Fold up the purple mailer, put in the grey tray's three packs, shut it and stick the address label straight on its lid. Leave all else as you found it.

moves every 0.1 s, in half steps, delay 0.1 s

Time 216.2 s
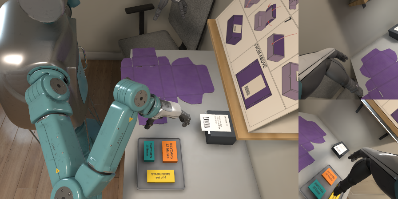C554 R520659343500600500598500517096t515488623i521606624m504606625e462648286 L528640459500600500402500482096t515512623i521394624m504394625e470616515

hold
B496502498
B486508491
B474515483
B462521476
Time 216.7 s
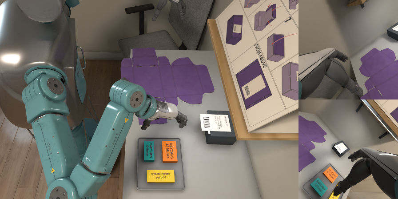C554 R515659342500600500599500516096t515488623i521606624m504606625e459648286 L525641458500600500401500484096t515512623i521394624m504394625e468616516

B454526471
B450529469
B451529469
B455526471
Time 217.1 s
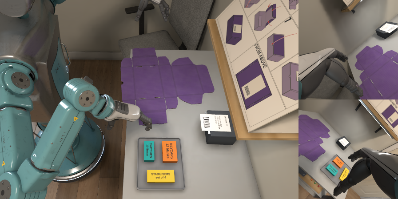C554 R486659341500600500600500507096t515488623i521606624m504606625e428648289 L507640455500600500400500493096t515512623i521394624m504394625e456616517

B463521476
B474515483
B487508491
hold
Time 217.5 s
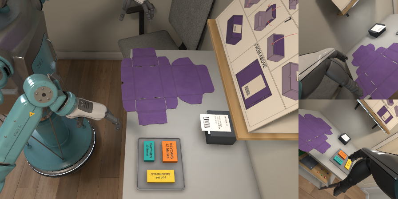C554 R465658341500600500600500500096t515488623i521606624m504606625e401648294 L493640454500600500400500499096t515512623i521394624m504394625e446616519

hold
hold
hold
hold
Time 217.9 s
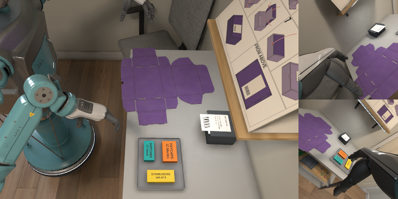C554 R466659341500600500600500500096t515488623i521606624m504606625e400648294 L494640454500600500400500499096t515512623i521394624m504394625e446616520

hold
hold
E501491
E504470
E507450
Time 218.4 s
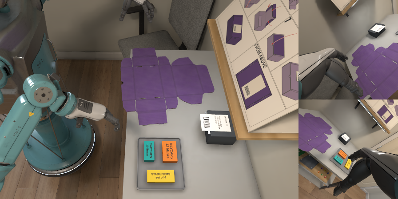C554 R466659341500600500600500500096t515488623i521606624m504606625e400648294 L494640454500600500400500499096t515512623i521394624m504394625e446616520

E508444
E506459
hold
hold
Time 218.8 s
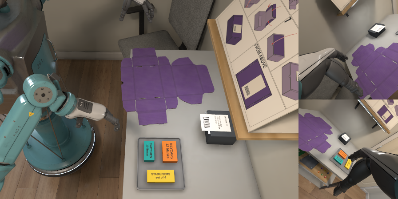C554 R466659341500600500600500500096t515488623i521606624m504606625e399648295 L494640454500600500400500499096t515512623i521394624m504394625e446616520

hold
hold
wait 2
R500502500 L500502500
R502512500e498502496 L502512500e516540493
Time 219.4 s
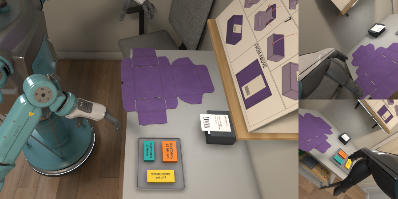C554 R466659341500600500600500500096t515488623i521606624m504606625e399648294 L494640454500600500400500499096t515512623i521394624m504394625e446616520

R502530500e494510494 L504530500e531582484
R504544500500500502500e489516491 L504548500500500502500e539606479
R502544500e487514491 L502546500e536604475
R498536500e483504491 L498536500e532592474
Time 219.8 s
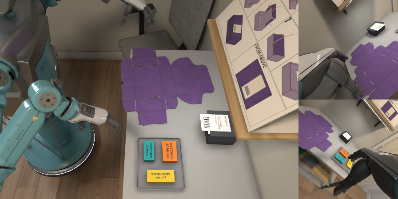C554 R466667341499600500600501500096t515488623i521606624m504606625e398650293 L494649454500600499400500499096t515512623i521394624m504394625e453635516

R496518500500500498500e479488493 L496518500e522562474
L496502500e509528487
Le502506494
hold
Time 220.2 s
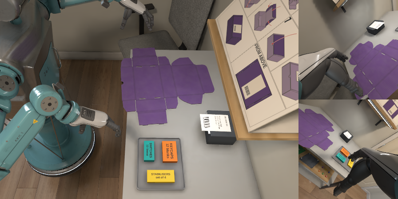C554 R466669341500600500600500500096t515488623i521606624m504606625e395649292 L494650454500600499400500499096t515512623i521394624m504394625e456643513

hold
hold
hold
R504500500502500500500
R514500497504502500500
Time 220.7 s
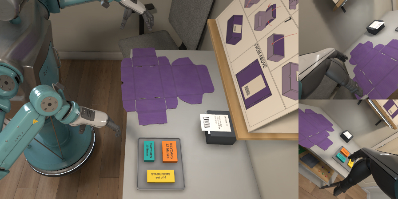C554 R466669341500600500600500500096t515488623i521606624m504606625e395649292 L494650454500600500400500499096t515512623i521394624m504394625e456643512

R530504494508504497500
R544508493512504497500
R556510496514504499500
R568516501514504501500
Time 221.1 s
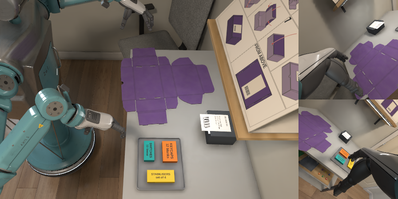C554 R471670340501600505600499498096t515488623i521606624m504606625e398653293 L494650454500600500400500499096t515512623i521394624m504394625e456643512

R579522511514504501500 L500502500
R584528524512502503500
R589530542510500505500e596550557
R590530558505496508500e603542569
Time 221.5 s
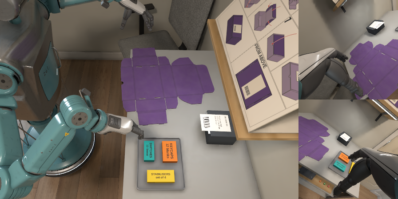C554 R487674343500599516600501496096t515488623i521606624m504606625e413665299 L494651454500600500400500499096t515512623i521394624m504394625e456644512

R587528572499492510500e602526577
R578522585495490508500e596510582
R568514591490490507500e588498586
R557508592486490507500
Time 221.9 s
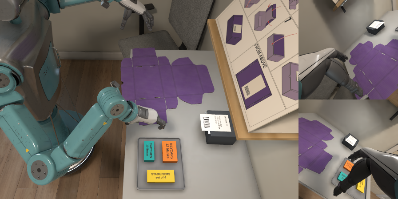C554 R505679357492598516600508501096t515488623i521606624m504606625e434671315 L494651454500600500400500499096t515512623i521394624m504394625e456644512

R546502587484488505500
R535498576484490503500
R526496562486492501500
R517496545488494499500
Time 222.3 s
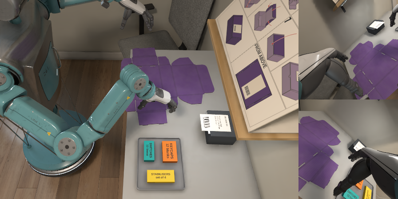C554 R514680375486599505599514507096t515488623i521606624m504606625e449667332 L494651454500600500400500499096t515512623i521394624m504394625e456644512

R508496528492496499500
R503498512
hold
hold
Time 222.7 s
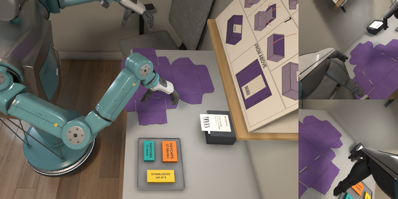C554 R517680381486599498599514509096t515488623i521606624m504606625e452664338 L494651454500600500400500499096t515512623i521394624m504394625e456644512

R511532509500494500500t500501501i500499501m500498500 L520522531t500499500i500501500m500502500e485496539
R521564517500488500500t500505501i500497501 L540546563500500504500t500495501i500503501e469492572
R519582519500486500500t500501500i500499500 L550560581500500506500t500499500i500501500m500502500e460494583
R511582509500490500500t500508502i500494501m500498500 L545564577498500506500t500492502i500506502m500502500e464510565
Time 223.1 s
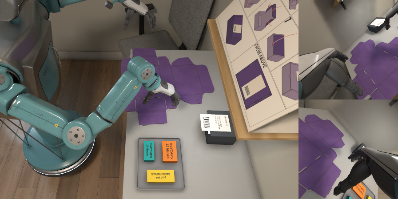C554 R519686383486599498598514513096t515490623i521604625m504605625e452667339 L497655460499600500400499499096t515510623i521396625m504395625e453643520

R498584502500494500500t500513502i500491502m500496500 L541566571498500506500t500487502i500510502m500504500e470528552
R494582498t500504500i500495500m500495500 L541574569500498506500t500496500i500505500m500505500
R498570500m500495500 L538580563501498508500m500505500
R502552500t500501500i500499500m500498500 L532582556501500508500t500497500i500499500m500503500
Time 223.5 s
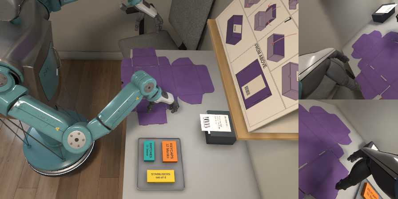C554 R520705384486599497597514519084t515499625i521596626m504600625e448677338 L507671477493600500400493499084t515501625i521404626m504400625e445649532

R504530502t500516501i500490501m500494500 L525584544500500506500t500499500i500501500m500502500
R504512502t500504500i500496500m500495500 L520588533500500506500t500496500i500503500
Rt500498499i500500499m500499500 L511590517500500506500t500486501i500510501m500505501
Rt500502500i500499500m500496501 L502592506500500504500t500497500i500501500m500505500
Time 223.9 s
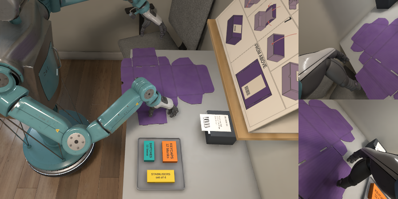C554 R521710384487599497597513518072t515506625i521590626m504596625e447679339 L512689486487599500401487499080t516499625i521406626m504402625e442657535

Rt500498500i500501500 L496590500t500499500i500502500m500505500e488534505
Rm500496501 L496584498t500501499i500500499m500504500e488528505
Rm500496500 L500562498m500505500
Rm500496500 L504540500i500502500m500505500
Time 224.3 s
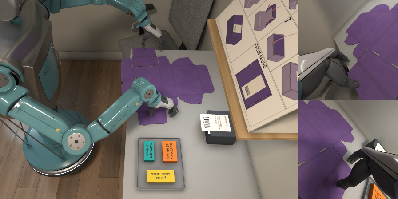C554 R521710384487599497597513518074t515504625i521592626m504594625e447679339 L512706486486599500401486499071t515495625i521409626m504408625e441663535

L504518500t500499500i500501500m500501500
R498504498 L502508500t500491500i500505500m500502500
Lt500484499i500509500m500504499
Lt499502500i500501500m500501500
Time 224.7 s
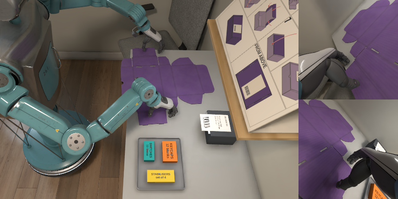C554 R520710384487599497597513519074t515502625i521593626m504591625e447679339 L513710486488599500401488499061t516489625i521413626m504413625e440665535

R498504498500500502500i500499499 Lm500499500
hold
Rm501500500 Li500498500
R488504499500502502500m501501500 L486504499500502504500
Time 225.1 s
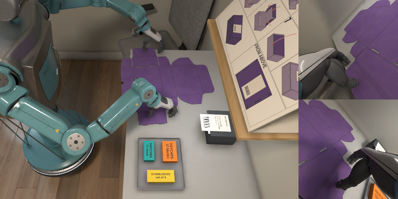C554 R520710384487599498597513519074t515502625i521592625m504591625e447679338 L513710486488599500401488499063t515492625i521414626m504413625e440665535

R466502498500504502500 L466504498500504504500i501498500
R438502498500508502500i500500501 L444502496500510504500
R416502496500510502500i500500501 L427504495500514502500
R413502494500510504500m499499501 L434504497500514502500i500502500
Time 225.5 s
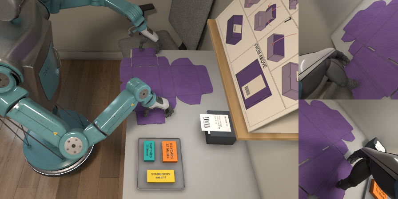C554 R514710384488599498598513516075t515502625i521592625m505592625e444681335 L507710485487599500401487502066t514493625i521410625m504413625e437665538

R423502495498510504500 L454504499i500503500
R444502498 L476502500
R462504499 L492502501i500503500
R478504500500502504500
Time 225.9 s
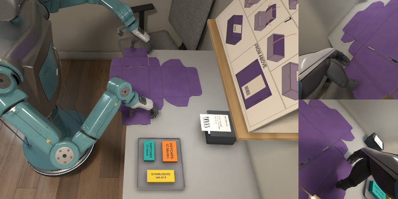C554 R499710383487599499599513510075t515502625i521593625m504592626e438685329 L497710485488599501401488508066t515493625i522411625m504413625e432665543

Li499503500
Ri500499500m500499500
hold
hold
Ri500499500m500499500 Li500501500
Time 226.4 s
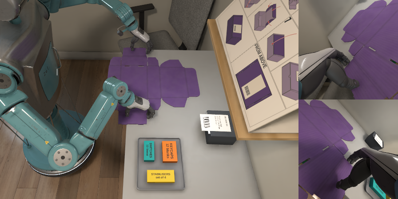C554 R496710383487599499599513509075t515502625i521592625m504592625e437685328 L497710485487599501401487508065t515493625i521414625m504413625e432665543

Lm499500501e497528492
Le497548484
Ri500499500 Li500499500e495554480
Le494554478
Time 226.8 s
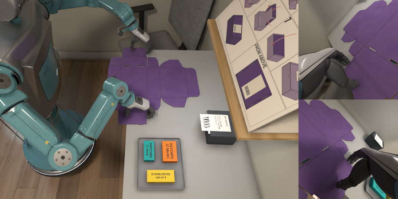C554 R496710383487599499599513509075t515502625i521592625m504592625e437685328 L497710485487599501401487508064t515493625i521414625m504413625e432670542

Le494556474
Le496556470
Lm500499500e496556464
Le496550464
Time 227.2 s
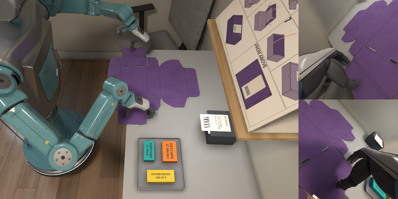C554 R496710383487599499599513509075t515502625i521592625m504592625e437686328 L497710485487599501401487508065t515493625i521413625m504413626e430684535

Lm501499500
Rm501499500
hold
hold
R506474500t500502499i500497500m500497500 L508478501i500501500
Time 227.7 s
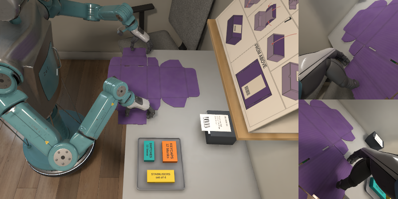C554 R496710383487599499599513509075t515502625i521592625m504592625e437685328 L497710485487599501401487508065t515493625i521413625m504413625e430687533

R514450499504502504500t500505500i500495500 L512456499500504500500t501494500i500505500m500502500
R520450497513508511500t501517500i500488500m500493500 L500460468500508496500t501482499i500512500m500507499
R522470496521514519500t501522499i500485500m500491500 L479484429499512492500t502478498i500514499m500509499
R522480496523516520500t500501499i500499500m500497500 L467496402497512492500t500501500i500502500m500503500
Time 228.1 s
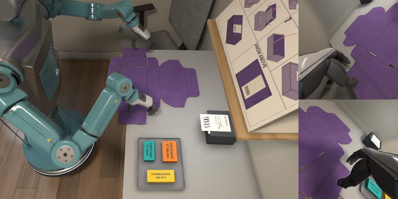C554 R499702383481598505598519506057t516512625i521583625m505587625e440682329 L497704481489599501401488512049t515483624i521421625m504417625e433685531

R520484497521514519500t499494500i500503500m500499500 L465498394497512492500t500503500i501500500m500501500
R518486499521514519500 L466498392499512492500t499508501i500497501m500502501
R520486499521516519500 L468498392499510492500t499500500i500502500
R524486498523516518500 L471500394498510494500t500499500m500505500
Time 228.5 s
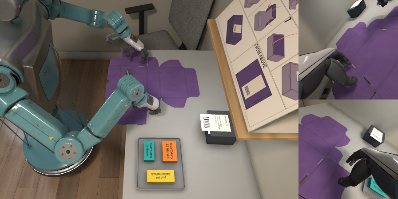C554 R503698384469592524595532500057t515511625i521583625m505584625e443681332 L491703459495600502402495520046t515483624i521423625m505420625e437689521

R526488498525516520500 L475504394498510494500t500495500i500503500m500501500
R526488496525516520500 L476512391498510494500t501484498i500509499m500504499
R526490498525518520500 L479520395498508494500t500496500i500504500m500505500
R526492498526518522500 L485528425498506494500
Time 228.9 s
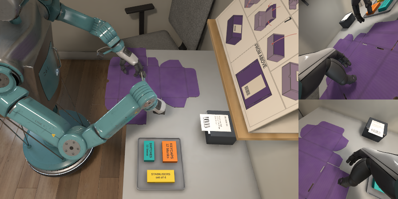C554 R508695384459579546588548496058t515511625i521583625m505584625e447678336 L485706434500600500404500528030t516473624i521430625m505426625e443693502

R528494500526518522500 L491530461498506494500t500501500i500501500m499500500
R528494500526518522500 L497528488t500502500i500499500m500501500
R528496500526518522500 L500522500m500501500
R528498498528518522500
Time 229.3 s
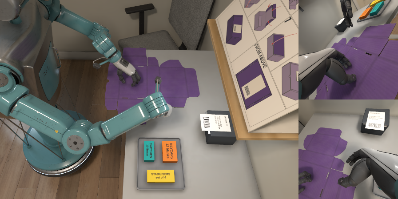C554 R513693385455563563579561496058t515511625i521583625m505584625e449676340 L484711429502600499405502530032t515476624i521430625m504427625e441695499

R528502500528518522500 L500506502500500500500
R530504500526518522500 L498506502499500492500m500501500
R528502502525518520500 L496506502501500484500t499502500
R526508502528518506500 L494506502501500480500t499502501
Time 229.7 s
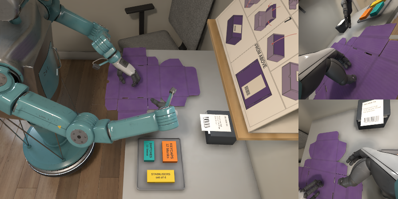C554 R519693385455541579567574500058t515511625i521583625m505584625e452672344 L484711429507600499405507530033t516477624i521429625m504428625e441696500

R528516504530520492500 L494506502500500478500t499502501
R528530504529520486500 L494506502500500476500t500499500i500501500
R528536506531520484500 L494508502500500476500t500494499i500504500m500502500e487508519
R529544508531520484500 L494508502500500478500t500492499i500505500m500503500
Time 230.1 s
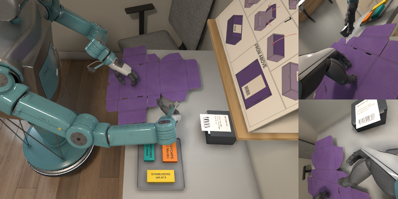C554 R525696387468525591571570506058t515511625i521583625m505584625e451676345 L483711429523597499407522530032t516477624i521429625m504429625e438698503

R529546508529520486500 L496506502501498482500t500494499i500503500m500502500
R519532507517512491500 L498506502t500498500
L500506502500500496500t500501500i500499500m500499500
Lt500502500i500498500
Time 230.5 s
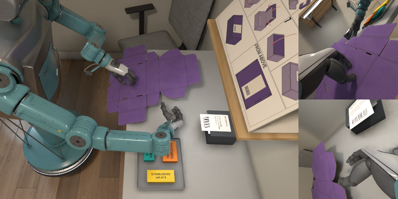C554 R530703388479511597577563509058t515511625i521583625m505584625e448683347 L483711429533594499410532530025t515472624i521433625m504431625e436699505

Lt500503500
L502504502i500498500m500499500
hold
Lt500504501i500498500
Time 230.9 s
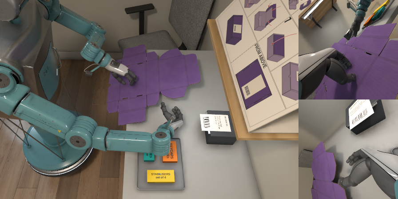C554 R530703388479511597577563509058t515511625i521583625m505584625e448683347 L483711429533594499410532530027t515473623i521431625m504430625e436699505

R502500500
R502500500502500500500 Lm500499500
R502500502
hold
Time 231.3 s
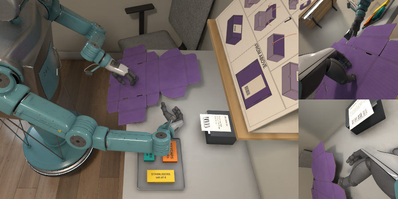C554 R530703388479511597577563509058t515511625i521583625m505584625e448683347 L483711429534594499410532530028t516473623i521430625m504430625e436699505

hold
hold
R501502546
R502502590
R499502604
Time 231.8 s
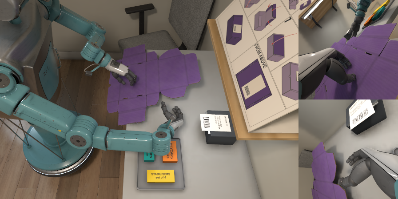C554 R530703391479511597577562509058t515511625i521583625m505584625e448684349 L483711429534594499410532530029t515474624i521430625m504430625e436699505

R498502586 L502504502502500502500
R500502554502500504500 L502504502502500506500
R500502526504498506500m499500500 L504504502501500514500
R498498504507496512500 L506508502502498524500
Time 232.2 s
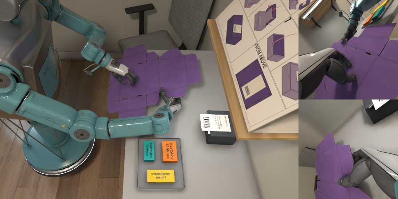C554 R530703409479510597577563510058t515511625i521583625m505584625e448687357 L483711429532595499410531530029t516474624i521430625m504429625e436699505

R494492496511494515500 L510512501502498534500
R492490495513492519500 L510516501503500540500
R490486495511492515500 L510520501503500540500
R480484497504490500500 L508522501502500536500i500499501
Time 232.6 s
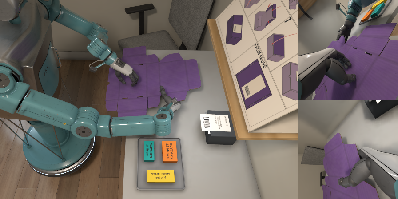C554 R529701409475501597570569517058t515511625i521584625m504583625e450683358 L484711429512599500405512530029t515474624i521430624m504430624e440697501

R466484498497490482500 L504522502504500532500
R454490499492490470500e458556471 L500522504504500522500
R450492499492492466500i500495500 L496524504t500501500i500496502m500497502
R450494501491494463500i500494500 Li501495502m500496502
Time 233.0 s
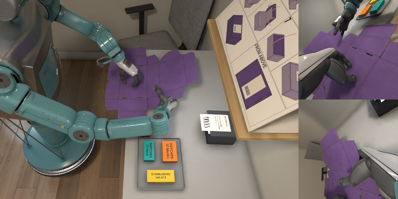C554 R522698409469505595575563521060t515511625i521587625m504584625e446689354 L485711428494600499405495530029t515476624i521433624m504432624e442694498

R454496503491498463500i500493500 Lt500501500i501494502m500495502
R462502503491502463500 Li501493502m500495502
R466506502491504463500i499492500 Lm499494502
R470510502493506462500i499491500 Li501492502m499494503
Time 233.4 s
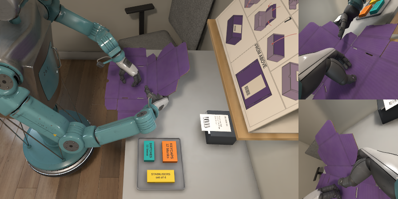C554 R513698409471520594589542518060t515510625i522587625m504584625e436700350 L485711428494600499405495530030t515477624i521432624m504431624e442694498

R472510502493506462500 Lm499494503
R474510502493506462500i500492500 Li501491502m500494503
R478510502495506460500i500492500 Lm500493503
R478510504495506460500 Li501491502
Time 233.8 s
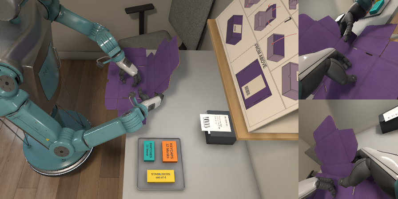C554 R507700410483532593598518512059t515510625i521585625m504584625e425708348 L485711428494600499405495530031t515477624i521431625m504430625e442694498

R476510504495508462500i499492500 Li501490502
R472510504495510462500 Lm499493503
R470514502495510462500 Li501489502
R464522502495508462500 Lm499492503
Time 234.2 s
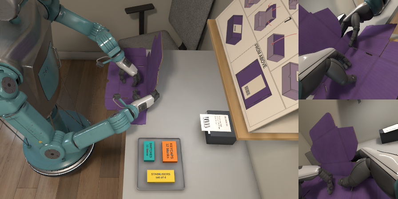C554 R502702410498538593599490506058t515510625i521583626m504584625e414714348 L484710429494600499405495530031t515477624i521431625m504430625e442694498

R460530503496508464500i500494499 Li501489502
R468526502498506476500
R484518501501502490500 Li501488502
R514502499501498508500i500496500
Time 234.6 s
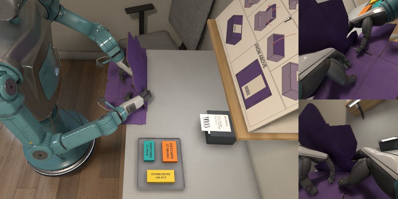C554 R495705411513539591594466501057t515510625i521582625m504584625e400719349 L484710429494600499405495530032t515477624i521430625m504429625e442694498

R536490498500494524500m501499500
R546486497500492532500 Li502488501
R542492495502490536500i499497500
R538496495503488538500i499498500 Li502487501
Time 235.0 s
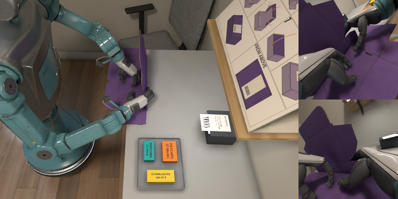C554 R499703410505539592597478504057t515510625i521580625m504584625e408716349 L484710429494600499405495530032t515477624i521430626m504429625e442694498

R538496495501488538500i499499500 Lm500492502
R540498497498490536500i499500500 L500530502
R544500493496492532500t500499500i500501500 L500528502t500498500i501496501m500498502
R552508466491498519500i501502500 L500504502t500495499i500502500m500501500e512484503
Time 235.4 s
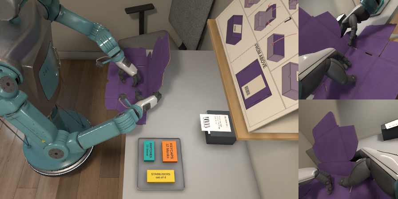C554 R506702410487537592599504513056t515510625i520580625m505584625e422710347 L484710429495600499405495530033t515477624i521429625m504429625e442694498

R552514436488504501500t500497499i501505500m499502500 L500478502505504508500t501488497i499508498m500504499e529462510
R523510420487506481500t500497500i501506500m499503500 L500476502502518504500t502478494i499516496m500508498e521466519
R486498421488504469500 L502488504500532500500t503471489i499521493m500511496e508480526
R471496434487502463500t500496500i500505500m500504500 L506502506498538500500t502477491i500516495m500510497
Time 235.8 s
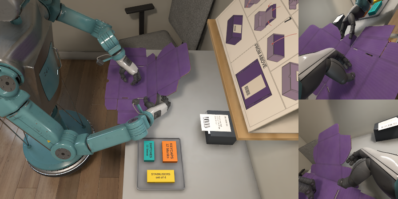C554 R514704399486543589599508512062t515508624i521585625m504585625e428704343 L484708429492600501407492535015t516465622i521437624m504433624e446689500

R476498448489500463500t500498500i500502500m500502500 L511502507498540500500t498517506i501490504m500497502
R490496467491494463500t500495500i500505500m500505500 L513500511498540498500i500489504
R501494482491488463500t500497500i500502500m500503500 L515500513498540498500
R507494487492486465500t500494500i500506500m500506500 L519502513498538498500
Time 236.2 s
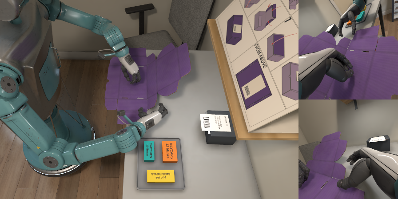C554 R510703387499553585597479514071t515504625i521590625m504590625e420707337 L486708431494600503422494563018t515468624i521436625m504435625e445687507

R507492487492486464500t500497500i500503500m500503500 L519502513500538498500i500499500
R507492489490486465500t500494500i500506500m500506500 L517502513500540498500
R507490491490486465500t501497500i500503500m500503500 L517500513498540498500
R509490491492484465500t501496500i500504500m500504500 L519502515498540498500
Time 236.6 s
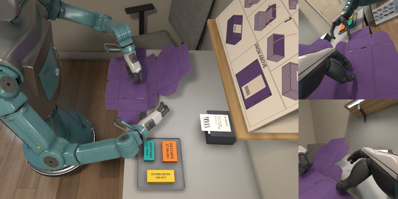C554 R512702385504557582588459524080t515499625i521595625m504594625e421706337 L490708433496600504440495580024t515473625i521434625m504434625e446685509

R509490491492484465500 L517502513498538498500
R510490493492486465500t500499500i500501500 L515502511500538500500
R510490495490486465500 L513502509500540498500
R512490495490486465500 L511500507498540498500
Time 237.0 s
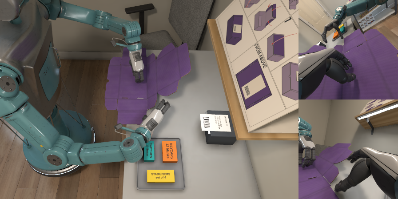C554 R514700383511560579572440536088t515495625i521598625m504598625e425705339 L493708436498600503464496593024t515473625i521434625m504434625e447683510

R512492497492486465500 L506502506498538498500
R510494499492484465500 L502514502500528498500
R508496499492484465500 L500528500500516498500
R508496499490486465500 L500534500500506500500
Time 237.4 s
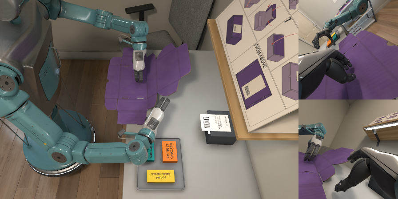C554 R517698382518562577550427547088t515496625i521598625m504598625e430702341 L495709437500600503490497599024t515473625i521434625m504434625e449681508

R506500502490486465500 L500530500
R505504516492486466500 L500530502
R506506534492486466500 Li500498501
R505508546490486465500 Li500497501
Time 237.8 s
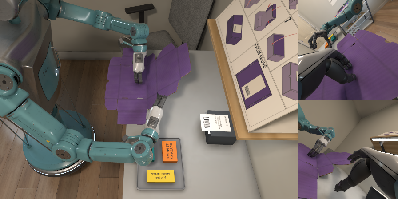C554 R518697383526561575525421556088t515496625i521598625m504598625e434699343 L495711436501600502492498600024t515474625i521435625m504434625e448682508

R503506548490486467500 Lm500499501
R502506532495492480500 Lt500498500i500496501
hold
R502502502500500500500 Li500495501m500498500
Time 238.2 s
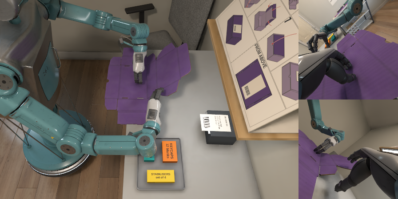C554 R518698392533559574502421561088t515496625i521598625m504598625e437698347 L495711436500600502492498600024t515474625i521435625m504434625e448682508

Lm500498501
hold
R502502500500500500500 Li500495502
R504502506 Lt500498500
R510500535 Li500494502m500498501
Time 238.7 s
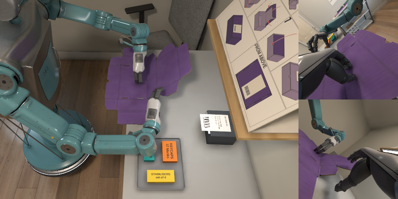C554 R518698392533558574502421561088t515496625i521598625m504598625e437699348 L495711436500600502492498600024t515474625i521435625m504434625e448682508

R513498565
R492500559 Lt500497499i501493502
R468500532 Li501493502
R453486509498502504500 Li500492501
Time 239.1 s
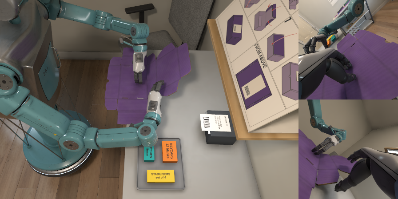C554 R517698403533559574502421562088t514496624i521598625m504598625e435702352 L495711436500600501492499600024t515473624i521435625m504434625e448682508

R446470508495500508500
R446470530491502517500t507499500
R454478555488506523500t506499500 Li500491502m500498501
R475490576488510527500 Li500491502
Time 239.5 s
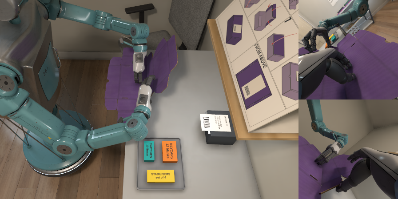C554 R508693405531563571506424565087t513496624i521598625m504598625e429706349 L495711436501600501493499600022t515472624i521435625m504433625e448682508

R498504582488512527500t504500500 Li500490502
R518520579488512523500e523486518 Lt500500501
R529532570487510515500e527480514
R532536550488504507500e529478508 Lt500501501i500489503
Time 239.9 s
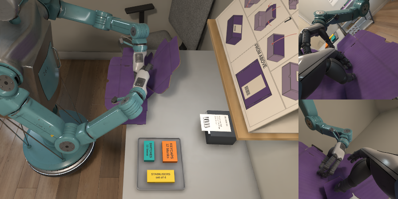C554 R506694423523576561526435572089t517494624i521598625m504598625e433704353 L495711436501600501493499600022t515471624i521435625m504433625e448682508

R526534532492498505500t500501500e526478502
R519522513496496502500e518484499 Lt500502500
Rt498501501 Lt500503500m500499501
R500494496502502498500 Li500488502
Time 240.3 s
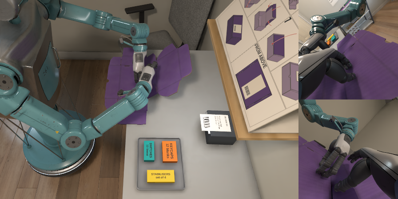C554 R510699428520580557527440575088t518495624i521598625m504598625e436701354 L495711436500600501493499600022t515471624i521435625m504433625e448682508

R491484485506504498500t497501500 Li500487502
R479474451510504497500
R464472420514504495500t498501500i500499500m500499500 Lt500503501i500486502m500499501
R452480417514506495500t499503500i500497500m500498500
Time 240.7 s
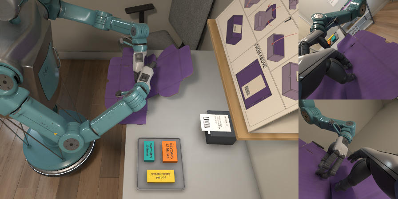C554 R507696424523577559528437572087t516496625i521598625m504598625e433702350 L495711436501600500493500600023t515472624i521435625m504433625e448682508

R441494434514508495500t500502500m500497500
R419500465512512495500t500503500m500499500 Li500485502
R397500489510516495500t500512501i500492501m500495500
R388500502510518495500t500503500i500497500m500496500 Lt500504501m500500501
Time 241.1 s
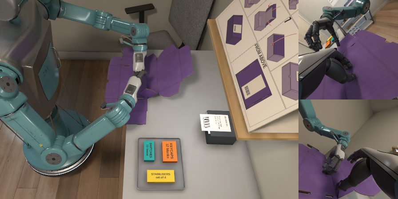C554 R495693411530570564529429564082t515499625i521595625m504596625e418709339 L495711436501600501493499600023t515472624i521435625m504433625e448682508

R386502504512518495500t500508500i500494500e369534497 Li500485502
R386512506512518495500t500497499i500501499m500498500e352528510 Li500485502
R390524510514520495500t500502500i500498500m500497500e337516519 Li500485502
R409536514514522493500t501513499i500491500m500492499e340500529 Lt500505501
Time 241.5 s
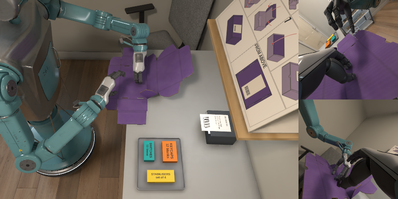C554 R471693411542564564535423554069t515506625i521589626m504592625e390716337 L495711436501600501493499600023t515472624i521434625m504433626e448682508

R433550521513522491500t500503500i500496500m500496500e358486532
R466572524511524491500t500504500i500496500m500497500e399478517 Li500485502
R490588523507524491500t500495500i500502500e451480487
R501566512502516496500e487488479
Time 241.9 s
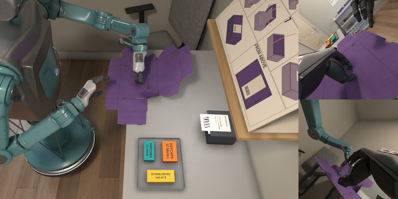C554 R456703415556555562537416540059t515511625i521584626m504587625e361714343 L495711436501600501493500600024t515472624i521433625m504433626e448682508

R504530502500508500500e499496488 Lt500505501
hold
Rt500499500 Lt500506501i501485502
Lm499500500
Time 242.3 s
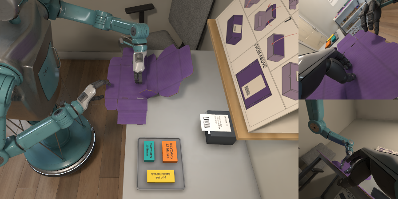C554 R456711417562553558539415536063t515508625i521585626m504586625e359713340 L495711436501600501493499600024t515472624i521433625m504433626e448682508

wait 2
R504502500
Lt499506500
hold
Lm501500500
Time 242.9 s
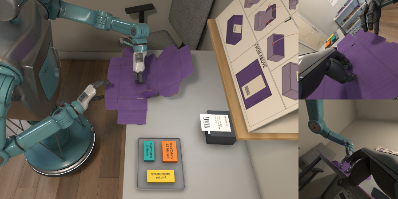C554 R456711417562553558539415536063t515508625i521585626m504586625e359713340 L495711436501600501493499600024t515473624i521433625m503433625e448682508

Li501486502
Lt500501500i500492501
R518510501 Lt501493499i500502500m500502499
R546524503 Lt501486497i500508498m500504498
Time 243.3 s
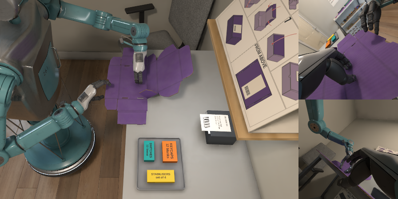C554 R457711417562553558539415536063t515508625i521585626m504586625e359713340 L495711436501600500492500600028t515476624i521433625m504434625e448682508

R550518503 Lt502479495i499513497m500506498
R524494502 Lt502481495i499512497
R498460502500498500500 Lt501491497i500508498
R492432501500494500500 Lt499514504i501493502m500495502
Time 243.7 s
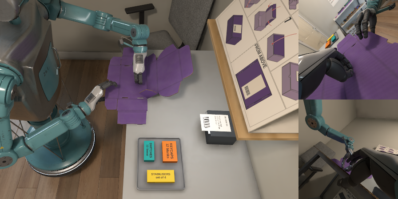C554 R463712417562553558539415536063t515508625i521585626m504586625e366716341 L495711435500600500493500600001t517457620i520442623m504440623e448682508

R506420500500490500500 Li501488504m500492503
R524422500500486500500e554520530 Li501486504m500490503
R546438501500482500500t499504500e591518506 Lt499513503i501486504m500491503
R566462499500478500500t499507500e615510484 Lt498514503i501485504m499492503
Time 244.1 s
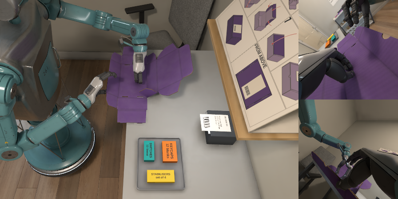C554 R465696418557553563535415539070t516501624i521586626m504586625e369719350 L495711436501600501492499600011t516465622i521440623m504436624e448682508

R578488499500480500500t498510500 Lt498514503i501485504m499492503
R580512496500484500500t497511500 Lt498513503i500484504
R564524498500490500500t496510500 Lt499512502i500483503
R536522500t495509500 Lt499512502i500483503
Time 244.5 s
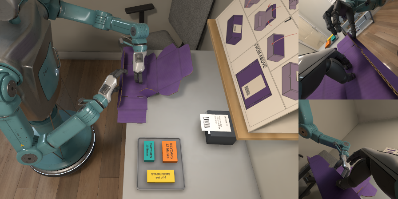C554 R479694418547553570530415543065t518506624i521586626m504586625e391719346 L495711436501600501492499600021t515471624i521438625m504433625e448682508

R518514501 Li501482502m500495502
R512508499t494503500
R494502500496500500500 Li501483502m500496502
R460494501490498505500t494499500
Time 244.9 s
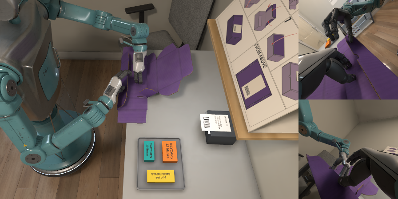C554 R482695418547553571530415544058t516513624i521586626m504586625e395719345 L495711436501600501492499600028t515476625i521433625m504432626e448682508

R435506490485496509500t495495500i500502500m500502501 Lt499506500m500497502
R434536470481496513500t497493500 Lt499504500
R450552447483496511500t498493500i500502500m500502500e442478444 Li500487502
R473546424488496507500t502495500e450470437 L498530502t500502500m500498502
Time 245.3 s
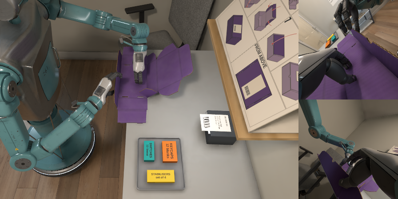C554 R469699413542564565534423554063t511509624i521587626m504588626e387717339 L495711436501600501492499600030t515478625i521432626m504432626e448682508

R507522425492492505500t503497500 Lt500501500i500488502m500498501
R547492451492482507500t504499500 Lt500499500
R569474483490472507500
R569472511488466505500 Lt500498500m500499501
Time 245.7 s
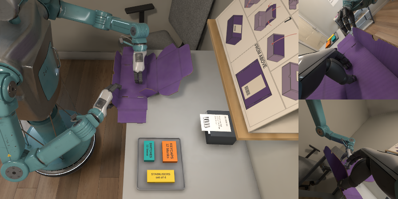C554 R472701401533569564532428561067t515506625i521588626m504588625e387711328 L495711437501600500492500600031t515478625i521432626m504432626e448682508

R554478526490464505500 Lt500497500
R538484533494462504500 Lt500496499i500489501
R526490534498462504500t498501500 Lt501495499m500500501
R518494535500462506500 Lt501495499i500490501
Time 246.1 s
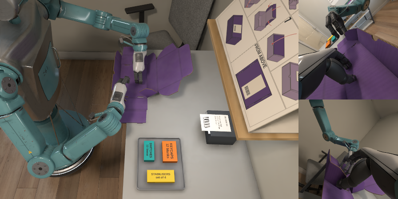C554 R481697407513574566516432572068t516505624i521588626m504588625e412706329 L495711436501600500493500600029t515476625i521432626m504432626e448682508

R511496539500462506500 Lt501496500m500500501
R503500548500466504500
R492506559496474500500t499501500 Lt500497500i500490502
R480516566490484497500 Lm500501500
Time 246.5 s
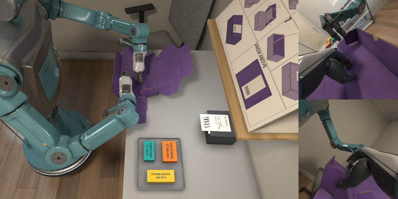C554 R481696416494574567499433574068t514505624i521588626m504588625e427703338 L495711436501600500493500600026t515473625i521432625m504432626e448682508

R474522558486496495500t500501500
R471524542485506493500 Li500491502
R476520524490508495500
R483514511t501501500 Li500492502
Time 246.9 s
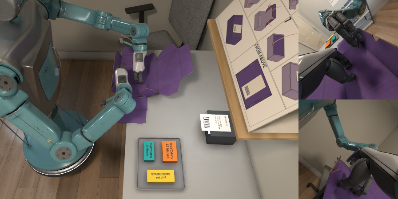C554 R475701426496581559495441580067t514506624i521588626m504588625e428704342 L495711436501600500493500600025t515472625i521432626m504433626e448682508

R490510505500502500500 Li501492501
R494508506
R511494489506502502500
R535470457514502503500t502509500i500495500m500497500 Li500493501
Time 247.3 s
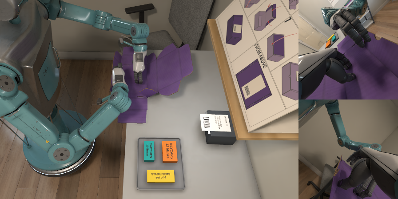C554 R474701427497580560496440580067t514506624i521588626m504588625e426705342 L495711436501600500492500600024t515472624i521432625m504433626e448682508

R545458421516508505500t502518499i499489499m500494499
R531466400509516509500t502529496i499481499m501489499 Lt500500499
R507484391503522512500t502527494i500482497m501487498 Li500494502
R486500391501524514500t500491501i501503500m500498501
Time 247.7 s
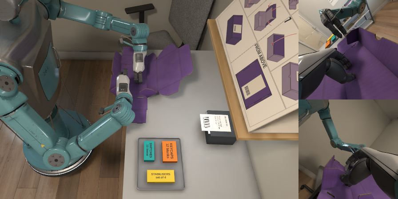C554 R480694411498575566505435575033t516528623i520573625m504580624e425703336 L495711436501600501492500600024t515472624i521432625m504433625e448682508

R471516396501524516500t499483503i501508501m500500501
R459526403501520516500t499483503 Lt500501501
R452536411501518514500t499496500i500500501m500498500 Li501493502
R444550422503516512500i500498500 Lm500499500
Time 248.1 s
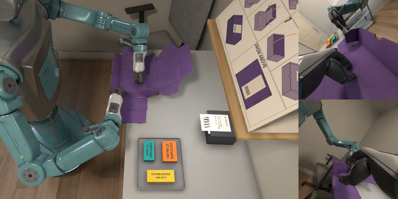C554 R473697389501575566524435572046t515517624i521578625m504578625e409702321 L495711436501600500492500600023t515472624i521433625m504434625e448682508

R452546445503512508500t500501500
R476526474 Lt500501500
hold
R504504500500500502500
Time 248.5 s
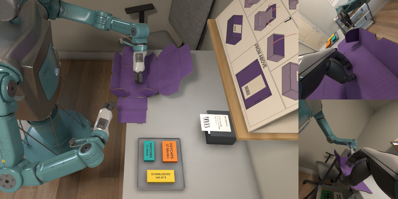C554 R465704380503574567532435569043t515518624i521575625m504576625e392702316 L495711436501600500492500600024t515472624i521433626m504433625e448682508

Li500493501
R500508496 L498526504t500501500
R488536477500502504500 L498502506
R477570457502502506500 L497480514t500502501i500494501m500501500
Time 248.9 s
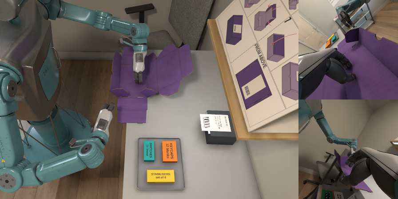C554 R464705379503574567532436569043t515518624i521575625m504576625e392702316 L495711436500600500492500600025t515472624i521432626m504433625e448682508

R478588467502502506500 L495482536t500501501
R489590493502502506500 L494500555502500500500i500504499
R497590512502502506500 L495532540t500499500i500506499
R505586518502502504500 L501546512
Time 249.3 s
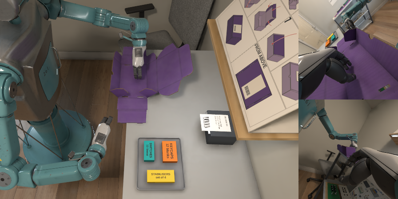C554 R461723375501572569537435567043t515518624i521575625m504576625e385705319 L494709444500600502492498600027t515474625i521429626m504434625e447681513

R537560517500502502500 L500534498
R571528519 L500530500t500498499i500501500
R562480520 Lm500499500
R525444520 Lt500496499
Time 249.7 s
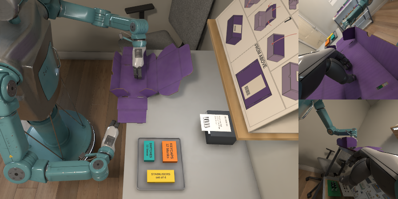C554 R470733379500572570538435566043t515518624i521575625m504576625e392710326 L494711444500600502492498600027t515476625i521434625m504435625e446682514

R504428522e503486480 Lt500495499
R500432528e503488482 Lt500494499
R502438534e509492489 Lt500493499
R506440536e516494495 Lm500498501
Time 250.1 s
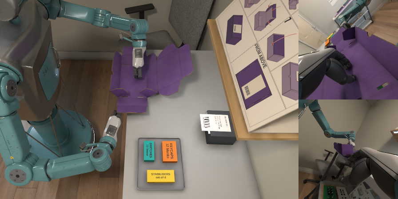C554 R470719383501572569538436567042t515518624i521575625m504576625e395708323 L494711444500600501492499600027t515476624i521434625m504434625e446682513

R512436527501496492500 Lt500492499i500499501
R521428519501492486500 Lt500492499
R533430516499488482500 Lt500493499
R545436519499484480500 Lt500494499m500497501
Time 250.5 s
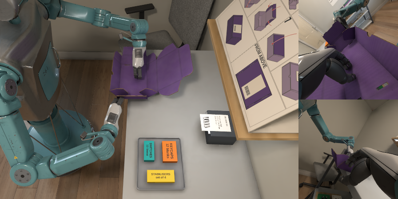C554 R473704389503572569531433568042t515518624i521575625m504575625e400706322 L494711444500600501492499600023t515473624i521434625m504434625e446682514

R552446528498482478500m500501501
R555454538498480478500 Li499498502
R554474552499478482500 Li499497502
R547492565499478486500 Lt501499500
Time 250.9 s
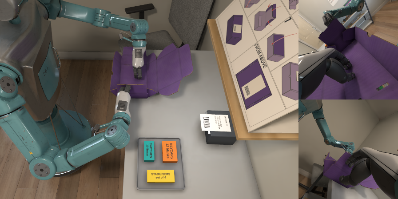C554 R484693395504572569511431572042t515518624i521575625m504575626e417702327 L494711443500600500493500600019t515469624i521436625m504433625e446683514

R529502566489482493500 Lt500503501
R512502561476490498500 Lt500505501i500494502
R504504560466500500500
R500508558464506502500m500501499 Li500493501
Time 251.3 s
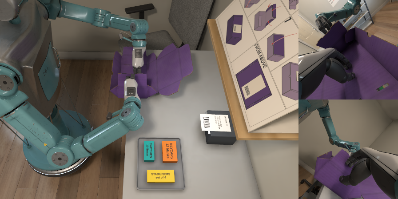C554 R488693409501581558500442581042t515518624i521574625m504575626e432697336 L494711443500600500493500600021t515471624i521436625m504433625e446683514

R501510538470506502500i499502500 Lt500503500
R501502512478506502500i499503501 Li501492501
R501472482474510502500i500504501 Lt500504501
R500442464468514502500i500504501 L500530506t500504501i501491502
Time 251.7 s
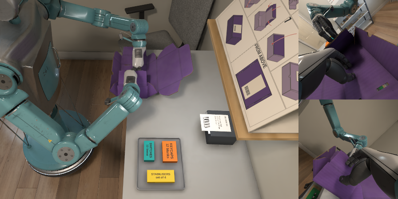C554 R488694413502590543504457590042t515518624i521574625m504576625e436694337 L494711444500600500493500600022t515471624i521436625m504432625e446683514

R498428476464516504500i500504500m500499500 L500530506
R500432496464516506500i500502500 L500526506t500508501i501488502m500497501
R503440508466516506500i500501500 L499492512502498500500t500509501i501487502
R503448508468516506500i500499500 L496458524496494500500t499509501i501486502m500497501
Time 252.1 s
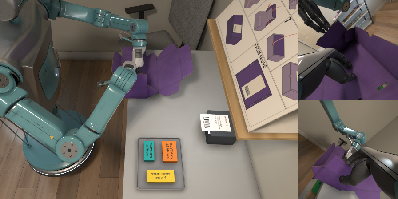C554 R487678409502599516517484597044t515518624i521577626m504576625e446677335 L494710445500600501492499600032t515476625i521429626m504430626e445683514

R503466512474520506500 L491448541484486497500i500490500m500497500
R502488524480526503500 L486464561476480494500t500500499i499502499m500498500
R505516544488532503500 L485486579470478494500t500501500i499503499m500497500
R508538558494534502500 L488490585468478494500m500498499
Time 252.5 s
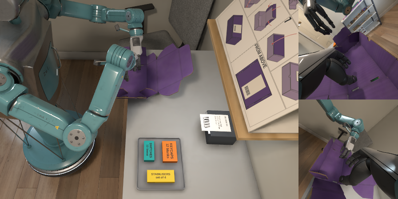C554 R488674411501600501532499595043t515518624i521576626m504575625e451670339 L492703454504599488482512598039t515480624i521423626m504427626e440683523

R508570552498532500500 L489492575470480494500t500504500i500499499m500496499
R507598540500530500500 L488494561472482494500t500502500i500499500m500498500e426510557
R506610526502528500500 L482494555471484492500t500505500i500496500m500495500
R501608518502524500500 L472494558469484488500t500502500i500498500m500498500
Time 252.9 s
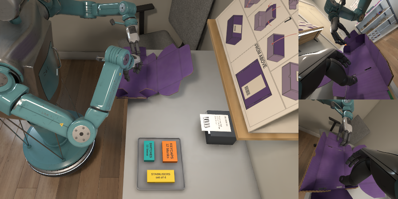C554 R489690421500600499553501585043t515518624i521576626m504575625e451676345 L490701468512594468470534589044t515483625i521423625m504424625e424687538

R499598508500516498500 L460494555467486486500t500505500i500495500m500495500
R498584502500508498500 L451496547465486486500t500502500i500499500m500498500
R500568498 L446500534467486486500t500506500i500494500m500494500
R500554498 L441504518467486486500t500502500i500498500m500498500
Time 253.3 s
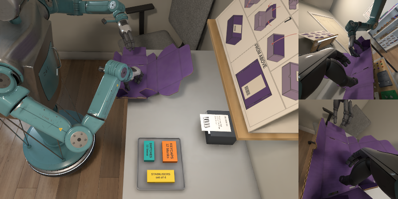C554 R489709423500600500561500579043t515518624i521576626m504575625e445687344 L481699478525582449466557574052t515487625i521420626m504420625e403689547

R500532498 L424506499469488488500t501506500i500494500m500494500
L413512486475490490500
L439510488485494493500
Rt500501501i501501500
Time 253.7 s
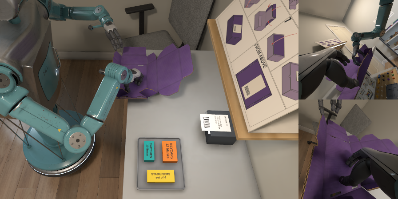C554 R490711423501600501561499579043t515517624i521575625m504575625e443689344 L466699477537568436466574559063t515492625i521414626m504414625e379696544

Rt501502500i500498500
Rt501506500i500496500m500498500
Rt501511499i500493499m500497500
Rt501512499
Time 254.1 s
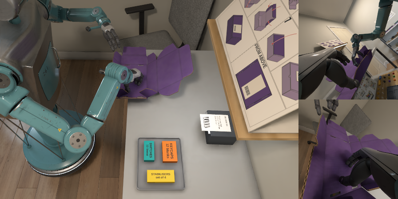C554 R490711423501600500561499579043t515517624i521575625m504574625e444689344 L465699477538567436467575558065t515493625i521413626m504413625e374698543

Rt501511499i500494499
R500530498t501509500i500498500 L506504500
Rt501506500i500502501m500501500
Rt500504500i500503501
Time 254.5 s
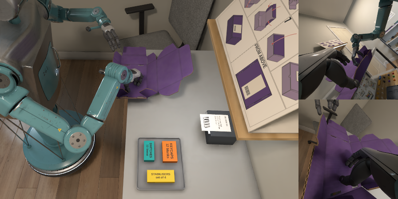C554 R489711423500600500561500579038t515518624i521569624m504573625e444689344 L465699477538567436467574558065t515493625i521413626m504413625e375698543

Rt500503500
Ri500504501
Rt500502501i500505501m500501501
L505514482
Rt500501501m500502501 L510538447500496500500
L520536440502498502500
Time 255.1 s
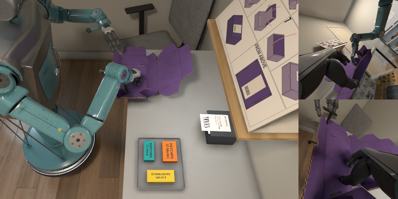C554 R489711423500600500561500579039t515518624i521570625m504574625e444688344 L465701474538567436466574558065t515493625i521413626m504413625e375698542

L530508466504506504500
L546482495506516504500
L560468504508526503500
Ri500505500 L564468494510532505500
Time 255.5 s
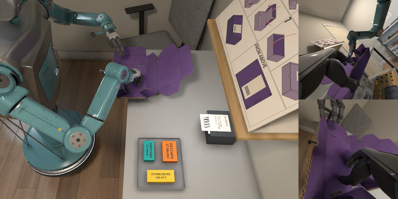C554 R489711423500600500561500579039t515518624i521571625m504574625e444688344 L472702468532570436469572562065t516493625i521413626m504413625e385700541

L552476474510536505500t499500500
L536484463506536504500t498500500
Ri500502501 L522488464502536504500
L514492467498538506500t498499499
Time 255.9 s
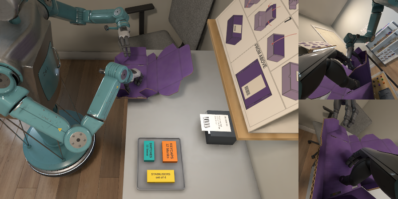C554 R489711423500600499561500579041t515518624i521574625m504574625e444688344 L480697463513574434484567572067t516495625i521413626m504413625e408698538

L514494469496538506500t498498499
L507500457498534504500
L494508436504526500500t498497500
L481516431508516497500t499497500
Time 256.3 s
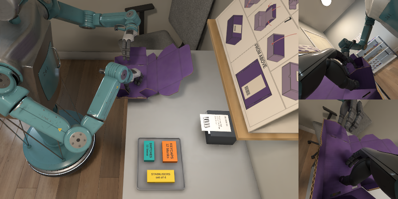C554 R489711423501600500561500579041t515517624i521573625m504574625e444688344 L480697452492574433503567574066t514494624i521413626m504413625e425697527

L476518446510504495500e503504492
L475520464512496495500
L474522476512492493500t501498501
L475522484510492495500t501499501
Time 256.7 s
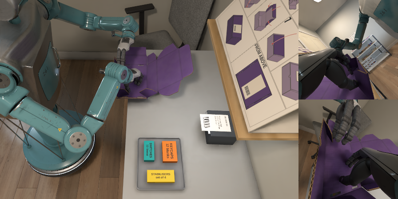C554 R489711423501600500561500579041t515517624i521573625m504574625e444688344 L475700444494579439505561579064t513493624i521413626m504413625e425697526

L477516492t502499501
L484512497t502500500
L492514499t505501500
L508502497t506501500
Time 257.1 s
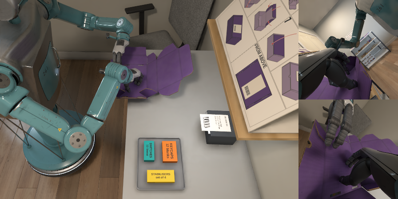C554 R489711423501600500561500579041t515517624i521573625m504574625e444688344 L471702443498581442505558581063t511491624i521413626m504413625e422698528

L528478492t507502501
L548450503494496502500t506502501
L562432526488492501500
L564452552486488497500t500501500
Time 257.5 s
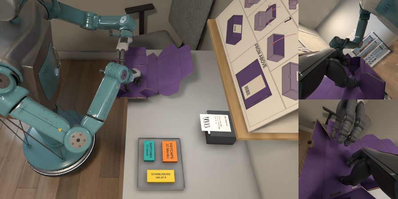C554 R489711423501600500561500579042t515518624i521573625m504575625e444689344 L477695443498580440503560580065t517494625i521413626m504413625e426697526

L559498568485488493500t498500500
L556534578487488491500t497500499i500499500m500499500
L556542580487486489500
L558528584487484487500t499503500i500497500m500497500
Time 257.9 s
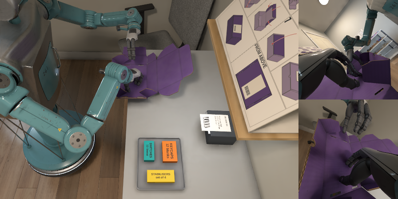C554 R489711423501600500561500579042t515518624i521573625m504575625e444689344 L491696459509572431499569573066t515493624i521413626m504412625e425696528

L562510586487480485500
L572500577487480485500t500505500i500496500m500496500
L582500556487480485500m500497500
L595506538489484487500t500504500i500495500m500495500
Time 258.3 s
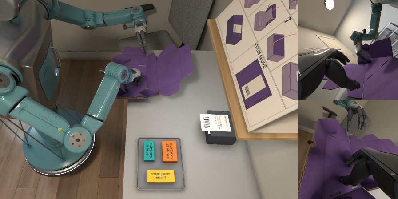C554 R489711423501600500561500579042t515518624i521573625m504575625e444689344 L503696474524564427498575566073t515498625i521409626m504409625e425696528

L602516525491488491500t500503500
L583518514496492494500
L544512503
hold
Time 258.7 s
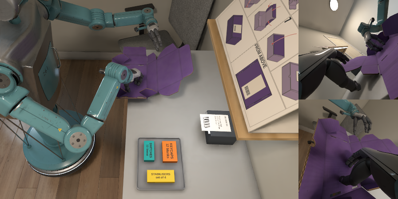C554 R489711423501600500561500579042t515518624i521573625m504575625e444688344 L521698478533558426498579561081t515501624i521405626m504405625e438689520

hold
hold
L502506464e492514497
L497510432e485528489
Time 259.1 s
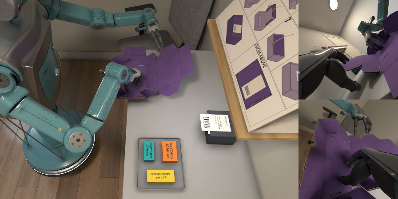C554 R489711423501600500561500579042t515517624i521573625m504575625e444689344 L521698478534558426498579562081t515501624i521405626m504405625e439688519

L480512437e472538494
L464506468e459536509
L457486491500500504500e456526527
L456468495503500508500
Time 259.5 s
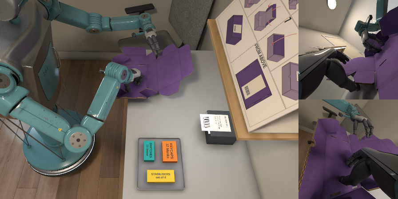C554 R489711423501600500561500579042t515517624i521573625m504575625e444688344 L516699467534559427498578562081t513501624i521405626m504405625e434695519

L454462477509498513500
L453468455513496519500t502500500
L469484434512492523500
L491500424512490525500
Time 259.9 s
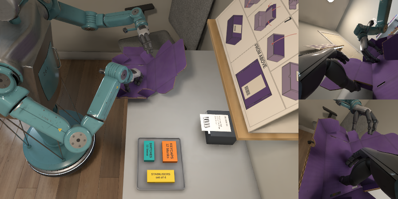C554 R489711423501600500561500579042t515517624i521573625m504575625e444689344 L506692461529567432488573567082t514502624i521405626m504405625e427697526

L510516419512488523500
L521526424511488517500t502499500
L526532442511494511500
L525534462510500505500
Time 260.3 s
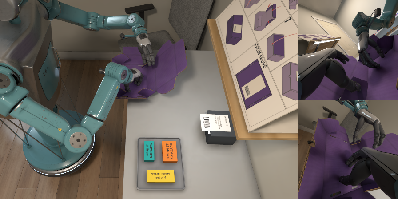C554 R489711423501600500561500579042t515517624i521573625m504575625e444689344 L507696446524577440473564572082t516502624i521405626m504405625e430695523

L527534478506502504500
L527532486504502502500
L520522495
L508516497500502500500t499499501
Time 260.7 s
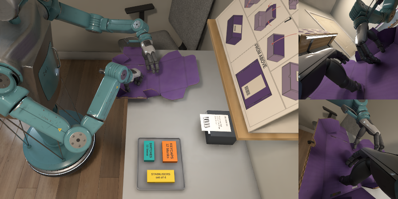C554 R489711423501600500561500579042t515518624i521573625m504575625e444689344 L512701442521580444472560575082t517502624i521405626m504405625e435694517

L498502498
L492490499t499499501
L486452505t499499500
L483416513t499500500i500499500m500499500e506468534
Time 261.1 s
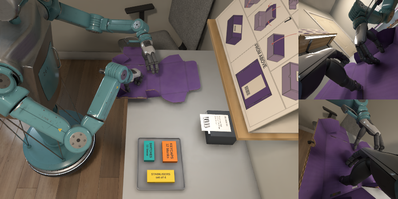C554 R489711423501600500561500579042t515518624i521573625m504575625e444689344 L510698442521580444473560575081t516501625i521405626m504405625e436693518

L488416523496498504500t499501500
L492440529493496511500t500504500i500497500m500497500
L496472526485492517500
L495498520482488523500t500504500i500497500m500496500
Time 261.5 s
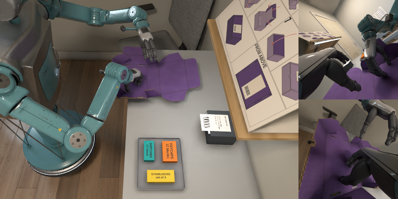C554 R489711423501600500561500579042t515518624i521573625m504575625e444689344 L507684446519579441468561572085t515503625i521403626m504403625e436688524

L495512516478486528500t500503500i500497500m500496500
L495512516478484530500t500503499i500497500m500496500
L493514515478484530500t500503499i500497499m500496500
L493514515478486530500t500503499i500497499m500497500
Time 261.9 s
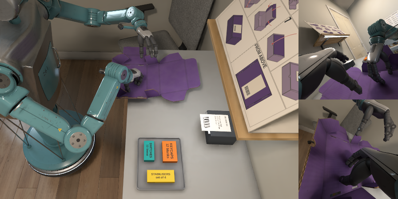C554 R489711423501600500561500579042t515518624i521573625m504575625e444689344 L505685449511572431449563558094t515508624i521398625m504398625e431692526

L493514513478486528500t500504499i500496499m500496500
L495514510478484528500
L495514508478484530500
L495516508478486530500
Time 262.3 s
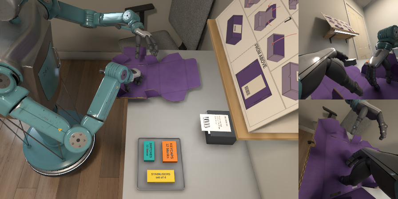C554 R489711423501600500561500579042t515518624i521573625m504575625e444689344 L503687451505561421431559541096t515511623i521394624m504394625e425695529

L495514508478486528500
L496514506478486528500
L496512506478484528500
L498512506480484529500
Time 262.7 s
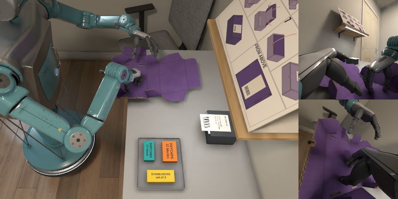C554 R489711423501600500561500579042t515518624i521573625m504575625e444689344 L501689453503548413416549524096t515512623i521394624m504394625e419698531

L500508504480486529500e483498515
L502508502478486530500e487496515
L502506502480486529500e489494513
L504506504480486531500
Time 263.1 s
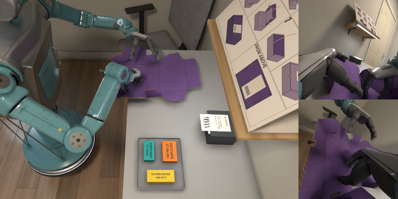C554 R489711423501600500561500579042t515518624i521573625m504575625e444689344 L501690453504535406406532508096t515512623i521394624m504394625e415698533

L506504504480486531500
L508506503480486531500
L510504503480486531500
L512502503480486531500
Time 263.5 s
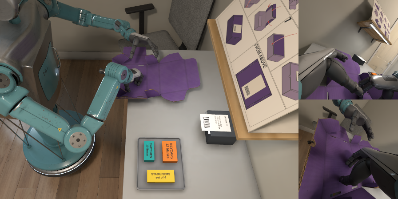C554 R489711423501600500561500579042t515518624i521573625m504575625e444688344 L502690454508521403401508494096t515512623i521394624m504394625e413697536

L512502503482486531500
L512502501482486531500
L514500501480486531500
L514500503480488529500
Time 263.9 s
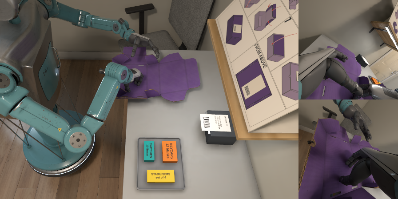C554 R489711423501600500561500579042t515518624i521573625m504575625e444688344 L504689454513512402402488486096t515512623i521394624m504394625e413699534

L512502503487492519500
hold
L504502500
hold
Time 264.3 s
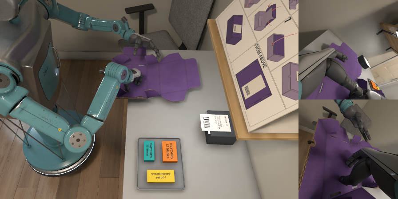C554 R489711423501600500561500579042t515518624i521573625m504575625e444688344 L505689455517506402405476482096t515512623i521394624m504394625e413701531

hold
L524528500501500510500
L538550501499500520500
L512542501
L472518500500500500500
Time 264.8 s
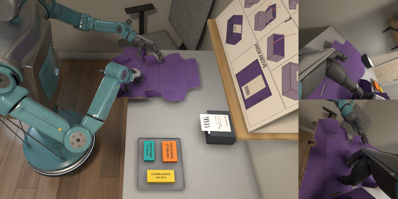C554 R490711423501600500561500579042t515518624i521573625m504575625e444688344 L509695455516507402407468483096t515512623i521394624m504394625e415701530

L450498501501502484500
L446488502500506472500
L444494504498512472500
L442500508496516476500m498502500
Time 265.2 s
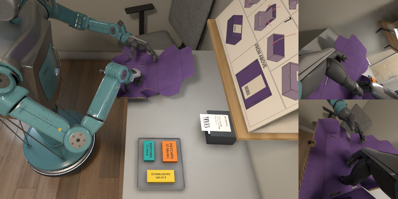C554 R489711423501600500561500579042t515518624i521573625m504575625e444688344 L497693455513504401402484487096t515512623i521394624m505392625e406701536

L445506512497516484500
L447510512497516490500
L452518507497514488500m498502501
L464526502499510482500t500498501i500502501m498504501
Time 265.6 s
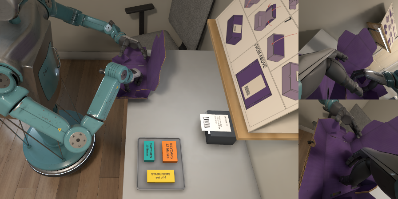C554 R489711423501600500561500579042t515518624i521573625m504575625e444688344 L487694457504502400400493496096t515512623i521394624m505393625e400699540

L482520501499506486500t500496502i500505502m499503501
L498510500t500490503i499509503m499505501
L506506500t499484504i499513503m499507501
Lt499482503i499513502m499509500
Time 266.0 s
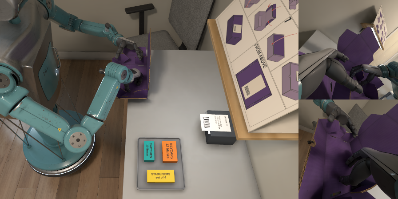C554 R489711423501600500561500579042t515518624i521573625m504575625e444688344 L483696457500502400400502500092t517506625i521401626m505396626e394705534

L506508500500500500500i500508501
L508508499t499491501i500502499
L508506499t499495500i500499498m499503500
L508506499t499497500
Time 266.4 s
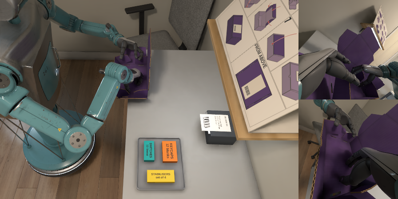C554 R489711423501600500561500579042t515518624i521573625m504575625e444688344 L484696457500502400400502500064t517489628i520417629m505403625e394706534

L508506499i500499498m499502500
L510506499498500500500t499498499i500501499m499504500
L510506499t499497499m499504500
L508506499i500503500m499504500
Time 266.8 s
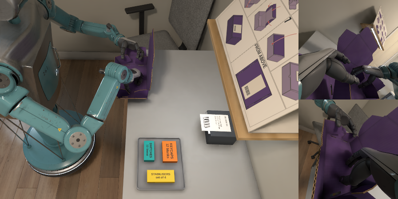C554 R489711423501600500561500579042t515518624i521573625m504575625e444688344 L485696457500501400400503500059t517486627i520416627m506406625e395707532

L508506499t498497498i500503499m499504500
L508508499500500500500t498497498i500504499m498505500
L508508499t499496498i500504499m498505500
L508508499500500500500t499493498i500507499m498509500
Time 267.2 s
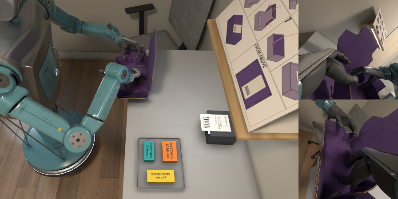C554 R489711423501600500561500579042t515518624i521573625m504575625e444688344 L486696457500502400400504500052t518482625i520420626m506410625e396707532

L508508499500500498500t498497499i501504499
L508508499500500498500t498503500i501499500m499507500
L506508500500500498500t498509500i501495500
L506508500500500498500t497506500i500498500m499506500
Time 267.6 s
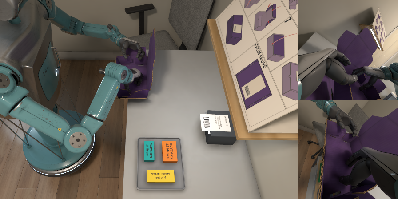C554 R489711423501600500561500579042t515518624i521573625m504575625e444688344 L487696457501502400400506499044t518480624i521423625m505417625e396708531

L506510500500500498500t496505500m499506500
L506510500500500498500t496499500i500503500m499503500
L506512500500500498500t496499500i500501500
L506512498500500498500t497492499i500505500m499502500
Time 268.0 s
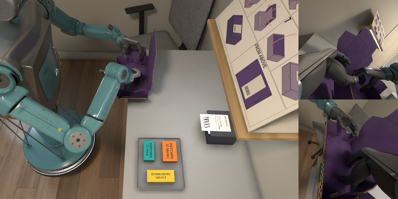C554 R489711423501600500561500579042t515518624i521573625m504575625e444688344 L488696457501502400400509499045t519483625i521423625m505421625e397708529

L504512498500500496500t498486497i500509499m500506499
L504512500t498482496i500512498m500508498
L504512500500502498500t498485496i500511498m499508498
L504512500500502498500t498490498i500508499m499507499
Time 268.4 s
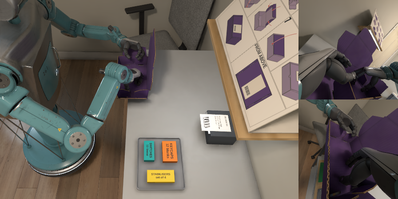C554 R489711423501600500561500579042t515518624i521573625m504575625e444688344 L488697457501502400401511499022t518467622i521433624m505426624e397710528

L504516500498500498500t498494499i500505499m499506500
L504518498498500498500t499495499i500504499m499506499
Li500504499m499506499
L504514500t498503501i500501500m499504500
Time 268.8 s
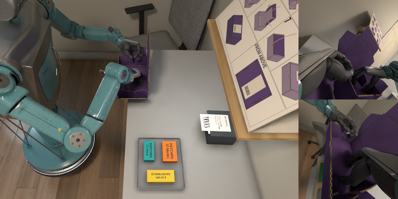C554 R489711423501600500561500579042t515518624i521574625m504575625e444688344 L488698457500502400401515500004t518457620i521441623m505434623e396711525

Lt497507503i500498502m499501501
Lt497510503i500495502
Lt497510503i500495502m499499501
Lt497510503i500496501
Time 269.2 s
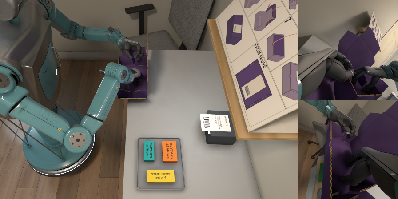C554 R489711423501600500561500579042t515518624i521574625m504575625e444688344 L489698457501502400401515500009t519461621i521438624m505435624e396711525

Lm499499500
Lt496508501i500498500m499499500
Lt496507501
Li500498500
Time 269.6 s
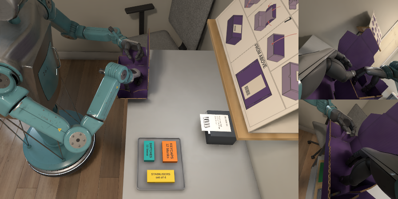C554 R489711423501600500561500579042t515518624i521574625m504575625e444688344 L489698457500502400401515500016t520465623i521435625m505433625e397711525

Lt495507501
L502516498500500500500
L502518500500500494500
L502520500499500488500i500501500m499501500
L500522498499500486500
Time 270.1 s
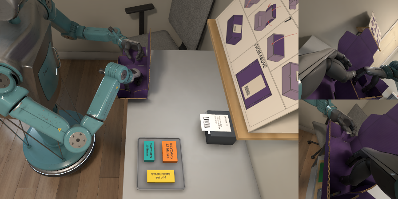C554 R489711423501600500561500579042t515518624i521574625m504575625e444688344 L489698458501502400401517500018t521467623i521433625m505433625e397712524

L500522498499498490500
L498520498500500496500t491509502m499502500
Lt489512502
L500520498500500500500t488514502
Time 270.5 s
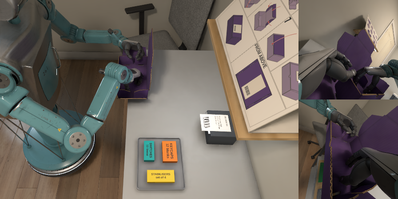C554 R489711423501600500561499579042t515518624i521573625m504575625e444689344 L489698458501502400403524499015t523464622i521434625m505433625e396714520

Lt487515502m499502500
L498520496t485516502
Lt484517501
Lt483517501
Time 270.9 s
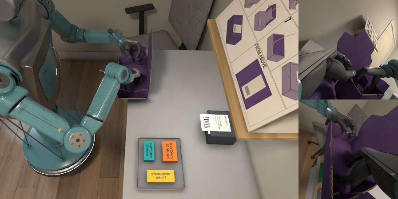C554 R489711423501600500561499579042t515518624i521573625m504575625e444689344 L489698458501502400403525499017t521466624i521434625m504434625e397714520

Lt483518500
Lt483519500
Lt484519499
Lt484519499
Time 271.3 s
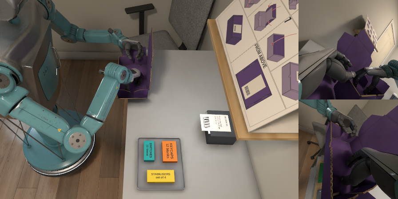C554 R489711423501600501561498579042t514517624i521573625m504575625e443689344 L489697458501502400403525499018t517468624i521434625m504434625e397714521

Lt484520499
Lt484520499
Lt489512500m500503499
Lt496501500m500501500
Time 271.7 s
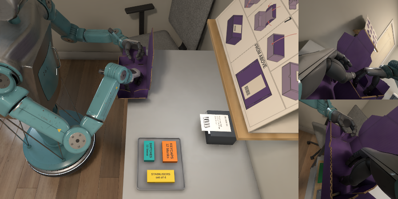C554 R489710423502600501561498579042t514517624i521573625m504574625e443689344 L490697458501502400403525499020t516470624i521434625m504434625e397713521

L496526496498500498500t499492498i500505499m500503499
L498524496498500496500t499487496i500509497m500505498
Lt498489496i499511497m500507498
L500514498498500498500
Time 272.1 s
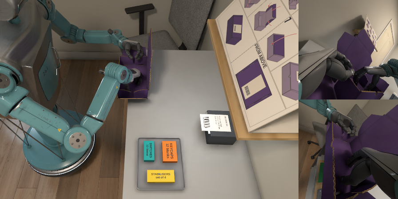C554 R489711423501600500561499579042t514518624i521574625m504575625e444689344 L489698458501502400404526500004t520457621i521439624m505436625e396714520

hold
Lt498497499i500505499m499504499
hold
hold
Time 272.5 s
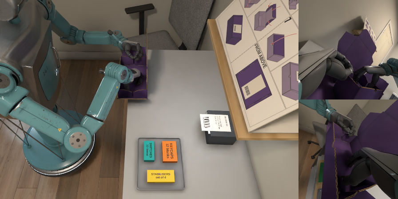C554 R489711423501600500561500579042t514518624i521574625m504575625e444689344 L489699458501502400404528500000t519453620i520442623m505440624e396715518

R502494498 L504510498500500502500t498499500
R500458498500498502500 Lt498501501i500503499m500502500
R497416492502486500500t501499500i500501500 Lt498503501i500501500
R492398478502474498500 Lt498505502m499500501
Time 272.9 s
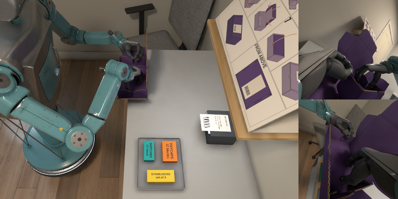C554 R489705423500600500560500580042t515519625i521575626m504576626e445687345 L489699457501502400404528499000t518454621i521443624m505442624e396715518

R493408456504468498500t500499500 Lt498506502i500499500
R494426436506466498500 Lt497508503i500499501
R498442414508466497500 Lt497508502i500498501m500499500
R505456401512468497500 Lt497508502
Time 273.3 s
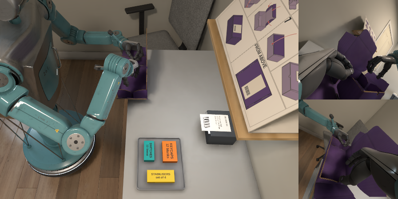C554 R488687413502600503540497591043t515518625i521576625m504576626e448678339 L489699458501502400404528499000t518457622i521441624m504441625e396715518

R507476403518470497500
R504492416522474496500 Lt497508502
R503502430526478496500
R504508442530480496500 L498512498i500499500
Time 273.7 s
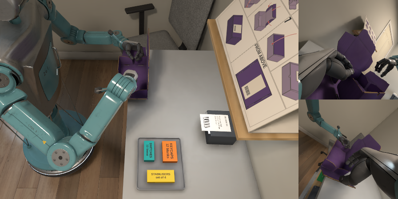C554 R488682394503598517521482596043t515518625i521576625m504576626e440677326 L489699458501502400404528499002t519458622i521440625m505440625e396715518

R505512450532482496500
R503512452534484496500
R503514454534486496500 Lt496508502
R503518454534486496500
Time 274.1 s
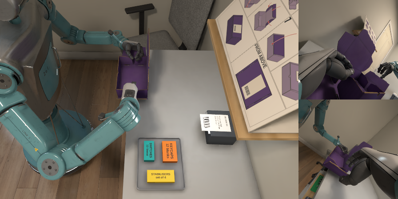C554 R489683384502591541508459591043t515518625i521576625m504576626e433683321 L489699458501502400404528499003t519458622i521440625m505440625e396715518

R503530450536488498500 Lm499500500
R501544452536492500500
R502566478534494500500
R503576510530496500500
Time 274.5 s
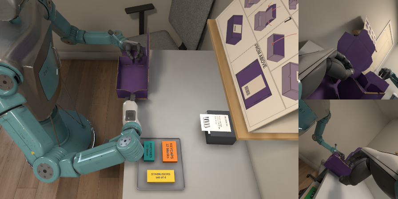C554 R489692375500575566500434575043t515518625i521576625m504576626e426692322 L489698457501502400404528499004t519458622i521439625m505439625e396715518

R501546542520498501500
R500502562510500499500e502520522
R499476576504500500500e507510520
R500474580504500500500e512510525
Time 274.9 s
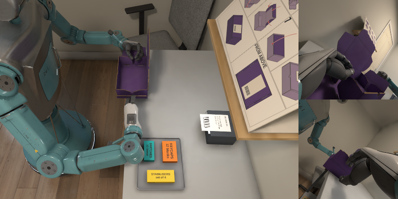C554 R489696385500568573499427568043t515518625i521576625m504576626e425697327 L489699457501502400404528499004t519459622i521439625m505439625e396715518

R499480578508500499500e510514531
R501490572510500499500 L498510498
R500508564510500501500 L498508498
R500522556512500501500 L498506498
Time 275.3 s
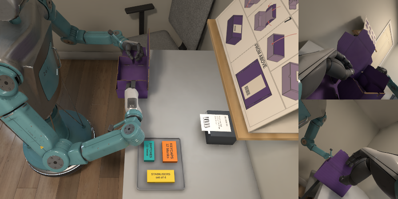C554 R489692401499564577499423564043t515518625i521576625m504575626e427699333 L489698457501502400404528499004t519459623i521439625m505439625e396715519

R503536548510500499500 L498506498
R507542540 L498506500
R508532528488500501500
R505518518472500500500
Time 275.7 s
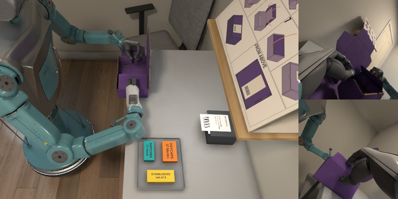C554 R490698410499560580499420560044t515518625i521576625m504577625e427704340 L489698457501502400404528500007t518462623i521439625m504439625e396715519

R503506514462500501500
R501506514460500501500
R501504510460500501500
R501502508460500499500i501500500m499499500
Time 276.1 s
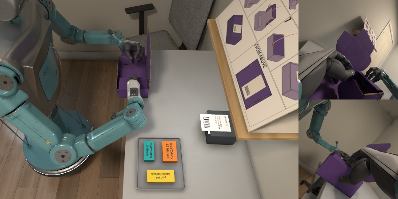C554 R490700412499579562499438579043t515518625i521576625m504576625e431699338 L489698457501502400404528499007t518462623i521439625m504439625e396715519

R501506510462500499500
R501510512462502501500
R501514512460502501500m500498500
R503516510462500501500t500501500i500499500m500499500
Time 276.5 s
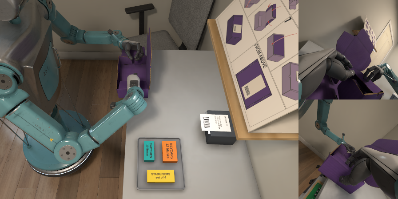C554 R490702413500593537500463593043t515518625i522576625m503576625e437692337 L489698458501502400404528499007t518462623i521439625m504439625e396715519

R503516508466498500500t500506499i499497499m501498499
R500516504468500500500t501508499i499495500
R500516502472500500500
R500516500478500500500i500497500m500498500
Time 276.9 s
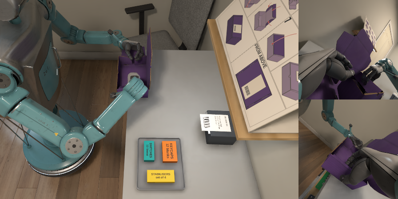C554 R490705413500599514499486599037t515522624i521573625m504575624e443686340 L489698458501502400404528499007t517462623i521439625m504439625e396715519

R500518498482500499500t500504499i500497499m500497500
R500516496484500499500t500505499i500496499
R500514496486500501500m500498500
R502512496490500501500i500496500m500498500
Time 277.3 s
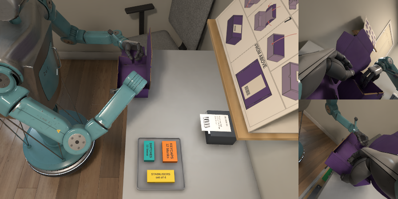C554 R490708412500600500499500600030t515526623i521570624m504572624e446684342 L489698458501502400404528499007t517462623i521439625m504439625e396715519

R502508496t500504500i500496500m500498500
R500504494502500500500t500506500i500496500m500497500
R499500492506500500500t500507499i500495499m500497500
R500500494506500500500t501507499i500493499m500496500
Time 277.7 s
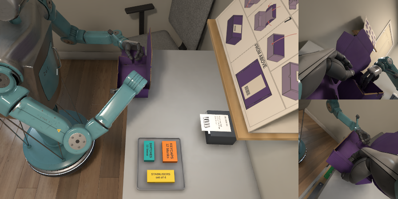C554 R490709411500600499499501600023t515530623i521568625m504569624e446684342 L489698458501502400404528499007t517462623i521439625m504439625e396715519

R502500496508500499500t501507498i500491498m500495499
R502500494508500499500t501508498i500490498m500495499
R502500494508500501500t501510497i500490497m500494498
R502498494508500501500t501511497i499489497
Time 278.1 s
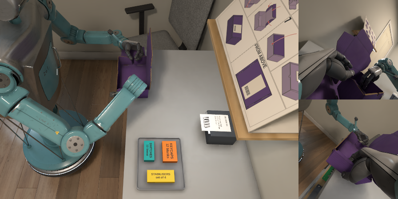C554 R490709410500600504499496600020t516532623i521566625m504567625e444685340 L489698458501502400404528500008t517463624i521439625m504439625e396715519

R502498496508500499500t501512496i499489497
R502498496508500499500t501512496i499489497m500494498
R500500496508500499500t501513496i500488497
R500500494508500499500t501513496m500494498
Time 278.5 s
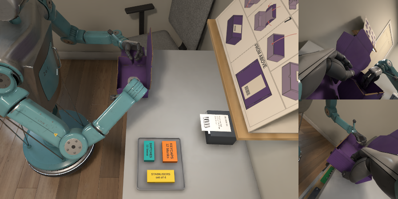C554 R490709410500600510499490600015t516535622i521564625m504565624e443686339 L489698458501502400404528499008t517463624i521439625m504439625e396715519

R500500496508500499500t501513496i500488497
R502498498508500501500t501514495i499487495m500494498
Rt501514495i499487495m500494498
Rt501515494i499487495m500494498
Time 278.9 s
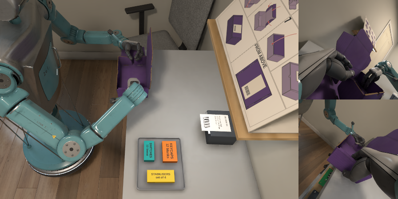C554 R490709409500599515500485599007t516539622i521559624m504561623e441688337 L489698457501502400404528499008t517463624i521439625m504439625e396715519

Rt502515494
Rt502516494i499488496m500495499 Lt498502500m500501500
Rt502517493i499487495
Rt502519492i499486494m500494498
Rt503521491i500485494m501493497 Lt498501501i500501500m499502500
Rt503522491i500484494 Lt498499500i500503500
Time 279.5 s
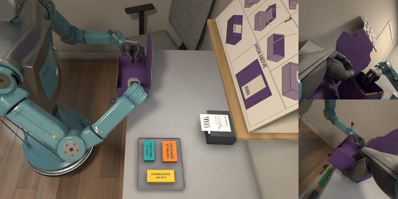C554 R490709409500599515499485599004t515539622i520558624m504559623e441688337 L489698457501502400404528499008t517462623i521439625m505439625e396715519

Rt503523490i500483493m501492497 Lm499503499
Lt498500500i500501500m500502499
Rt503524488i499482492m500491496 Lt499502500i500499500
Rt503525488 Lm500501500
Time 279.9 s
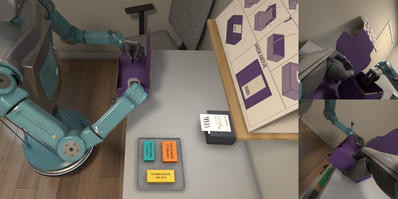C554 R490709409500599515499485599004t516540622i521558624m505559624e441688337 L489698457501502400404528499005t517461623i521441625m505440625e396715519

Lt499503501i500498500
R500502502496498500500 Lt498504501m499500500
R500504504488496499500
R500506506482496499500
R500508506478496500500
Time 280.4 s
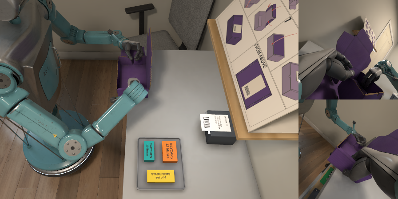C554 R490709409500600510498490599004t516539622i521557624m504558624e442687338 L489698457501502400404528499008t517462624i521440625m504439625e396715519

R500506504482498499500t501514494i500491496m500496498
Rt500501500i500501500m500501500
Rt500499500 Lt498504501
Ri500502500m500502500
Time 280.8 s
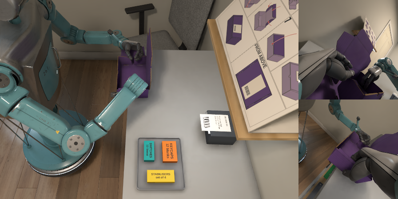C554 R490709409501600500496500600006t516538623i521558624m504559623e445684340 L489698457501502400404528499008t517462624i521440625m504439625e396715519

Rt500499499i500502500m500502500
hold
Rt500497499i500503500m500504500
Rt500497500m500502500
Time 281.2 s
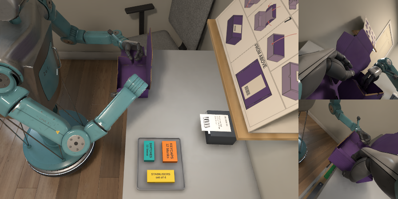C554 R490710409500600500496500600010t516536622i521561624m504561623e445684340 L489698457501502400404528499008t517463624i521440625m504439625e396715519

R502486500i500501500m500501500
R502456502t500496501i500501500m500501501
R502426504t500496502i500502501
R502408506t500496502m500502502e528450506
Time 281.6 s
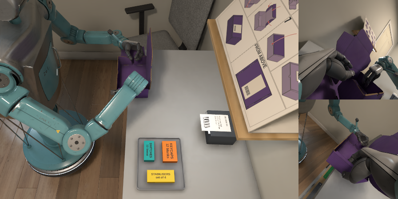C554 R490704410500600500496500600016t516532623i521563624m504564624e446683341 L489698457501502400404528499009t517463624i521440625m504439625e396715519

R502426494t500497501i500502501
R498470474
R498510468
R499532484
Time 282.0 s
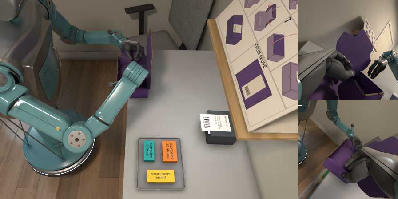C554 R490693406500600500497500600022t515529624i521565625m504565626e448676338 L489698457501502400404528500009t517463624i521440625m504439625e396715519

R500538498
R500540498
R501544492i501503501m500502500
R501542492i501505502m500504501
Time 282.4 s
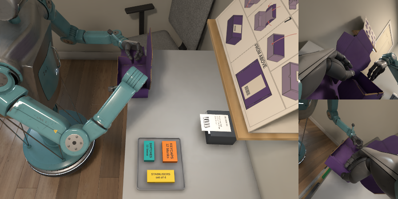C554 R490695406501600503496497600019t515528624i521562624m504563624e447678338 L489698458501502400404528499008t517463624i521440625m504439625e396714519

hold
Ri500506503m499504502
Rm499504502
Ri500507503m499505502
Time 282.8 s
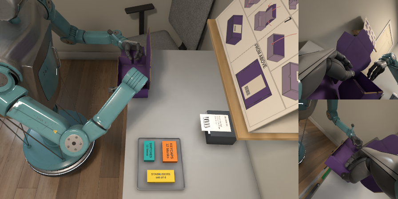C554 R490695406501600504497496600020t515528624i521562624m504564624e447678338 L489698458501502400404528500010t516465624i521440625m504439625e396715519

Ri501508503
Rm500505502
R502536494t500497500i501511503m500507502
R499506490i501512503m500508502
R500476494492504503500t500497501i501514503m500508502
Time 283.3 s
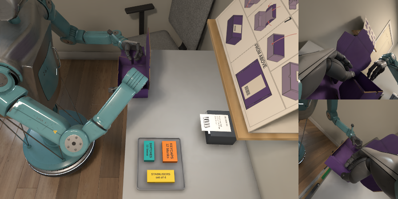C554 R490695406501600504497497600022t515528624i521563625m504566625e447678337 L489698458501502400404528499011t515466624i521440625m504439625e396715519

R502474522496518500500t500496500i501513501m500507501
R506484554498532498500t500498500i500500499m500500499
R509498576498538500500t500495500i499498498m500500499
R510500584498540500500t500497500i499496499m500498499
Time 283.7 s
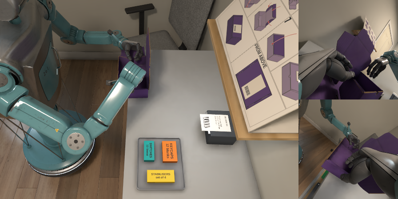C554 R491692410500600500509499600037t515524624i522577627m504575626e449676339 L489698457501502400404528500011t515466624i521440625m504440625e396715519

R503512574500540500500t500494500i499501499m500503499
R500530556502538500500t500497500i500501500m500502500
R499554538502538500500t500494500i500505500m500505500
R498564530500538500500t500497500i500502500m500502500
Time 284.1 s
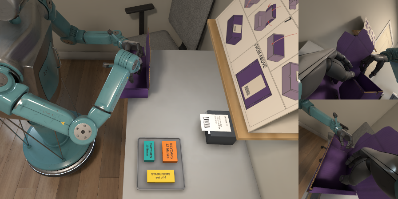C554 R491695426500600500539500592042t515519624i521575626m504575625e450680349 L489698457501502400404528500011t515466625i521440625m504440625e396715519

R497554516500526500500t500494500i500505500m500505500
R498536502500514500500t500498500i500502500m500502500
R497524492t500494500i500506500m500506500
R495518490t500498500i500502500m500502500
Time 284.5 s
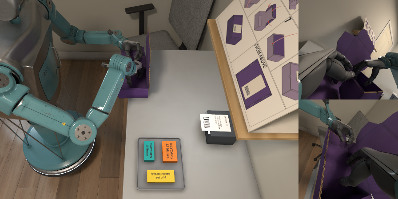C554 R491705428500600500554500584051t515514624i521579626m504580625e448684349 L489698457501502400404528500011t515466625i521440625m504440625e396715519

R497522492t500494500i500506500m500506500 L502508500
R500528496i500504500 L502506498
R500538498 L502490498i500499500
R500544500 L502476498502500504500t500502500i500498500m500498500
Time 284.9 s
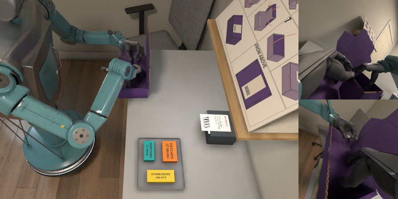C554 R490709427500600500554500584061t515509624i521585626m504585625e446687347 L489698457501502400404528500011t515466625i521440625m504440625e396715519

R500532498 L501476510511496513500t500505500i500496500m500496500
L500492528520494523500t500503500i500498500m500497500e505442594
R500530498 L499500548524494528500t500506500i500495500m500495500
Rt501501501i500502500 L500500558526494528500t500503500i500498500m500498500
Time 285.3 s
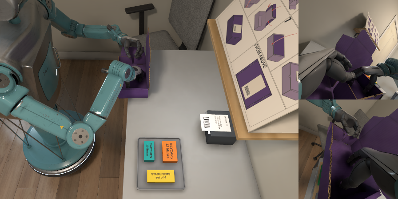C554 R490711427500600501554499584063t515507624i521585625m504585625e445688347 L489695460503509400402520499018t515469625i521437625m504437625e397708530

Rt501502501m501502501 L501498548528494526500t500506500i500494500m500494500
Ri500503500m501503501 L502502532530494522500t500502500i500498500m500498500
L501522516535496514500t500505500i500495500m500495500
Rt501503500 L503540508534498506500
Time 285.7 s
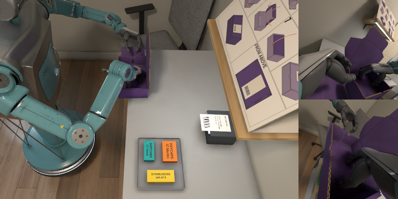C554 R491711427500600500554500584063t515506624i521584625m504584625e445688348 L488695469504530405400502497027t515474625i521432625m504432625e399689548

Ri500504500m500504501 L502532502522500502500
L504514500
hold
hold
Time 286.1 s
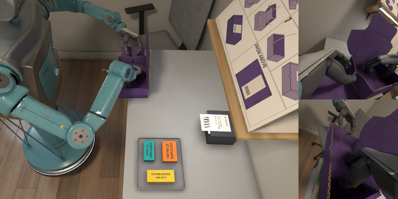C554 R490711427500600500554499584063t515507624i521585625m504585625e445688348 L488701470503545411400500496034t515478625i521429625m504429625e401685551

Rm500504501
Rt501503501i500504500 L502502504504504494500
Rm500505501 L501500508509514481500
L497500512510520473500
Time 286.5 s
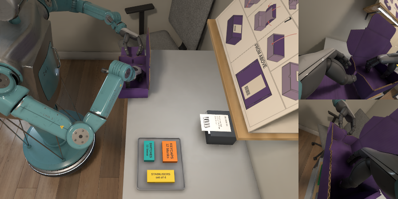C554 R490711427500600500554500584064t515507624i521586625m504585625e445688348 L488701471503547412400504499034t515478625i521429625m504429625e401685551

L493500515512522471500
R498530498500500500500t501504500i499503500 L487502517512522471500
L485502519512524471500
Ri499502500m500505502 L481502521512524471500
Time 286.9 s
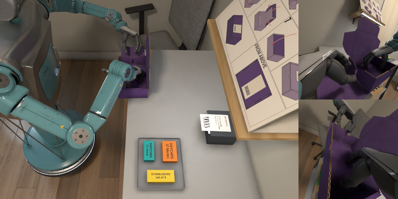C554 R490711427501600500554500584064t515507624i521588625m504585625e445688348 L485702474500554416404523515034t515478625i521429625m504429625e399686550

R500530498i500501500 L478502524512522469500
Ri500499500m501505502 L474504526512522471500
L472504528514522471500
Rt502504500i500497500m500506501 L470504528514524471500
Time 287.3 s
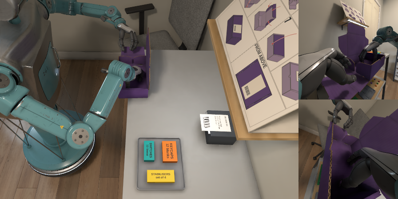C554 R490711427501600500554499584065t515507624i521588625m504585625e445688347 L480702479499561421415541533034t515478625i521429625m504429625e394689549

L468506528512524471500
L466506528512524471500
Rt501504501 L466504530512522471500
Ri501499500 L460510533512522471500t501502500i500498500m500498500
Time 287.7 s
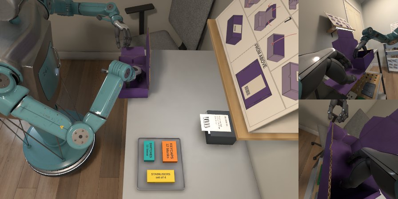C554 R490711427501600500554499584064t515507624i521587625m505585625e445688347 L471703486501569428434555552034t515478625i521429625m504429625e388691548

Rm499507502 L450524538508524471500
Ri501499500 L445548540506524474500t500504500i500497500m500497500
Rt501504500 L445572540504522476500t500503500
L460594527503516482500i500498500m500498500e476528476
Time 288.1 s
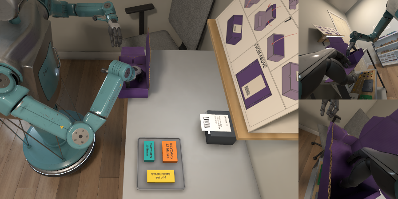C554 R490711427501600500554499584063t515508625i522586625m504585625e445688348 L461709494503572431453562563039t515480625i521426625m504426625e382693547

L484610505499508492500e496534470
Ri499500500 L511604487m500499500
L533576480500500504500
L549536481
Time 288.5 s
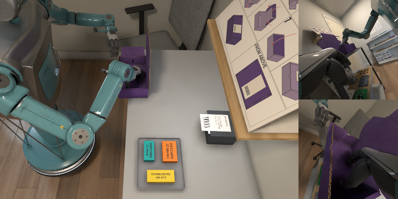C554 R490711427501600500554499584063t515507624i521586625m504586625e445688347 L459730494504572430461565565042t515482624i521425625m504425625e381700541

L555500484
Rt502505501 L545470485
Rm500508501 L521446481
L506434474
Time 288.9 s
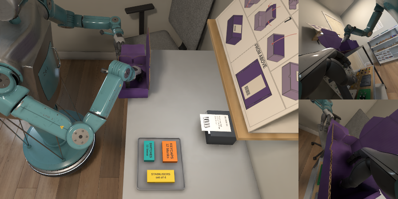C554 R490711427501600500554499584063t515507624i521586625m504585625e445688347 L468728490503572431460564565042t515482624i521425625m504424625e390703538

L502436470
L506438468498500498500
L508438471498502496500e511486513
Rm499508501 L516434477499504490500
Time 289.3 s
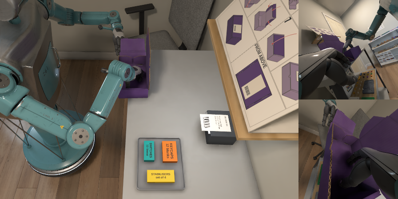C554 R490711427501600500554500584063t515508625i521586625m504586625e445688347 L468714484504572431460565565042t515482624i521425625m504425625e390701540

Rt501504500 L527430482501508486500m500499500
L539432483501514482500
L551442482501518480500
L556452472498518478500m500498500
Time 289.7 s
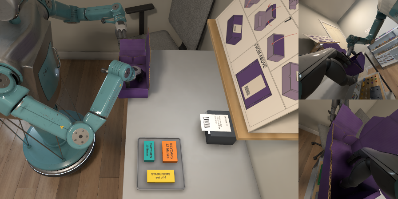C554 R490711427501600500554500584063t515508625i521586625m504586625e445688347 L474700480506572431472568568042t515482624i521425625m504425625e398698542

Ri501500500 L557462458494518476500
Rt502504500 L550480446487518479500
L542502439479522487500
L530524442480518495500
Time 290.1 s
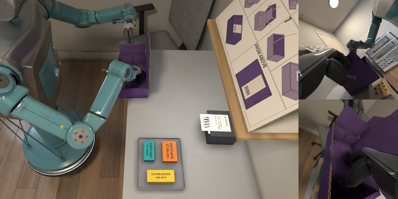C554 R490711427501600500554500584064t515508624i521586625m504587625e445688347 L485693471507566425493575566042t515482624i521425625m504424625e415698534

Rt502504500 L519542451484508499500
Rm499506501 L511542463500502500500i500498501m500501500
L506530476520500501500
Rm499504502 L505512486534498502500m500501501
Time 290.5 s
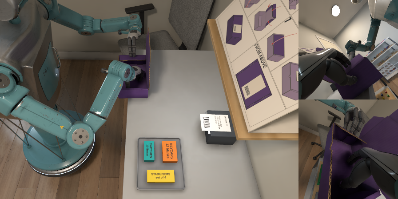C554 R490711427501600500554499584065t515507624i521586625m504588625e445688347 L488699461503561421498579561043t515482624i521424625m504424625e421702523

L505510486540498503500i500501500
Rm500504502 L505508486542500503500
Rt502505501m500503502 L503508490540500503500
L503508490540498503500t499500500m500501500e523464516
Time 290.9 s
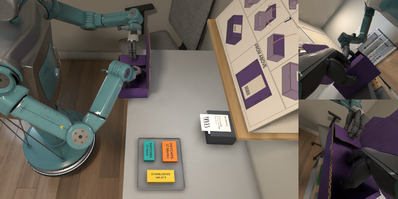C554 R490711427501600501554499584065t515507624i522586625m504588625e445688347 L488700460502581441498559581043t516483624i521424626m504424626e425697527

L503512488540498501500
Rm500503501 L503514490540500501500
L503516490538500503500t499499500
Rm500502501 L503516492536500501500t500496499i500503499m500502499
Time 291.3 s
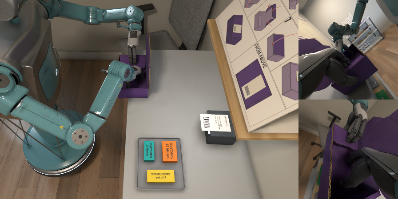C554 R490711427501600501554499584065t515507624i522586625m504587626e445688347 L488702459502594466497534594043t515483624i521424626m504424625e431690529

L504518494534500502500t501493499i500505499m500503499
Rt502506501 L504520498528500502500
Rm500501501 L504520500524500502500
L502520502520500501500t500495500i500502500m500501500
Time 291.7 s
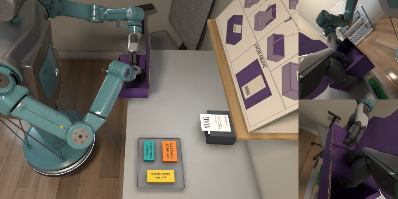C554 R490711427501600500554499584064t515507625i522586625m504587626e445688347 L488705459501599488496512599037t515479624i521428625m504427625e436685527

Rt501503500i499499500m500501500 L502520504518500501500i500503500m500501500
Rt500506500i499496500m500498500 L502518504514500501500t500496500m500502500
Rt501512499i499492500m500495499 L502516504512500501500i500504500m500502500
Rt501517499i500490500m500494500 L502512506t500497499m500502500
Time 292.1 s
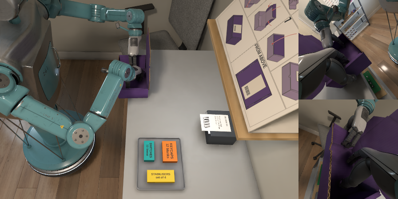C554 R491711427501600500554500584064t515507625i521584625m504587625e445688348 L488708459500600500496500600031t515476624i521430625m504428624e439684525

Rt501515499i500493500 L503508508t500496499i500503500m500502500
Rt501512500i500495500m500498500 L503504508496500500500m500502500
Rt501508500i500498500m500501500 L502502506494500500500i500503500m500502500
Rt501506500i500499500 L502502506492500501500t500498500i500504499m500502500
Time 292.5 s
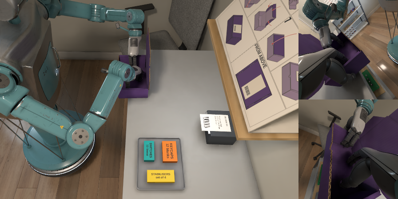C554 R490711427500600500554499584060t515508624i521583625m504582625e445688347 L488709461500600501496499600026t516472623i521431625m504430625e438683525

Rt500505500i501500500m500502500 L502502506492500501500t500497500i500505499m500503500
Rt500503500i500501500 L503502508492500501500t500496500i500506499
L503500508492500501500t500495499i500507499m500504499
Rt500502500i500502500m500502500 L503500508492500501500t500494499i500508499m500505499
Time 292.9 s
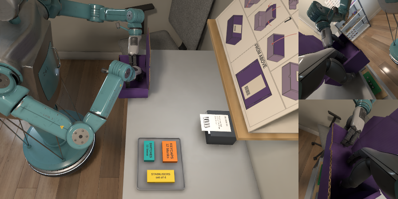C554 R490711427500600500554500584061t515508624i521583625m504583625e445688347 L488709461500600495496505600023t516469623i521431625m504431625e437685527

L503500508492500499500t500494499i500510498m500506499
L503500508492500499500t501493498i500511497
Rm500502501 L503500508492500501500t501492498i499512497m500507498
Rt500501501 L503500508492500501500i499513497m500508498
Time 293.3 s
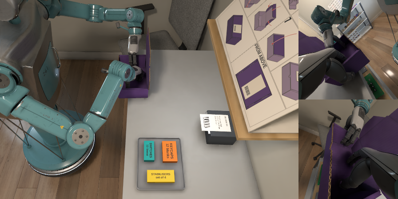C554 R490711427500600500554499584061t515507624i521583625m504584625e445688347 L488709462501599490496511599020t516467623i521432626m504431626e435686528

L503500508492500501500t501491497i499514496m500508497
L503500508494500500500t501491497
Lt501490497i500515496m501509497
Rt500501500 Lt501490497
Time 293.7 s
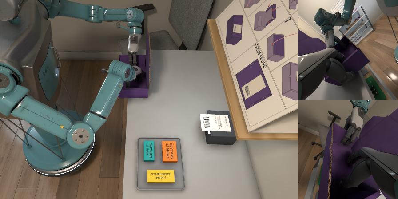C554 R490711427500600500554500584061t515507624i521583625m504584625e445688348 L488709462501599485497515599019t516466623i521432626m504432626e433687529

Lt501488496i500516495m501510497
Lt501487496i499516495m500509497
Lt501486495i499516495
Lt502485495i499515495m500508497
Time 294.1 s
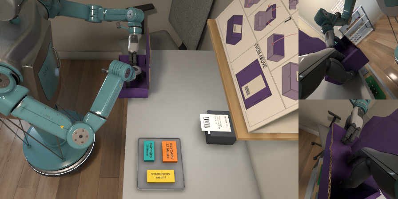C554 R490711427501600500554499584061t515507624i521583625m504584625e445688348 L488709462501599485496515599011t516464622i521438625m504437625e433687529

Lt502484494i499514495
Lt502483494i499513495m500506498
L504496500498500500500t502482493i499513495m500505498
Lt502481492i500514495
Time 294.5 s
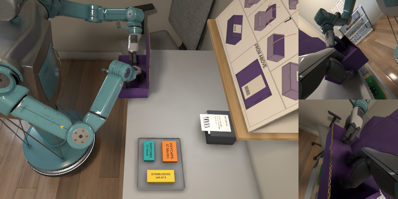C554 R490711427501600500554499584061t515507624i521582625m504583625e445688348 L488709463500599485496515599004t516461622i520442624m504441623e433687529

Lt503480491i500515494m500506498
Lt503478491i500516494m500507498
L502498498502500500500t503477490i499517493m500508497
L502502498508500499500t503475489i498518493m501508497
L502504496516500501500t503474488i497519492m501509497
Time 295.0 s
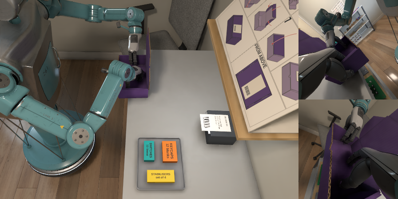C554 R490711427501600500554499584061t515507624i521582625m504583625e445688348 L488709463501599485496515599003t516461623i522443625m504442624e433687529

L502508496520500501500t503473487i498520491m501509496
L504510496520500501500t503478491i501515494m500507497
L504510498514500501500t502492497i503506498m500502499
Lt501500500i502499500m500499500
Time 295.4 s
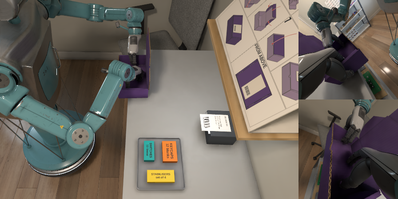C554 R490711427501600500554499584061t515507624i521583625m504584625e445688348 L488709462501600498496502600003t515462623i519444625m504443624e437684527

Lt500500499i501498500m500498500
Lt500501499i501497500m500497500
L502508500t500501499i501497500m500497500
Lt500502500i500497500m500497500
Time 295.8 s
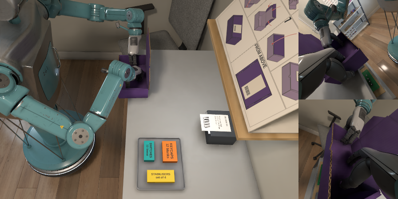C554 R490711427501600500554499584061t515507624i521583625m504584625e445688348 L488710462501600500496500600008t516464623i520441625m504441624e437684527

hold
Lt500504500i500497500m500497500
Lt500505501i501497501m500497501
L504498500i501497501m500497501
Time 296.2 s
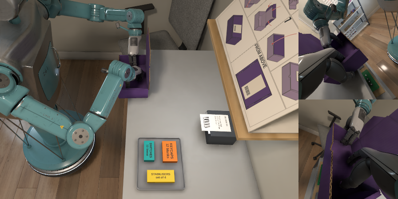C554 R490711427501600500554499584061t515507624i521583625m504584625e445688348 L488710462500600500496500600013t516466623i520438625m504438624e437684527

L504474502t500503502
L502442500
L502418498t500501501i500499500
L502414500t500501500
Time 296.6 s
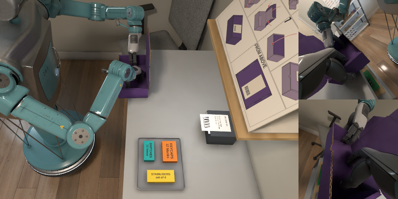C554 R490711427501600500554499584061t515507624i521583625m504584625e445688347 L488702462501600500496500600021t515471625i521435626m504435625e440680527

L499446516
L496492530
L498526524
L503538510
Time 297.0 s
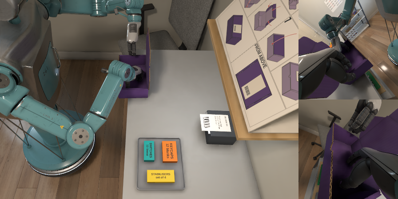C554 R490711427501600500554499584061t515507624i521583625m504584625e445688348 L487693465501600500496500600022t515472625i521434626m504435625e440677528

L504538502
L504542506m500498501
L505542508
L505540510i500497501m500496503
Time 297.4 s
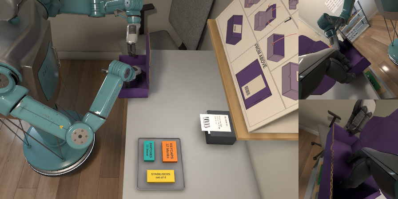C554 R490711427501600500554499584061t515508624i521583625m504584625e445688348 L487696466502600497497503600020t515472625i521437624m504437623e438679529

hold
Li500496502m499495504
Lm499494504
L505520508i500496502
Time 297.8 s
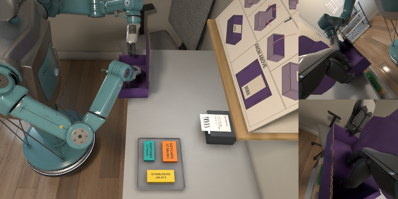C554 R490711427501600500554499584061t515508624i521584625m504584625e445688348 L487696466502600496497504600020t515472624i521436624m504437623e438679529

L504486506i500495502m499493505
L505464510498498502500t500502500i500493501m499491504
L503460520480500501500i500497500m500495501
L505474538468500500500t500504500i500498499m501499498
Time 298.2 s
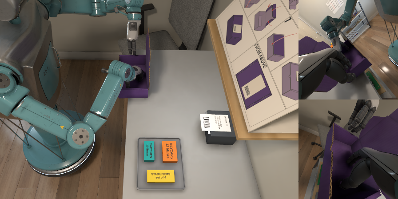C554 R490711427501600500554499584061t515507624i521583625m504583625e445688348 L487691467501600495496505600028t515473624i521430626m503429628e439677530

L508484554462500499500t500504500
L512488559462500499500t500504500i500499499m500500498
L514492553462500499500
L521496547462500499500i500499500
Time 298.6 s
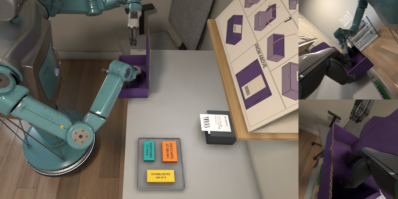C554 R490711427501600500554499584061t515507624i521583625m504584625e445688347 L488687477502595469497531595033t515477624i521429625m504429625e432680536

L531496546462500499500
L541498541462500501500
L548502531462500501500
L560506520464500498500
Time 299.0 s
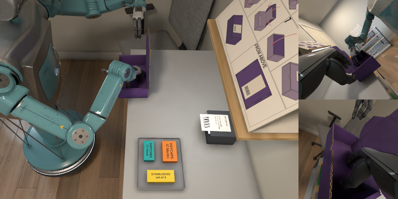C554 R490711427501600500554499584061t515507624i521583625m504584625e445688347 L495685485502582443497557582034t515478624i521428625m504428625e430683535

L575510511464500498500
L566512503472500500500
L538510497486500501500
hold
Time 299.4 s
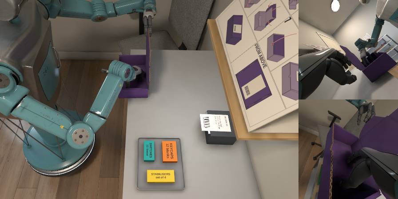C554 R490711427501600500554499584061t515507624i521583625m504584625e445688348 L507686486503567426498574567034t515478624i521428625m504428625e441680525

hold
hold
hold
hold
L531504478
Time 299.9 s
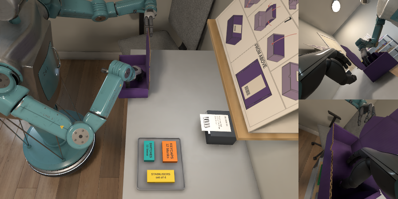C554 R490711427501600500554499584061t515507624i521583625m504584625e445688348 L508686486503567426498574567034t515478624i521428625m504428625e442679524

L549504458
L521502454500500500500
L472502470e461552523
L437504486e431572547
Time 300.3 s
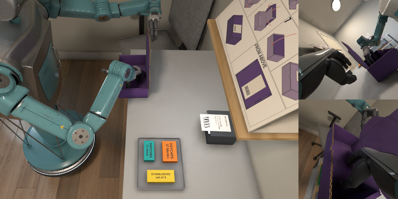C554 R490711427501600500554499584061t515507624i521583625m504584625e445688348 L513686479502567426498574567034t515478624i521428625m504428625e447676519

L425504491
L427508485
L432510473
L449508451498498500500
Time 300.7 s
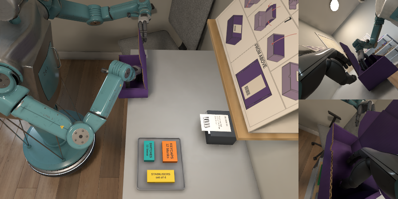C554 R490711427501600500554499584061t515507624i521582625m504583625e445688347 L499687477504567426497574567033t515478624i520430625m504428625e432689528

L469504434498494500500
L499496426500484500500i501498500
L525490428500476502500
L544492441500472500500e509506485
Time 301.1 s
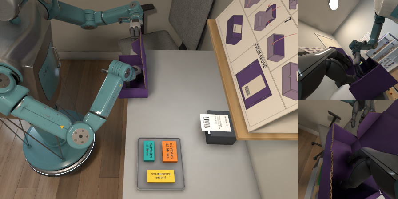C554 R490711427501600500554499584061t515507624i521582625m504583625e445688347 L492687465508567426493574567033t515478624i521429625m504430624e425696528

L551496458500474500500m501497501
L539500477500482500500
L521502490500488500500
L510502499m500497501
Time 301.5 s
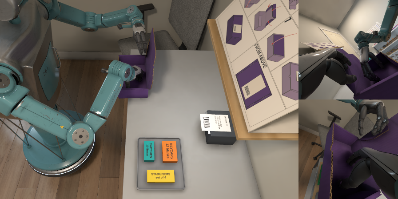C554 R490711427501600500554499584061t515507624i521583625m504583625e445688348 L500685455520567429482574564034t515478624i521428625m505429625e426697525

Lm499497501
R500534496 L493506511500502500500
Rt501504500i500499500m500500501 L473510522500506500500
R500506498t501508500i500497500m500499500 L442506532504508502500
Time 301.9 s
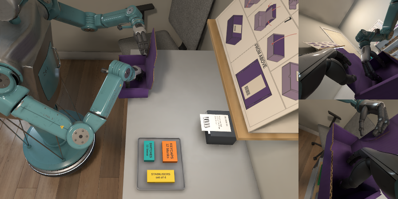C554 R490711427501600500554499584061t515507624i521583625m504584625e445688348 L500685456522567429481574564035t515478624i521428625m504427626e426698525

R500466498t501511500i500494500m500498500 L418498536508506503500t500502500i500499500m499498500
R497422488504492498500t501518499i500488500m500494500 L427492523514500505500
R490394477510484495500t501519498i500487499m500492500 L454490505521494507500t500503500i500498500m500499500
R491414457512476495500t499497500i500502500m500497500 L483496485527490510500t500503500i500497500m501499499
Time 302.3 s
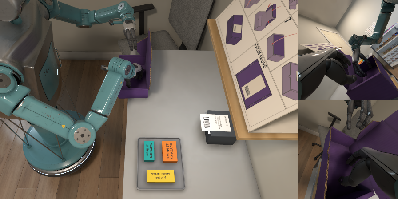C554 R490703427501600501552499585046t516518624i521577625m504581625e447685347 L486685462519571432481570569037t515479624i521427625m503425626e415697535

R498444444514472495500t499493501i500504500 L498506474529486514500
R504468436518470495500i500505501m500499501 L504510466531482514500t500504500i500496500m500497500
R507482433520468497500t500500501i500498501 L503514462531480512500t500502500i500498500m500498500
R509492429518466497500t500503500i500499500m500499500 L503516460531480512500t500505500i500495500m500495500
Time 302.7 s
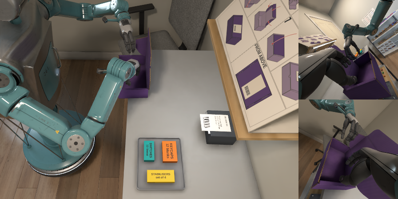C554 R489690416504599512535488593044t515518624i521576625m504578625e446681338 L484686458518585450469553579043t515482624i521424625m504424625e419690539

R511494429518466497500t501512498i500493499m500497499 L505518462529482512500t500502500i500499500m500498500
R511494429518468497500t500503500i500497500m500496500 L510524465529482514500t500506500i500495500m500495500
R511496433520468497500t501508498i500493499m500496499 L514530465529484516500t500502500i500499500m500499500
R512496441522472496500t500496501i500501500m500499500 L520540465529484518500t500506500i500494500m500494500
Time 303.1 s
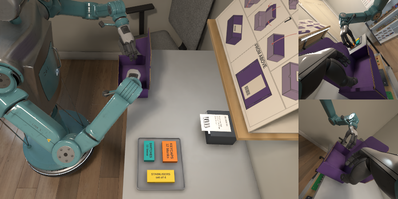C554 R491687402502597526512474596032t515526623i521571625m504574625e441682330 L485691451515595472454531583050t515486624i522420625m504420625e429686534

R514494447526480498500m500499500 L522548466529484518500
R523494452530488498500 L518556477527486516500
R535496457536496500500 L511562485523488514500
R546498469538500501500 L504566494513492509500
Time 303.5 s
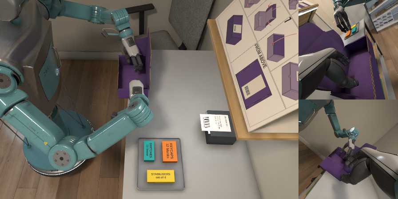C554 R494686391498590544497456590034t515522624i521571625m504572625e439683328 L489700446504600494442507581061t515491624i522415625m504414625e439685523

R551502480536500502500 L500566498
R560506492534500502500 L500550502500500500500
R570510499534500502500 L500532502
R558512502524500502500 L500532502
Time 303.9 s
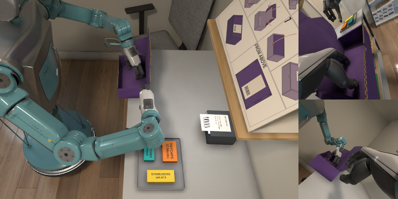C554 R505685387497575566497433575035t515522624i521572625m504572625e443683334 L490711445501600499439501579062t515492624i522415625m504414625e438688521

R530508504 Lt501499500
R510504501500502500500
Lm500498501
Lt501498501i499498501
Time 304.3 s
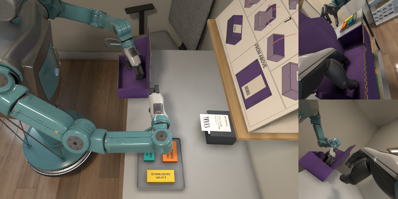C554 R512686388497567574497425567035t515522624i521572625m504572625e449678341 L490711445501600500439501579063t515493624i522416625m504415625e438688520

hold
Lm500497501
R515502515 Lt501497501i499497500
R535502540500502500500
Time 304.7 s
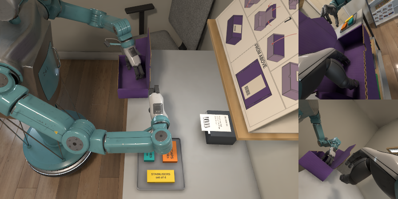C554 R512686388497567574497426567035t515522624i521572625m504572625e449678341 L490711445501600499439501579063t515493624i521416626m504415625e438688521

R523500548
R486502535500500500500 Li499496500m500497501
R449504516e453566461
R430504503
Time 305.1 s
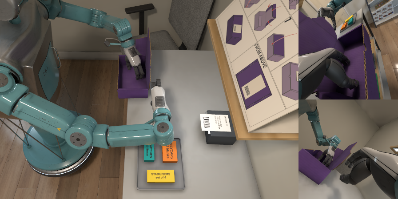C554 R512686396498567574497426567035t515522624i521572625m504572625e450678345 L490711445501600500439501580063t515493625i521415626m504415625e439688520

R424506507 Lt502497500i500497500
R427510521 Lt501498500i500499500m500499501
R443508542i501500501 Lt501494500i500503500m500502500
R464504561500504500500 Lt501489500i500507500m500503500
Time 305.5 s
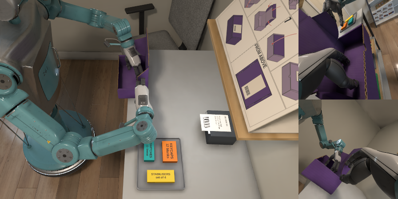C554 R496687400498567574498426567034t515522624i521570625m504572625e435694336 L490711445501600500439501579063t515493624i521414626m504415625e438688521

R491498571500514500500
R515492573500524500500 Lt501490500i500505500
R534490562502526500500 Lt501492500i500504500m500501500
R544492549502526500500 Lt501493500
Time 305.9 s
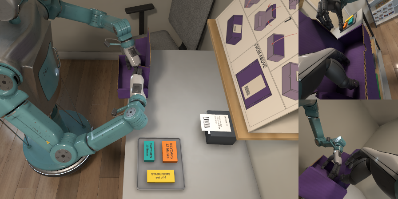C554 R496686412507567574506426567034t515522624i521572626m504570625e433697338 L490711445501600500439501579063t515493624i521415626m504415625e438688520

R538498529500520500500m499503501 Lt501495500i500503500
R523500514500514500500 Lt501496500i501502500
R512502503m499503501 Lm500499500
R508504501m500503501 Li500501500
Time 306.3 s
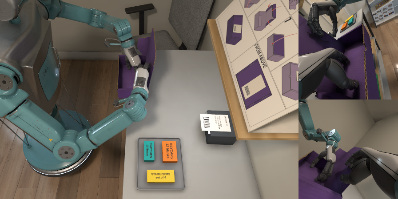C554 R502685418516567573514425565035t515522624i521572626m504571625e434698342 L490711445501600499439501579063t515494624i521415625m504416625e438688520

R497506492500498500500m500503501 Lt500497500
R479508479500494500500 Li500501500
R449508465496492502500e467506456
R423502459492494503500
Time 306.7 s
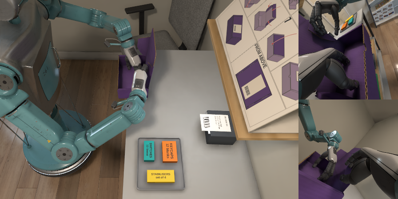C554 R499686415515567573513425565036t515522624i521572626m504574626e433699340 L490711445501600499439501579064t515494624i521414625m505415625e438688521

R428492471488502505500
R457480491484514505500m500499500
R485466509484524507500m500498499
R498456524486530507500
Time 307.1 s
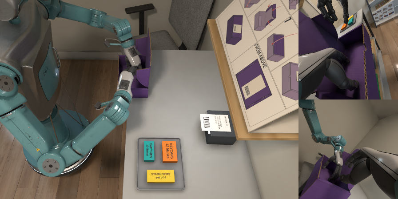C554 R487683410517574565518432571036t515522624i521572626m504573626e424699328 L490711445501600499439501579064t515494623i521415625m504415625e438688521

R504448534488534507500
R505444538488536507500
R507440540490536507500
R511440537490536507500
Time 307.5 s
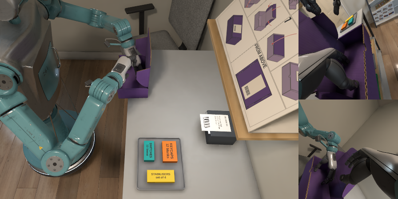C554 R487672416528580553539440570035t515522624i521572626m504572625e430692327 L490711445501600499439501579064t515494623i521415625m504415625e438688521

R514442531488536507500
R516444525488536507500
R521444519489536509500
R529444514491536513500
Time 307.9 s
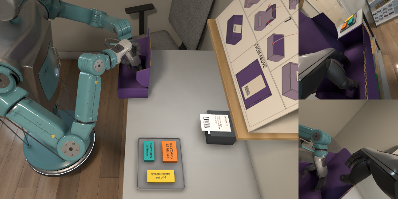C554 R490660422536585538559448562035t515522624i521572626m504572625e444683336 L490711445501600499439501579064t515494623i521415625m504415625e438688521

R539444513491536515500
R547446513489534515500
R551454515489534515500
R551468515489534515500
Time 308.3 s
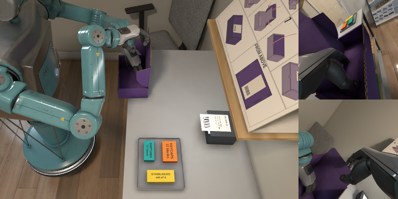C554 R499647424534592521580461546035t515522624i521572626m504572625e457664352 L490711445501600499439501579064t515494623i521415625m504415625e438688521

R551488516489532517500e519430541
R553502514491532519500e512434531
R543508509495524514500e508452522
hold
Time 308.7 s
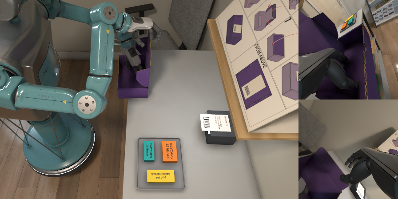C554 R507646426526596509591473530035t515522624i521572626m504572625e460653358 L490711445501600499439501579064t515494623i521414625m504415625e438688521

hold
R504502500
R504502500500500500500
R504506500
R504520502500506500500e499498492
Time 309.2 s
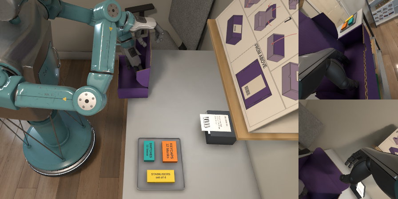C554 R508646427525597508592474528035t515522624i521572626m504572625e460651360 L490711445501600499439501579064t515494623i521414625m504415625e438688521

R504534502500510500500e499496484
R504540500500512500500e499494482
R504538500500510500500e499494488
R504524502e497496490
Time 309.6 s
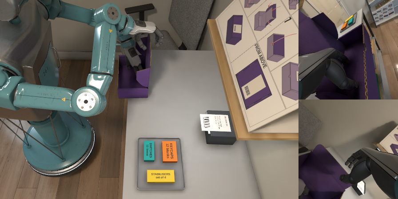C554 R508651427526596506594474523035t515522624i521572626m504572625e460650357 L490711445501600499439501579064t515494623i521414625m504415625e438688521

Re500498498
hold
R504502500t500503500i500495499m500497500
Rt500505500i500493499m500495500
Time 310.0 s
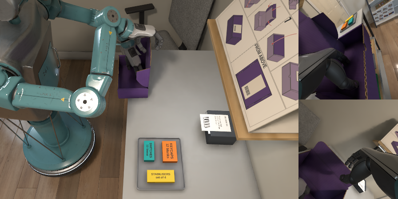C554 R508654427526596506594474521035t515522624i521572626m504572625e460650356 L490711445501600499439501579064t515494623i521414625m504415625e439688521

Ri500494500
Rt500505500i500496500m500495500
Rt500504500i500496500m500495500
Rt500504500i500495500m500495500
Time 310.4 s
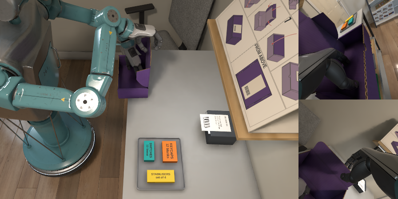C554 R508654427526596506594473521024t516527624i521565625m504567625e460650356 L490711445501600499439501579064t515494623i521414625m504415625e439688521

Rt500504500i500495500m500495500
Rt499504500i500495500m500495500
Rt499504500i500495500m500495500
Rt500505500i500495500m500495500
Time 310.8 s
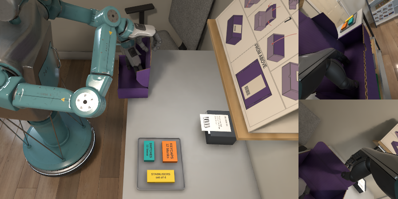C554 R508654427526596506594474521013t515532624i521559625m504560625e460650356 L490711445501600499439501579064t515494623i521414625m504415625e439688521

Rt500505500i500495500m500495500
Rt500505500i500494500m500495500
Rt500505500m500495500
Rt500504498i499496498m500499499
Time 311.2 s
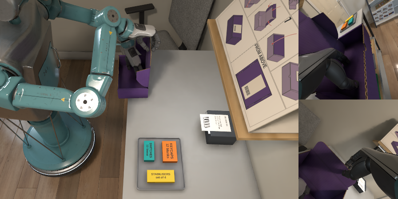C554 R508654427526596506594474521002t515537625i522554626m504553625e460650356 L490711445501600499439501579064t515494623i521414625m504415625e439688521

Rt501511496i499492496m500499498
Rt502517493i499489494m500497497
R502502500500502498500t502517493i499488495
R494504500503502484500t502517494
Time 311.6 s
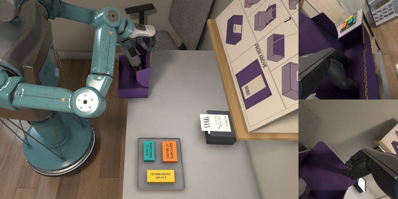C554 R508654427526596506594474521000t515538624i522553625m504552624e460650356 L490711445501600499439501579064t515494623i521414625m504415625e439688521

R484506499506500470500t501516494i498487495m501497499
R476510498509498461500m501496499
R474514498509500461500
R472522498507500461500
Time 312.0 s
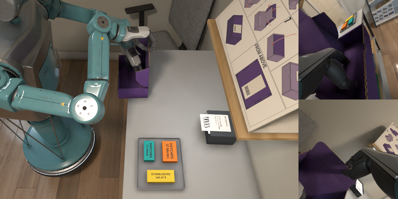C554 R505654426543590509588456519000t515540624i521554626m504552624e459654351 L490711445501600499439501579064t515494623i521414625m504415625e438688521

R474528498507500463500
R476536498507500463500
R480542499507500463500t502513495i499484493m500494496e480546477
R484548499505500464500e479548479
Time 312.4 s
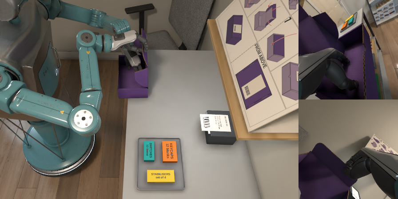C554 R500656426567573515571431515000t515542623i521555626m505553625e456663346 L490711445502600500439501579064t514493623i521414625m504415625e438688521

R492554501506500466500t501510496m500492496e477552482
R498558500506500466500i498485494e477554486
R502556500507500463500e477552488
R508556501507500463500t502514495m501494497e475548492
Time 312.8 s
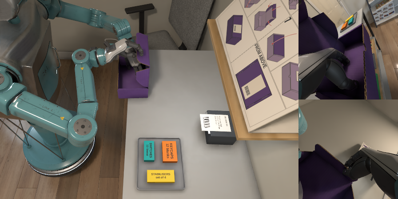C554 R497662426585550518549414510000t515540623i522553626m504553624e451672342 L490711445501600499439501579064t514494623i521414625m504415625e438688521

R514556501505500464500e478544498
R514552501506500466500e482536501
R514544501506500472500
R512532501
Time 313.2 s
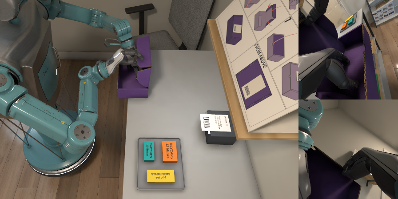C554 R497669426595522521522403504001t515538624i522553626m505555625e447681341 L490711445501600499439501579064t514494623i521414625m504415625e438688521

hold
R506514502495500516500
R504508502494500526500
R498492502493500537500
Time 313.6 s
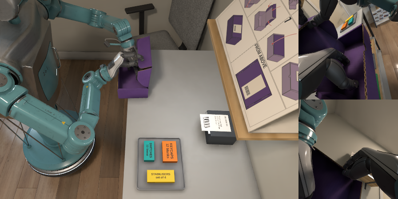C554 R498670426596516521516401503001t515538624i522553626m505556625e447682341 L490711445501600499439501579064t514494623i521414625m504415625e438688521

R494480502491500545500
R498476502489500547500e520460505
R506474502489500545500e525452508
R512472503489500543500e527450512
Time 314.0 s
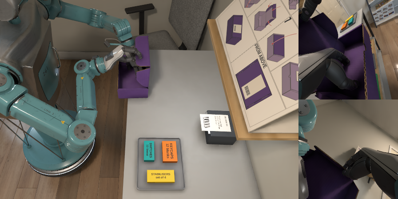C554 R496665426587545519544411509000t515538624i522553626m505553624e450675342 L490711445501600499439501579064t514494623i521414625m504415625e438688521

R514476503491500539500
R512486501494498524500
R506496502
hold
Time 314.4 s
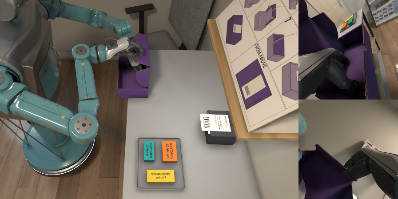C554 R497661426576563517562422513000t515538624i522552625m505552624e453669344 L490711445501600499439501579064t515494623i521414625m504415625e438688521

hold
hold
Ri498489495m500496498
Rt501508498i499495498m500498499
Rt500499500i501500500m500501500
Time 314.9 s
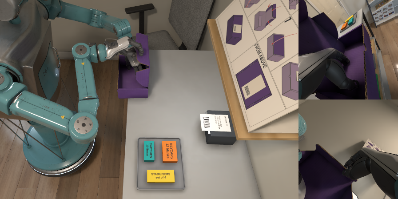C554 R497661426575563517562423514000t515538624i521552625m505552624e453669344 L490711445501600499439501579064t515494623i521414625m504415625e438688521

Ri501501500
Rt500498500i500501500m500502500
Rt500498500i500502500m500502500
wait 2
Rt500502500
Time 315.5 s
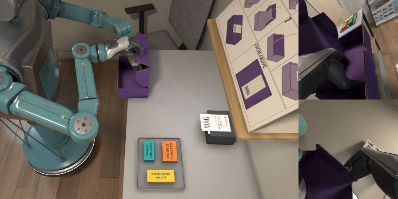C554 R497661426575564517562423514005t515535624i522555626m505554624e453669344 L490711445501600499439501579064t515494623i521414625m504415625e438688521

Rt500499500i500503499m500503500
hold
Ri500503499
Rt501500500i500499500m500499500
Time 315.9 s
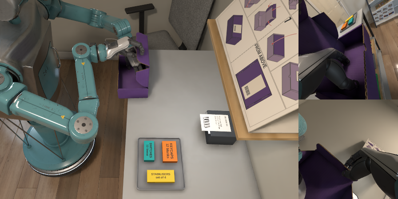C554 R497661426575564517562423514007t515535624i522558625m505557624e453669344 L490711445501600499439501579064t515494623i521414625m504415625e438688521

R506502500t500496500i500505501m500504501
Rt500499500i500502501m500502501
R492494501500500504500t500494500i499507500m500508501 L498532504
R470478500499500508500t500498500i499502500m499504501 L498534504
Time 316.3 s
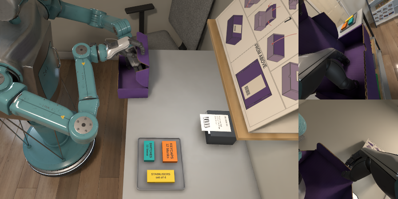C554 R497661426575564517562423514013t515532624i522561626m505559625e453669344 L490711445501600499439501579064t515494623i521414625m504415625e438688521

R462470499497498514500t500495500i500505500m499506500 L498524504
R468478494493494519500t500495500i500505500m500505500 L496508506
R483492483492490525500 L498500504500492502500
R492498470490486531500m500503500e493476460 L500498498500476500500
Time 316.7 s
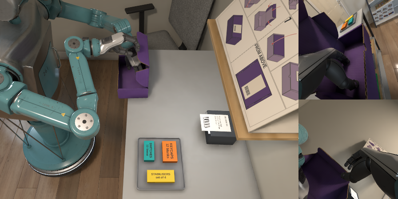C554 R490656425569570517568429517023t515528624i521566626m504566625e455666346 L490711445500600500439501579064t515493624i521414625m504414625e438688521

R499504458490484535500 L501498492502466500500i500501500
R504508448490486535500 L501498484500462500500t500501500i500499500
R509516431489492537500 L501498482500460500500
R512526413487498537500 L499500482500460500500
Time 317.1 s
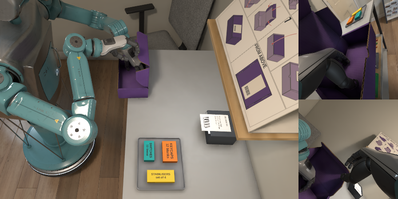C554 R489657417549585517580448529029t515525624i521569625m504569625e452661336 L490710443500600500424500565061t515491624i521415625m504414625e439690518

R515532405488502535500t500498500i500501500m500501500 L509500485500470500500
R520536406492504529500t500499500i500501500m500500501 L528502492500484500500
R522536412495508520500t500496500i500504500m500504500e454502441 L556502500
R524538416497512514500t501500500i500501500m500501500 L580502502
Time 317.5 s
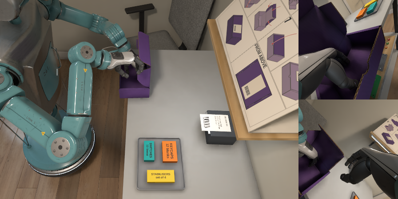C554 R491663398527596510590471532030t515524624i521569625m504569625e445661323 L492710441500600500412500547062t515492624i521414625m504415625e441691512

R528538418497512512500t500495500i500505500m500505500 L584502504
R533540420497512510500t500499500i500501500m500501500 L569504505
R537540421497514510500t500494500i500505500m500505500 L528494504t500502500i500499500m500498500
R541540423499514510500t500499500i500501500m500502500 L482472501t500500501i501500500m500500501
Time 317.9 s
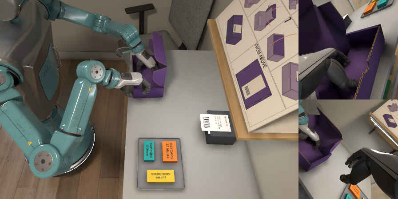C554 R496671381519598506595480525037t515521624i521573625m504573626e436662313 L508711441500600500412500547062t515492624i521414625m504415625e445687508

R545540427499512508500t500495500i500505500m500505500 L468440502t500504500i500496500m500496500
R545540433499512508500t500499500i500502500m500502500 L480410503t501500500i500500501m499500500e522460506
R549540432497512508500t500494500i500505500m500505500 L487414513498510496500t501505500i500495500m500495500
R555544432497512510500t500498500i500502500m500502500 L482444531495524492500t500501500i500501500m500499500
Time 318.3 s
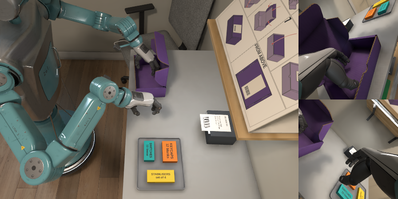C554 R505679365512599504598487516045t515518624i521577625m504577626e431664309 L504699442500600500412501547067t515494624i521412626m504412625e448682509

R562546434497512510500t500494500i500504500m500504500 L474470552491534491500t500506500i500495499m500494500
R566546435499514508500t500498500i500502500 L471480566491538489500i500495500
R570548435499514508500t500495500i500505500m500505500 L474486566489538489500
R574550437497514508500t500492500i500508500m500507500e534498532 L484494557489536491500
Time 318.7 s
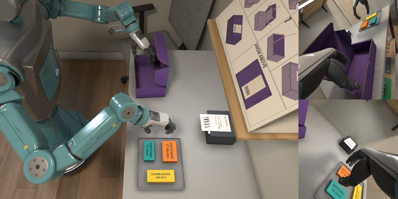C554 R517689351505600502600495507053t515513624i521581626m504581626e433665311 L500690451507600494424509564076t515499624i521408625m504407625e443681521

R561540454496510506500 L491500545487536491500
R532520476i500504500 L496502534485536491500
R510506493 L500504528483536493500
L502506526483536493500
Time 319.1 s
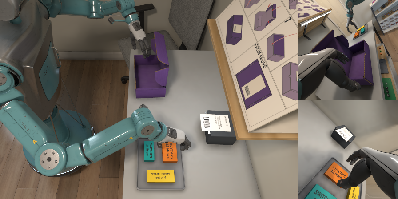C554 R529697342500600500600500500067t515506624i521588626m504588626e438665317 L497689461511598482444521580079t515500624i521406626m504406625e434682532

L504508530483536493500
L504506532485536491500
L509518543483534491500
L514538557483532493500
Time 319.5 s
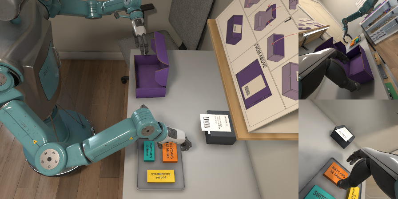C554 R529697341500600500600500500068t515505624i521588626m504588626e438665317 L498690467510594467471535589079t515500624i521406626m504406625e431684533

L514540551486522495500
L506522526
hold
L500500500502500500500
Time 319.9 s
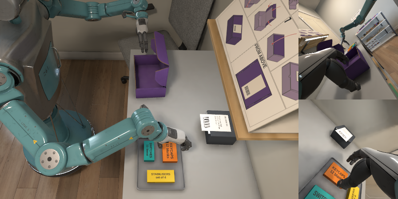C554 R529697341500600500600500500068t515505624i521588626m504588626e438665317 L500696475508590457484543589079t515500624i521406626m504406625e431686532

hold
hold
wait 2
R498500500 L500498500
L498498500
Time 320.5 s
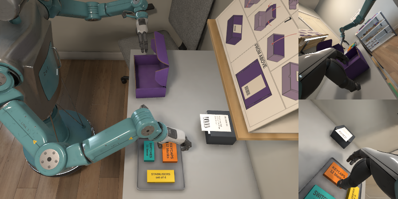C554 R529697341500600500600500500068t515505624i521588626m504588626e438665317 L500696475508590458484543589079t515500624i521406626m504406625e431686532

R498500500 L498498500
hold
R500500500
hold
R500508500 L500504498
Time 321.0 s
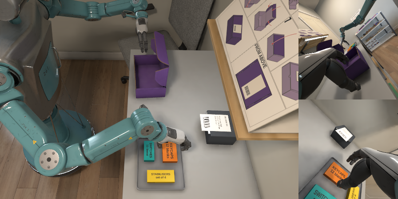C554 R529697341500600500600500500068t515505624i521588626m504588626e438665316 L500696475508591458484543589079t515500624i521406626m504406625e431686533

R496540502 L502524498
R492568505 L502540498
R496564502 L502538500
R500542500 L500524502
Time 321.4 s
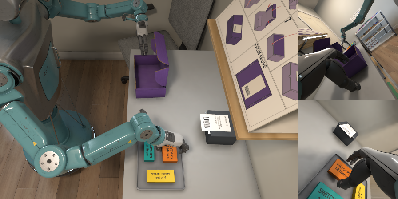C554 R528707342500600500600500500068t515505624i521588626m504588626e436670316 L500701475508590458484543589080t515500624i521405625m504404625e430688532

R500522500 L500520500i500501500
Lm500503501
L500516498i500503500m500505501
R502500500t501504500i500497500m500497500 Li500504500
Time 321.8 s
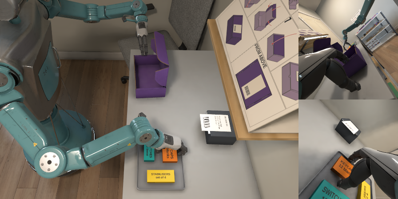C554 R527710342501600500600499500068t515505624i521588626m504588626e435671316 L500701475509589456484545588082t515500624i521404625m504403624e429688532

Rt501505500i500496500m500495500 Lm500506501
Rt500505500i500496500m500495500 Li500504501m500506502
Rt500505500i500496500m500495500 Li499504501m499507502
Rt500504500i500495500m500495500
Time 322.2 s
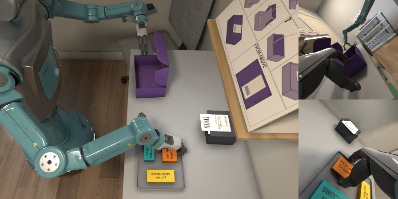C554 R527710342501600500600499500059t515510624i521585626m504583626e436671316 L500701475509589456484545588081t515501624i521404625m504403625e429689532

Rt500504500m500495500 Li499505501m499507502
Rt500499500i500495500m500499500 Lm500508501
Ri500495500
Rt500501500i500499500m500499500 Lm500508501
Rt500508499i500498499m500497499 Li500503500m500509501
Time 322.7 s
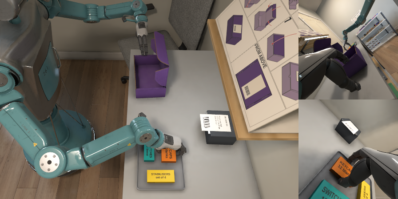C554 R527710342501600500600499500054t515510624i521579626m504580626e436671316 L500701475509589456484545588080t515501624i521406626m504404625e429689532

Rt501513499i500496499m500496499
Rt501513499i499494499m500496499 Li501503500
R502494500t501513499i499492499m500494499
R506468498 Lm499510501
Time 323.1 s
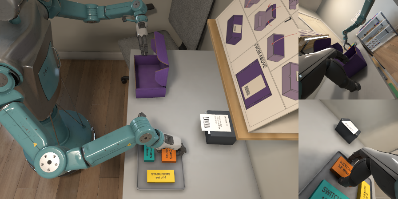C554 R527710342501600500600499500051t515513624i521579625m504579625e436671316 L500701475509589456484545588080t515501624i521407625m504404625e429689532

R502442500500498502500t500512499 Li500502500
R473434518500494502500
R442440538500490500500
R426452557500490500500 Li500501501m499511501
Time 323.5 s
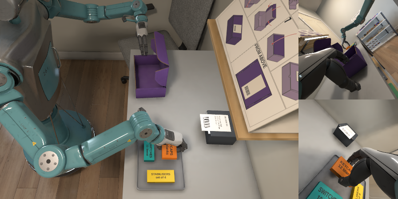C554 R524698344500600500600500503051t515513624i521579625m504579625e434667313 L500701475509589456484545588079t515501624i521407625m504404625e429689532

R425466571500492502500e481490479
R434478583500494502500e496494494
R442484590e511500507 Li500501500m500511500
R449486598
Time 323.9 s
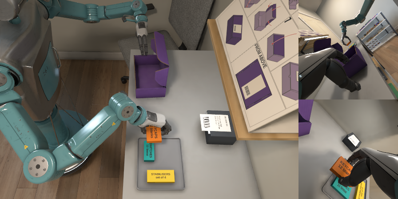C554 R509691359501600500600499508051t515513624i521579625m504579625e433666312 L500701475509589456484545588079t515501624i521407626m504405626e429689532

R453488601500498502500 Li501500500m500512500
R457490603
R459494603 Li500499500
R465494605502498500500
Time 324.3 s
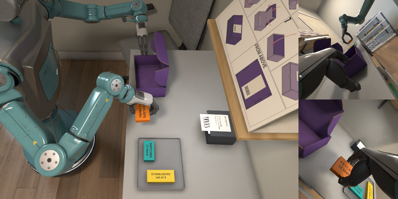C554 R500689377500600499600500509051t515513624i521579625m504579625e439667318 L500701475509589456484545588079t515501624i521407626m504405625e429689532

R471496608 Lm500512500
R478500612e550500583
R486502611500500502500
R494502611 Lm500513500
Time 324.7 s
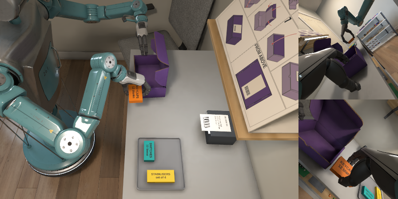C554 R493688400501600500599499510051t515513624i521579625m504579625e449668333 L500701475509589456484545588079t515501624i521407626m504405625e429689532

R500502612 Li500499499
R504502612500500500500e531484600
R509502608e528460588 Li500498499
R521504599500502500500e521446577 Li500498500
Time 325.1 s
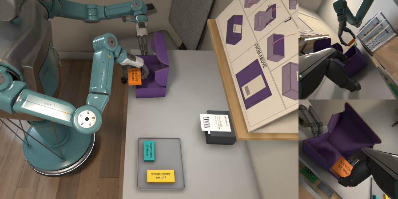C554 R493688426500600500600500510051t515513624i521579625m504579625e458664358 L500701475509589456484545588079t515501624i521406625m504405625e429689532

R534510588e513460575
R550518579502502500500e503480574 Li500500501
R557524566502502500500 Li500501500m500513500
R541516537 Li500501500
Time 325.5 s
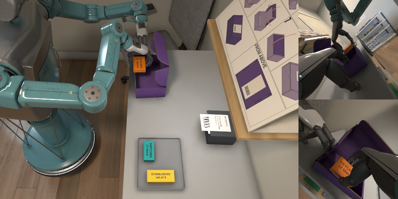C554 R498690442499600499600501508051t515513624i521579625m504579625e459659370 L500701475509589456484545588080t515501624i521405625m504406625e429689532

Li500501500
R506502500
Rt499512499i501493500
hold
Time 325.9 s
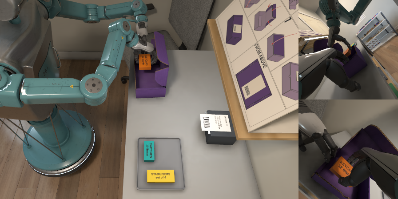C554 R503692447500600500600500508051t515513624i521579625m504579625e459658376 L500701474509589456484545588080t515501624i521405625m504406625e429689532

R506524500
R514560501
R518576501 Li500501500
R512566501
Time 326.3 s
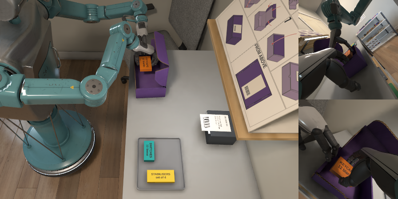C554 R505697447500600500600500508051t514513624i522578626m504579625e458661376 L500701474509589456484545588080t515501624i521405625m504406625e429689532

R506548500500500498500
R502536500t501512499i499494499
R502522500t500506500i500497500m500498500 Lm500513501
Rt500499500i501500500m500501500
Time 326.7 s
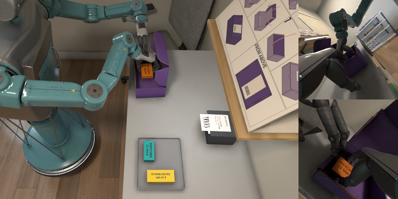C554 R506708447500600500600500508051t514513624i522578626m504579625e457667376 L500701474509589456484545588079t515501624i521406625m504406625e429689532

Ri500501500
Rt500499500i500502500m500502500 Li500501501
Rt500498500i500502500m500502500
Rt500497500i500503500m500503500
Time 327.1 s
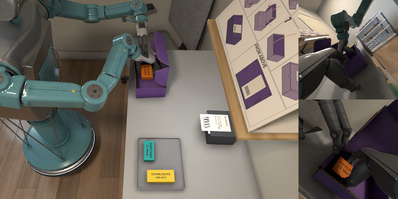C554 R506709447500600500600500508055t514511625i522581626m504581626e457668376 L500701475509589456484545588079t515501624i521406626m504406625e429689532

Rt501495500i500506500m500506500
Rt501497500m500505500 Li500500499
Ri499503500
hold
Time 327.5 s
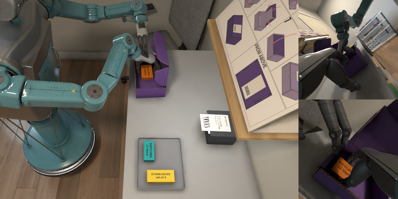C554 R506709447500600500600500508064t515507625i522586626m504586626e457668376 L500701475509589455484545588079t515501624i521406626m504406625e429689532

R504478502 Lm500512500
R506442504e510462503
R496414498
R479408491
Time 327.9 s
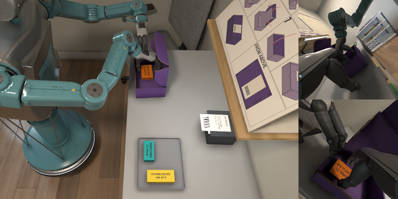C554 R507704447500600500600500508065t515507625i521586626m504587625e458664376 L500701474509589455484546588079t515501624i521406625m504406625e429689532

R456426475
R435452456e504484448
R437478434500494502500e502480420
R456494415500488502500e497488398
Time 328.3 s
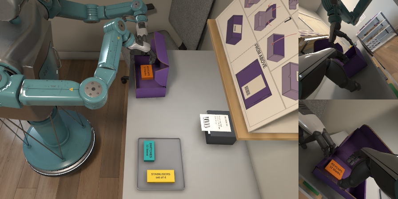C554 R498688442501600500600499508065t515507625i521586626m504587625e460658370 L500701475509589455484546588080t515501624i521406625m504406625e429689532

R475504401498486502500e488502391
R487504395498486502500e476508387
R497502392498486502500e466506386
R503502392500488502500m500499500e458504391
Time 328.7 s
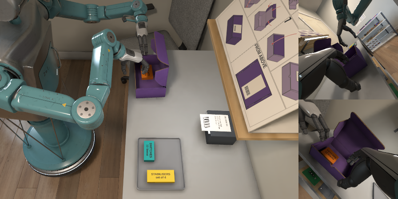C554 R491687423501600500599499517065t515507625i521586626m504587625e457657348 L500701475509589455484546588080t515501624i521406625m504406625e429689532

R509504393500492502500t500502500
R517502393500500502500t501506500i500497500m500498500
R521504394498506502500t500504500i500496500m500496500
R521508394498510500500t500501500i500500499m500499500
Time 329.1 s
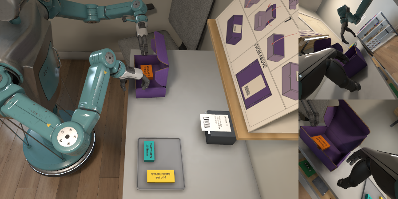C554 R493687397500600500598500522060t515510625i521585626m504585626e445658323 L500701474509589455484546588079t515501624i521406625m504406625e429689532

R523512396500512500500t500504500i500497500m500497500
R523514396500512500500t500502500m500497500e444494442
R525516396500512500500t500503500m500498500e446492450
R527518398500512500500t500507499i500494499m500497499e449494455
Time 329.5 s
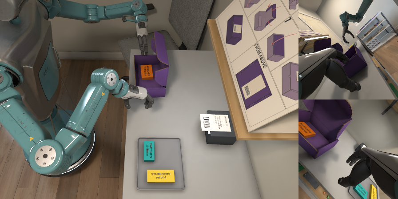C554 R497689376500600500599500514054t515513625i521582626m504582626e433657310 L500701475509589456484545588079t515501624i521406625m504406625e429689532

R531520400500512500500t499500500i500499500m500499500
R533522399498512500500t500499500
R535524399498512500500
R539524403500512500500
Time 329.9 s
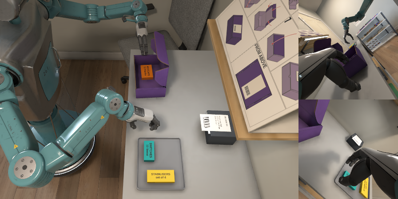C554 R502693357500600500600500506051t515515624i521580625m504581625e426657305 L500701474509589455484545588079t515501624i521406625m504406625e429689532

R531520428500510500500t500499500
R516510467
hold
hold
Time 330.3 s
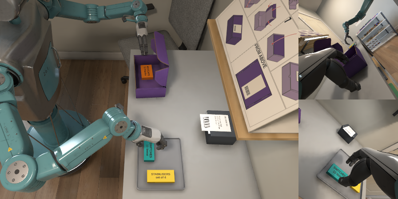C554 R508696342500600500600500500052t515513624i521580626m504581626e423658303 L500701474509589456484545588079t515501624i521406625m504406625e429689532

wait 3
R502502502
hold
R504502502
hold
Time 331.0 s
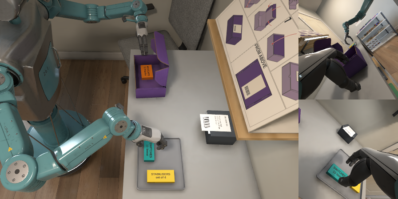C554 R508696342500600500600500500052t515513624i521580626m504581626e423658303 L500701474509589456484545588079t515501624i521406625m504406625e429689532

hold
R502508500
R504538502
R508568501
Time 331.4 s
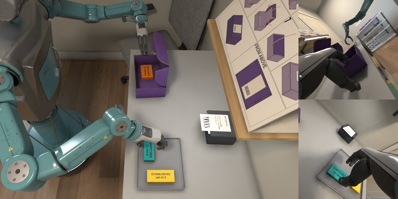C554 R509699342500600500600500500052t515513624i521580626m504581626e423659303 L500701475509589456484545588080t515501624i521406625m504406625e429689532

R508566501
R504546500
R500524500
R500510500
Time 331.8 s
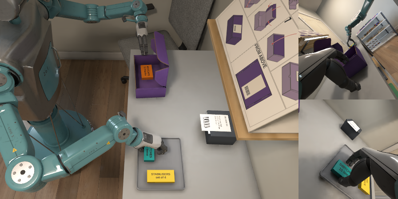C554 R509709343500600500600500500052t515513624i521580626m504581626e423662304 L500701474509589456484545588079t515501624i521406625m504406625e429689532

hold
Rt500503500i500497500m500497500
Rt500505500i500495500m500495500
Ri500495500m500495500
Rt500504500i500495500m500495500
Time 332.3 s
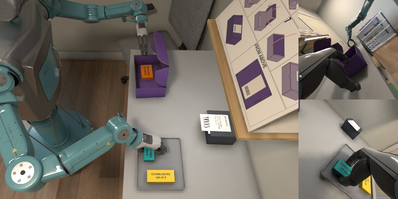C554 R509710343500600500600500500048t515515624i521578626m504578626e423663303 L500701474509589456484545588079t515501624i521406625m504406625e429689532

Rt500504500i500494500m500495500
Rt500504500i500494500m500495500
Rt500504500i500494500m500495500 Lm500512501
Rt500501500i500498500m500499500
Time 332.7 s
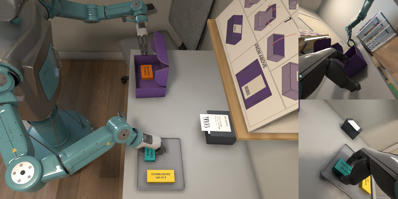C554 R509710343500600500600500500038t515519625i521571626m504572626e423663303 L500701474509589456484545588079t515501624i521406625m504406625e429689532

Rt500506499i500497499m500499499
Rt501511498i500494498m500498499
R502498500t501513498i500492498m500496499
R504474498t501512498
R504446498500498500500t501513498i500491499m500495499e504476498
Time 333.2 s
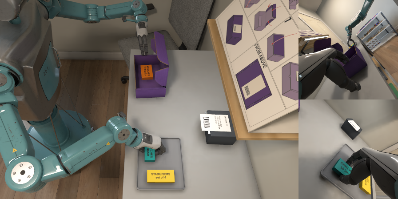C554 R509710343500600500600500500036t515520624i521570625m504571625e423662303 L500701475509589456484545588080t515501624i521406625m504406625e429689532

R485432519500494500500e500470494
R463432547500488500500i500491498
R459448569500488502500
R468462584500490502500 Lm500513500
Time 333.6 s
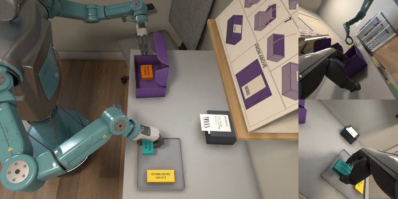C554 R506697347501600500600499504035t515520625i521570626m504571626e423658302 L500701475510589456484545588080t515501624i521406625m504406625e429689532

R477476596
R481482602
R483486603
R485488605500498500500e560500552
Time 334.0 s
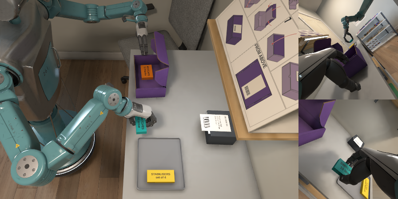C554 R500690365500600500600500509035t515520625i521570626m504570626e430658307 L500701475509589456484545588079t515501624i521406625m504406625e429689532

R485492605e560498558
R483494605e559500564
R481498606500498502500e557502570
R483498605e553502576 Lm500512500
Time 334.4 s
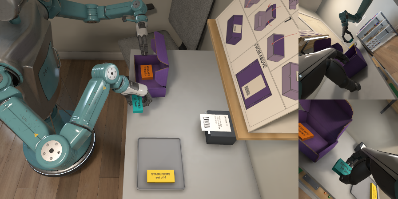C554 R496688387500600500600500509035t515520625i521570626m504570626e443658320 L500701474509589456484545588079t515501624i521406625m504406625e429689532

R491502607e552502587
R501502608502502500500e549498593
R515504597
R528506582500502500500
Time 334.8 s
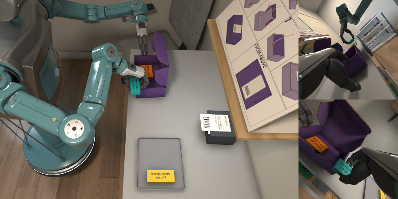C554 R494688410500600500600500510035t515520625i521570626m504570626e454658337 L500701474509589456484545588079t515501624i521406625m504406625e429689532

R553516567500502500500
R570526551
R552522528
hold
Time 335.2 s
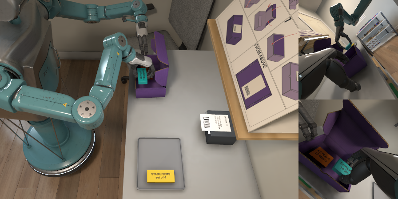C554 R503691424499600500600501508035t515520625i521569626m504570626e458658353 L500701475509589456484545588080t515501624i521406625m504406625e429689532

hold
R502502498500502498500
hold
hold
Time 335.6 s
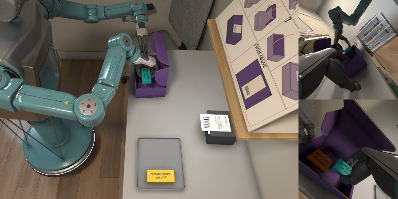C554 R505692425500600500600500508035t515520625i521569626m504570626e459659355 L500701474509589456484545588079t515501624i521406625m504406625e429689532

R510536501
R518570501
R516578501
R508560501e494524500
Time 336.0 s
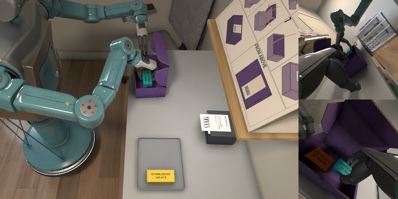C554 R507699425500600500600500507035t515520625i521569626m504570626e458662355 L500701474509589456484545588079t515501624i521406625m504406625e429689532

R504542502e496514498
R502530500t501510498i499494499m500497499
R502518500t500503500i500498500m500499500
Rt500499500i500501500m500501500
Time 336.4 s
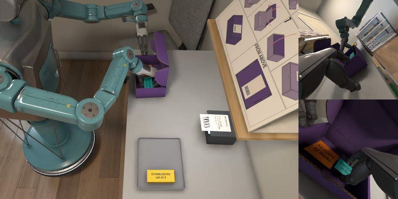C554 R508709426500600500600500507035t515520625i521570626m504570626e457666355 L500701474509589456484545588079t515501624i521406625m504406625e429689532

Rt500499500i500501500m500501500
Rt500499500i500502500m500502500
Rt500498500i500502500m500503500
Rt500495500i500507500m500506500
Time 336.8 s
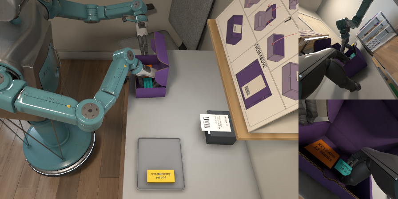C554 R508710425500600500600500507039t515518625i521572626m504572626e457667355 L500701474509589456484545588079t515501624i521406625m504406625e429689532

Rm500506500
Rt500498500
Lm500512501
R502494502
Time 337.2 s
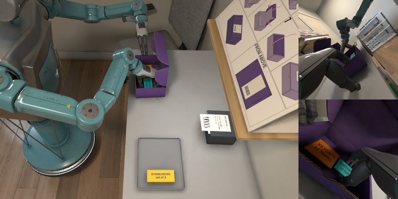C554 R508709425500600500600500507050t515514625i521578626m504578626e457667355 L500701475509589456484545588079t515501624i521406625m504406625e429689532

R504462502t500501500
R504428502
R492408495
R471412486e505454482
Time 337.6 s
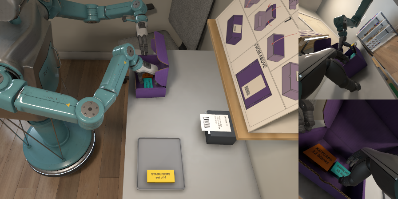C554 R508702426501600500600499507049t515515625i521579626m504579626e458663355 L500701475509589456484545588080t515501624i521406625m504406625e429689532

R444436466500496502500e495468454
R428464445500492502500
R434488420500482502500
R453498403498474500500t500498500i500502500m500502500 Lm500513500
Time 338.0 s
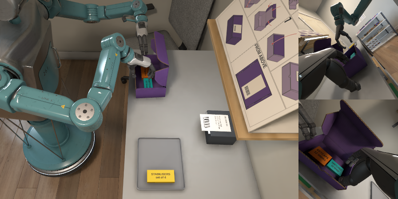C554 R498688419501600500599499510049t515515625i521579626m504579626e457657347 L500701475509589456484545588080t515501624i521406625m504405625e429689532

R483502399496468498500
R505504405494464496500
R518504411494462494500t500497500i500503500m500502500
R518506411493462492500e436492420
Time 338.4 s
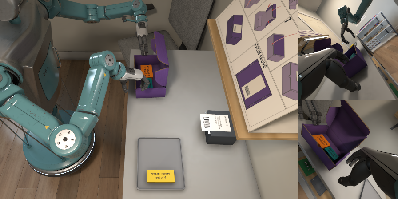C554 R493687399503600498595498532052t515513625i521580626m504581626e446658325 L500701474509589455484546588079t515501624i521406625m504406625e429689532

R518504411491464491500e435488428
R518504411491464491500
R518506413491464491500
R518508413491464491500
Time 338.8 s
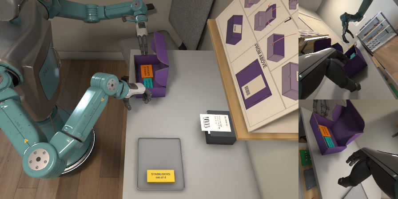C554 R497688378511599494581494559056t515511625i521583626m504582626e430657307 L500701475510589456484545588079t515501624i521406625m504406625e429689532

R520508414493464488500
R522510414493462488500
R524510414491462491500
R524512416489464491500
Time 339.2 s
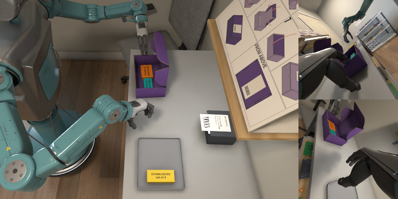C554 R500689362520598494565492576056t515511625i521583626m504582626e422656302 L500701474510589455484546588079t515501624i521406625m504406625e429689532

R526512418491464489500
R526512418491462489500 Lm500512500
R528514418491462491500
R533516420489462491500
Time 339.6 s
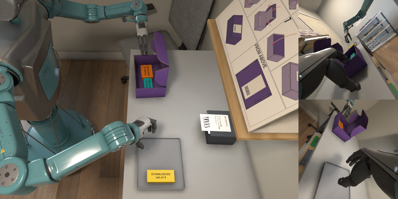C554 R506691344528596494542493590056t515511625i521583626m504582626e419657300 L500701474510589456484545588079t515501624i521406625m504406625e429689532

R537518419489462491500
R539518421489464489500e544498525
R539518425491466489500
R539518429491468491500
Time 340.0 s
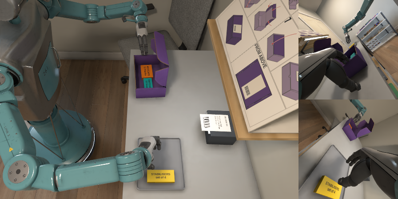C554 R513694328536593497516496599056t515511625i521583626m504582626e426658304 L500701474510589456484545588079t515501624i521406625m504406625e429689532

R527514454494478494500
R513506481496490498500
R504502496
hold
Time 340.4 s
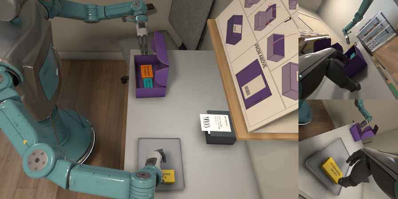C554 R518697318541591501500499600056t515511625i521583626m504582626e435657312 L500701475509589456484545588079t515501624i521406625m504406625e429689532

hold
hold
hold
R502502498
hold
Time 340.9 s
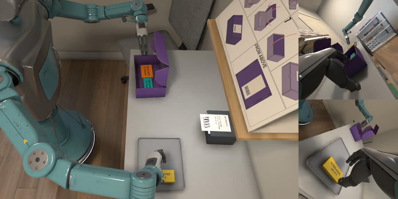C554 R518697318540591500500500600056t515511625i521583626m504582626e435656312 L500701474509589456484545588079t515501624i521406625m504406625e429689532

Lm501512501
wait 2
R502538504
R504572506
R504572504500498500500
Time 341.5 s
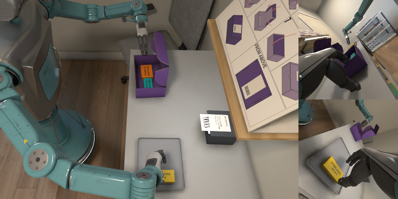C554 R518699318541591500500500600056t515511625i521583626m504582626e435658312 L500701475510589456484545588080t515501624i521406625m504405625e429689532

R502546500
R500522500
hold
R502504500 Lm500513500
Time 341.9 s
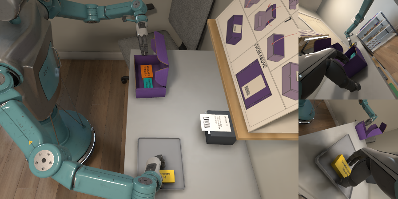C554 R519710318541591501499500600056t515511625i521582626m504582626e436662314 L500701475510589456484545588080t515501624i521406625m505405625e429689532

R502504500t500503500i500498500m500497500
Rt500505500i500496500m500494500
hold
Rt500504500i500495500m500494500
Rt500504500i500495500m500494500 Lm500513500
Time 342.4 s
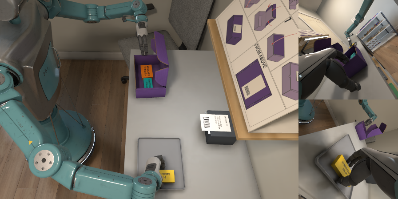C554 R519710319541591501499500600049t515515625i521581626m504577626e436662314 L500701475510589456484545588080t515501624i521406625m504406625e429689532

Rt500504500i500495500m500494500
Rt500500499i500494500m500499500
Ri500494499
Ri501493499
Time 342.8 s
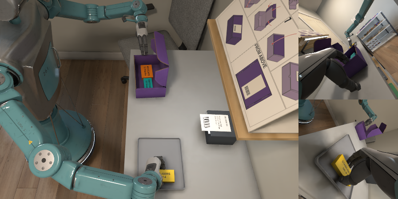C554 R519710319541591501499499600043t515517625i521577626m504573626e436662314 L500701475510589456484545588080t515501624i521406625m504406625e429689532

Ri501494500
hold
Rt500504500i500499500m500497499
Rt500509500i500497499m501496499
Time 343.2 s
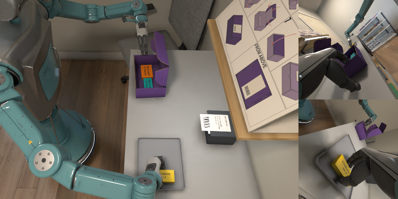C554 R519710319541591501499499600043t515515624i521572626m504573626e436662314 L500701475510589456484545588080t515501624i521406625m504406625e429689532

Rt501513498i500494498m501495498
R502500498t501512498i500493498
R504474498t501512498i500492498m500494498
R504448500500504500500t500510499i500493499m500495499
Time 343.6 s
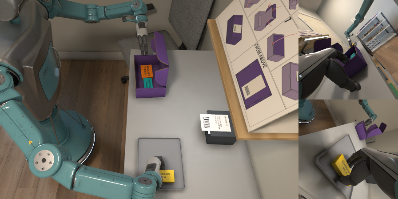C554 R518710318541591501499500600039t516518624i521572625m504572625e436662314 L500701475510589456484545588079t515501624i521406625m504406625e429689532

R495438510500518500500t500508499i500495499
R482444525500530500500e436486444
R469454544500536500500t500510499
R464462563500538500500t500511498i499494499
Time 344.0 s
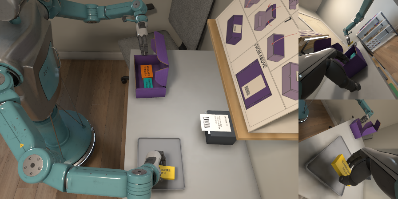C554 R517698320540591495511500599039t516517624i521572625m504572625e430659307 L500701474509589455484545588079t515501624i521406625m504406625e429689532

R467474572500538500500t501512498m500495499 Lm500512500
R473484576502538500500t501513498i500493499
R474490586504538500500
R474488594502536500500
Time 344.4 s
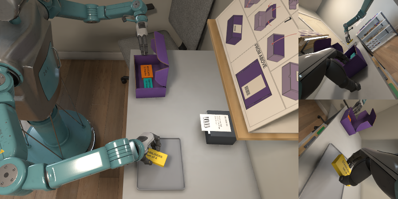C554 R510692333538591484538501593039t516518624i521572625m504572625e418656300 L500701474509589456484545588079t515501624i521406625m504406625e429689532

R473490602502536502500
R473490606502536502500
R475494608502534500500
R477494608502534500500e563506540
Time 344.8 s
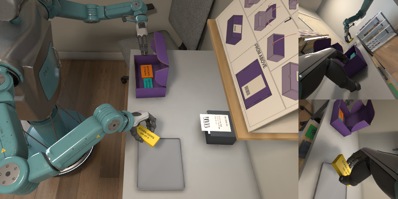C554 R504690353532591475560501580039t516518624i521572625m504572625e420656301 L500701474509589456484545588079t515501624i521406625m504406625e429689532

R477494608502534500500
R479494606500534500500
R479498606500534502500 Lm500512501
R481498608500534502500
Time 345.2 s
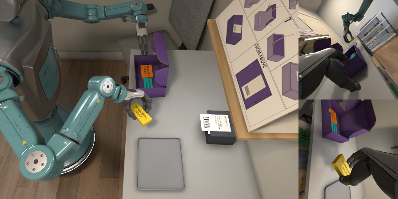C554 R498689375526591468578500563039t516518624i521572625m504572625e435658312 L500701474509589456484545588079t515501624i521406625m504406625e429689532

R481500608500534500500
R483500607500536500500e571498621
R487502607500536500500e561482628
R493502609500534500500e551458629
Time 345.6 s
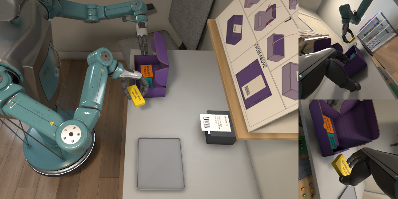C554 R493688400516591463592500539039t516518624i521572625m504572625e455658341 L500701475509589456484545588079t515501624i521406625m504406625e429689532

R502502610500536500500e539442632
R511502607500536500500e525436633
R521504597500528500500e510444620
R532508584502516500500e499456600
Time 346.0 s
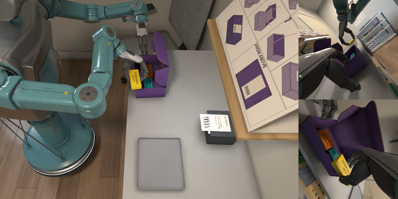C554 R493688420507591459599500517039t516518624i521572625m504572625e460649362 L500701475509589456484545588080t515501624i521406625m504406625e429689532

R551516573502508500500e492480587
R562524560502504500500e489502579
R547520537 Lm500512500
hold
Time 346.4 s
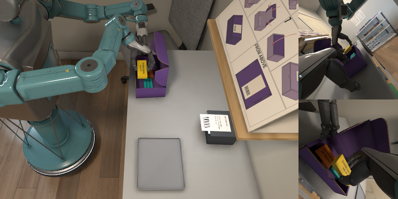C554 R502691435503591459600500507039t516518624i521572625m504572625e459644382 L500701475509589456484545588080t515501624i521406625m504406625e429689532

Rt501510499i499494499m500496499
Rt500508499i499495499
hold
R508518501t500509499
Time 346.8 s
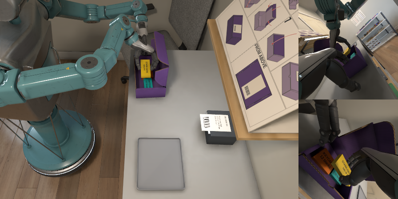C554 R505692437503591459600500508039t516518624i521572625m504572625e459644384 L500701475509589456484545588079t515501624i521406625m504406625e429689532

R516544501
R516556501
R510550501
R504538502
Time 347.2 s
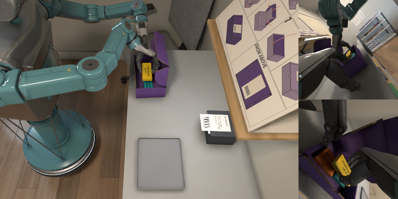C554 R507699437503591459600500508039t516517624i521572625m504572625e458648385 L500701475509589456484545588079t515501624i521406625m504406625e429689532

R504526500
R502518500t500505500i500498500m500498500
Rt500501500i500499500m500499500
Rt500499500i500501500m500501500
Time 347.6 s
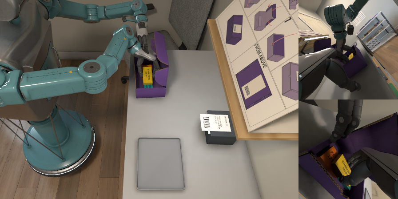C554 R507705437503591459600500508040t516517624i521572625m504572626e458652385 L500701475509589456484545588079t515501624i521406625m504406625e429689532

Rt500498500i500502500m500502500
Rt500498500i500503500m500503500
Rt500497500i500503500m500503500
Rt500496500i500506500m500507500
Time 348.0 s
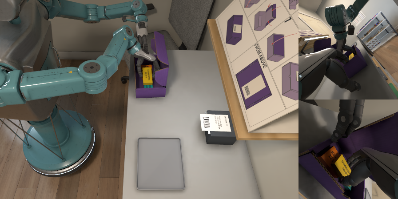C554 R507705437503591460600500508045t516515625i521575625m504574626e458652385 L500701475509589456484545588079t515501624i521406625m504406625e429689532

Rt500499500
hold
hold
R502482500
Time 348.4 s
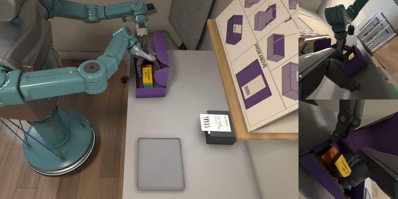C554 R507705437503591460600500508053t516513625i521580625m504581626e458652385 L500701475509589456484545588079t515501624i521406625m504406625e429689532

R500446500
R482420501t499498500i500503500m500502500
R452420503
R436424508502500502500t500496500i500504500m500504500e499450492
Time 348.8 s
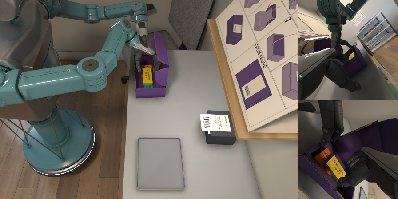C554 R504693437503592460600500508054t515512625i521581625m504582626e459647384 L500701475509589456484545588079t515501624i521406625m504406625e429689532

R443424512504500502500t500497500e496432494
R463418509512500505500t500495500i500504500m500504500e491412487
R486414505525500510500i500504500m500503500e492420470
R502410502535500514500t500495500i500505500m500504500e493438458 Lm501512500
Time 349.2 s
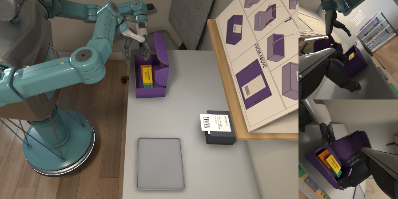C554 R494677439502594466600501509063t515508625i521586625m504586626e458634381 L500701475509589456484545588080t515501624i521406625m504406625e429689532

R506412502537500515500m500504500e495460456
R504412500535500514500t500495500i500505500m500505500e495470460
R500420498531500514500e496480464
R520432501523500514500t500495500i500505500m500505500
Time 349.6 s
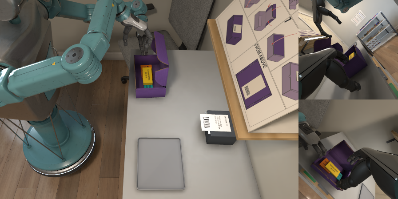C554 R494658440492599491599509510073t515503625i521591625m504591626e457624373 L500701475510589456484545588080t515501624i521406625m504406625e429689532

R557446506511500513500
R581464510503500510500t500496500i500503500m500504500e484478561 Le500500498
R585486510t500497500i500503500m500504500e480478562
R581506506504498496500t500496500i500504500m500504500e489494549 Lm500512501
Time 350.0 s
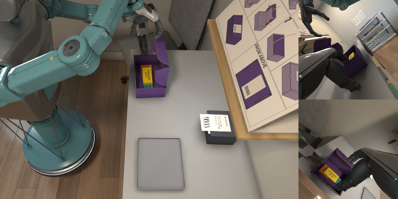C554 R505648442483599499598517511083t515498625i521596626m504596626e455620377 L500701475509589456484545588080t515501624i521406625m505406625e429689532

R572528503505498490500t500496500i500504500m500504500 Li500500501
R564542502503500490500
R538528501
Li500501500
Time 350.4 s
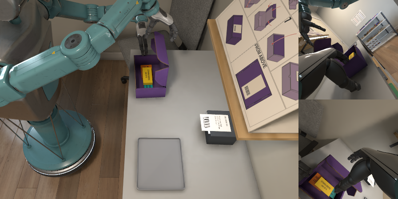C554 R519653442488599501599512512092t515493625i521600625m504600626e454622386 L500701475509589456484545588080t515501624i521405626m504405625e429689532

R504502500
Li500501500
Li500501500
R500530502498500502500
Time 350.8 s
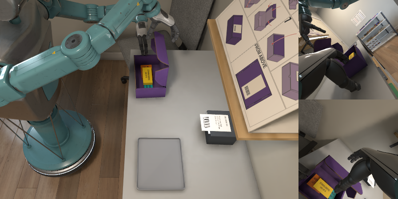C554 R519653442489599501599511512092t515493625i521600625m504600626e454622386 L500701475510589456484545588080t515501624i521406626m504405625e429689532

R498572502496500506500 L498522500
R492580501497502510500
R484554501497502510500 L500524500m500513500
R462520507497502512500
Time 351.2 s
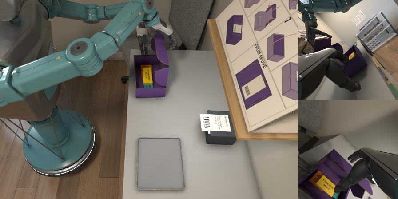C554 R517665442484599499598516511092t515493625i521600625m504600626e456628384 L500701475510589455484546588080t515501624i521406625m504405625e429689532

R437504512497500514500t500499500e501490484 L498526500
R429502517497500516500t500501500i500498500e499488488
R435512521497500520500t500508502i500494502m501498500e501498508
R452520523497500520500t500514503i500490502m501495500e497506514 Li500502500
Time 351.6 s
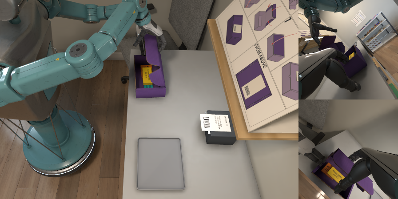C554 R505667444474597497596526510093t515493625i521601625m504601626e456627381 L500701475510589455484546587080t515501624i521405625m504405625e429689531

R471528518t500506501i500494501m501497500
R489524509t501500500i500497500m500499500
R498518504t500497499 Lm500514501
R504514502i501499500
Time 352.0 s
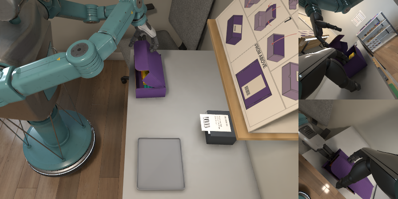C554 R499671447468595496594532510081t515501626i520596626m504598626e457629383 L500701475510589455484546587080t515501624i521406625m504405625e429689532

R508510501 Lm500515501
R510508499t500501500i501498500m500499500 L500524500
R510506501
R510506501
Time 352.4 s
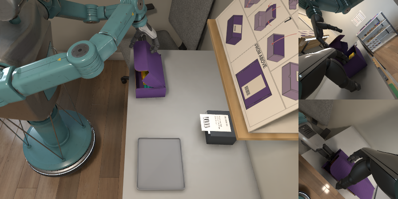C554 R500672448468595496594532510080t515501626i521595626m504598626e457630383 L500701475510589455484546587080t515501624i521406625m504405625e429689532

R512506501t500501500i500499500m500499500
R510506501 Lm500516500
R510506501i500499500m500499500 Li501502500
R506508500502500498500t500501500
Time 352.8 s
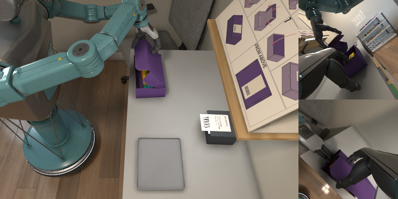C554 R501673448468595496594532510079t515502626i521594626m504597626e456630385 L500701475510589455484546587080t515501624i521406625m504405625e429689531

R502510500501500490500i500499500m500499500
R496514498502500478500
R492520499502500468500
R494528498503500464500m500499500 Li500502501
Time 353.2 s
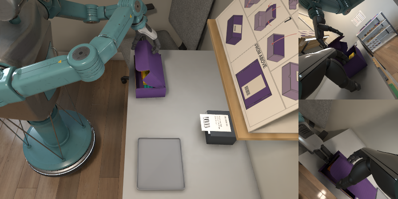C554 R501675448479598498597521510078t515502626i521593626m504596626e457631381 L500701474510589455485546587079t515501624i522406625m504405625e429689531

R498536500503500464500 Lm501516500
R508544501504500472500i500498501
R522548502503500484500t500502500 Li499502500
R526548502501500492500e504522502
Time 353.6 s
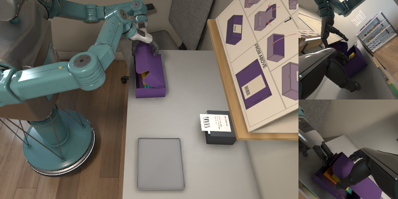C554 R502681448502600500599498510079t515501626i521595626m504595626e459632374 L500701474510589455484546587079t515501624i522406626m504405625e429689531

R522544502499500492500t500504500i500496500e502516502 Li499501500
R510540499501500484500t500505500i500495500m500499500e502512494
R494540498502500474500
R484534499502500474500t500505500i500495500m500498499 Lm500517500
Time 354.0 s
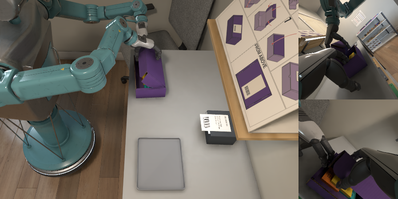C554 R505689448513599501599487511077t515503625i521594626m504595626e459636373 L500701475510589455484546587079t515501624i521406625m504405625e429689531

R482526499
R478516498499500508500t500501500m500497500 L500526500
R470510498498500526500 L500528500i500501500
R466516498496500534500 L500508500
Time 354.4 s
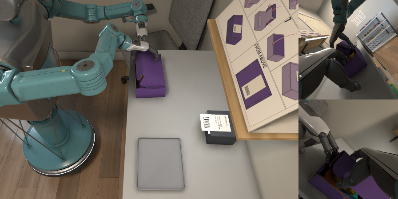C554 R501691448517599502598483510085t516501625i521601624m504602625e460637372 L500701474510589455485547587079t515501624i521406625m505405625e429689531

R468528500496498534500t499503500 L500474500
R478540502496498526500 L500452522m500515500
R492534501t499505500i500494501 L496444556i500499500m500499500
R496526500i500496501 L494458561m500488500
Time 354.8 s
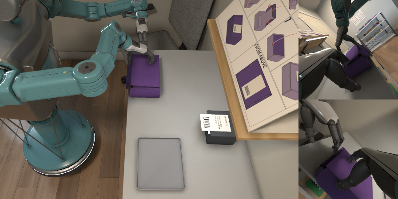C554 R497695447503600500599497510079t515502625i521594625m504598625e460639372 L499693480508590458484543589072t515501624i521407625m505420625e430685534

Rt500505501i500495501m500493501 L498482534m500486500
hold
R496522498
hold
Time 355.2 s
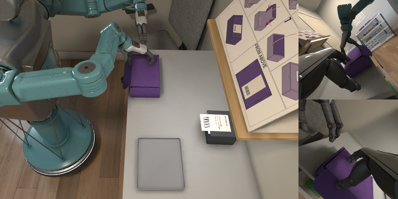C554 R497695448504600501599496510079t515502625i521594626m504598625e460639372 L499691484508590458484543589079t515500624i521406625m505407625e430683536

hold
Rt500504500
hold
L504502500
L504504500
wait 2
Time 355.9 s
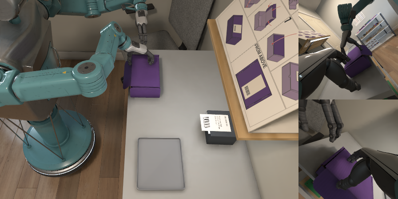C554 R497695448504600501599496510079t515502625i521594626m504598625e460639372 L499691484508591458484543589079t515500624i521406625m505407625e430683536

hold
L496518468500504500500
L490534439500506500500
R496524498 L493546450
R496522498499500510500 L501548482500502500500
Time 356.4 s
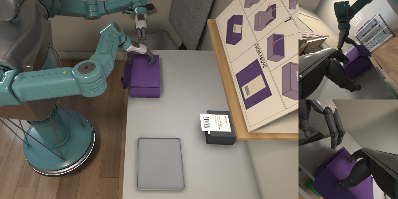C554 R497695448504600501599496510079t515502625i521594626m504598625e460639372 L498694478507591458486542589079t515500624i521406625m505407625e430685533

R498512504497504516500 L504544500
R502496506497508520500 L502534502
R503478508498508528500e496482522 L500526504
R504460506498506532500t500503500i500496500e496478524 Lm499503501
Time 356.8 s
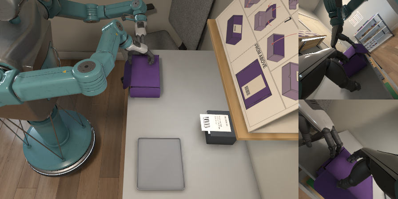C554 R497694448499600500600501508075t515505625i521592626m504596625e460639374 L498701475508590457487544589081t515500624i521405625m505404624e429689532

R504450504498504532500t500504500i500496500m500496500
R504452500498502532500t500502500i500498500 Lm499506501
R506450500498500526500t500502500i500498500m500497500 Li501504501m499507502
R506448500499500520500t500503500i500497500m500497500 Lm498507502
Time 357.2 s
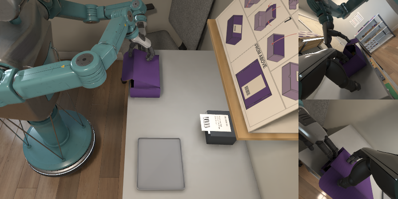C554 R496685449477597499597523504066t515508625i521587626m504590625e459635379 L498702476508589455487545588083t515501624i521403625m505402624e428690532

R504466502t500504500 Li500505501m498508502
Rt500496499i500503499m500499500 Lm498509502
Rt500500499i500498499m500495500
Rt500508499i500495499m500496499 L502502500500500500500i501505500m499510501
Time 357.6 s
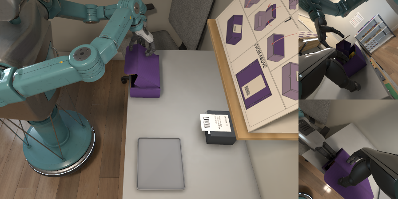C554 R496678449468595499595532504061t515510625i521585626m504588625e458632382 L498701476508589455487545588082t515501624i521404625m504402625e428690532

Rt501524497i500484499m500491499 Lm499511501
Rt502537491i500476496m500487497
Rt502530492m500488498
Rt502521493i500484496m500487498 Li500498500
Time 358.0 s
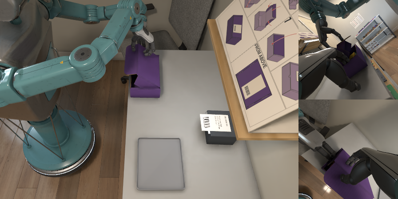C554 R496678449468595499595532504020t516536620i521566623m504575623e458632382 L498701475509588454488547588078t515501624i522409625m503406626e428690532

Rt498479506i500511503m500500502 Li499497500m500507500
Rt498468508i500520504m500509503
Rt498468506i500523503m500514502
Rt499482501 Lm500507499
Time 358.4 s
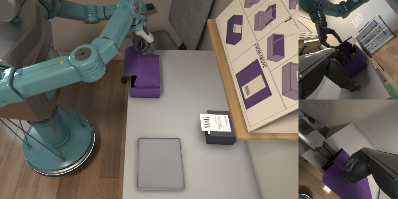C554 R497678449468595499595532504028t516528623i521570625m504573625e458632382 L498701475508588454488547588079t515501624i521407625m503406626e428690532

Rt500492500m500505500
Rt500497500
hold
R502494500 Lm501507500
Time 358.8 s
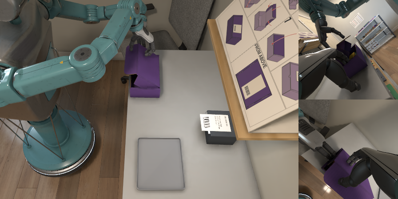C554 R497678449468595499595532504057t515511624i521583625m504583625e458632382 L498701475508589454488546588079t515501624i521406625m504406625e428690532

R512476501500500502500 L500514502506500504500
R518460503 L500520502508500505500m501506500
R514472501 L498522502508500505500
Li501500500
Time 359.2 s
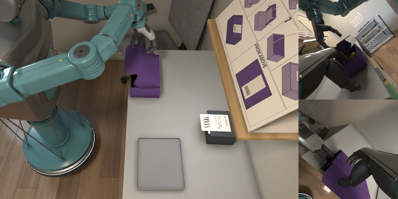C554 R498673449467595499594533504057t515510624i521583625m504583625e457630384 L498701475508589455487545588080t515501624i521406625m504405625e429689532

Lm500509501
Lm500510501
Li500502500m500511501
R492510501500500494500
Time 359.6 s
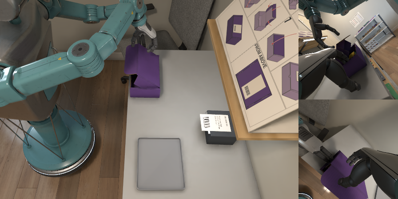C554 R499672449467595499594533504057t515510624i521583625m504583625e456630385 L498701476508589455487545588082t515501624i521404625m504403624e428690532

R474528500501502486500 Li500503501m500512501
R472532498500504478500
R484522497500502470500 Lm500513502
R496514500502500464500
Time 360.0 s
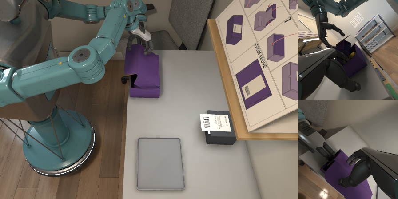C554 R495677448479598499598521502057t515510624i521583625m504583625e458631379 L498701475508589455487546588081t515501624i521405625m504404624e428690532

R500518500502500464500e500492478
R510524501502500470500e501498490 L500520500i500503500m501513501
R524532500500500478500e502508498 Lm501514501
R534536500
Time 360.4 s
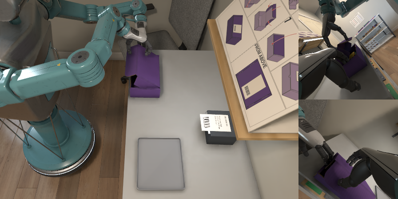C554 R496680449503600501600497503060t515508624i521583625m504583625e458630375 L498701476508589455487546588080t515501624i521406625m504404625e429690532

R536534500500500502500t501504500
R530528500499500508500t501506500
Rt501508500
Rt501510500 Li500500501m500514500
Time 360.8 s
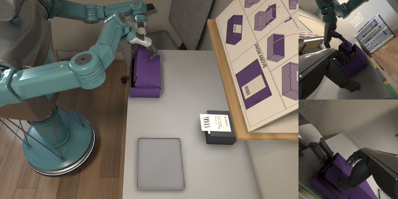C554 R502686449502600500600498503063t515505624i521583625m504583625e459634376 L498701475508589455487546588079t515501624i521407625m504405626e428689532

Rt501511500
Rt501511500 Lm500515500
Rt501512500
Li500500499m501515500
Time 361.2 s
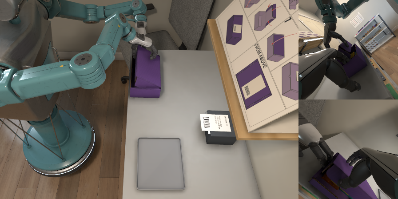C554 R502686449502600500600498503061t515507624i521583625m504583625e459634376 L498701475508589455487546588079t515501624i521407626m504405625e428689532

Rt501511500
Rt501511500 Li500499499
Lm501515500
hold
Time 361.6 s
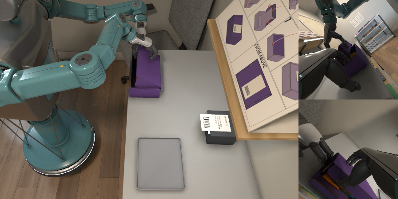C554 R502686449502600500600498503058t515510624i521583625m504583625e459634376 L498701475508589455487546588079t515501624i521407625m504405625e429689532

hold
Rt502509499 Lm501515500
Li500499500
R504512500501502490500 L500524502
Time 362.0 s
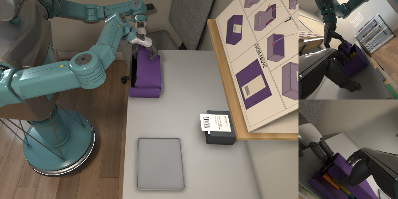C554 R502686449502600500600498503056t515512624i521583625m504583625e459634376 L498701475508589455487546588079t515501624i521406625m504405625e429689532

R498524500500502476500
R492530501500500468500t502507500 L498526500m500516499
R490532501500500466500t501506500 L498526500
R488520501501500484500t501505500 L498528500m500516500
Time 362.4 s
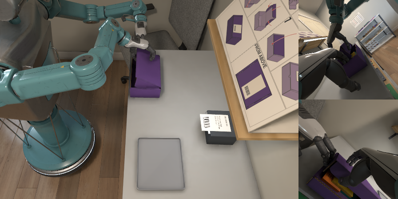C554 R501690449519598500598481503054t516514624i521583625m504583625e459635376 L498701475508589455487546588080t515501624i521406625m504405625e428689532

R484506501501500508500t501504500e500494500 L500528502
R478502500500500526500t500503500i500499500 L500526502
R472506500498500534500t500503500 L500522500m501517500
R474516502498500530500t500503500m500494499 L500498500
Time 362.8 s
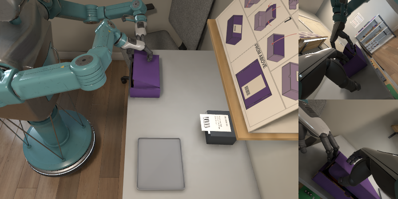C554 R496691449514599501599486503059t516513624i521585625m504588626e459635375 L498701475508589454487546588080t515501624i521405625m504405625e428690532

R484526501500500522500t500502500i500497500m501492499 L498470504
R492528501499500514500t499498500i500499500 L500450530i500501500m500515500
R496524500t499496500m500495500 L500446560m499494501
R498516500t499496500 L500464556m499487500
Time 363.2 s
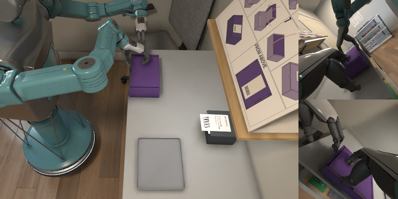C554 R493696449501600500600499503054t516514624i521584625m505581625e460638375 L498693481506590458487543589072t515501624i521406625m504420625e430685534

Rm500501501 L500486528m500487500
R500510500500500502500i501498501m500503501
L502502500m500496500
Rm500504501
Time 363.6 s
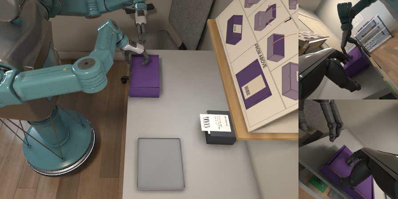C554 R493696449501600500600499503056t515511624i521583625m504581625e460638375 L498691485506591458486542590079t515500624i521406625m504407625e430683536

R500500500 L506498496504500500500t500497500i500502500m500501500
R500470500m500504500 L515484483518500503500t500492501i500505501m500503500
R500442502i500498500m500501500e494464498 L524468470532500506500t500496500i500504500
R498438500500500496500t500501500m500499500 L528460464538498505500t500493500i500505500m500502500
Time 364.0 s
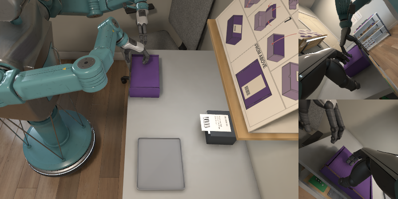C554 R493692449500600500600500503057t515511624i522582626m504584625e459637375 L500689483505594466486535593072t515496625i521409626m504408625e432682535

R501456490501498488500t500503500i500497500m500496500 L530460464538498505500t500501500i500499500
R511474459500498478500t500506500i500496500m500498500 L532462464536498505500t500499500i500501500
R523482426502498472500t500501500i500499500 L528464466534498504500t500490500i500508500m500504500
R530486406502496472500t500501500i500499500m500499500 L516476477522498502500t500497500i500503500m500503500
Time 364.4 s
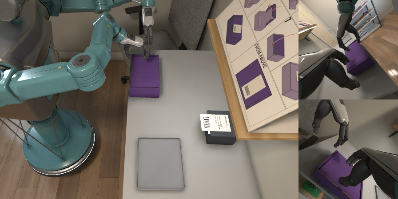C554 R495683444512599501599488504050t515515624i521579626m504581625e459630371 L506681477501600492484508598069t515494625i521411625m504409625e445669527

R533490399500496476500t500510499i500492499m500495499e489494401 L505490492510500501500t500497500i500504500m500505500
R535494401500498478500t500503500i500496500m500497500e483496403 Lm500505500
R535494401500498476500t500504500i500496500m500495500e477502405 L500502500t500497500i500504500m500505500
R537498401500498476500m500496500e473512406 Lm500505500
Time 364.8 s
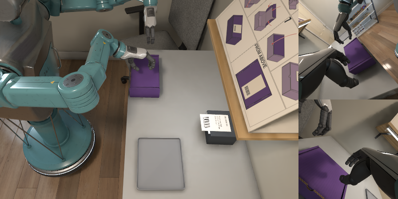C554 R503681421532595502595468506042t515519624i521574626m504577625e455630346 L507679475500600500484500599057t515489625i521417625m504416625e449664523

R539498403500498476500t500506499i500495499m500498499e468514410 Lt500494500i500505500m500502500
R544502407500500476500t500499500i500499500m500499500e466520420 Lt500501500i500501500
R550502410500504476500t500503500i500496500m500496500e469524434 Lt500497500i500505500m500505500
R556506414500506476500t500503500i500497500e472526444 Lt500496500
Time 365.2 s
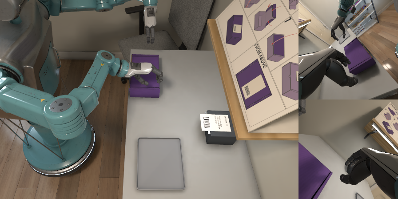C554 R512680403546589503588454506037t515522624i521572625m504575625e450632332 L507679475500600500484500599051t515486625i521421626m504418625e449664523

R562506415500508478500i500496500m500496500e475528454 Lt500496500i500505500m500505500
R565502419500506478500t500503500m500496500e477528461 Lt500496500i500504500m500505500
R567504421500506476500t500508499i500494499m500498500e482526471 Lt500496500i500505500m500505500
R573506425500506476500t500498500i500499500m500500501 Lt500496500m500505500
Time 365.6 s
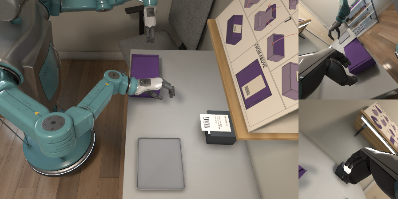C554 R525680386560580501580440502028t515525624i521567625m504569625e445638322 L507679475500600500484500599040t515481625i521426626m504425625e449664523

R575506429500506478500t500502500i500498500m500499500 Lt500495500i500504500m500505500
R577508430500506478500t500498501i500503501 Lt500497499m500501499
R568508439501506480500i500502500 Lt500487497i500509498m500504499
R540504465 Lt500498500i500501500m500501500
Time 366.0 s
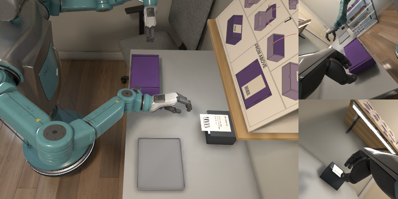C554 R541682371572569498569428499026t515527624i521566626m504568625e443644319 L507679475500600500484500599031t516476624i521431625m504430625e449664523

R513500491 Lt500493499i500505499m500503500
Lt500504501i500496501m500500501
hold
hold
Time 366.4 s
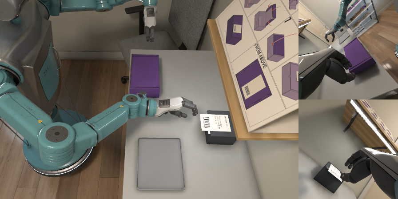C554 R545682368574567498567426498026t515526625i521567625m504568625e444647319 L507679475500600500484500599024t516472624i521434625m504432625e449664523

hold
R498500500
R496498500 L498500500
R498498500 L496500500
hold
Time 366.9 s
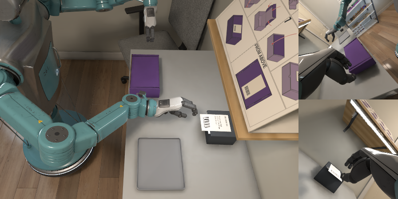C554 R544682368574567498567426498026t515526625i521567625m504568625e443647319 L507679475500600500484500599028t515474624i521431626m504431626e449664523

hold
hold
R516536499499500486500e511530515
R532568496500500474500e520562531
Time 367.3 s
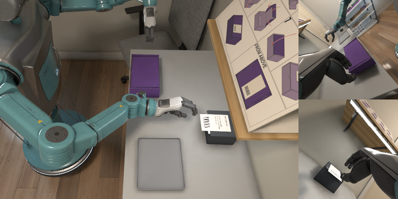C554 R546683368576565497565424498026t515526625i521568625m504568625e444648320 L507679475500600500484500599028t515474624i521431626m504431626e449664523

R540572495500500470500e523572539
R538548497498500474500
R536524500499500482500
R536512498
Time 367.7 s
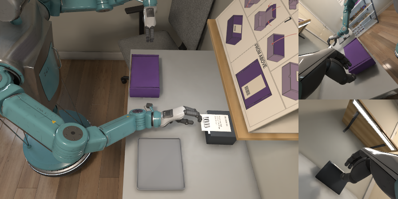C554 R553694367586551497551414499026t515526625i521568625m504568625e448659326 L507679475500600500484500599028t515474624i521431626m504431626e449665523

R538506497
R536502500500500498500
R522500500
hold
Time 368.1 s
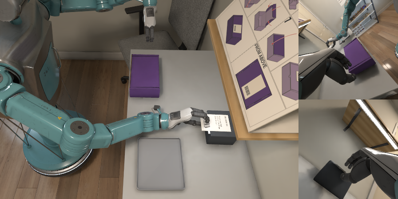C554 R561694367587549497549413498026t515526625i521568625m504568625e451663333 L507679475500600500484500599028t515474624i521431626m504431626e449665523

hold
Rt500503500i500498500m500498500
Rt500505500i500496500m500496500
Rt500505500i500496500m500496500
Rt500505500i500495500m500496500
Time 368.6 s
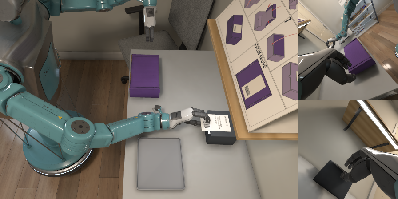C554 R561695367587549497549413499022t515529625i521566625m504566625e451663334 L507679475500600500484500599028t515474624i521431626m504431626e449665523

Rt500505500i500495500m500496500
Rt500505500i500495500m500496500
Rt500505500i500495500m500496500
Rt499505500i500495500m500496500
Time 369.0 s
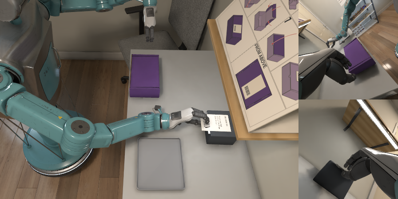C554 R561694367587549497549413499011t516535625i521560625m504561625e451663334 L507679475500600500484500599028t515474624i521431626m504431626e449665523

Rt499505500i500495500m500496500
Rt500505500i500495500m500495500
Rt500504500i500495500m500495500
R492498501t500501499i500499499m500495500
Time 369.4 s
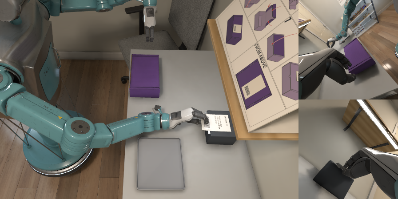C554 R561694367587549497549413499001t515540625i521555626m504556625e451663334 L507679475500600500484500599028t515474624i521431626m504431626e449665523

R484492501t500503499i499497499m499500500
R474478502t501509497i499493498m500499499 L500498500
R466458502t501515495i499490497m500497498e488468467
R464440500t502517493i499489495m500495497e485458463
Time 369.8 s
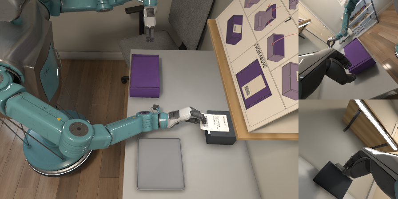C554 R558692367587549497549413499000t515541625i521553626m504555626e450662331 L507679475500600500484500599028t515474624i521431626m504431626e449665523

R460426501e477454455
R444416498t502516494i499489495m500494497e468452448
R430422499e462456446
R429452513t502515495e469474462
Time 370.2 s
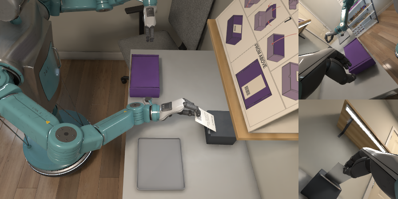C554 R549678367587549497549413498000t515543624i521553625m504554625e445652321 L507679475500600500484500599028t515474624i521431626m504431626e449664523

R436484530e485492483
R442502556e507502508
R443506578500498500500e520506523
R446502594e531508538
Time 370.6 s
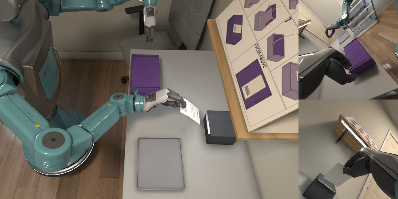C554 R535672373587549497549413498000t515543624i521553625m503554625e441649317 L507679475500600500484500599028t515474624i521431626m504431626e449664523

R451500598e538508550
R453502598e542510561
R455502597500498500500e541510565
R455500597e539512571
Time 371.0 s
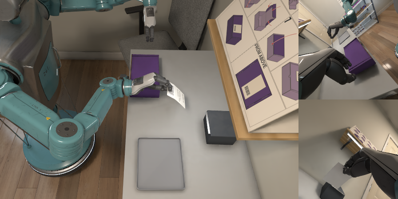C554 R524672393587549498549413499000t515543624i521553625m503554625e449651327 L507679475500600500484500599028t515474624i521431626m504431626e449664523

R453498598e535514578
R452502592e531514578
R452502586e525514578
R454502581e521512579
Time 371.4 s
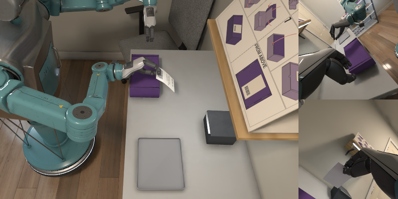C554 R513672415587549499549413499000t515543624i521553625m503554625e457654346 L507679475500600500484500599028t515474624i521431626m504431626e449664523

R454502581e516518579 L500500500
R455504579500498500500t501514494m501494497e507534576
R461502571e499548566
R475502544e497536540
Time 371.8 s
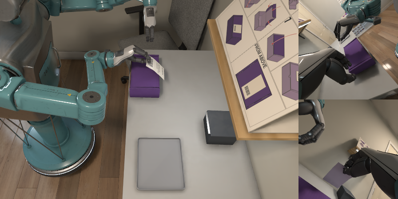C554 R504673430587549499549413500000t515543624i521553625m504554625e459658359 L507679475500600500484500599028t515474624i521431626m504431626e449664523

hold
hold
hold
hold
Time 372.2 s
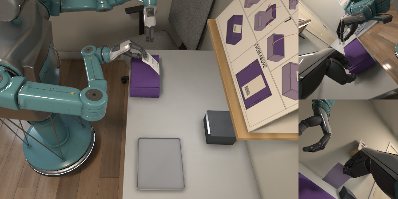C554 R501673435587549499549413500000t515543624i521552625m504554625e459663364 L507679475500600500484500599028t515474624i521431626m504431626e449664523

R500512498510502499500e494526498
R496524496518502499500e486554499
R488536497514502501500e482562497 L500500502
R480538499e480558499
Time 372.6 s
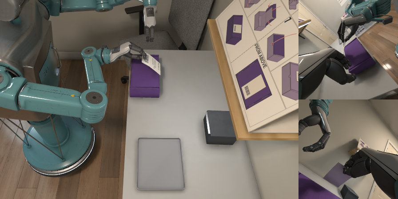C554 R500676435587548502548413492000t515543624i521552625m504554625e457671364 L507679475500600500484500599028t515474624i521431626m504431626e449664523

R476540500e478554502 L500500494500504500500
R476540500e476554500 L503504482500506500500
R478540500e474554500 L509510455500508500500
R480540501e472552500 L511514431500510500500
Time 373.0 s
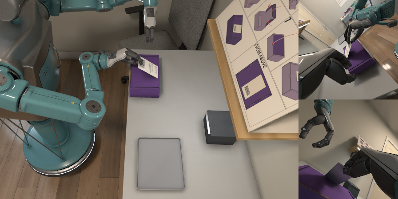C554 R496683435587549503549413491000t515543624i521552625m504554625e453679364 L507679474500600500486500599028t515474624i521431626m504431626e450664522

R484538501e472548500 L514516413500510500500
R490536501e472544498 L516516407500508500500
R496530498e476534498 L515518405500506500500
R498520500e482524497 L517518405500506498500
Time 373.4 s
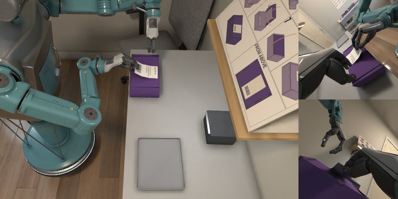C554 R493691435587549502549413491000t515543624i521552625m504554625e447690363 L510683457499600500493500600028t515474624i521431626m504431626e455664510

Re488518499 L515518405500506498500
R500502500 L514518413500506500500
L508510445
L503502480
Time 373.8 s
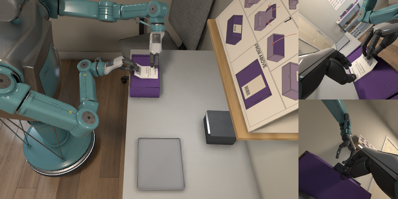C554 R492694435587549502549413492000t515543624i521552625m504554625e445694363 L513686438499600500497500600028t515474624i521431626m504431626e458662495

hold
hold
Rt500514495i499489496m501493497
Re492508501 L500516500
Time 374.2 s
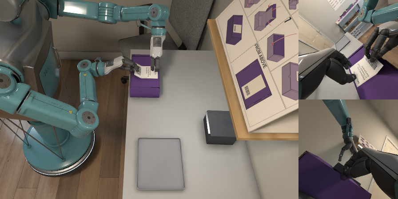C554 R492694435587549503549413492000t515543624i521552625m504554625e445694363 L513687435500600500498500600028t515474624i521431626m504431626e459661493

L498544500
Rt500507497i499495498m500497498e490512501 L498558500
Rt500501500i500501500m499500500 L498550502
R502496500t500500499m499501500 L500532500
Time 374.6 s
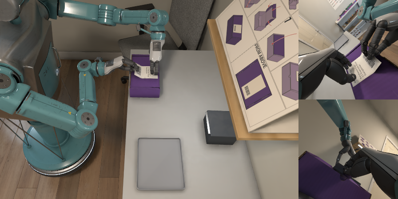C554 R492694435587549503549413491000t515542624i521552626m505554625e443695363 L513694435500600500498500600028t515474624i521431626m504431626e458665493

R504494500t500499500i500502500m500502500 L500524502
R504494500t500501500i500501500m500501500
R504494500t500501500i500501500m500501500
R504494500t500496499i500506500m500505500 Lt499500501m499498501
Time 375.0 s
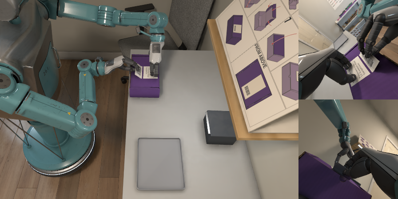C554 R493693435587549503549413492000t515539625i521554626m504555625e443695363 L513695435501600499498501600028t515475624i521432625m504432625e457666493

R504496500t500490499i500509500m500509500
Rt500489498m500507500
R502498500t501491499
R498498500t501495499 Li501499500
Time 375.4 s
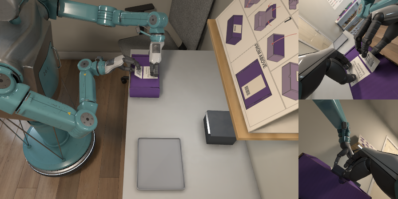C554 R493692435587549503549413491016t514531624i521561626m504563625e443695363 L513695435501600500498500600028t515475624i521432625m504432625e457666493

R488498503
R476500504t501501500e482522505 Lm500498501
R464500504t501503500e470534506
R448488500e458542505 Lm500497501
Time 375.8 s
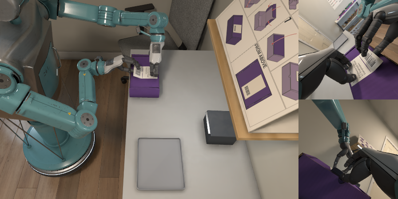C554 R492692435588548502548413491022t515526624i521563626m504563625e442696363 L513695435500600500498500600028t517475625i522431625m504432625e458666493

R429466489t500503499e448548504 Lt495501500
R436450470498498502500t499505499e447546492 Li499500500
R464450448494498504500t498506499e470524470 Lt491504500i499500500m500501499
R499460424492500507500e494496440 Lt497502500
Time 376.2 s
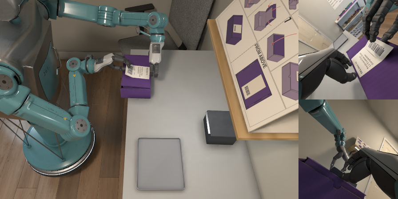C554 R481687432587549503549413492020t516528624i521563626m504563625e433705363 L513697435500600501498499600028t517474624i522431625m504429626e457667493

R511468405492498507500t499503500e502478410 Lt501500500
R517474393492498505500t499503500e495470392 Lm500501500
R518482390492500505500e484464383
R514490415494500504500t499501500e482468409
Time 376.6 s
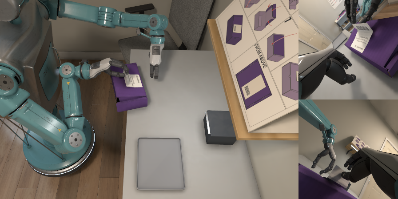C554 R482680414585553501553415498016t515532624i521563626m504563625e432703345 L513698435500600500498500600029t514475624i521431625m504431625e457668494

R507496457t499500500e489482453
Rt500499500
hold
Rt500498500
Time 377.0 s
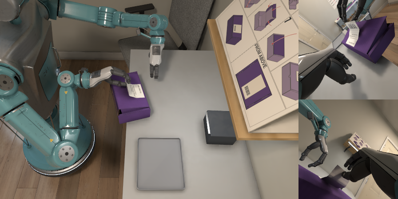C554 R484678403584554500554416500016t515532624i521563626m504563625e429698333 L513698435500600500498500600028t515475624i521431625m504431625e457667494

hold
hold
hold
R500502500t501499501
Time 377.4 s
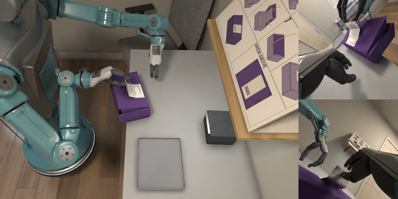C554 R484678403584554500554416500018t514531624i521563626m504563625e429698333 L513698435500600500498500600028t515475624i521431625m504431625e457667494

hold
hold
hold
Rt501501500
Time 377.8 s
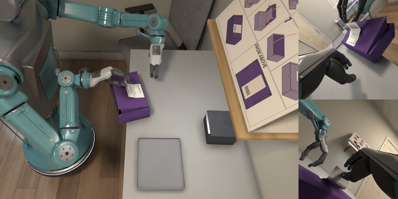C554 R484679403584554500554416500018t515530625i521563626m504563625e429698333 L513698435500600500498500600028t515475624i521431625m504431625e457667494

R500502500 L500494500
R492512497 L500464502
R484520495 L500434502500498500500
R482522495t501500499 L493440490500486500500
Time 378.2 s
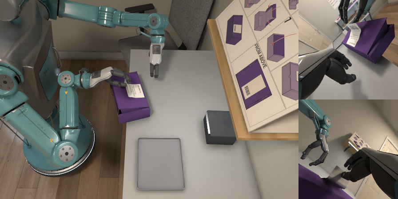C554 R483680402584554500554416500018t515530625i521563626m504563625e427699332 L513693435500600500497500600028t515475624i521431625m504431625e458664493

R486520497 L484466471500472500500
R492514499 L466484442500464502500e497516508
R498506498 L452488419500462502500
Rt499497501 L446490414500462502500
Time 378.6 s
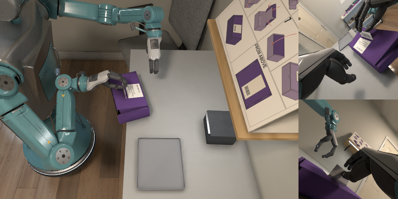C554 R480683402584554500554416500015t516533623i521563626m504563625e425700332 L510686429500600500481500598028t515475624i521431625m504431625e458665495

Rt498497501 L448494417498466502500
L449502423498478502500
L449510429
L460520451
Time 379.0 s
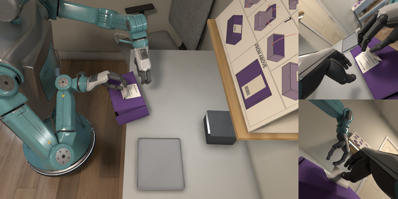C554 R480683402584554500554416500018t516530624i521563626m504563625e425701331 L499685412499600500459500591028t515475624i521431625m504431625e457668489

L476526474
Rt498500500 L489536491
R500502500 L496540498
R500504500 L500536500
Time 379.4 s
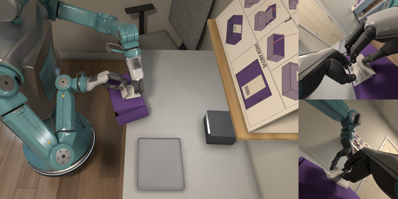C554 R480683402584554500554416500019t515529624i521563626m504563625e425701331 L493690405498600499459500591028t515475624i521431625m504431625e456671486

R500508500t500501500 L498532500
R500508500 L498528502
R500510500t501502500 L500522502
Rt501501500 L500522502
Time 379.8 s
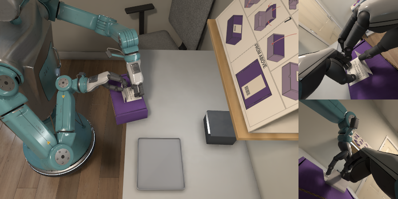C554 R480685402584554500554416500018t514530625i521563626m504563625e424701331 L493695405499600499459501591028t514474624i521431625m504432625e455674487

Lt502501500
Rt501500500 Lm500500501
hold
Lt502498500i500501500
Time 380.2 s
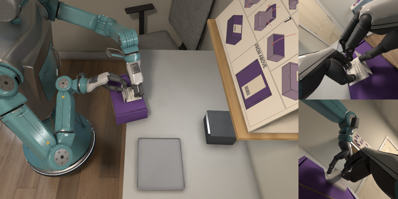C554 R480685402584554500554416500018t515531625i521563626m504563625e424701331 L493695405499600499459501591028t514475624i521431625m504432624e455674487

Lt502492499i500504499m500501500
Lt502487497i500507498m500503499
R504498500
Lt502489498
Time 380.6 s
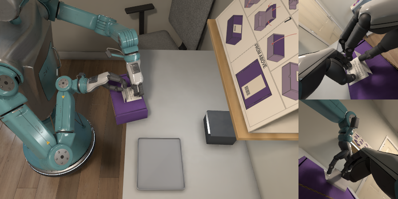C554 R480685402584554500554416500017t515531624i521563626m504563625e424701331 L493695405499600499459500591021t514471623i521437624m504433624e455674487

Lt501495500m500501501
Lt500501501i500498501m500499502
Lt500504502i500497502
Lt500505502i500496502m500498502
R506502506 L505518508502502502500t500507502m500497502
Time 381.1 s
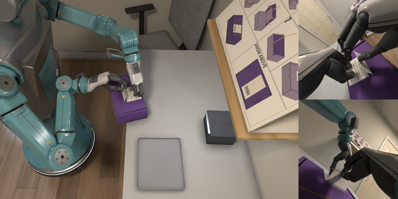C554 R480685402584554500554416500017t515531624i521563626m504563625e424701331 L493696404499600499459501591013t516465622i521438624m504435623e455675487

R515502515e513498515 L513518517502504502500i500495501
R522500525e520498525 L522518527502506502500t499508502
R524500528e520500529 L528518532502506502500i500496501
R524502528 L530520534502506502500m500497501
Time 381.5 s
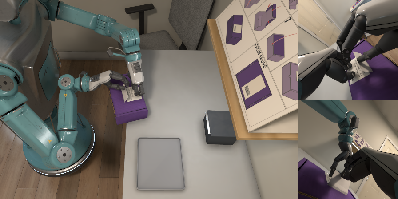C554 R482685404584554500554416500017t515531624i521563626m504563625e426701334 L494695406499600498462501592017t518467623i521435625m504434624e455674488

R524502526 L528520532502506502500t497504501i500501500m500500501
R519502521 L524520528
R511502511 L515520519i500502500
R504500504 Lt498506501i500498500m500498501
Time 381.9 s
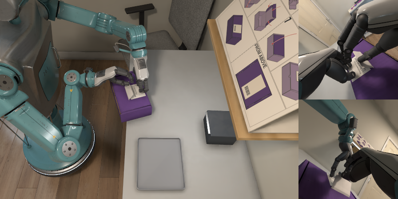C554 R487685410584554500554416500017t515531624i521563626m504563625e430701339 L499695411499600498466502594019t518468623i521434625m504434624e455673490

R502500500
hold
hold
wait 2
R502504500
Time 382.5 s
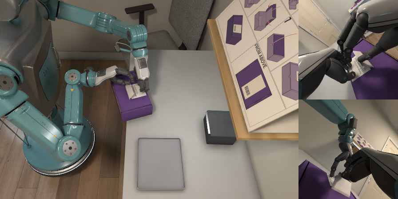C554 R487685410584554500554416500017t515531624i521563626m504563625e430701340 L499695411499600498466502594019t518468623i521433625m504434624e455673490

hold
hold
hold
R502494500
R500488500
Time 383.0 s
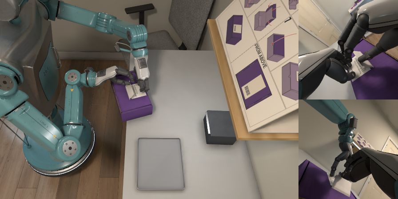C554 R487685410584554500554416500017t515531624i521563626m504563625e430701340 L499695411499600498466502594019t518468623i521433625m504434624e455673490

R498484500
R496486498
R492486497
R488488495
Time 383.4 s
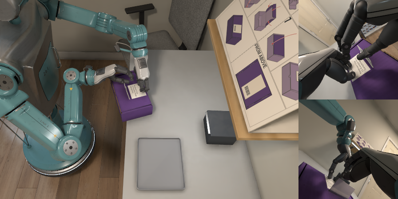C554 R486682410584554500554416500017t515531624i521563626m504563625e430701340 L499695411499600498466502594019t518468623i521433625m504434624e455673490

hold
hold
R502502500
hold
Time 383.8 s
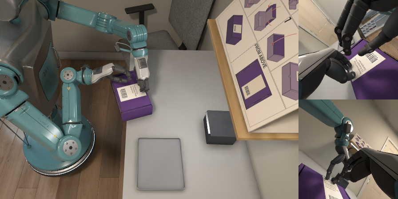C554 R484681409584554500554416500017t515531624i521563626m504563625e430701340 L499695411499600498466502594019t518468623i521433625m504434624e455673490

hold
R465518490501492492500e475502464
R431538481501482486500e445504430
R420550477503478484500e428500417
R431556481503478486500e428490423 L505520508504500502500
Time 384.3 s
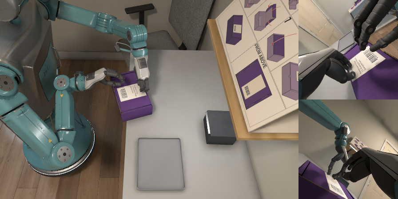C554 R475685407587549507548413503017t515531624i521563626m504563625e425702333 L499695411499600498465502594019t518468623i521433625m504434624e455673490

R435562482500476496500e435480426
R443570482498476506500e445472434
R467574488497478514500e464472450 L505518508
R494572494495484518500e484476467 L505510508
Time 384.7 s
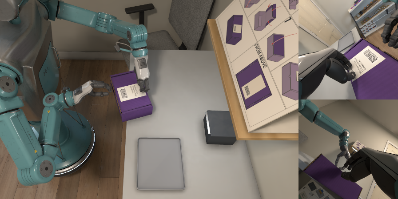C554 R462698404585547522546412511017t515531624i521563626m504563625e412698318 L499695411499600498466501594019t518468623i521433625m504434624e455673490

R514548501495490516500e503484486 L503484508502502502500
R526518506497496510500 L503460508502504500500
R533500514498504504500 L512458499500516498500t499503500m500499500
R535498520498510502500 L526478492500528498500t499502500m500499500
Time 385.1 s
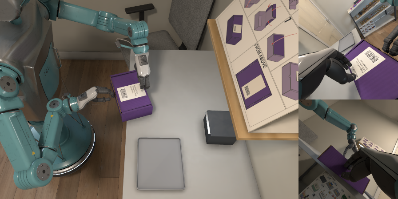C554 R465706405579556524553417516017t515531624i521563626m504563625e412695316 L500690413499600499470500596026t516474624i521432625m504432625e457669489

R538500521498512500500 L545494487502534500500
R536500522500512500500 L559498484502532498500e510434435
R536500522500514500500 L555498484500524498500e506428435
R538500523500516500500 L539498491500516498500e498446448
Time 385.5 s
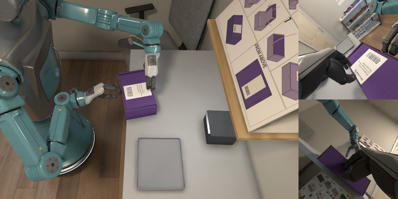C554 R472706408581556518555417512017t515531624i521562626m504563625e416699322 L509689410499600500490500600028t515475624i521432625m504431625e458661480

R542500523500516500500 L520502499500508498500e502470472
R544500521500516500500 Le502490496
R550500521500516500500
R554502520500518500500e530510552 L500500500500500500500
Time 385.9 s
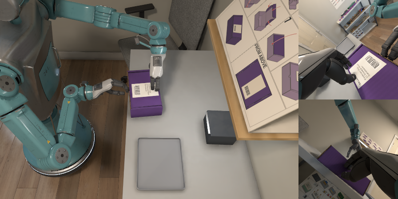C554 R481706413583556508556417506017t515531624i521562626m504563625e421704333 L513688409500600500496500600028t515475624i521432625m504431625e459653473

R539500515500514500500 L500502500
R503492508500510500500
R478490502
R480494499
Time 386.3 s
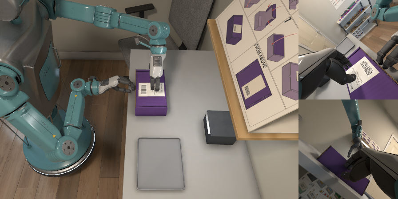C554 R486705415583556500556417500017t515531624i521563626m504563625e425706341 L513688409500600500496500600028t515475624i521432625m504431625e459653473

hold
R500500500
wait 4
R498498502
hold
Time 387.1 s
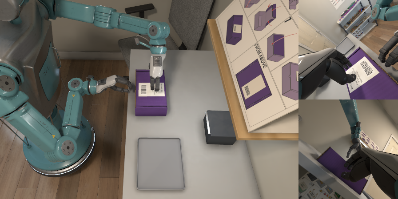C554 R484705415583556500556417500017t515531624i521563626m504563625e424707341 L513689409500600500496500600028t515475624i521432625m504431625e459653473

hold
hold
R476490502t500497500i500503500m500502500 L492518503500486500500e504520536
R454480499 L484536503500472500500e504536564
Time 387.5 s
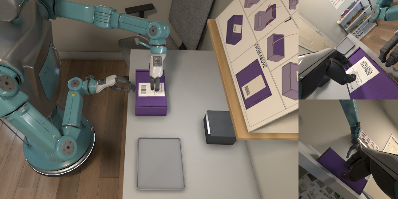C554 R484704415583556500556417500017t515531624i521563626m504563625e424707342 L513689409500600500495500600028t515475624i521432625m504431625e459653473

R461474489500498502500t500495500i500505500m500504500 L482542503500476500500
R486474471500496502500t500498500i500502500m500502500 L492536499
R504472442500496502500t500496500i500504500m500505500e500468436 L500526498500496500500
R511474421500496502500t500498500i500502500m500502500e492454412 L500516500
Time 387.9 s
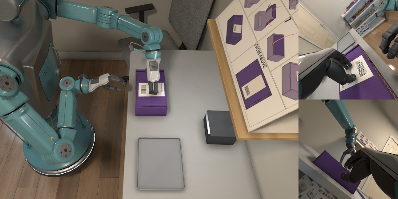C554 R477699411582557502557418501025t515527624i521567626m504567625e422707339 L511695409501600500482500598028t515475624i521432625m504432625e459659483

R514478417t500495500i500505500m500505500e484448409 L502508502500500502500
R513484429500498500500t500498500i500502500m500502500 L502496502i500499501
R507490461500498500500t500494500i500505500m500506500 L490486501
R501498492t500498500i500501500m500502500 L472478500m500499501
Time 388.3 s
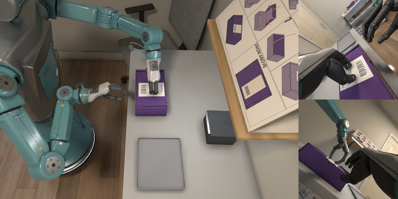C554 R480695396582557504557418503033t515523624i522571626m504571625e419697321 L510695409500600500481500598028t515475624i521431626m504432625e459659482

Rt500494500i500506500m500506500 L454490501
Rt501498500i500502500m500501500 L448512502
Rt501494500i500506500m500506500 L466526500
Rt500498500i500501500m500501500 L490530499
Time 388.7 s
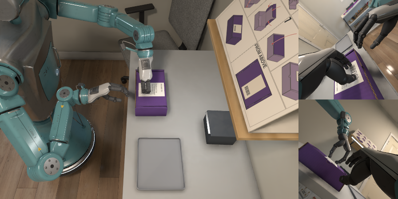C554 R480695396582557504557418503043t515518624i522576626m504576625e419696320 L501695409500600500481500598029t515475624i521431626m504431626e459662489

Rt500494500i500506500m500506500
Rt500495500 Lm500499500
Li500499500
hold
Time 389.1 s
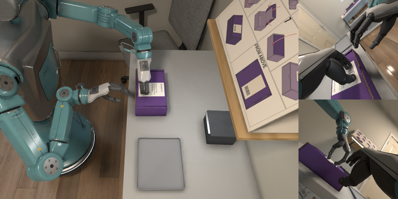C554 R480695396582557504557418503054t515512625i522581626m504582625e419696320 L501696409501600499481501598028t515475624i521432626m504432625e458664490

Lt500499501
hold
Li500499500m500498501
Lm500499501
Li500499500
hold
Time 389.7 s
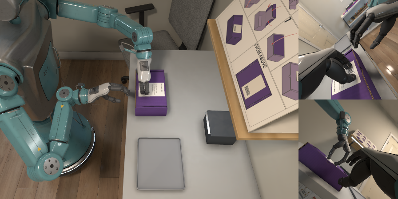C554 R480695396582557504557418503056t515511625i522582626m504582625e419696320 L501696409500600500481500598028t515475625i521431625m504432625e458663489

R504502498 Li500501500
Lt501500500i500501500
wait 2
L500494500
L500470500t501502500i500498500m500496501
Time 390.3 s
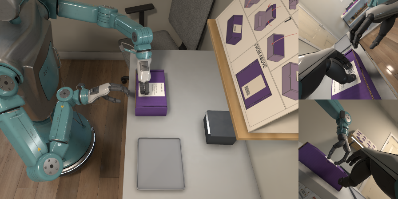C554 R480695396582557504557418503056t515511625i522582626m504582625e419695320 L501696409500600500481500598028t515475625i521432625m504432625e458663489

L502452504500494500500t500503500
L501446514500488500500i500498500m500498500e505468518
L501450538500484500500t499503500i500497500m500498500e503472540
L502454562500484500500m500499499
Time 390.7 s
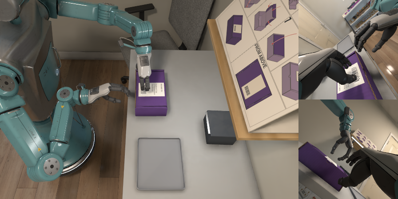C554 R480695396582557504557418503056t515511625i522582626m504582625e419696320 L501688410500600500477500597033t516477625i521430625m504428626e459659490

L504458580500484500500t500504500i500496500m500497500
L502462592500484500500t500502500i500498500m500499500
L503468596500486500500t500504500i500496500m500496500
L503472598500486502500t500502500i500498500m500498500
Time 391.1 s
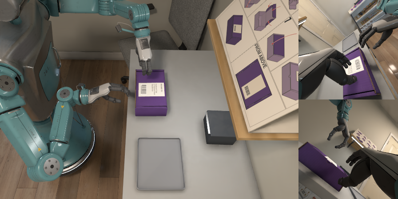C554 R480695396582557504557418503056t515511625i522582626m504582625e419696320 L502679426501600500466500594039t515480625i521426625m504426626e458656504

L503478598500488502500t500504500i500496500m500496500
L502480592500490500500e474490566
L500488558500494500500
L502496522
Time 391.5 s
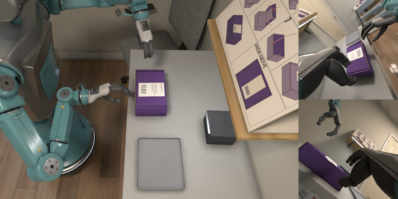C554 R480695396582557504557418503056t515511625i522582626m504582625e419696320 L502673448501600500457501590047t515484625i521422625m504422626e452654521

R500500500
hold
hold
R480506499500502496500t500498500i499502500m500502500
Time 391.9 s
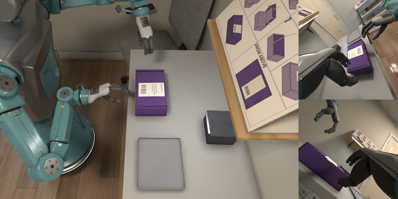C554 R480695396582557504557418503056t515511625i522582626m504582625e419696320 L502673449500600500457500590048t515485625i521422625m504422626e452654521

R460514497501502492500
R448518496501502488500t500496500i500504500m500504500
R452514495501502488500e472514498
R470510498t500498500e486506501 L500500500
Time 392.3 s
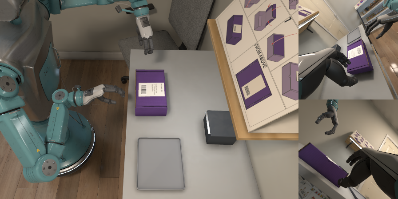C554 R473697395585553504553415502060t515509625i521584626m504584625e414699320 L502673449500600500457500590048t515485625i521422625m504422626e452654521

hold
hold
hold
hold
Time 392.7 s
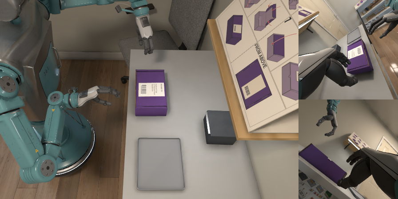C554 R469698395586550503550414501064t515507625i521586626m504586625e412699320 L502673449500600500457500590048t515485625i521422625m504422626e452654521

hold
hold
hold
hold
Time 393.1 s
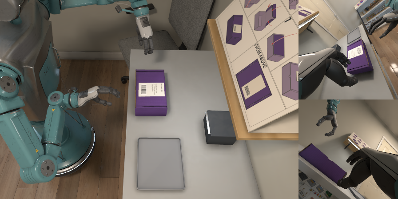C554 R470698395586551503551414501064t515507625i521586626m504586625e412699320 L502673449500600500457500590048t515485625i521422625m504422626e452654521

hold
hold
hold
hold
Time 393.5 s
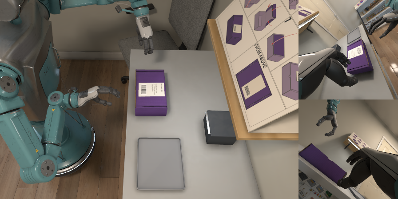C554 R470698395586551503551414501064t515507625i521586626m504586625e412699320 L502673449500600500457500590048t515485625i521422625m504422626e452654521

done
